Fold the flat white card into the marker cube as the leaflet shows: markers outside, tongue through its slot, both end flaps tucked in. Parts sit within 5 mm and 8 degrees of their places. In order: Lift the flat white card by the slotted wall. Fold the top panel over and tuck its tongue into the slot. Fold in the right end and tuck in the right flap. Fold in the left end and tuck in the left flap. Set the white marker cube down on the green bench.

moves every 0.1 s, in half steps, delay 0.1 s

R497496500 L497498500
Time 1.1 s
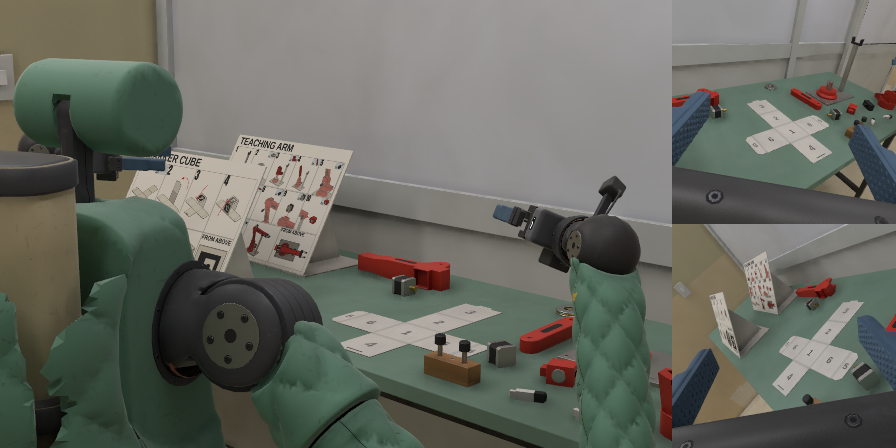C512 R572580623479507597590540517110e569677496 L425568719599507507507507400110e313675705

B500505501
B501516505
B501531509
B501544512
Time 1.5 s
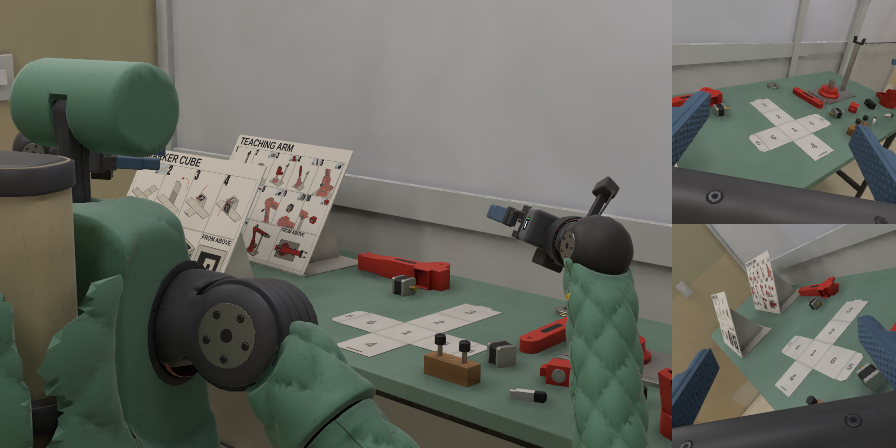C512 R566581628477507597589541518110e564676502 L417568722599508509508507401110e305676706

B501552514
R498498497 B501556516
B502554515
B502546513
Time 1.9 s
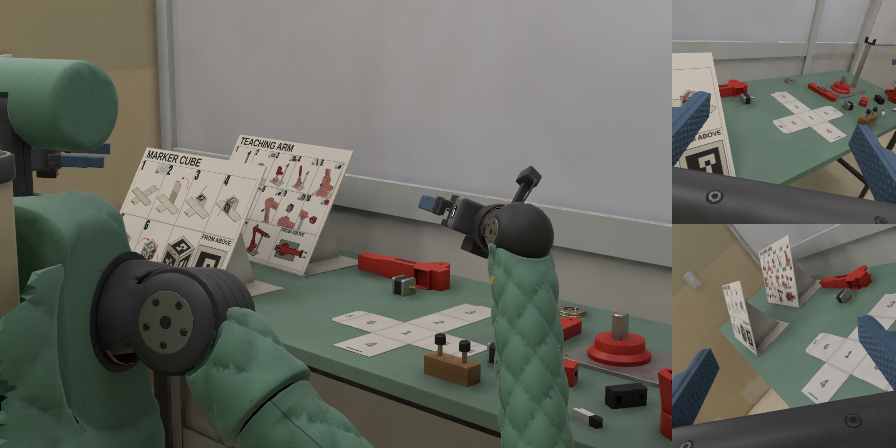C512 R540580645473507596589540522110e546677518 L388569732599507513513506401110e279675711

B501534510
B500519506
hold
hold
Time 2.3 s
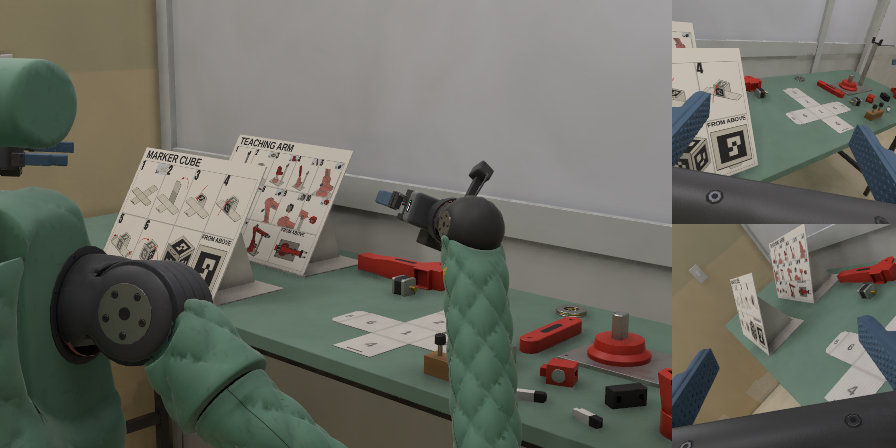C512 R531580652471507595588540524110e538677525 L377568736599507515514506401110e268675714

hold
hold
hold
hold
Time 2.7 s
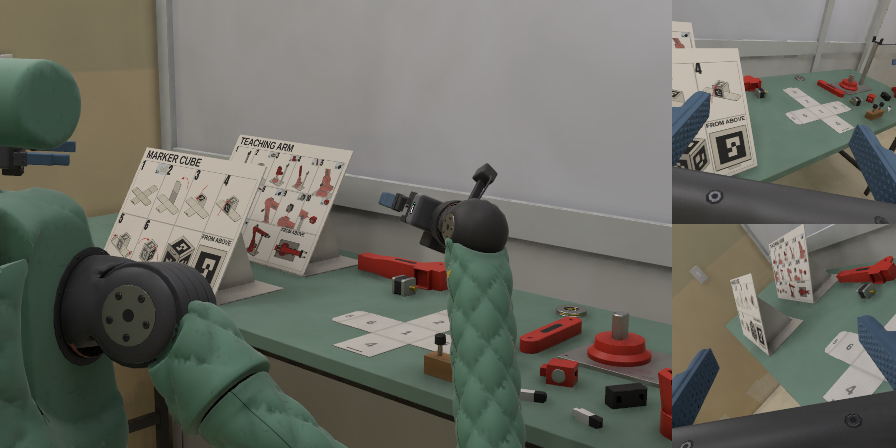C512 R531580652471507595588540524110e538677525 L378568736599507515514506401110e267675713

hold
R498500501500500500460 L502494496502500499460
R500512514491500501460 L521478485510504501460
R501524532485500502460 L541460472520510502460
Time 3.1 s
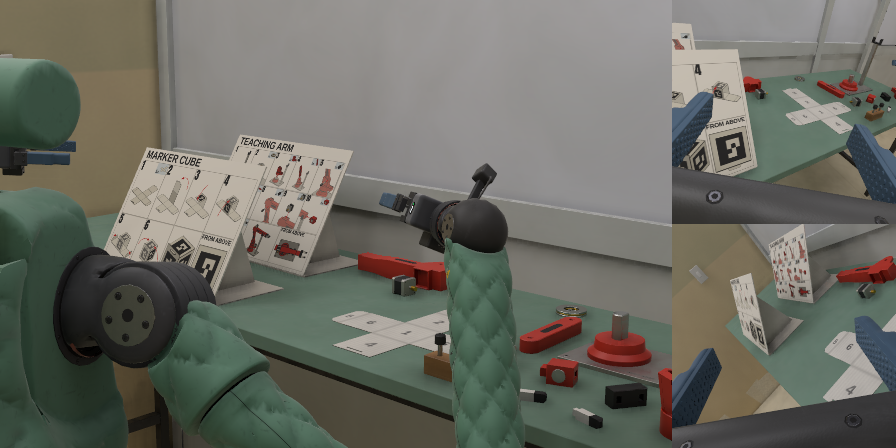C512 R531582653471509595588541523084e539676524 L380567734599507514513509401084e269674715

R503532543480500503460 L558460464529514501461
R504538547477502505460 L568472458533514500500
R502538546477502505460 L569488455533514500500e565492537
R502536546479502504460 L567498453533514500500e569502528
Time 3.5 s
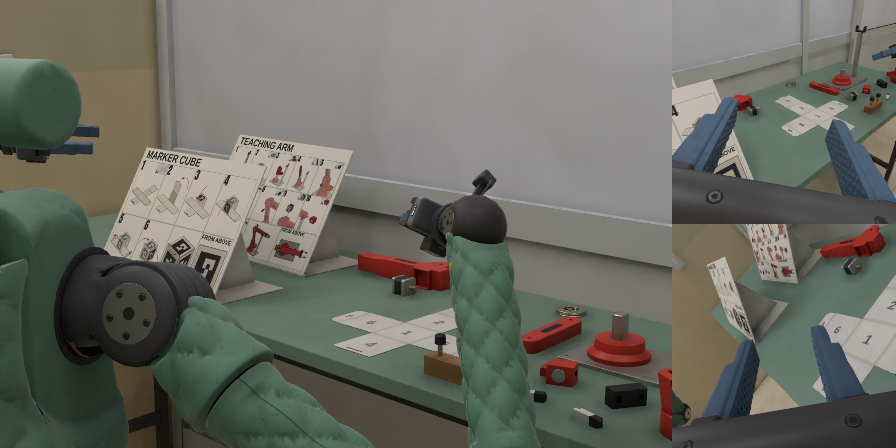C512 R533590663471523593587547515024e546665523 L395561726600506505503532405070e281668726

R502534546476502503476 L569510455534516498500e564514516
R502534546476502503500 L570520457534516498500e559520508
R502534548476504503500 L571534456536514497500e558532499
R504530547476504503500 L570542454535514495500e556538491
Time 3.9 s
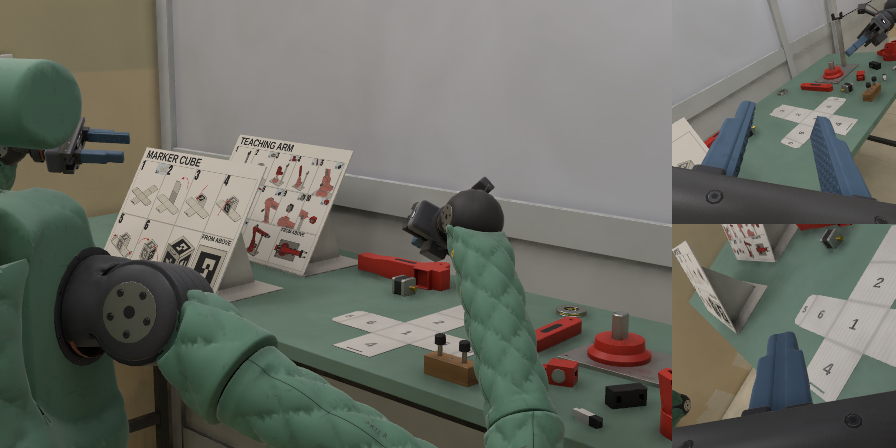C512 R534598674472538588586551505000e554650523 L411566717600505496494555417045e294671728

R502530546478504502500 L569552455533514496500e550546483
R502528546478504502500 L567560456533514496500
R502526546478504502500 L563566458532514494500
R502526546478506502500 L562570459531514493500
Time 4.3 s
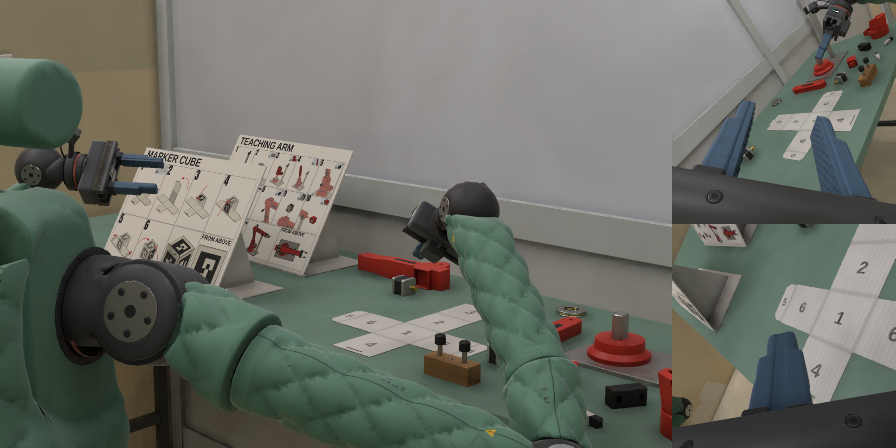C512 R535605684473552581584553494000e563630527 L426579708599504486488574434045e303681723

R504526545478506502500 L558572461529512494500
R505524546478506502500 L558576461527512495500
R504524545478506502500 L556576465526512493500
R504526545477506500500 L554576466525512491500
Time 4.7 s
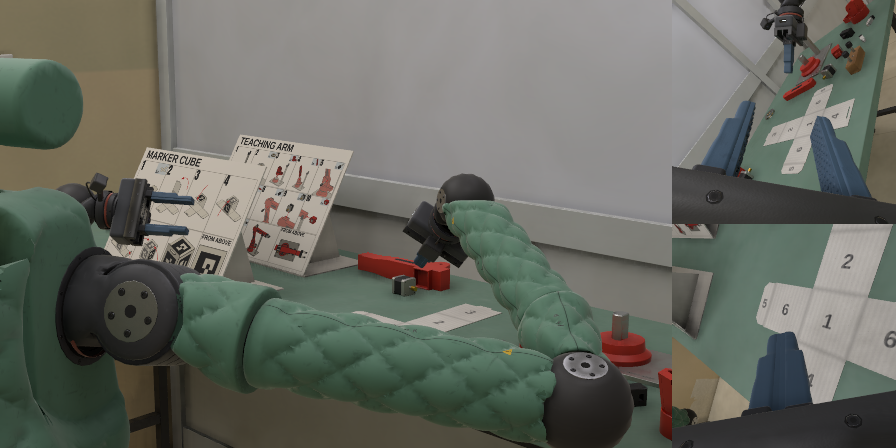C512 R537612695475565572583553481000e570605534 L440596700597503478487587453045e308692715

R504530545477506500500 L552578466525510491500
R502532546478508502500e508360566 L552582466525510491500
R504538545479508501500e503380573 L552584466525510491500
R503542543478506499500 L550582467524510492500
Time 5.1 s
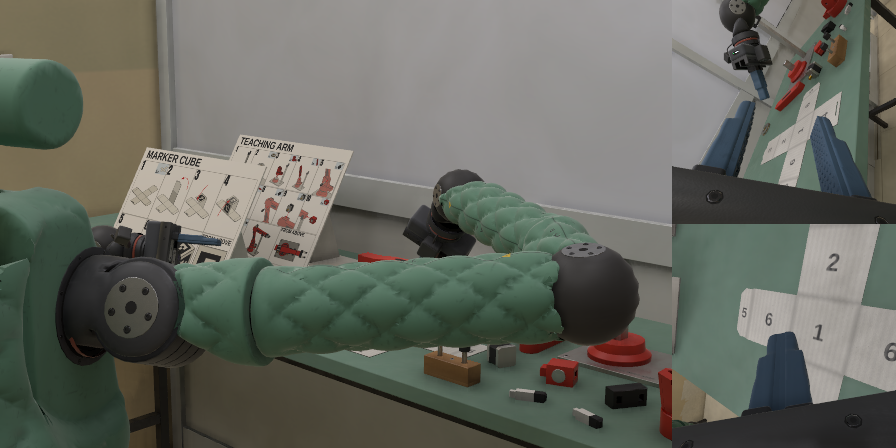C512 R538620705478576561581550468000e571577546 L452613692596501470490595471045e310701705

R505546542480506498500 L552584465524510492500
R504548540481508500500 L551584468525510491500e514532463
R502550534483508499500 L549584469524508490500e516530464
R501550532483506499500 L548582468522508491500e514526470
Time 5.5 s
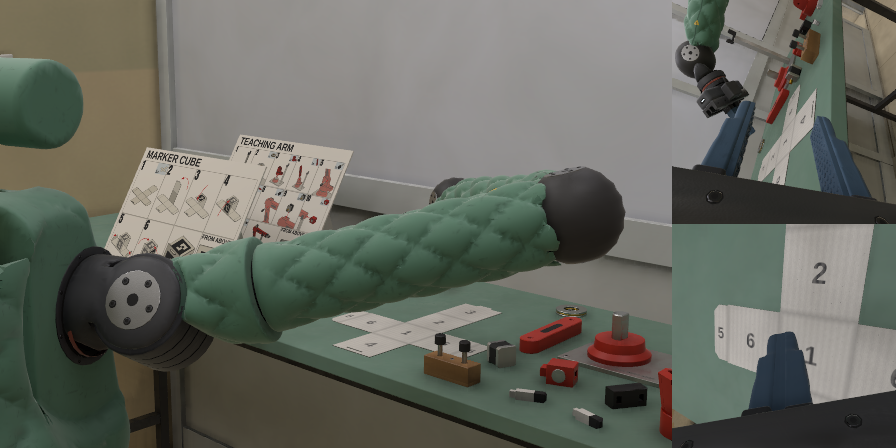C512 R539631714480584550579544457000e570559563 L463632686593500464495599489045e312708697

R503542527486504500500 L540570473518508491500e513518475
R501532521490504499500 L529550479515506493500e513512483
R499516510 L516528488508504497500
hold
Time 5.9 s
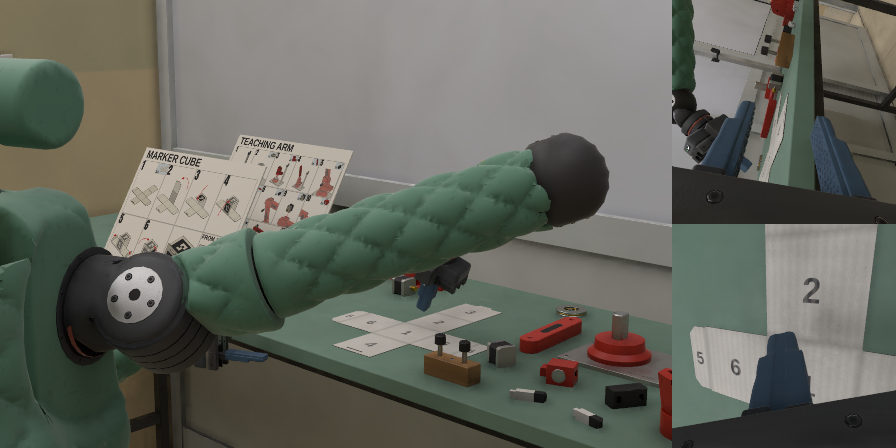C512 R540639718482588544578540452000e569554574 L470644681592500460500600500045e314711693

hold
hold
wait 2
L496496498
R494492499 L494494499
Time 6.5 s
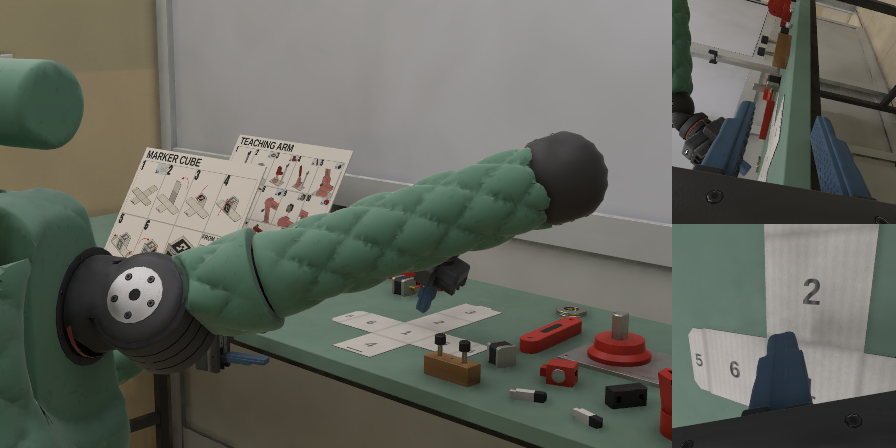C512 R540639718482588544578540452000e569554574 L470644681592500460500600500045e314711693

hold
hold
hold
R499522498 L498498497502500499500
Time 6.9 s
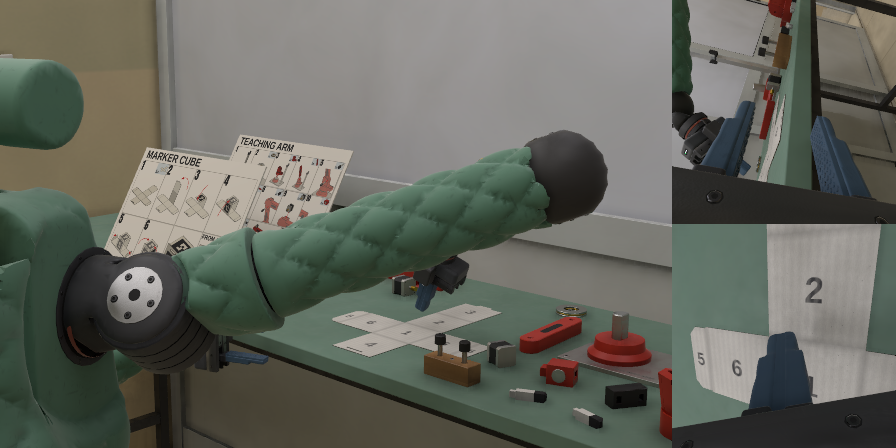C512 R539639718482588544578540452000e569553574 L470644681592500460500600500045e314711693

R499542498499500498500 L496498498
R499540498 L496498498
R495522496 L496498498
R479506485 L495498496
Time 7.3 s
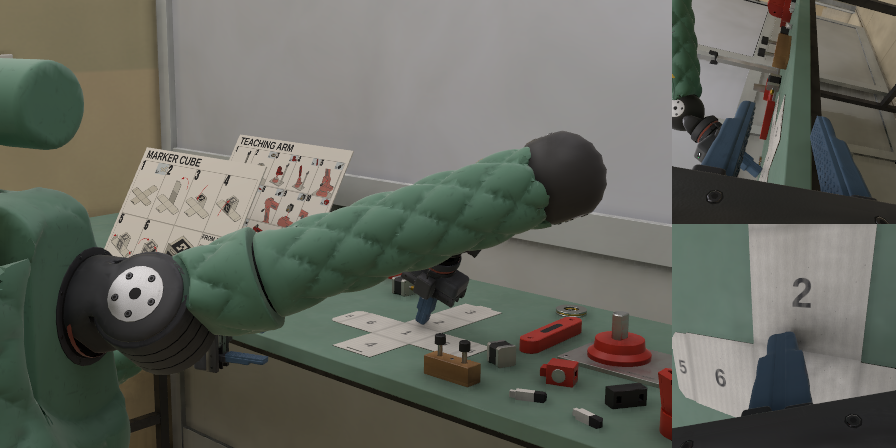C512 R540646718482588544578540452000e569554577 L470644681592500460500600500045e313711693

R460504470e501506494 L495498496
R448504462 L495498496
R441504459
R440504460
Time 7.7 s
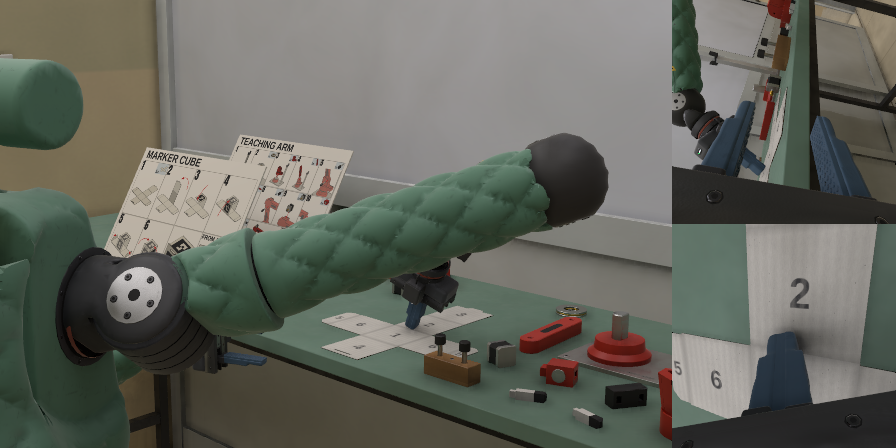C512 R532646713483588545578540452000e569554572 L469644681592500460500600500045e313711693

R440504457
R440504457
R441504459e502504492
R449504463
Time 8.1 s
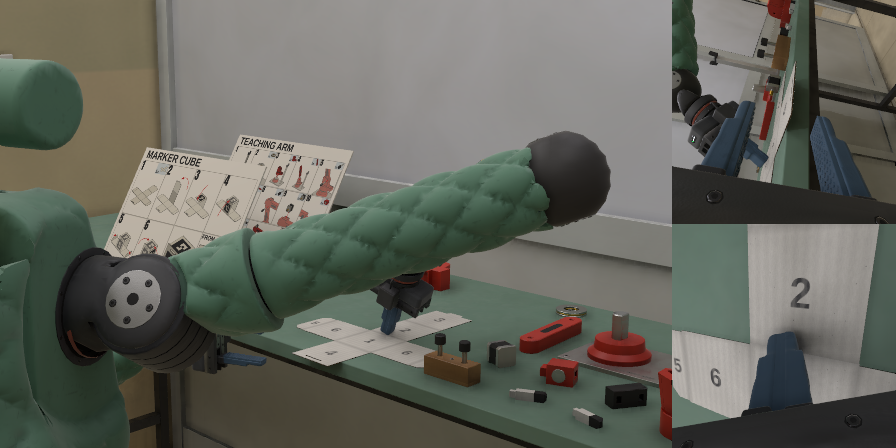C512 R520646704483588544578539452000e568553568 L469644681592500460500600500045e313711693

R459502472 L497498499
R475496483
R489484493
R496458498
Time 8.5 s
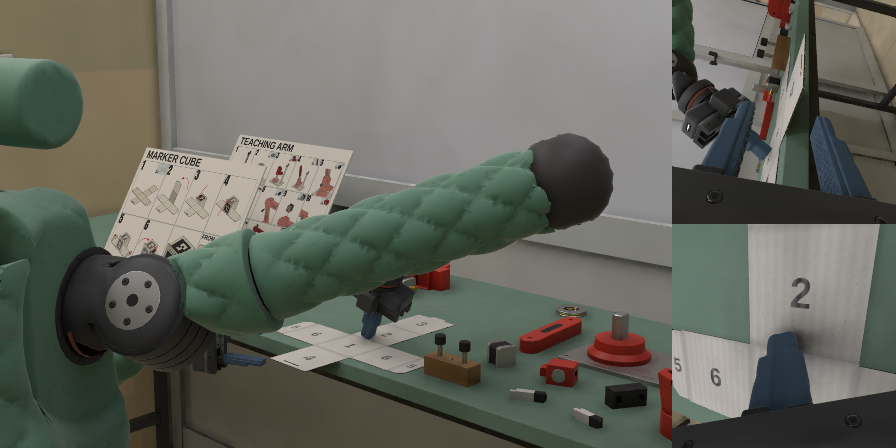C512 R513646700483588544578539452000e568553566 L469645681592500460500600500045e313711693

R497438499
R496454498
hold
hold
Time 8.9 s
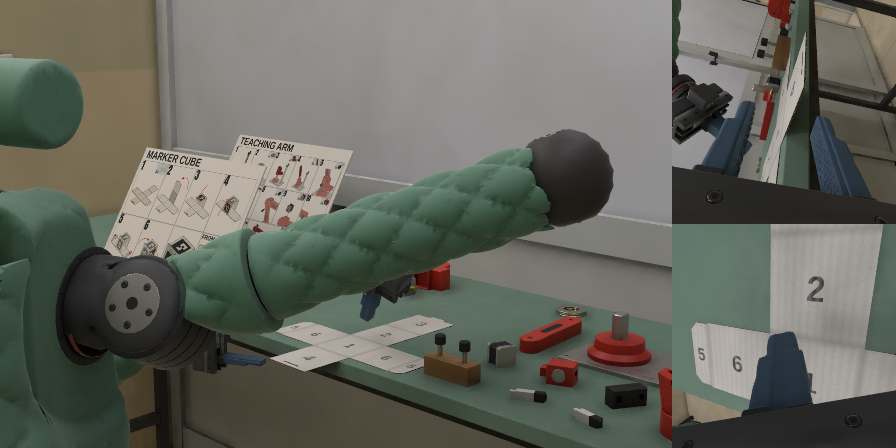C512 R513637700483588544578540452000e567552563 L469644681592500460500600500045e313711693

hold
R516476499506496510540 L519504493500502500485
R533456500511494521500 L543510485
R549446500515492528500 L561512476500502500500
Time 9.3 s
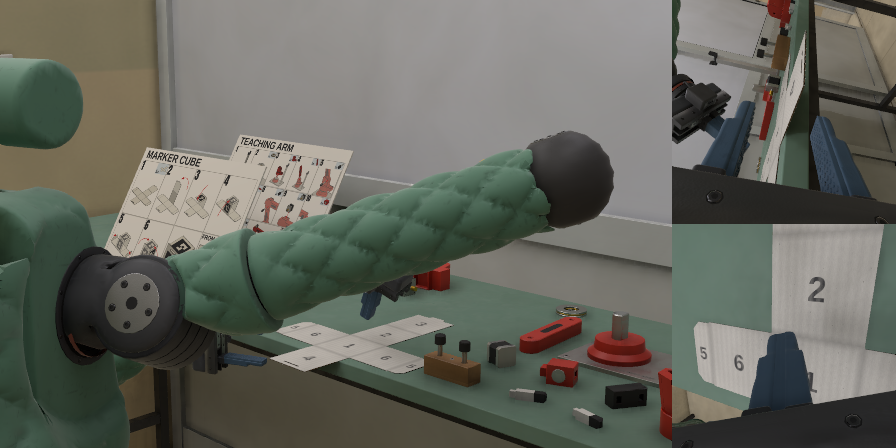C512 R516634700478586546577545454000e569560556 L472645680591500459500600500045e317711693

R550442502517490532500 L561510476499502498500
R549438503517488532500 L550506478
R547438504516488533500 L536498482500500500470
R547438504515490531500 L517496489
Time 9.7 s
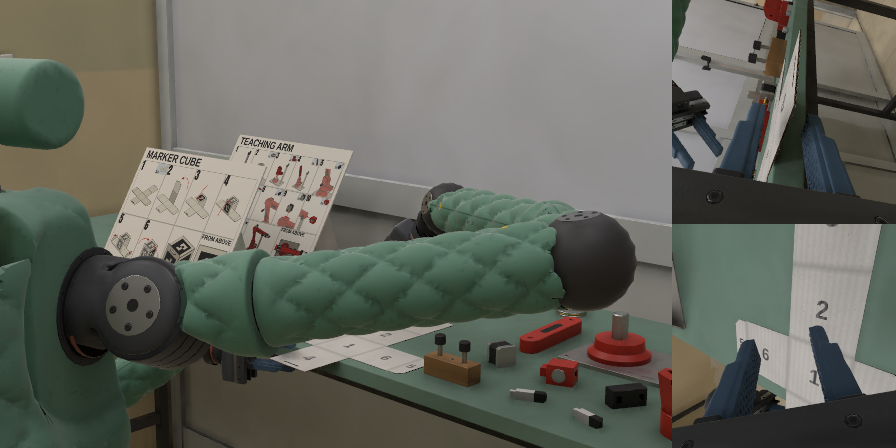C512 R527622700455572553567566466040e572578547 L484648675591499458500600500020e328713691

R551438506517490532500
R547440511517490532500
R541448512517490532500 L500492500502500499500
R534454517517490532500 L500464500502500496500e521496508
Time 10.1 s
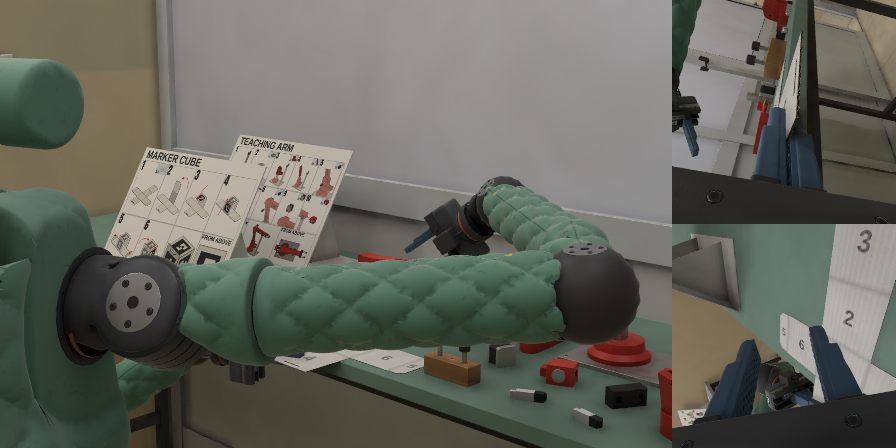C512 R538610702436553556551583480040e572583546 L486647674591500458500600500001e329713692

R533456519516490533500 L499434498504500495500e534488517
R530456521516490533500 L500412496506498494500e545480526
R530456521517488532500 L500402496507496493500e551476529
R530458521517490532500 L501400497508494490500
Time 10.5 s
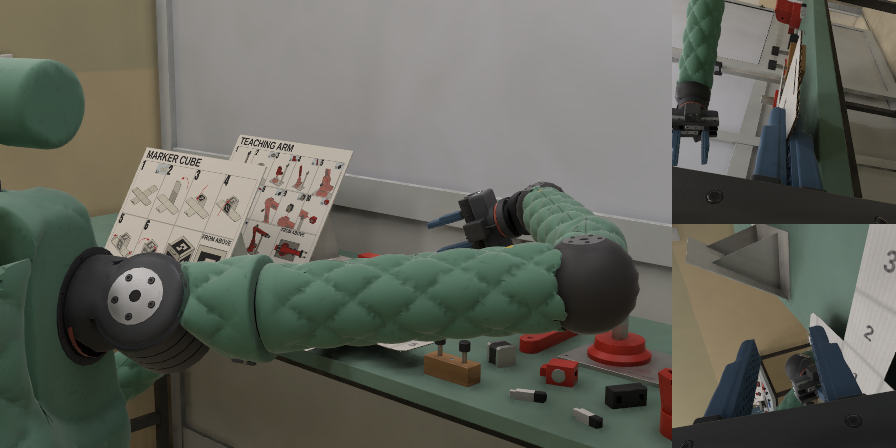C512 R546601707422529555531595494040e573580552 L486633674591498459504600504001e337709696

R530458521516490530500 L504398495508494490500
R528462518514492527500 L503398493506494491500
R518470514511494521500 L503402493507494493500
R509482506 L504416495507494493500e558472521
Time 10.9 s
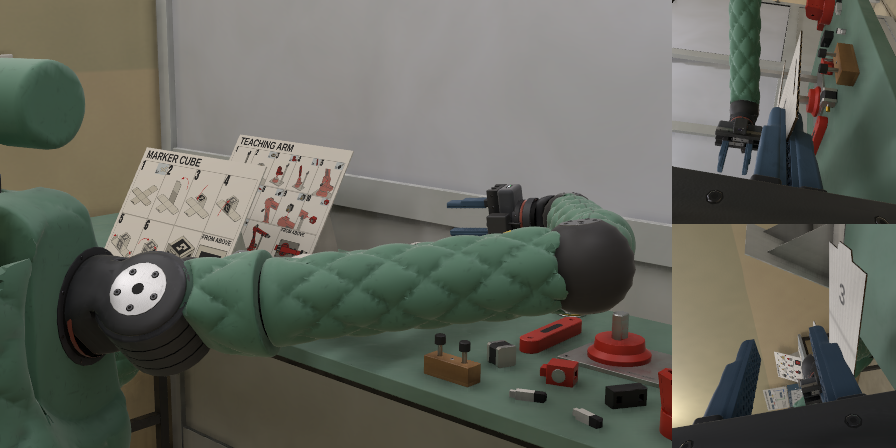C512 R553593711415506552510599506040e574577560 L488612674593495463509599509001e349702703

R501490502502498503500 L503432493506496494500e550478512
L500462496
L497484499501498497500
hold
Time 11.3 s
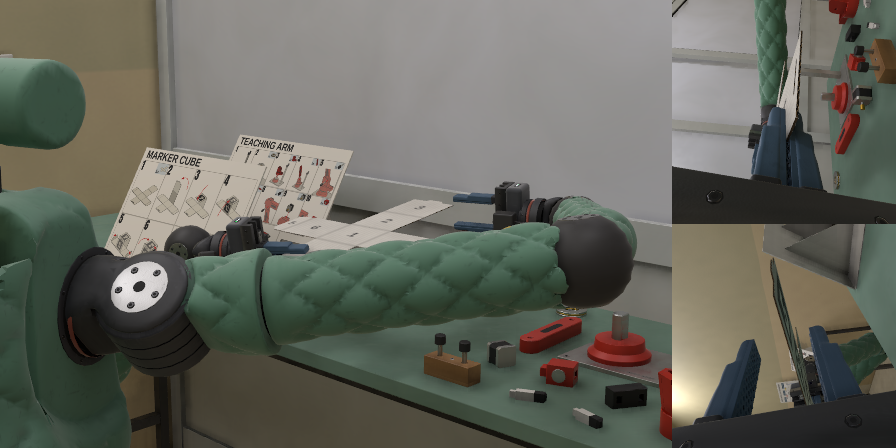C512 R553592712414502550507599508040e574577561 L488601673593493465512598513001e356699705

hold
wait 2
R496496498
R495496496
hold
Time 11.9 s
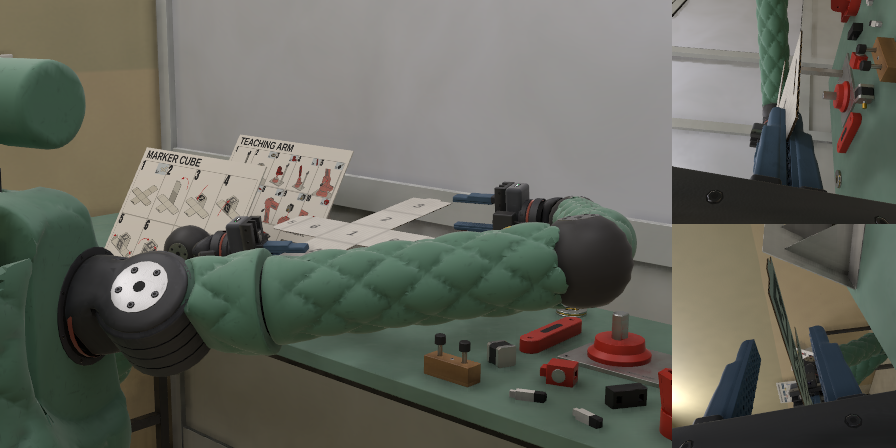C512 R553592712414502550507599508040e574577561 L488601673593493465513598513001e356700704

hold
hold
R480496510500500500490
R462496519e501494525
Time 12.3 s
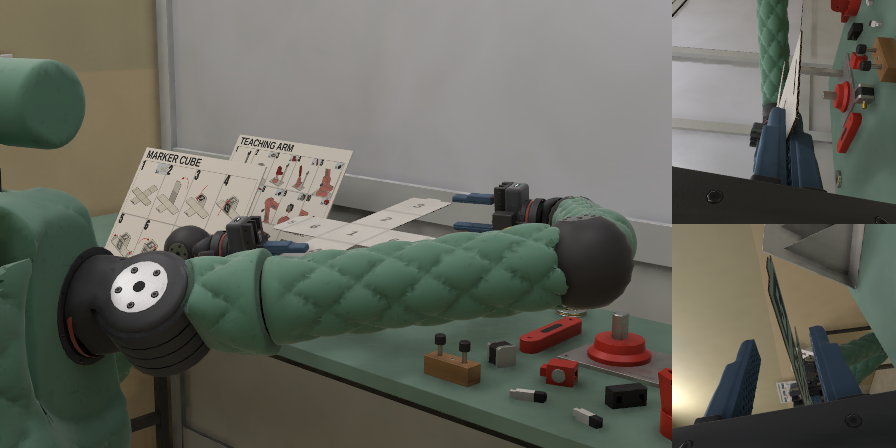C512 R552592713414502550507599508040e574576561 L489601673594493465513598513001e356700704

R452496525501500497500e501490528
R452496525e501490532
R457496522
R466498517
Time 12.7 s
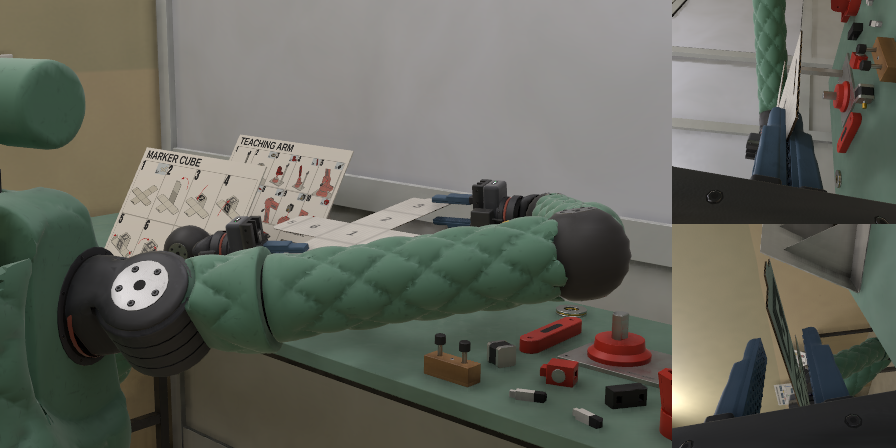C512 R542592718414503550508599508030e574575566 L488601673593493465513598513001e356700704

R479496508
hold
hold
R499496498500500500470
hold
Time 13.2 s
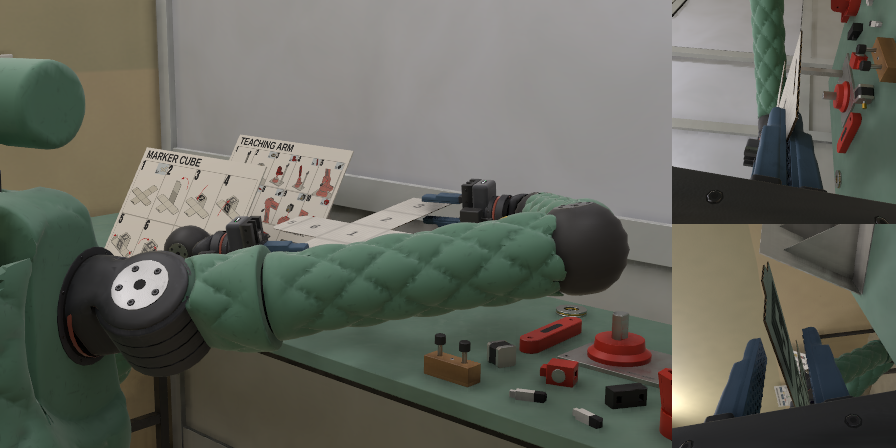C512 R540592720414503551508599508030e574574567 L489601673593493465513598513001e356700704

hold
hold
hold
hold
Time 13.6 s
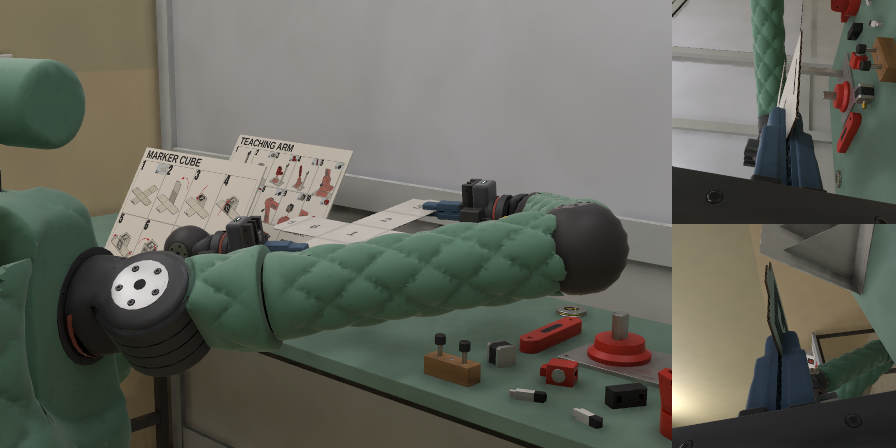C512 R540592720414503550508599508001e574574567 L488601673593493465512598513001e356700704

R496494498502500499500 L496496498498500501500
R495484496507500493500 L496494498494500506500
R494474494515500486500 L496490498491500508500
R493464493523500481500 L497490499494500506500
R489458490526500477500 L499494498
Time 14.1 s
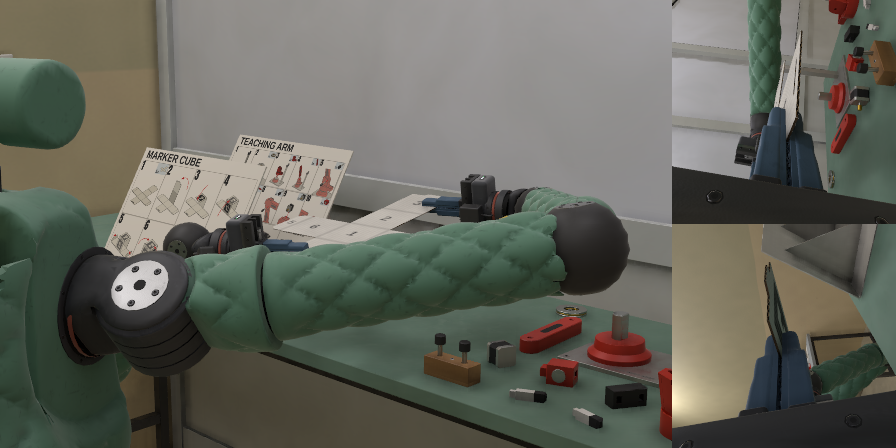C512 R540589719414505551515598516001e574574565 L488600673594495465508599509001e357699705

R488456489527500476500 L499496498498500501500
R484454486528500473500
R482458483528500473500
R478460480527500476500 L499496498498500501500
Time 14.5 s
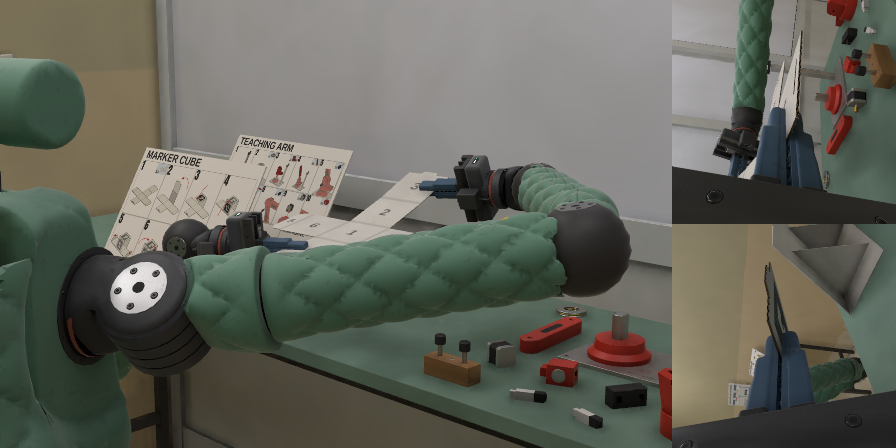C512 R538580717416510553532588535001e573573561 L488600673594496465507599508001e358698705

R478462480527500476500
R477462479529500475500
R476464477529500475500
R475468475527500476500 L499496498498500501500
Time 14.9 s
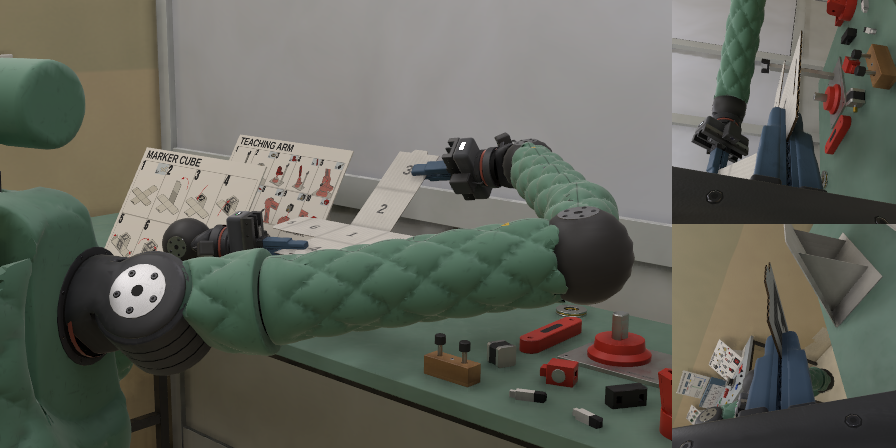C512 R534573713418515555548571552001e573575556 L488600673594497466506600507001e358698705

R474470474527500476500
R471474473527500476500 L497496499
R469474470527500476500 L497496499
R469478470527500476500
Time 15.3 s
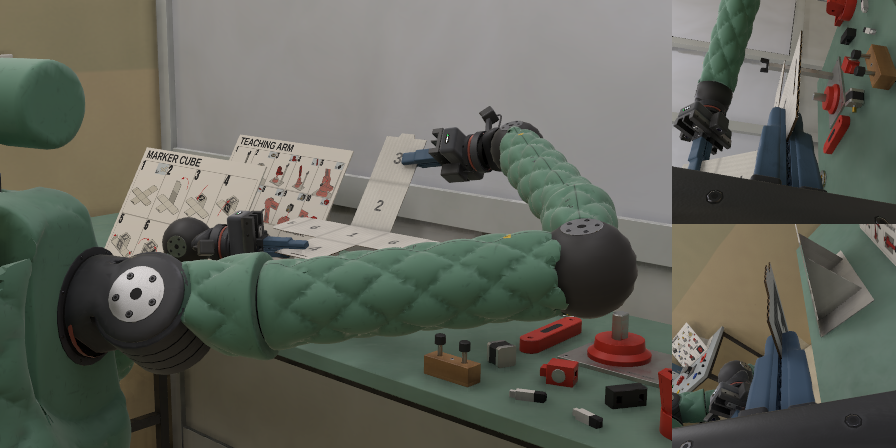C512 R529568707421518558559549564001e572579550 L488600673594497466505600506001e358698705

R471480469529500475500 L499496498498500501500
R472484470527500476500
R469486470527500476500
R469490470529500475500 L497496499
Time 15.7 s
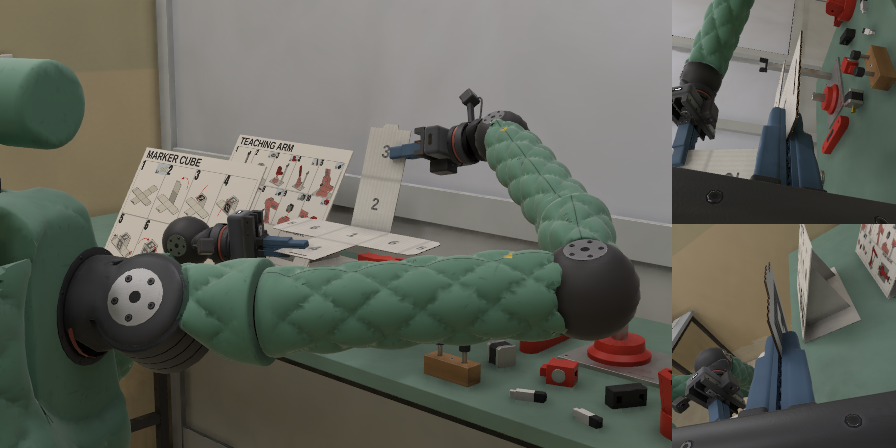C512 R523564701425520562566523572001e572584544 L488599673594498466505600506001e359698705

R473492472529500475500 L497494499498500501500
R474496474527500476500
R475498475526500474500
R480498479527500476500 L496496498498500501500
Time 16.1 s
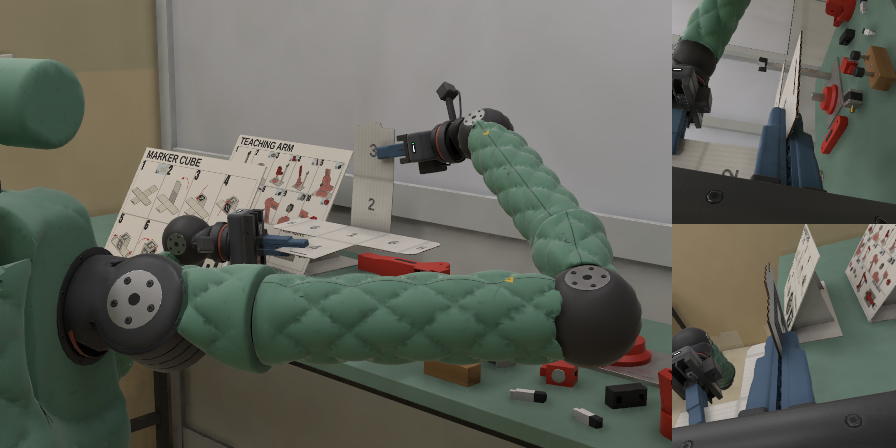C512 R518564695429521567567495574001e571591539 L488599673594498466504600505001e359698705

R481500481529500475500 L497492499493500507500
R483502485528500473500 L499488498484500512500
R486502485526500474500 L499484498478500518500
R487504487527500476500 L497480499474500523500
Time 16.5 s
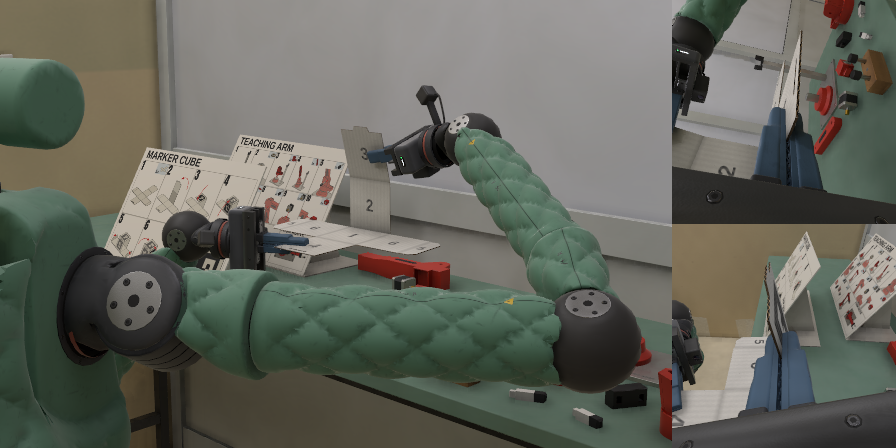C512 R515565692433520571563467570001e570596535 L488598673594502466497600496001e363696706

R488504489527500476500 L498478501473500524500
R488504489529500475500 L501480502471500525500e540476508
R489506490529500475500 L502480503473500524500e540476508
R489508490527500476500 L502480503473500524500e539474509
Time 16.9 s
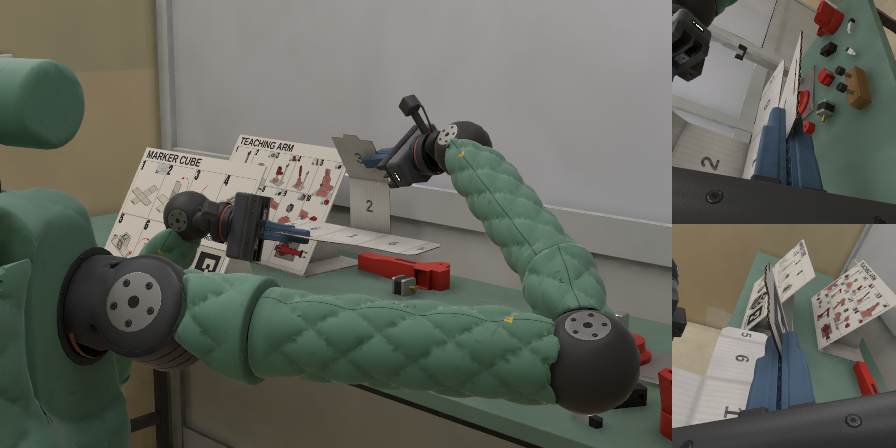C512 R513566690436517575555442560001e569602533 L489594673593512464479595476001e371691708

R490508492527500476500e494516487 L502480503471500525500e536472508
R490508492529500475500 L503480505473500524500e535472507
R490508492529500475500 L503482505473500524500e532474506
R493508493527500476500 L504484507473500524500e532474506
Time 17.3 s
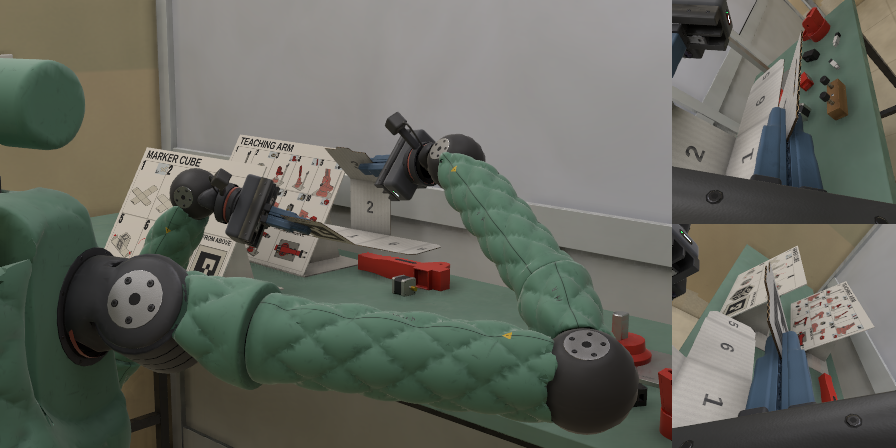C512 R511569688439513578542421546001e568606530 L490591675590522461462582458001e377685711

R493510493526500474500 L505484508471500525500e532474506
R491510494528500473500 L505486508471500525500e529476505
R494510494529500475500 L505484508473500524500e528476504
R495512496527500476500 L508486509473500524500e527476502
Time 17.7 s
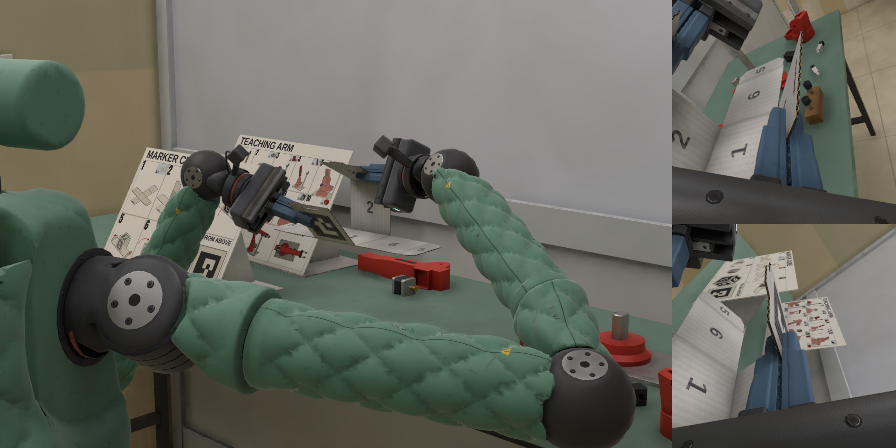C512 R511572687441508580525407528001e567611527 L492588677584529455448563442001e384679712

R495512496527500476500 L508488509473500524500e526478500
R495512496527500476500 L506490510471500525500e526480500
R496510498526500477500 L509490511473500524500e525482499
R496508498522500479500 L509490511474500523500e524484497
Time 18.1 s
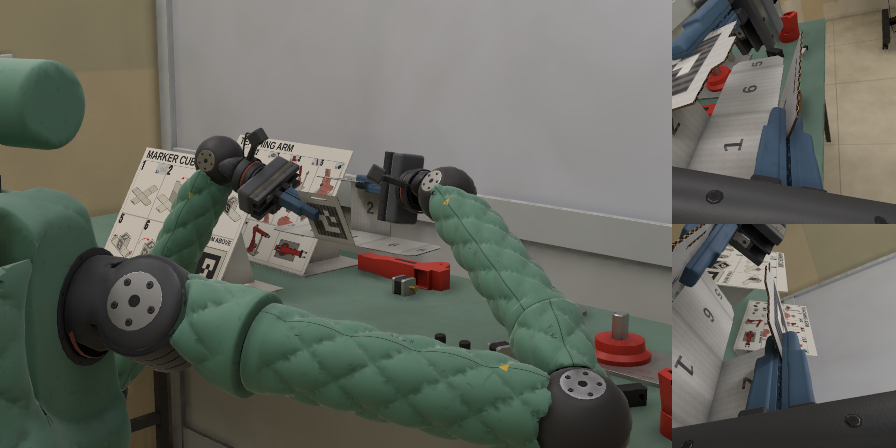C512 R510575687442502581507401508001e566616526 L494586679578535448438538432001e389674713

R496502498513500487500 L505492508478500518500e518488496
L503494505483500515500e512492497
hold
hold
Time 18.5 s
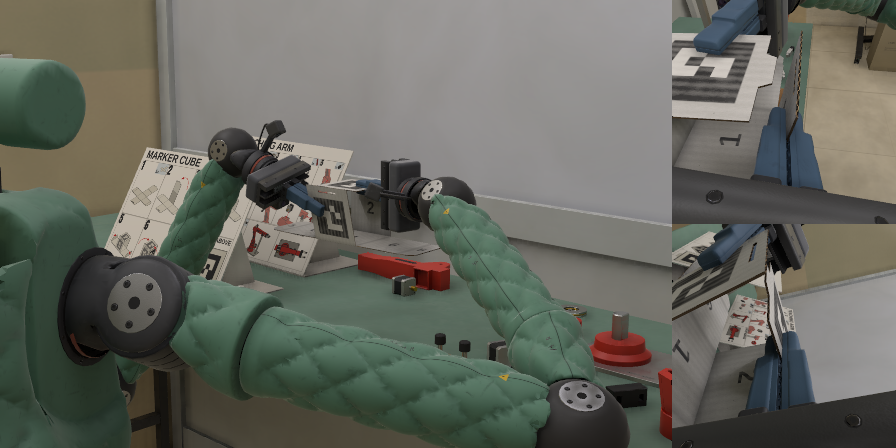C512 R510576687442500582500400500001e565617526 L496585681573537443434520428001e391672713

L497498499
hold
hold
L497496499498500501500
L498496501497500502500
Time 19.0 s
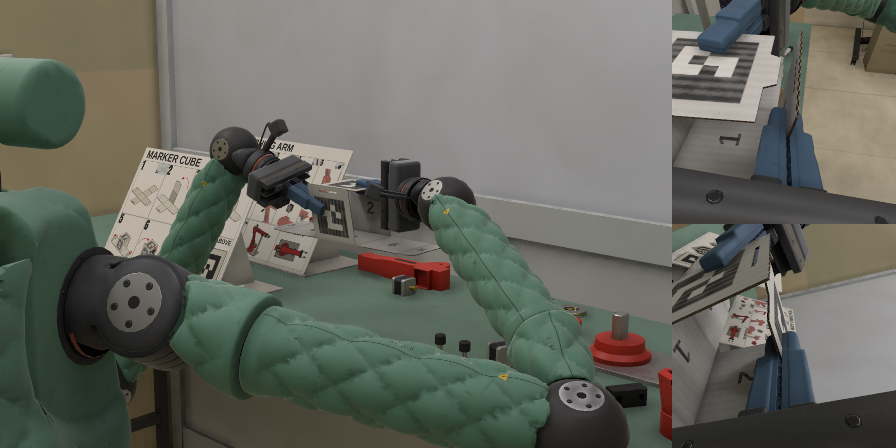C512 R510576687442500582500400500001e565617526 L496585681573537443434519428001e391672713

L502496503493500507500
L503496505489500509500
L503496505487500510500
L502496503490500511500
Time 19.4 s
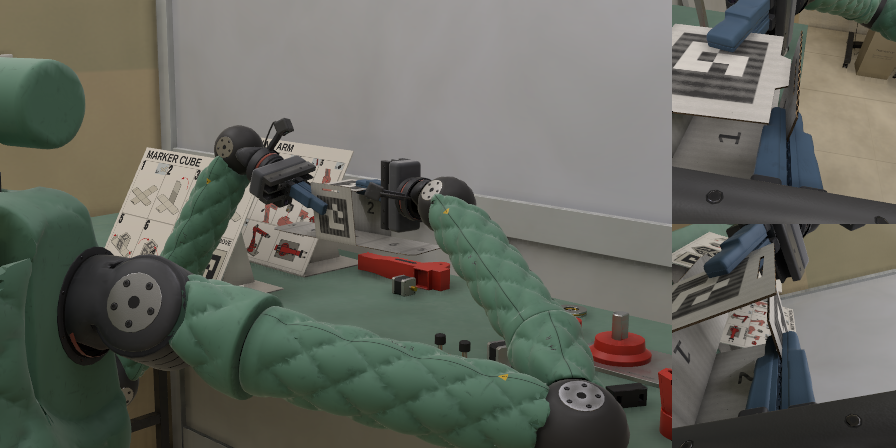C512 R510576687442500582500400500001e565617526 L497585682571538440433510427001e392671713

L500496504489500509500
L502496503489498509500
L503496505491498508500
L503496505493498507500e496490512
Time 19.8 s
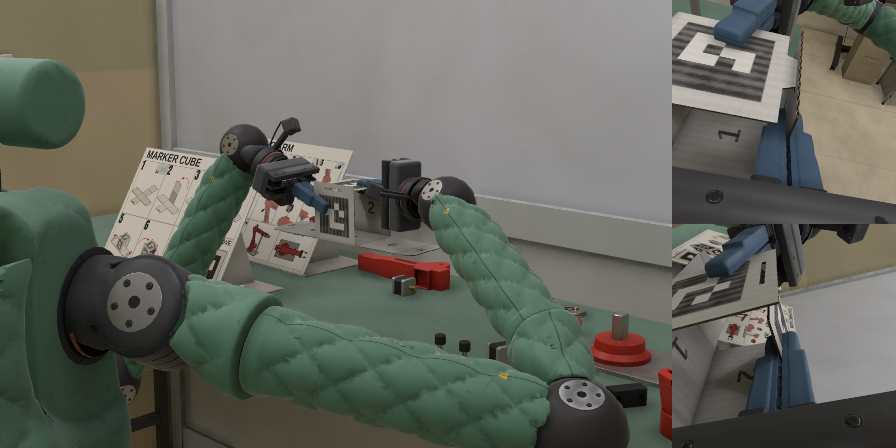C512 R511576687443500582500400500001e565617526 L497585683568538437432500427001e394670713

L503498505493498504500
hold
hold
L502496503
hold
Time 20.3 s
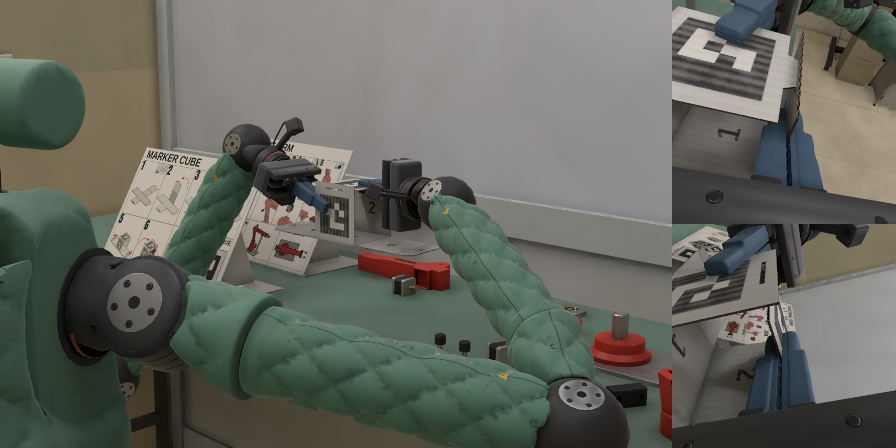C512 R511576687444500583500400500001e565617526 L497585683567538436432498427001e393669714

R489498493 L503496505498496501500
L503496505500496500500
L503496505506496494500
L503496505513496487500
L499496503515496483500
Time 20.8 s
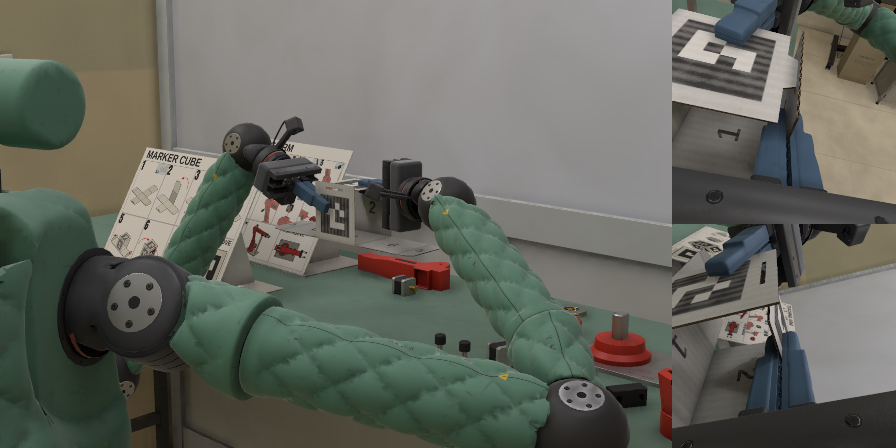C512 R511576687444500583500400500001e565617526 L498585683568538438432503427001e392669715

L496496498512496485500
L495496496510498489500
L495496496506498494500
hold
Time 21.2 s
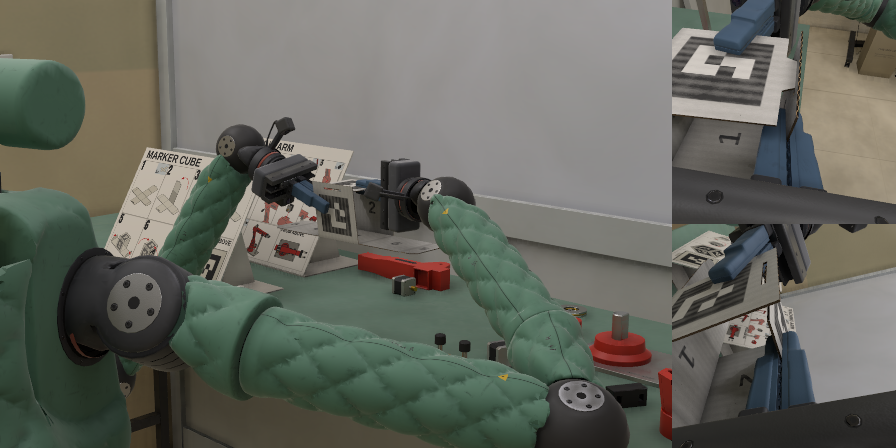C512 R510576687442500582500400500001e565618526 L497585683572537442433516427001e390669716

hold
L497498499
hold
hold
L497496499497500502500
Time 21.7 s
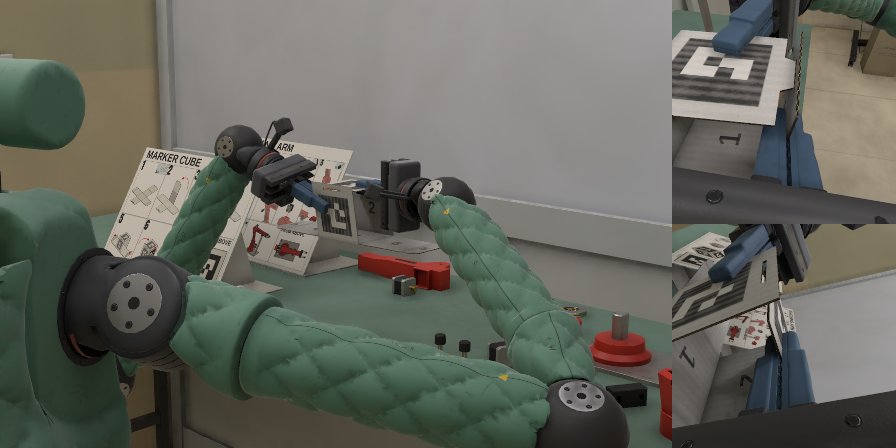C512 R510576687442500581500400500001e565618526 L497585683573537442434517427001e390670716

L498496501494500506500
L498498501491498508500
L497498499491498508500
L497496499489500509500
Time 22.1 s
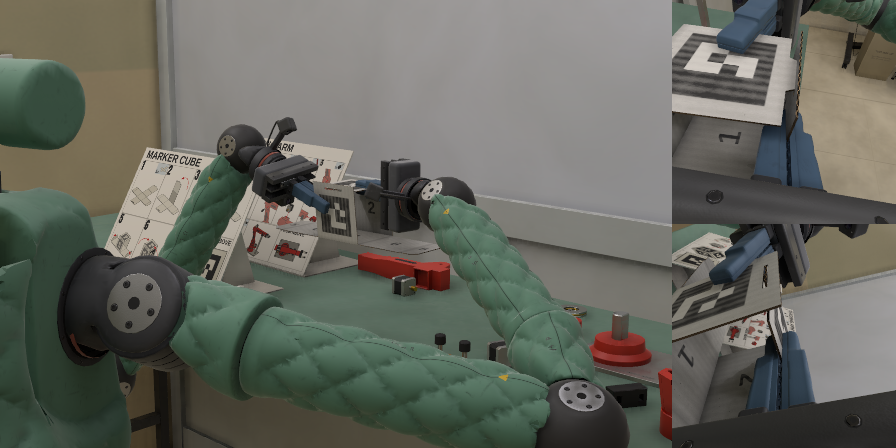C512 R510576687442500581500400500001e565618526 L498585683571538440433509426001e391669716

L498496501489500509500
L500496500489500509500e511502491
L498496501491500508500
hold
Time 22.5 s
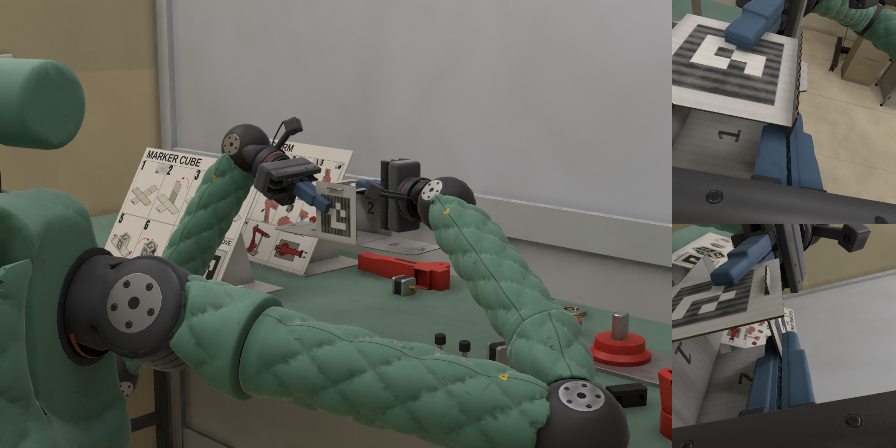C512 R510576687442500582500400501001e565618526 L498585683568538437433499426001e392669715

L497496499497498502500
hold
L497498499498500501500
hold
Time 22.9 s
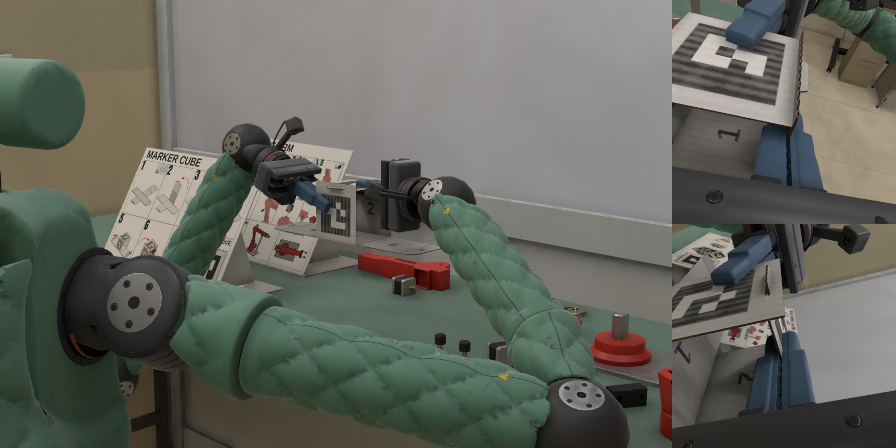C512 R510576687442501582500400501001e565617526 L498585683568538437433498426001e392669715

hold
L497496499498500501512
hold
hold
hold
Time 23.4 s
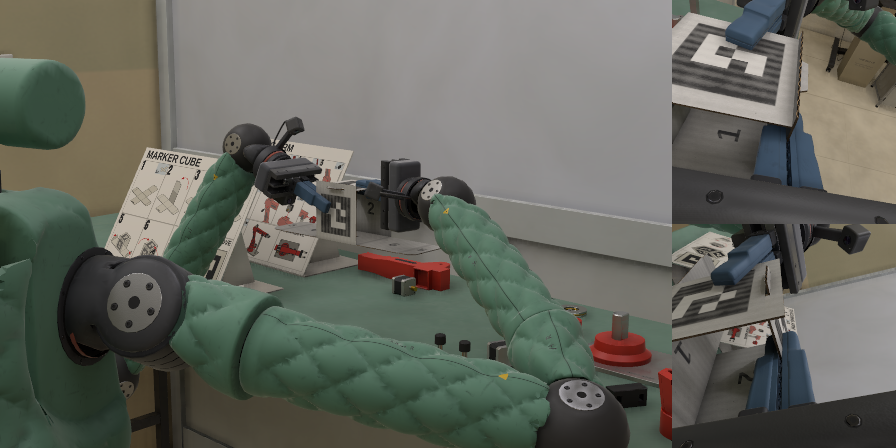C512 R510576687442501582500400501001e565617526 L498585684568538437433498426013e392669715

L496496500
L486490508
L473484521
L457474536
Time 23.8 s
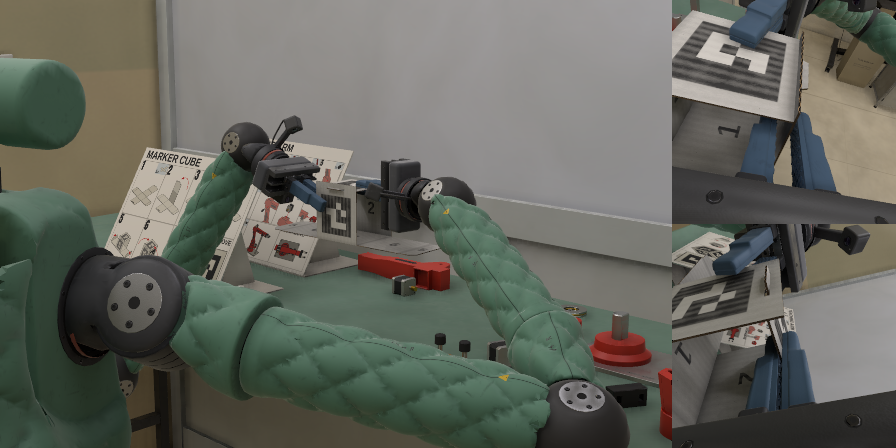C512 R510576687442500582500400500001e565618526 L495583686568538437433497426013e391668716

L451470542500500500540e480486522
L470480535504500502540e490484518
L498496523505500504540e500484512
L513504518506500506540e504482510
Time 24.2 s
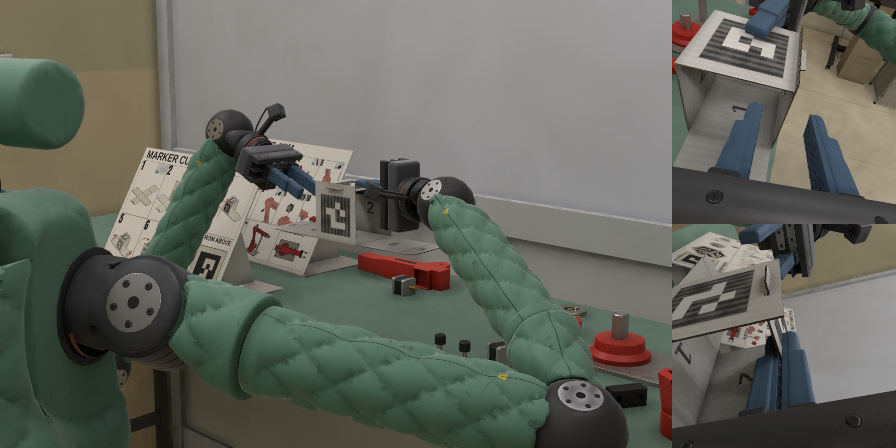C512 R510576687442500582500400500001e565618526 L490580694567540438433497426053e388665721

L517506520507500507540e505478511
L515504521507502507540
L515506521507502507525
L516506518506500506500
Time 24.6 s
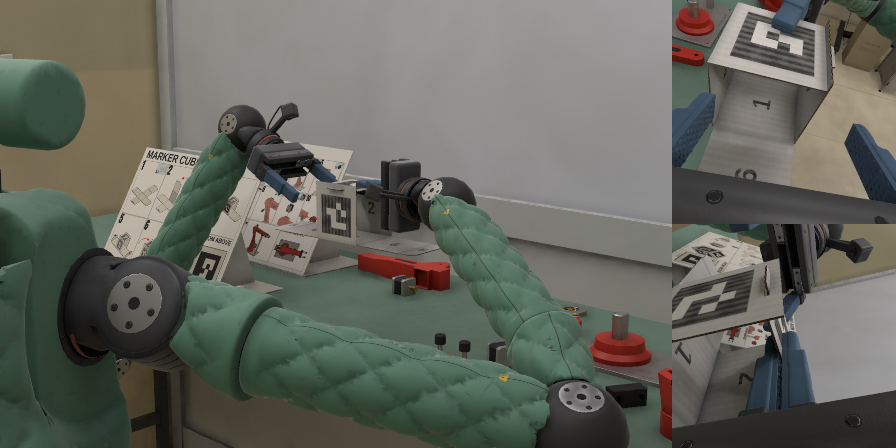C512 R510576687442500582500400500001e565618526 L494582698564547439432497427110e388660723

L517506516506500506500
L514506503
L514508492
L525520472
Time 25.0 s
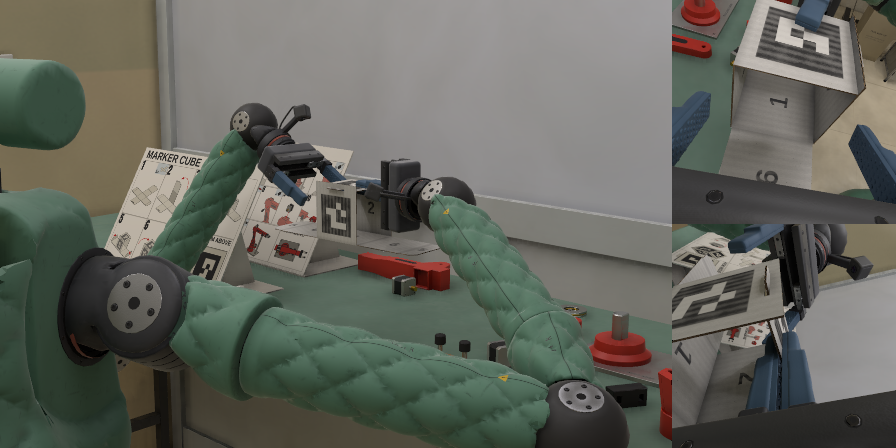C512 R510576687442500582500400500001e565618526 L498584700563550440432497427110e389657724

L538530460e525520472
L537526461e525520472
L527520471e518514479
L510508486
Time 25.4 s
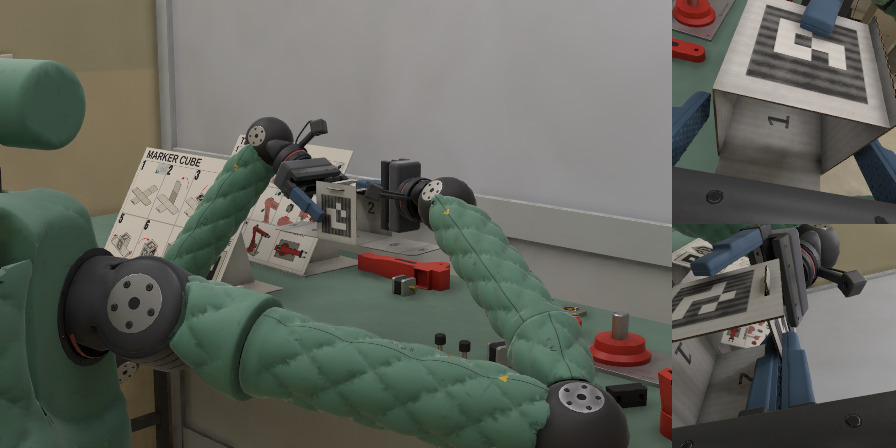C512 R510576687442500582500400500001e565618526 L506590692563550440432497427110e393661720

hold
hold
L497496499500500500475
hold
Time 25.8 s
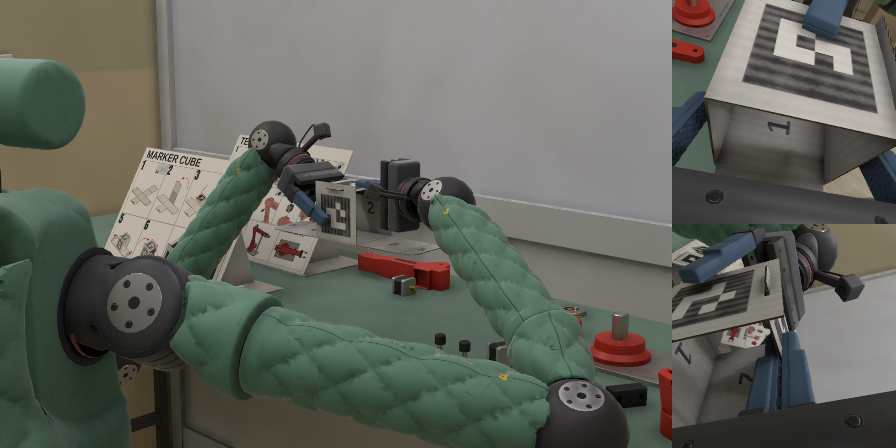C512 R510576687442500582500400500001e565618526 L506591692563550440432497427110e393661719

hold
hold
hold
hold
hold
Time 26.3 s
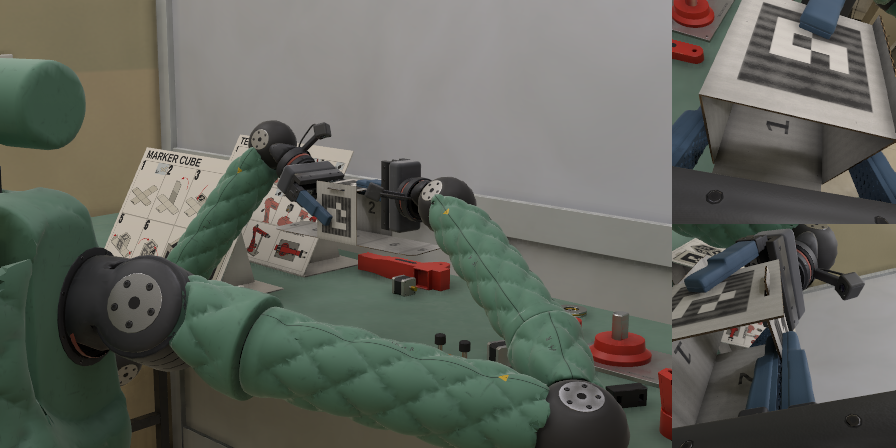C512 R511576687443500582500400500001e565618526 L506591692562550440432497427091e393661719

R495494496496498505500 L499496498500498500490
R495492496491498508512
hold
R493494497
hold
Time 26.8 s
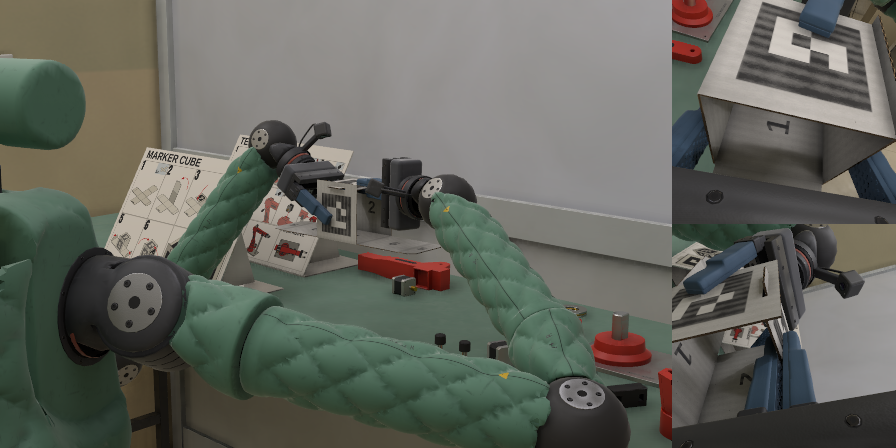C512 R510576687442501582503400503012e565617526 L506591692563550440432497426090e393661719

R498496497
R507500484503500498500
R518502468507500493500
R532500449506500494500
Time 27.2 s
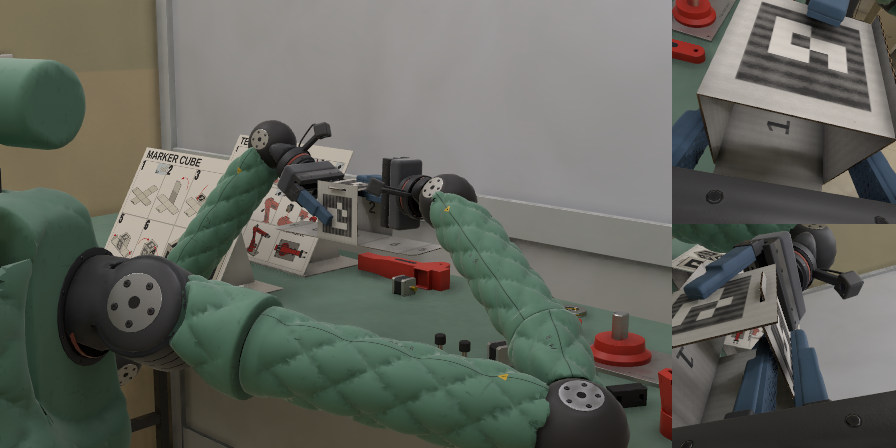C512 R512576685442501581502400502012e564622524 L506591692563550440433497426090e393661719

R540498440e468570464
R541502449492498505500
R539508464480498510540
R540512470471498514540
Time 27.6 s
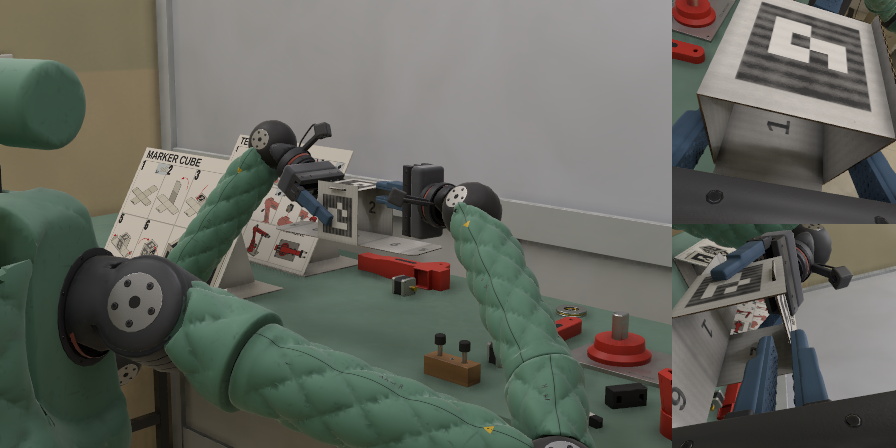C512 R521577674442502581503400505012e558633517 L506591692563550441433497426090e393661719

R543514466467496516540
R546516464467496516540e493494481
R546516464469498515540
R544520465466498514540
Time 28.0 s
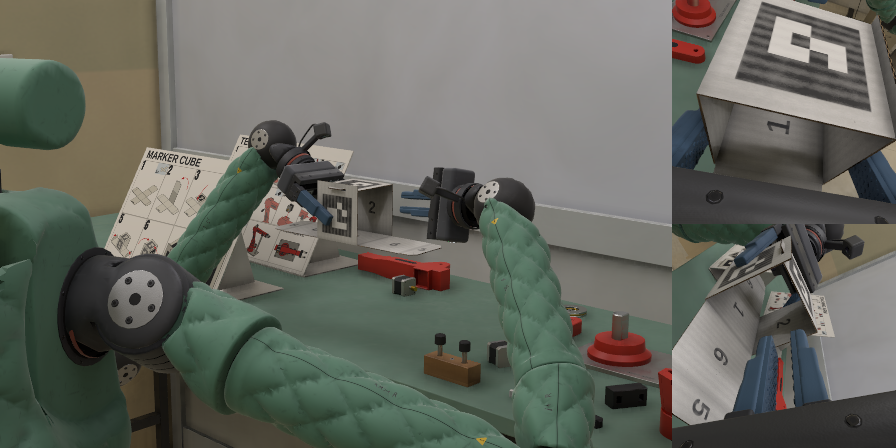C512 R531581667439514578514405528012e556633513 L506591692563550440433497426090e393661719

R538526467468496513540
R533540470469496515524
R525554475469498515500
R516564481466498514500e495488484
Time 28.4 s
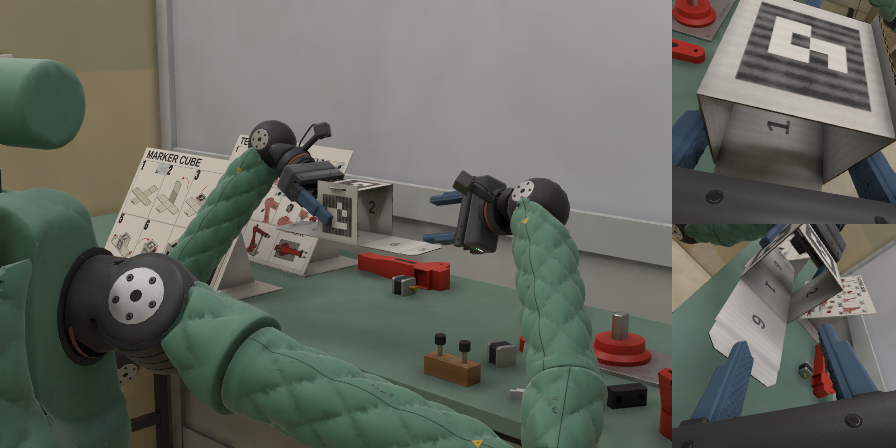C512 R539589660435525572523416550052e554633511 L506591692563550440433497426090e393661719

R508564486468498513500e498482485
R504558491472498512500
R502546492480498510500
R500524496489498505500
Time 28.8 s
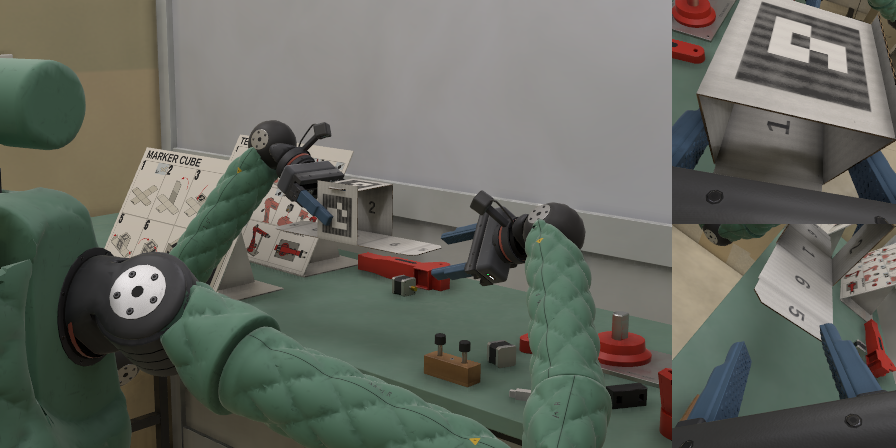C512 R542603658431533565530432567056e553632508 L506591692563550440433497426090e393661719

R498504497
hold
hold
hold
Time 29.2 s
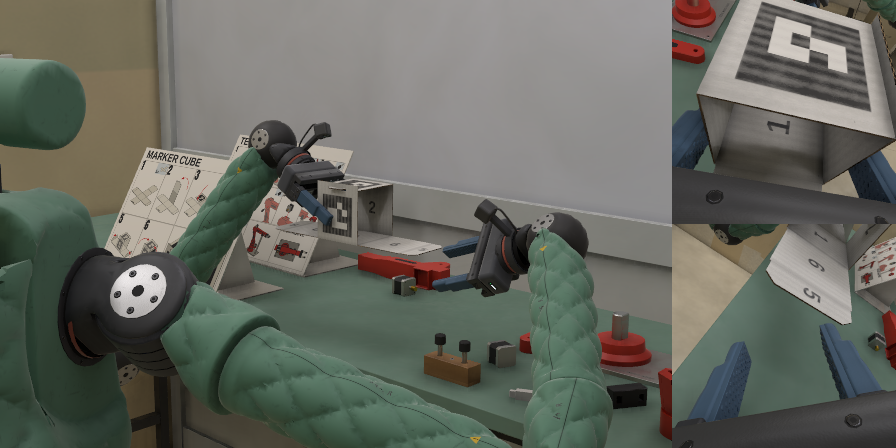C512 R542605657430534563530434569056e553631508 L506591692563550440433497426090e393661719

L497498499
hold
R498496501
hold
R497496499
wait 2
R485496507
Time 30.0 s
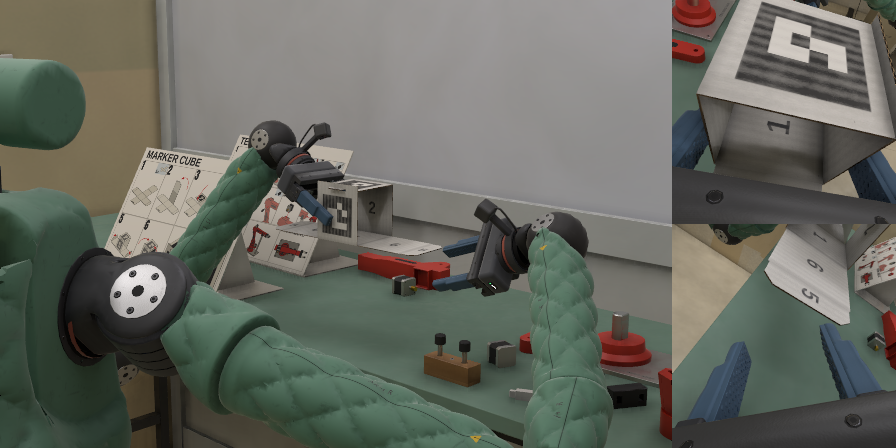C512 R542605657430534563530434569056e553631508 L506591692563550440433497426090e393661719

R475498513502502499500
R475498513
R485496510
R490490506
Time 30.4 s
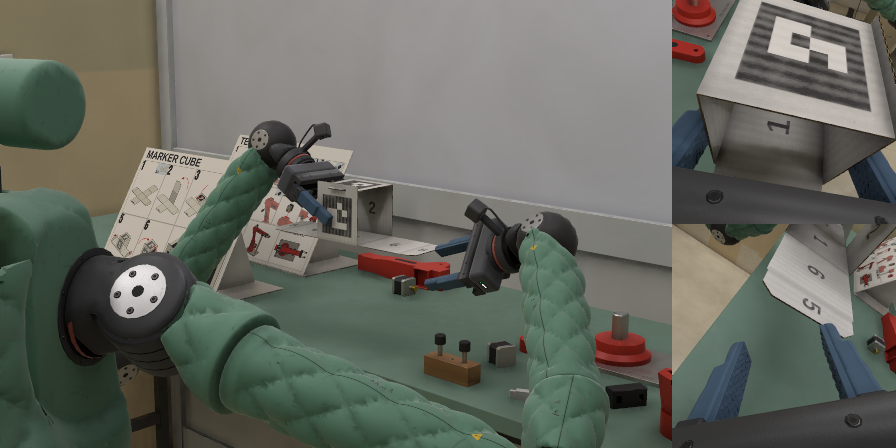C512 R538605660431534564530433568055e554630509 L506591692563550440433497426090e393661719

R489486505
R487480506e510480508
R488474507
R485466510
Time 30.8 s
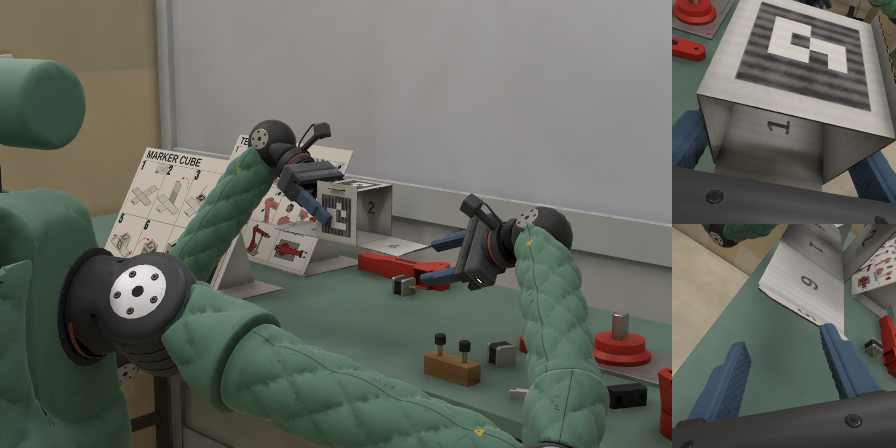C512 R537602661431534564531433568055e556628510 L506591692563550441433497426090e393661720

R481460514
R476458518
R472460520
R470458523
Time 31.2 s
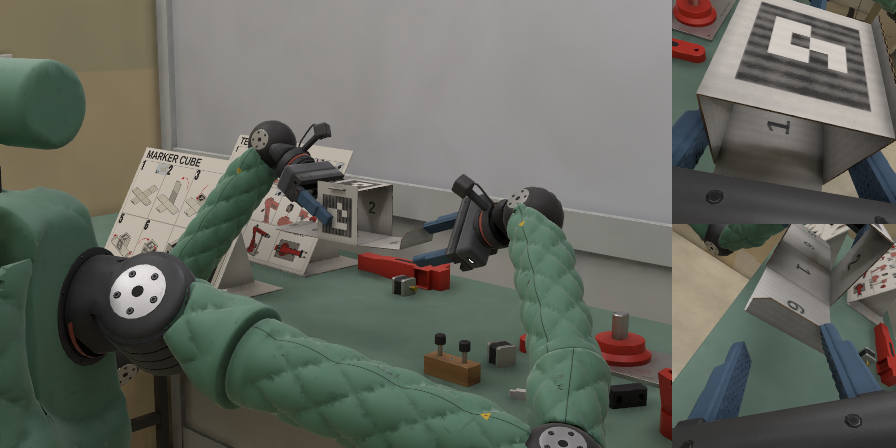C512 R533594665431534564530433568056e559623515 L506591692563550440433497426090e393661719

R471456525
R469456526
R468460527
R465468527
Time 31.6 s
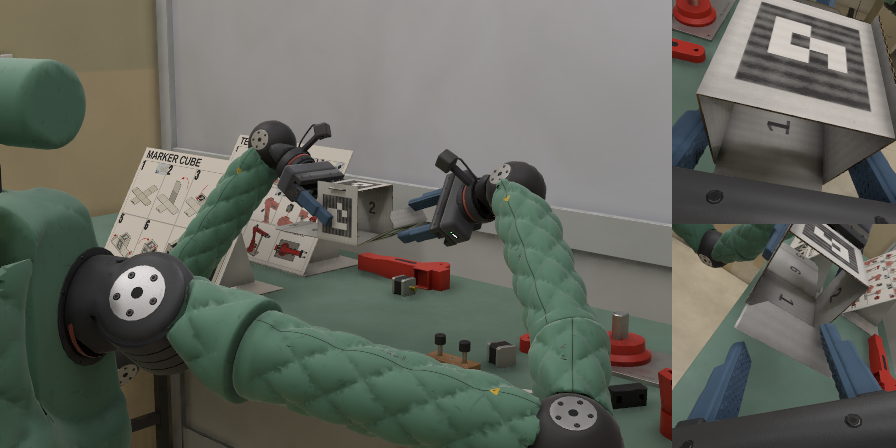C512 R527586670431534564530433568056e563616521 L506591692563550441433497426090e393661719

R463474528
R466482526
R472488522
R477492517
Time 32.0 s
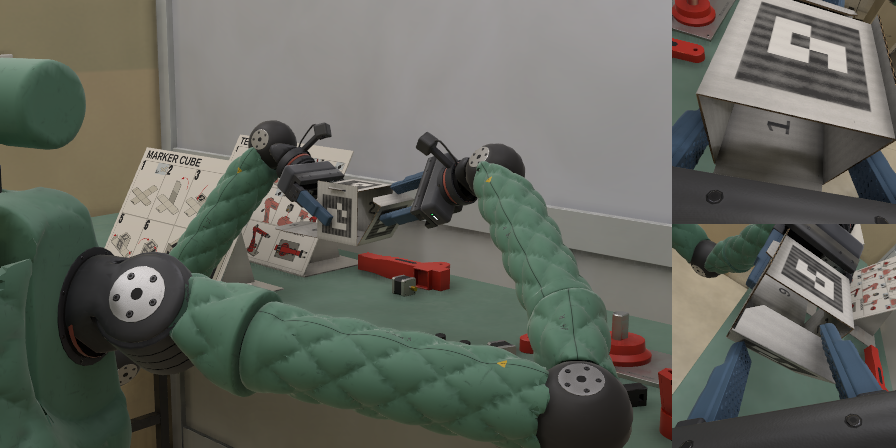C512 R521582676431534564530433568056e566609526 L506591692563550440432497426090e393661719

R482492513
R485492510
R488492507
R492488505
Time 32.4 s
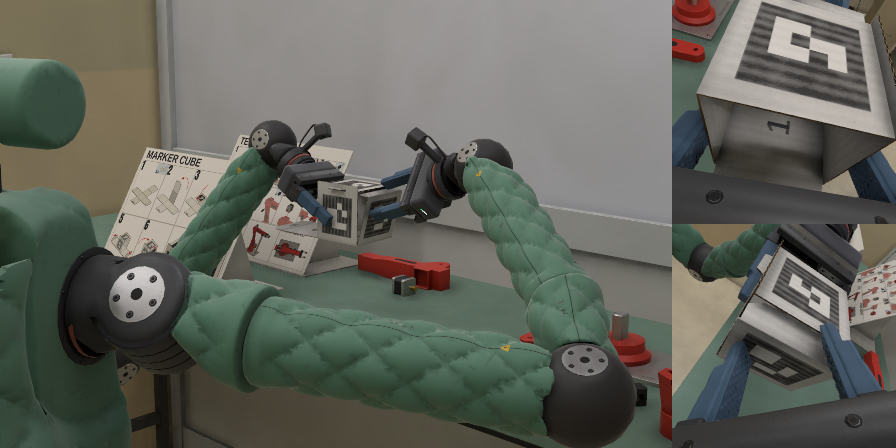C512 R517580679431534564530433568056e567607528 L506591692563550440432497426090e393661719

R493480504
R493468507
R492460510
R490460514
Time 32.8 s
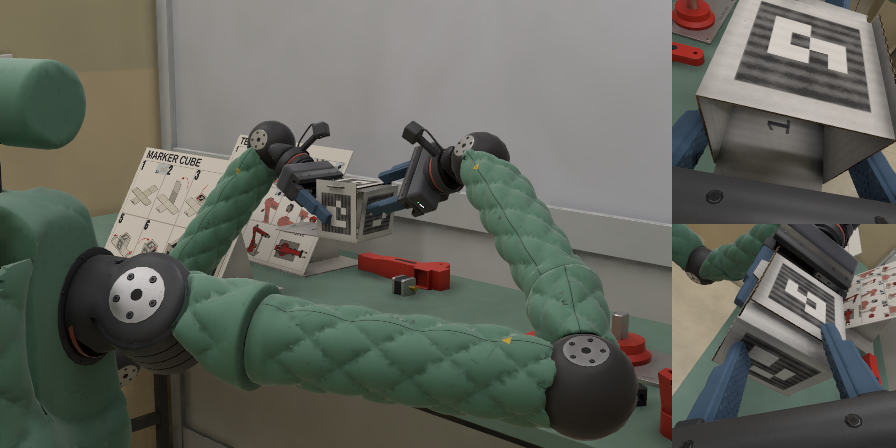C512 R517576681431535564530433568056e568603530 L506590692563548439432496426091e393662719

R487466517
R490480514
R491492508
R492496503
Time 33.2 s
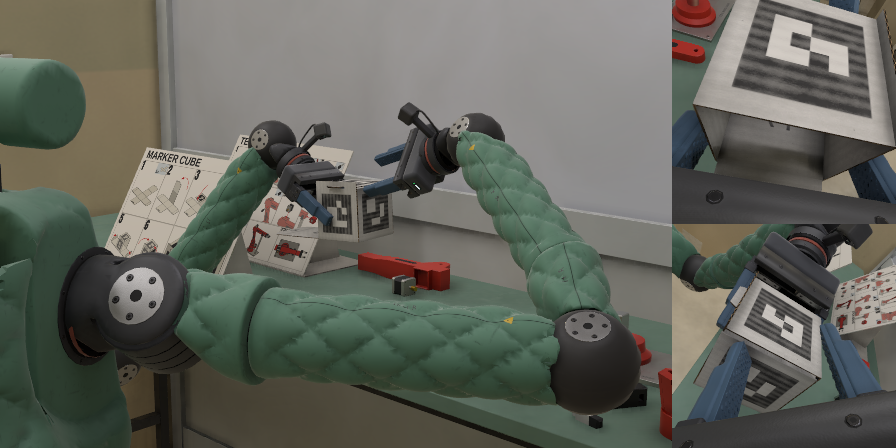C512 R515571684431534564530433568056e569599533 L506591692563550440433497426090e393661719

R496496500
R503492493
R510490486498502501540
R512492485489508502540
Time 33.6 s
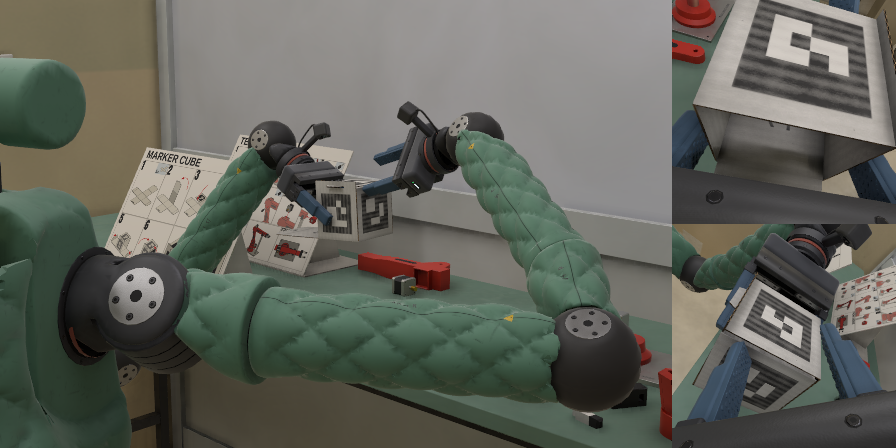C512 R516571683431534564530434568056e569600532 L506591692563550440433497426090e393661719

R510498486479512501540
R509502488471516502540
R508504490467518504531
R503508493466518502500
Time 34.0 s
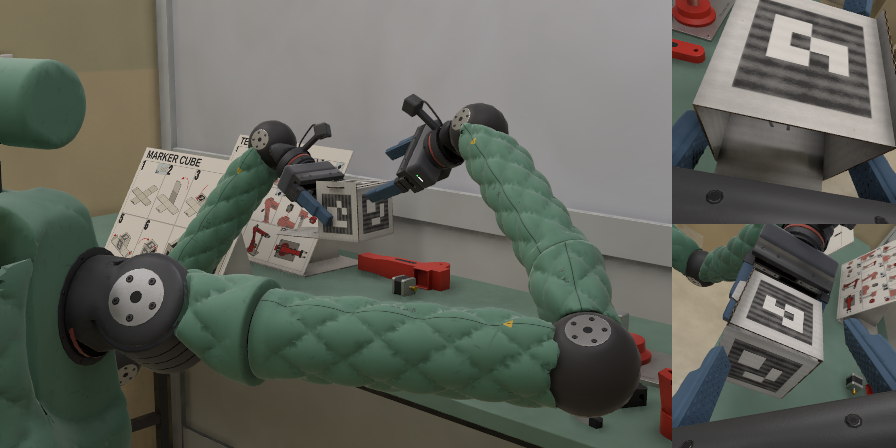C512 R519571681437544564539447575107e569599533 L506591692563550440433497426090e393661719

R498510497466518502500
R494510499466520502500
R493510500466520502500
R493510500466518502500
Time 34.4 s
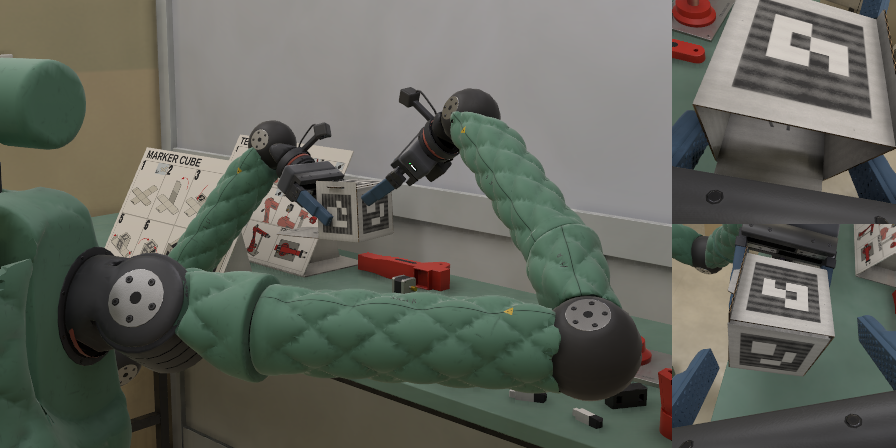C512 R519574680444558559551467580110e570593536 L506591692563550440433497426090e393661719

R494510501466518502500
R494508501467520504500
R493508500467520504500e505470527
R492506498471516502500e505474527
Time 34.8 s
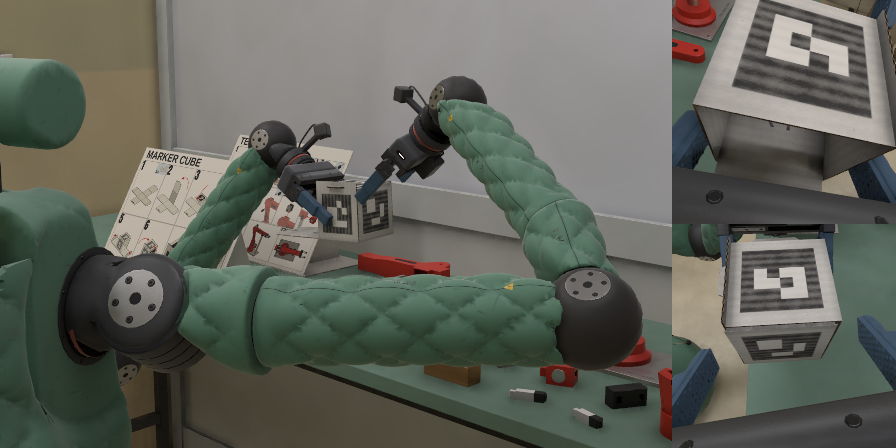C512 R518577681450570551563489577110e571586541 L506591692563550440433497426090e393661719

R494506499478510502500
R496500498488506500500
hold
R496496498
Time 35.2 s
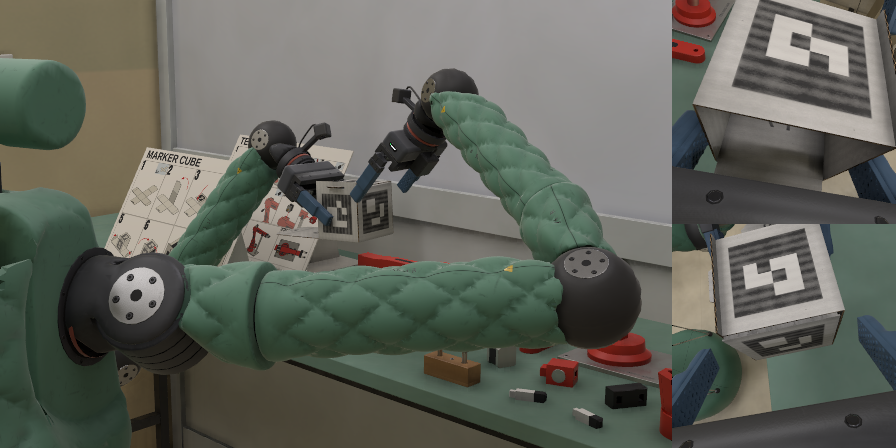C512 R518578681453576544568500573110e572583544 L506591692563550440433497426090e393661719

hold
hold
hold
R488512507498500497500
R477528517495498496500
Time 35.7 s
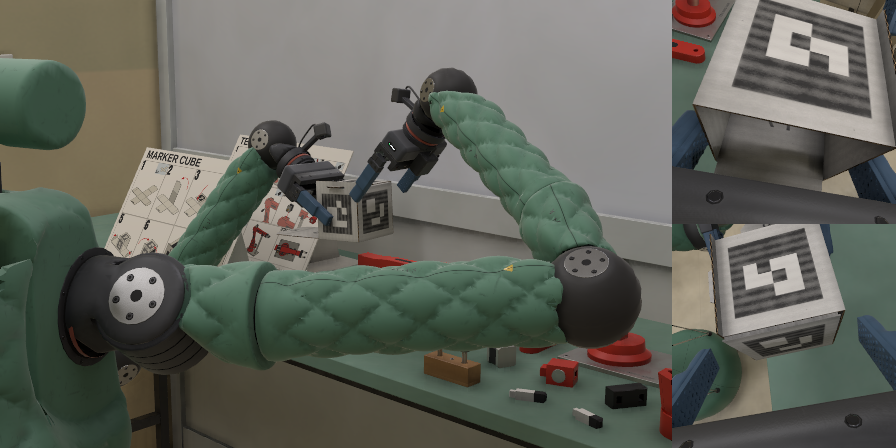C512 R518578681453577544568500573110e572583544 L506591692563550440433497426090e393661719

R470538523494498494500
R469540526494498494500
R473534521494500494500
R479526515497500495500
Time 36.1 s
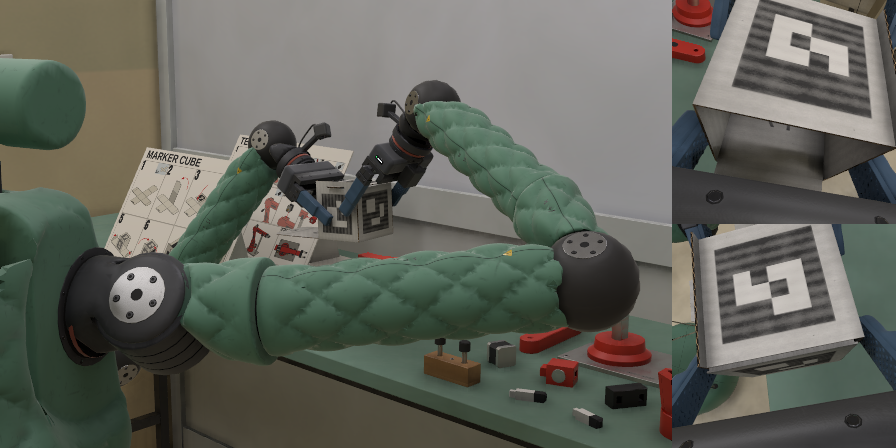C512 R512587686455580540567501574110e572577550 L506591692563550440433497426090e393661719

R487512506
hold
hold
R497496499500500500476
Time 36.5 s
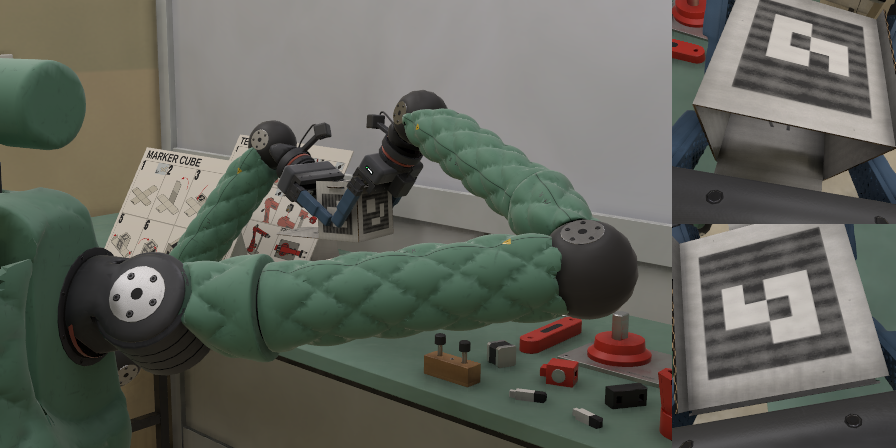C512 R510590687457581539567500574110e572577551 L506591692563550440433497426090e393661719

hold
R497496499
hold
hold
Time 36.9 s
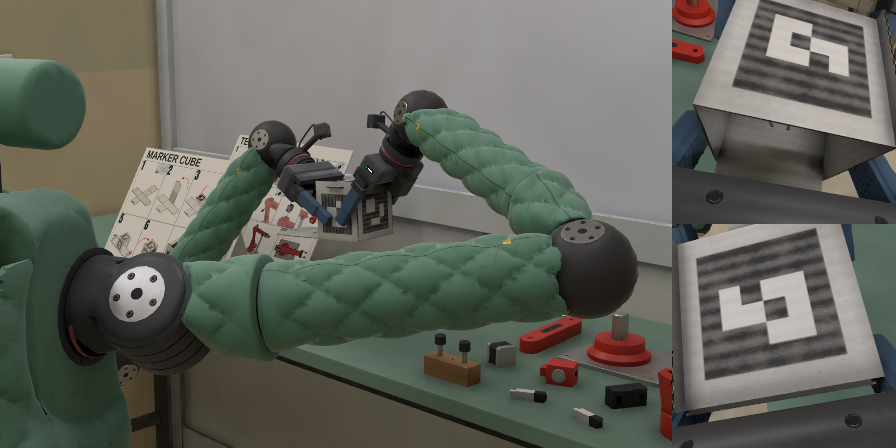C512 R510590688457581539567500574091e572577551 L506591692563550440432497426090e393661719

hold
R496496498500500500492 L497496499500500500520
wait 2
R497496499499498498504
L496496500
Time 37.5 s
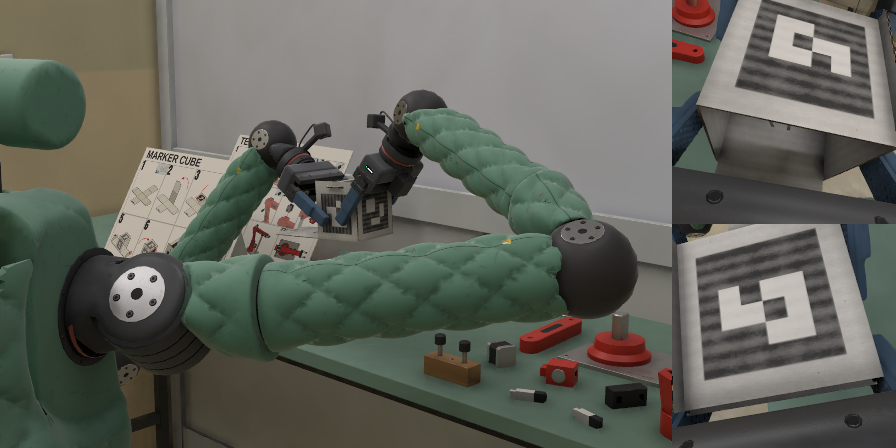C512 R510590688457581539567500574090e572576551 L506591692563550440432497427110e393661719

R497496499500500500500 L486488511
L472476522
L457464536
L448460544501500497500e480484522
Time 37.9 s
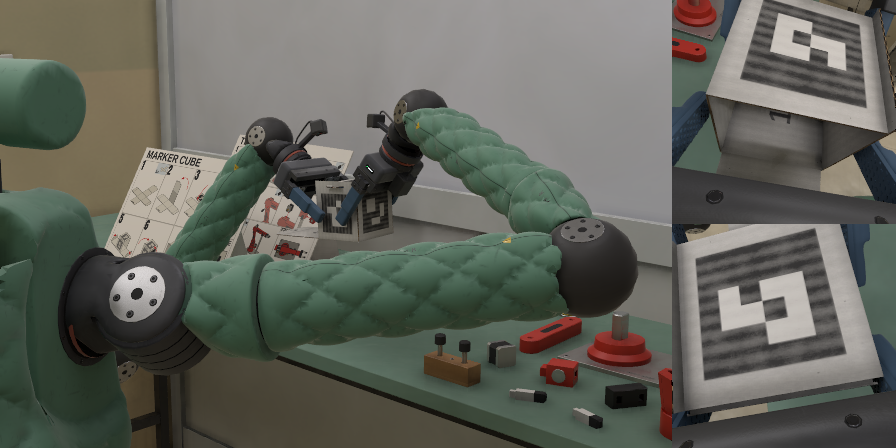C512 R510590688457581539567501574090e572576551 L502588695563550440432497426110e390659723

L450478541505504490500e477502512
L456498535512508481460e472520504
Re501508506 L454508536513510475460e467532500
L451510538515512472460e463536497
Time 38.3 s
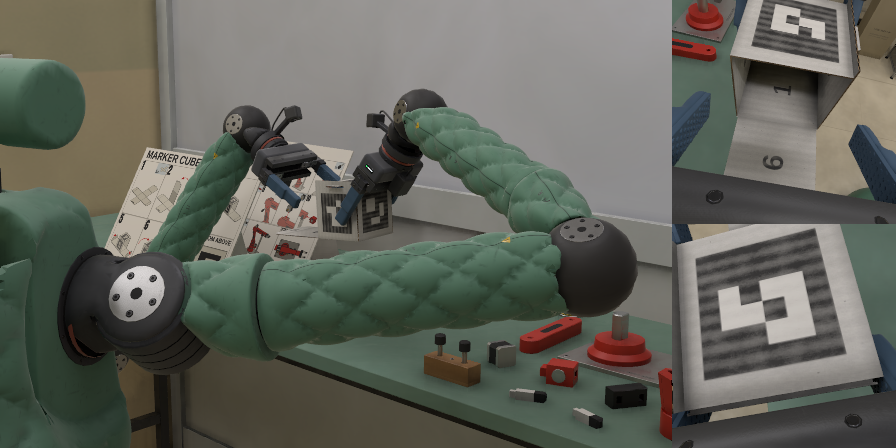C512 R510590688457581539567501574090e572577551 L492585704565547441430508429110e384662725

L449510539517512471460e463534497
L449510539515512472476e465534496
L449514539515514472500e467538492
L454522536516514473500e468538487
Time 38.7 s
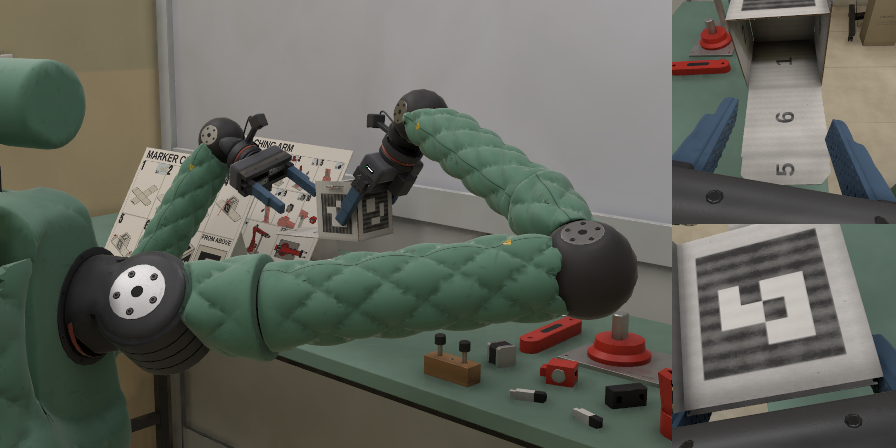C512 R510590688457582539567501574090e572577551 L482588713569539440428531438057e375670724

L462536526517512471500e470546479
L471552521517512471500e471558469
L481560512515512472500
L490560504516512473500
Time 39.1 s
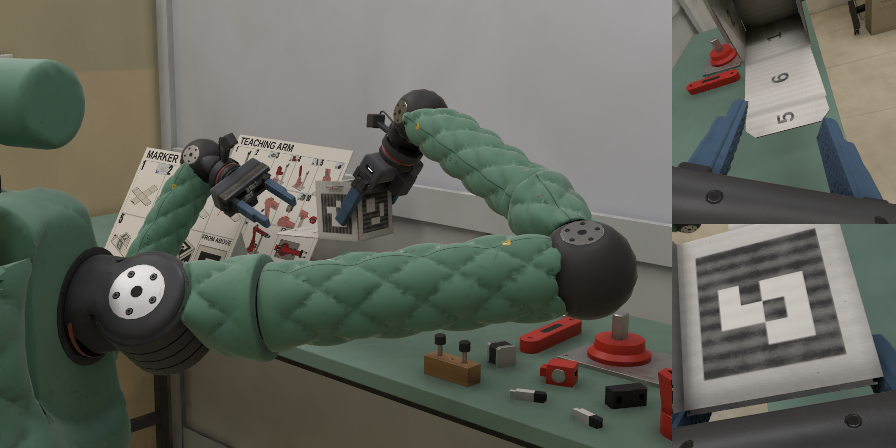C512 R510590688457582539567501574090e572577551 L474597719571532438432554450056e368681718

L494554501514512477500
L494542501510510482500
L496522500505504490500
hold
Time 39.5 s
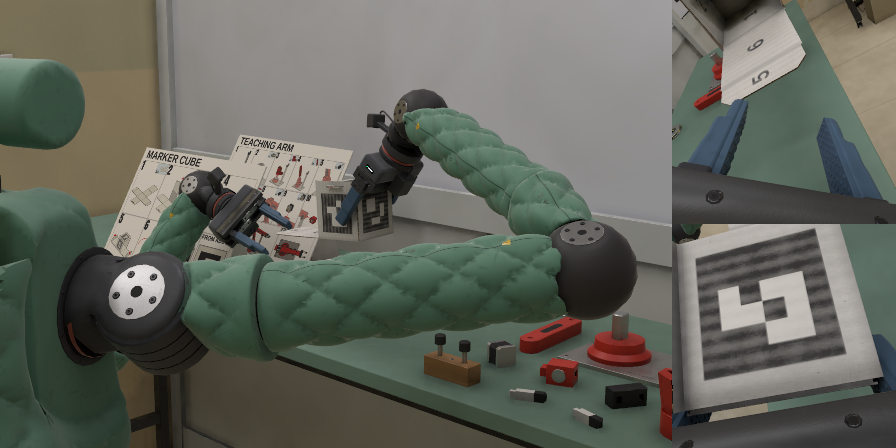C512 R510590688457582539567501574090e572577551 L474608719571527435438568460056e365689712

hold
hold
hold
L507496489e516502492
L516494481
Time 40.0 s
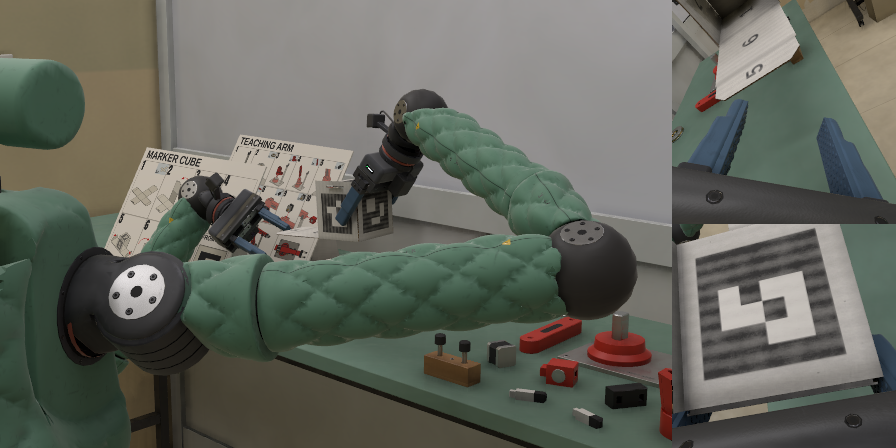C512 R510590688457582539567501574090e572577551 L474608719571527435438568460056e366689712

L518492479
L510492486
L504490491499500498500
L503484493
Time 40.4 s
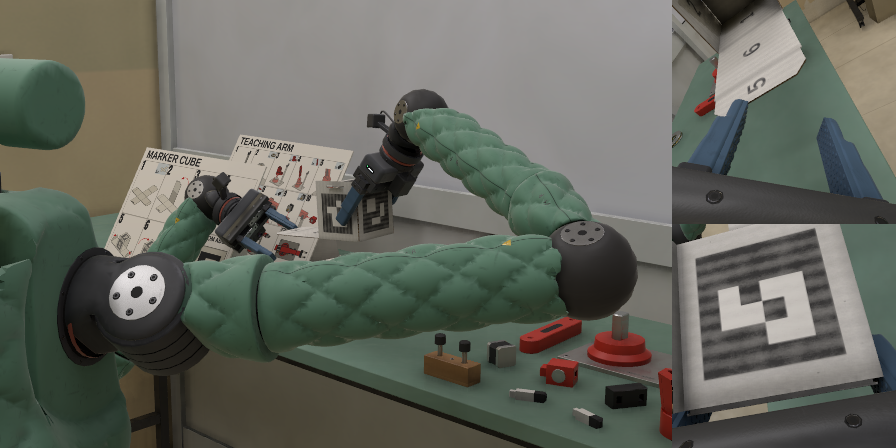C512 R510590688457582538567501574090e572577551 L477607716571527435438568460056e369689711

L505478492
L505472490
L509466488
L512460485
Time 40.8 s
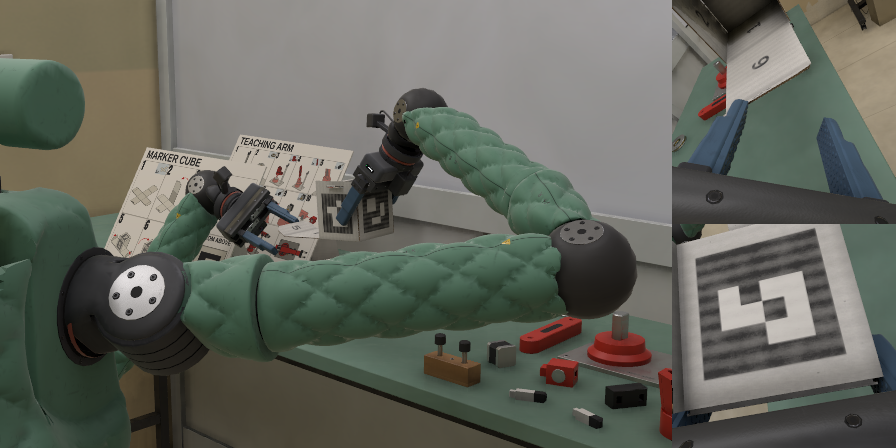C512 R510590688457582538567501574090e572577551 L478603715571526435439568460056e371686713

L516458481e533474508
L520458478e535474504
L521456477e535472504
L520454476e535470507
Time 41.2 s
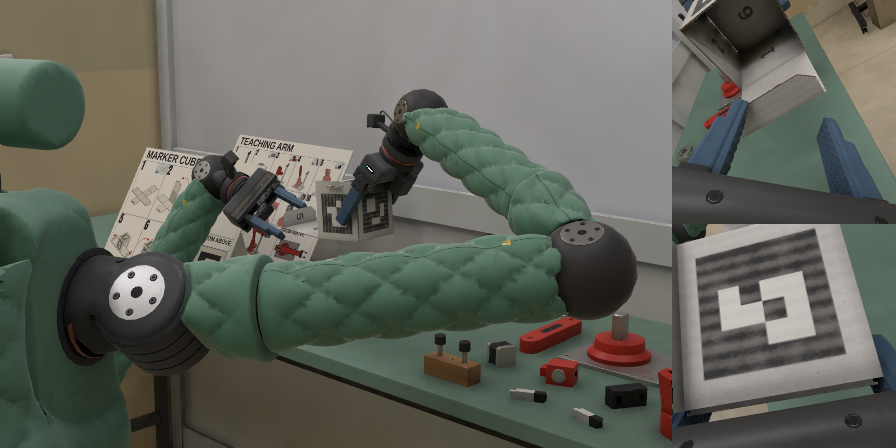C512 R510590688457582538567501574090e572577551 L483594711571526435439568460056e378680714

L524454474e536470506
L525458472e535472504
L529464470e535474499
L529472470e533480496
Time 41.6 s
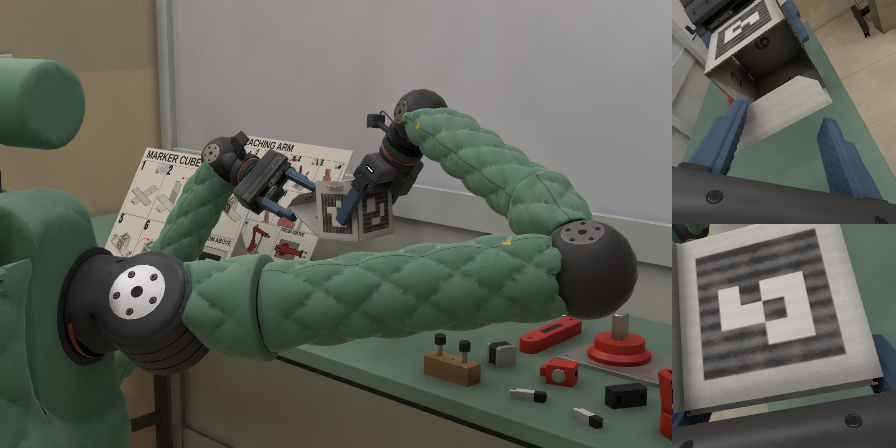C512 R510590688457582538567501574090e572577551 L489585706571526435439568460056e385674715

L525478472e529484494
L522484475e524490492
L516490481e517492494
L512492485e516494495
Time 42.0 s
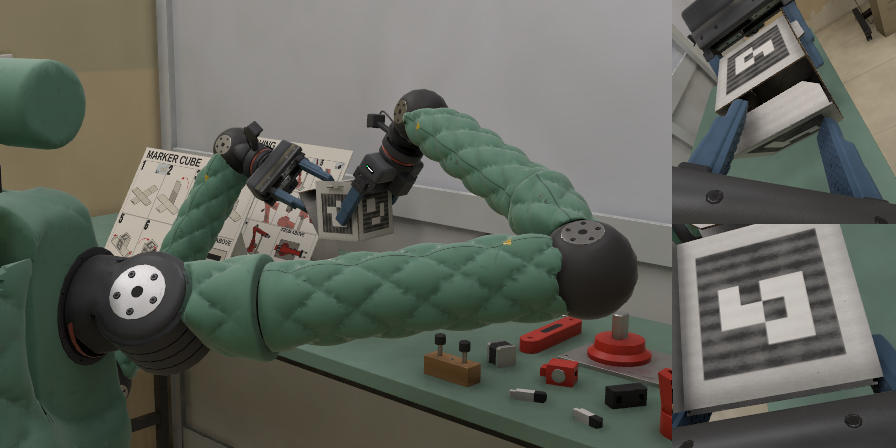C512 R510590688457582538567501574090e572577551 L494582700571526435439568460056e390672714

L507492489
L505490490
L505484492
L501478494
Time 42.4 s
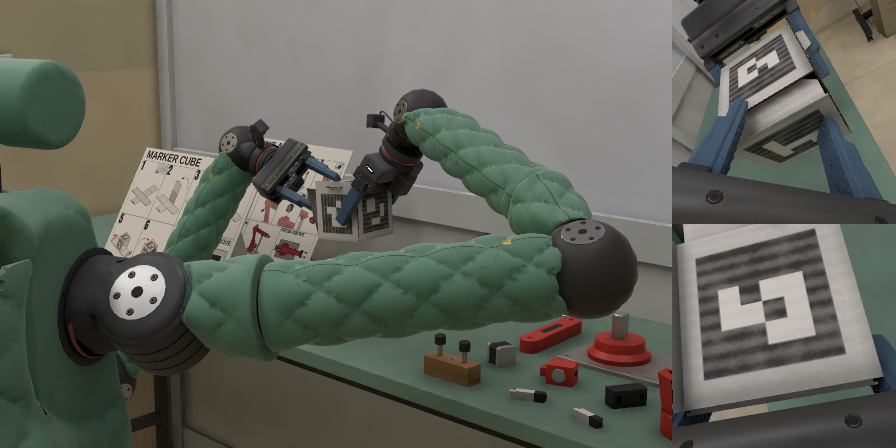C512 R510590688457582538567501574090e572577551 L497581698571526435439568460056e392670714

L502470496
L504464500
L509464499
L512466497e508466516
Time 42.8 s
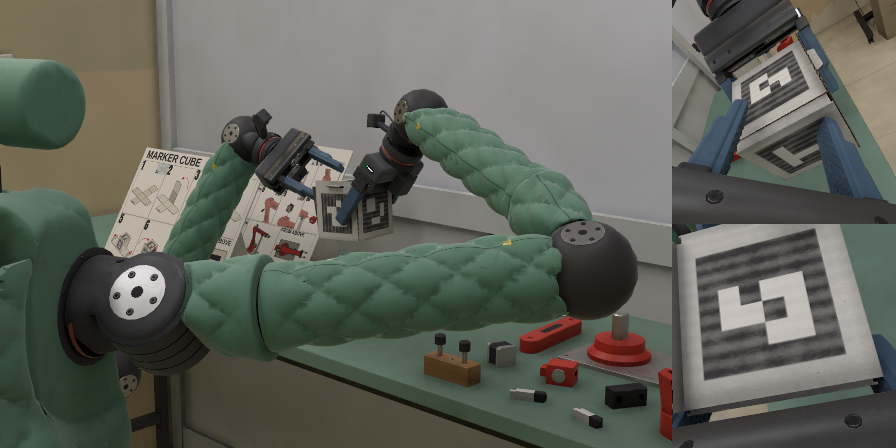C512 R510590688457581539567501574090e572577551 L498574698571526435439568460056e394665716

L512480493e495472522
L506490494e488482519
L501498494e494494509
L498496497
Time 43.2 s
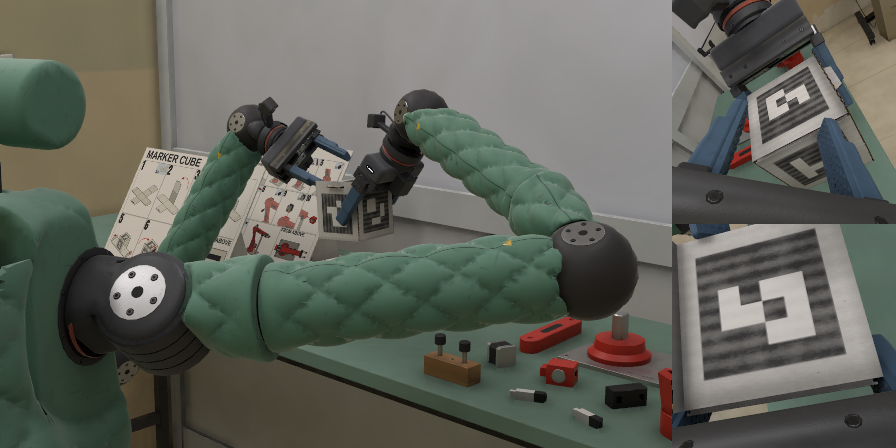C512 R510590688457581539567501574090e572577551 L500571697571526435438568460056e392660721

L492494503
L482490513
L462488530
L448486544
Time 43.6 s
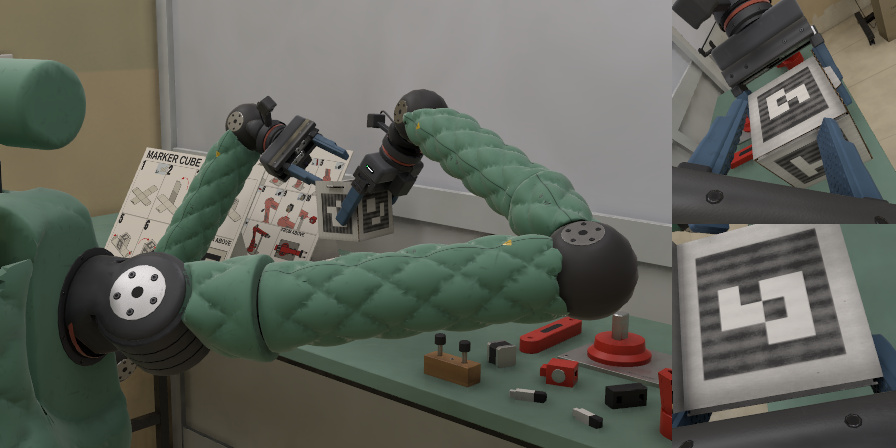C512 R510590688457581539567501574090e572577551 L498570699571526435439568460056e389660722

L441490549e468500517
L446494545e472504512
L465496527e484502508
L486496508
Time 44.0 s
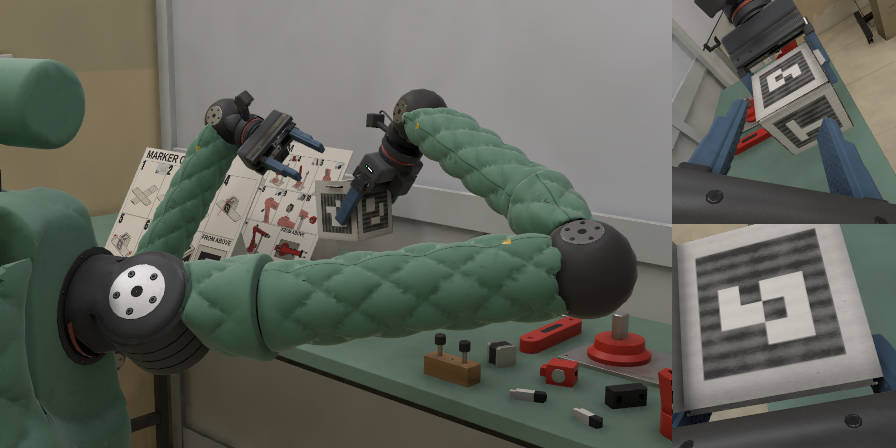C512 R510590688457582539567501574090e572577551 L487569709572526435439568460056e383660726

hold
hold
hold
hold
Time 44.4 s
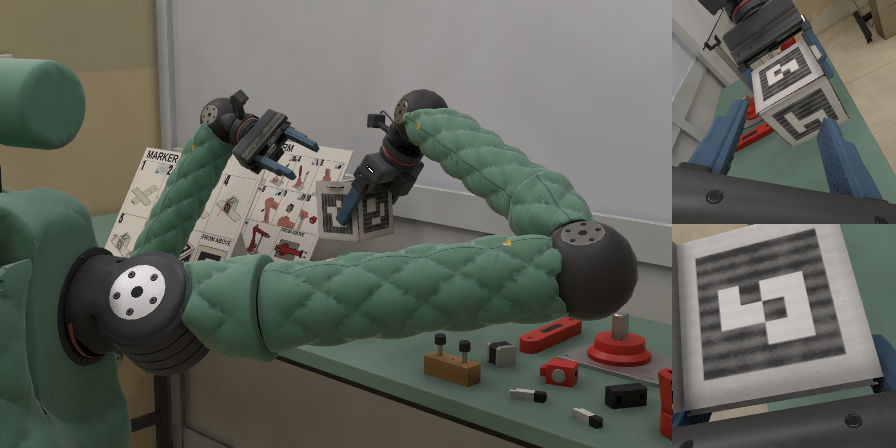C512 R510590688457581539567501574090e572577551 L487569710571526435439568460056e383660726

hold
L496496498
hold
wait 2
R502530503501500502500
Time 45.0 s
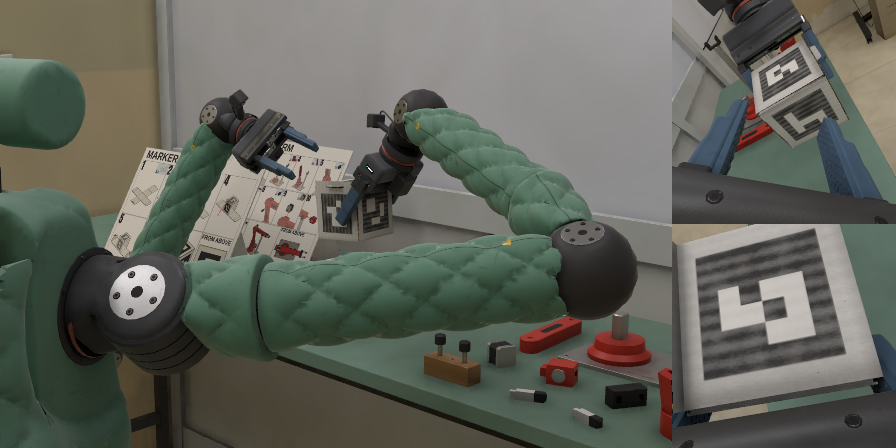C512 R510590688457582539567501574090e572577551 L486569710571526435439568460056e383660726

R506566510504500502500
R511590514505500504500 L497498499
R513596513505500504500
R511596514505500504500
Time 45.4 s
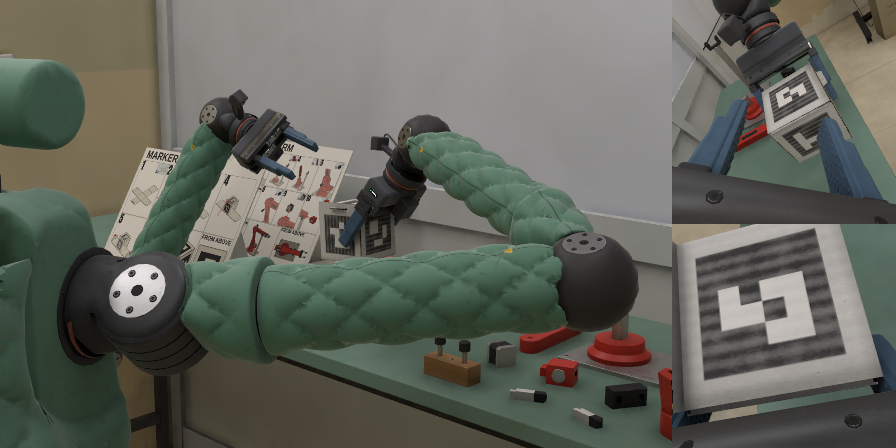C512 R512605690455580540567501574090e573583549 L486569710571526435439568460056e383660726

R511594514505502504500
R510596513505502504500
R508594509
R505582504e501496509
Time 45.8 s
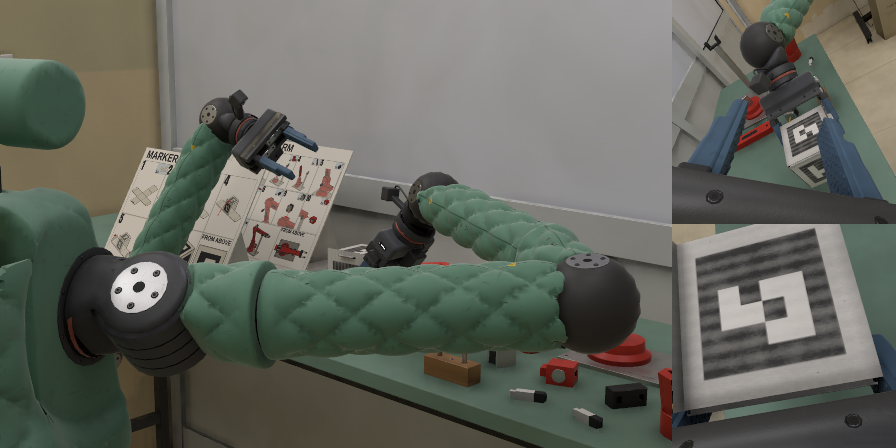C512 R515627693452577543567500574090e573588548 L486569710571526435439568460056e383660726

R500562500
R497534499
R497518499500500500500
R499506498
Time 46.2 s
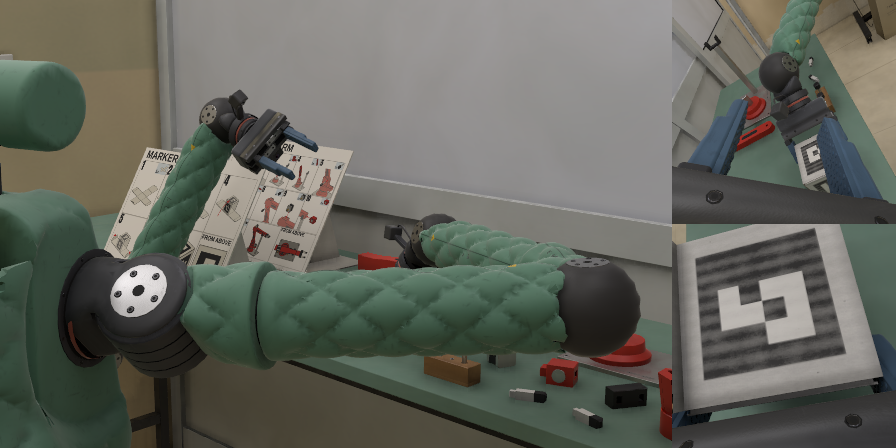C512 R516639694452577543567500574090e573588548 L486569710571526435439568460056e383660726

R499502498
hold
hold
R497496499
hold
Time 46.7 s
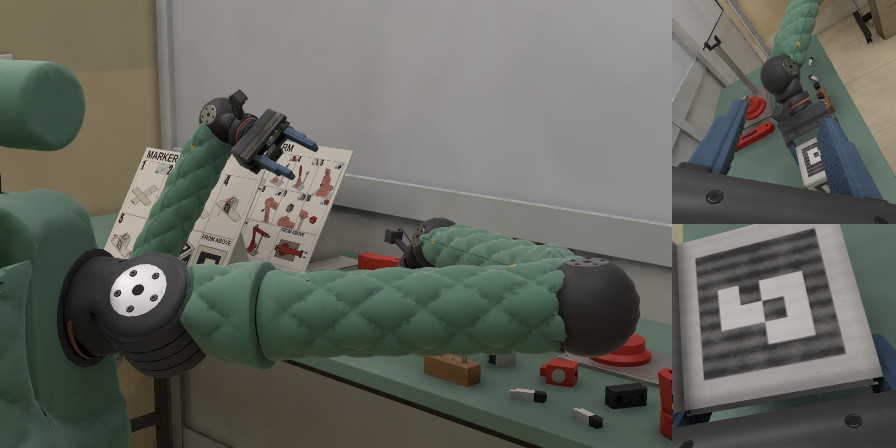C512 R516639694452576543567500574090e573588548 L486569710571526435439568460056e383660726

hold
hold
R499498498500500500519
hold
hold
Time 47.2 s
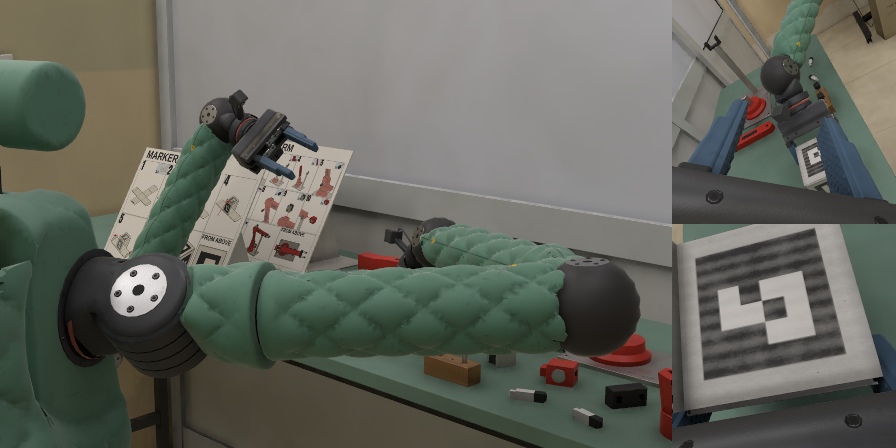C512 R516640694452576543567501574107e573588548 L486569710571526435439568460056e383660726

R496496498
R501488494
R514466482
R529446470
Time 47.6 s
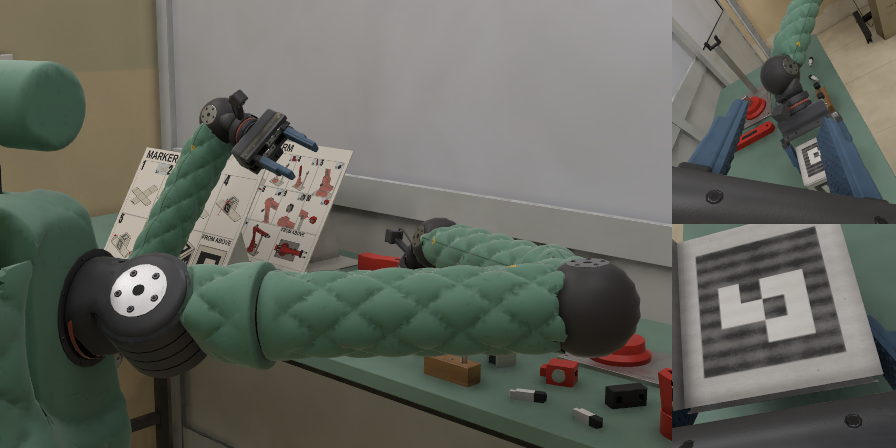C512 R517638693452576543567501574109e573589546 L486569710571526435439568460056e383660726

R534432464
R536424463
R534418464
R530424469
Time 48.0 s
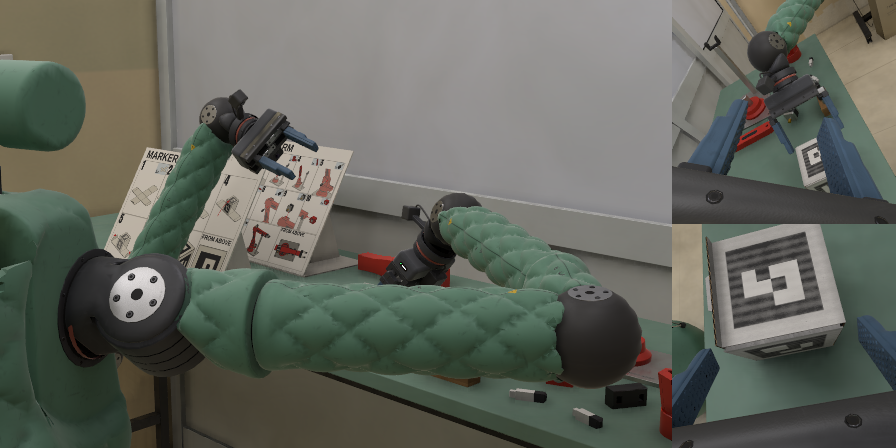C512 R525624686452576543567500574109e571596538 L486569710571526435439568460056e383660726

R524434474
R517452482
R506474491
hold
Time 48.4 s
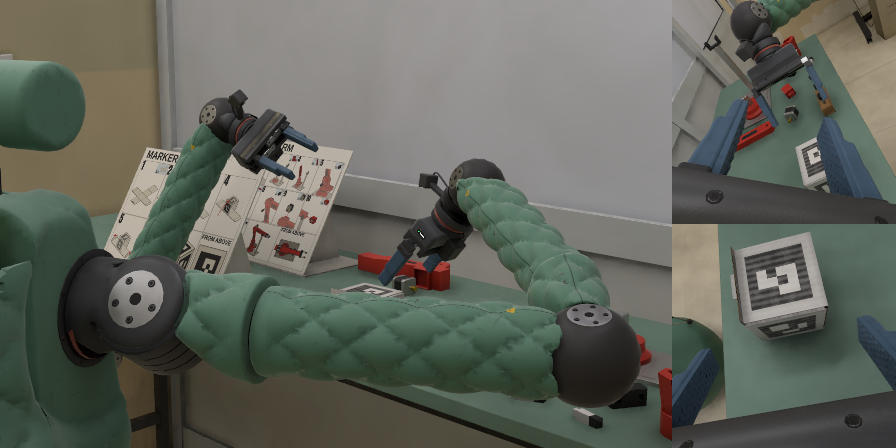C512 R530612681452576543567500574109e570598535 L486569710571526435439568460056e383660726

hold
hold
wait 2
R498498497
hold
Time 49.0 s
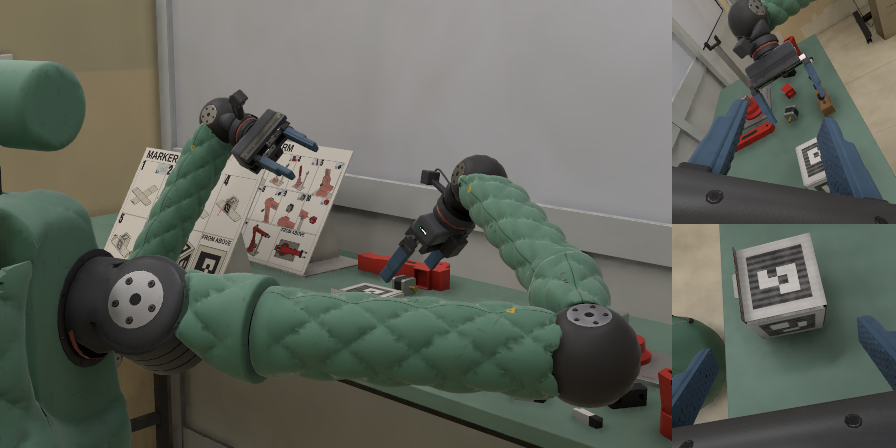C512 R530612681452576543567501574109e570599535 L486569710571526435439568460056e383660726

hold
hold
hold
hold
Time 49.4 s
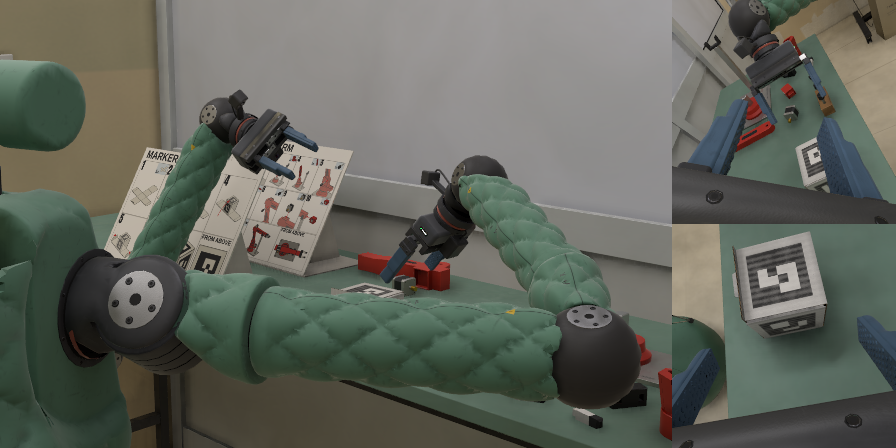C512 R530612681452576543567501574109e570599535 L486569710571526435439568460056e383660726

hold
hold
hold
hold
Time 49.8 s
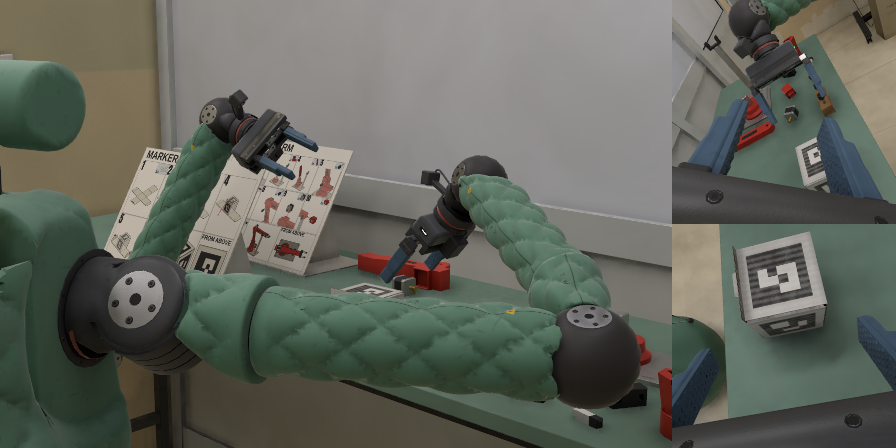C512 R530612681452576543567501574109e570599535 L486569710571526435439568460056e383660726

done
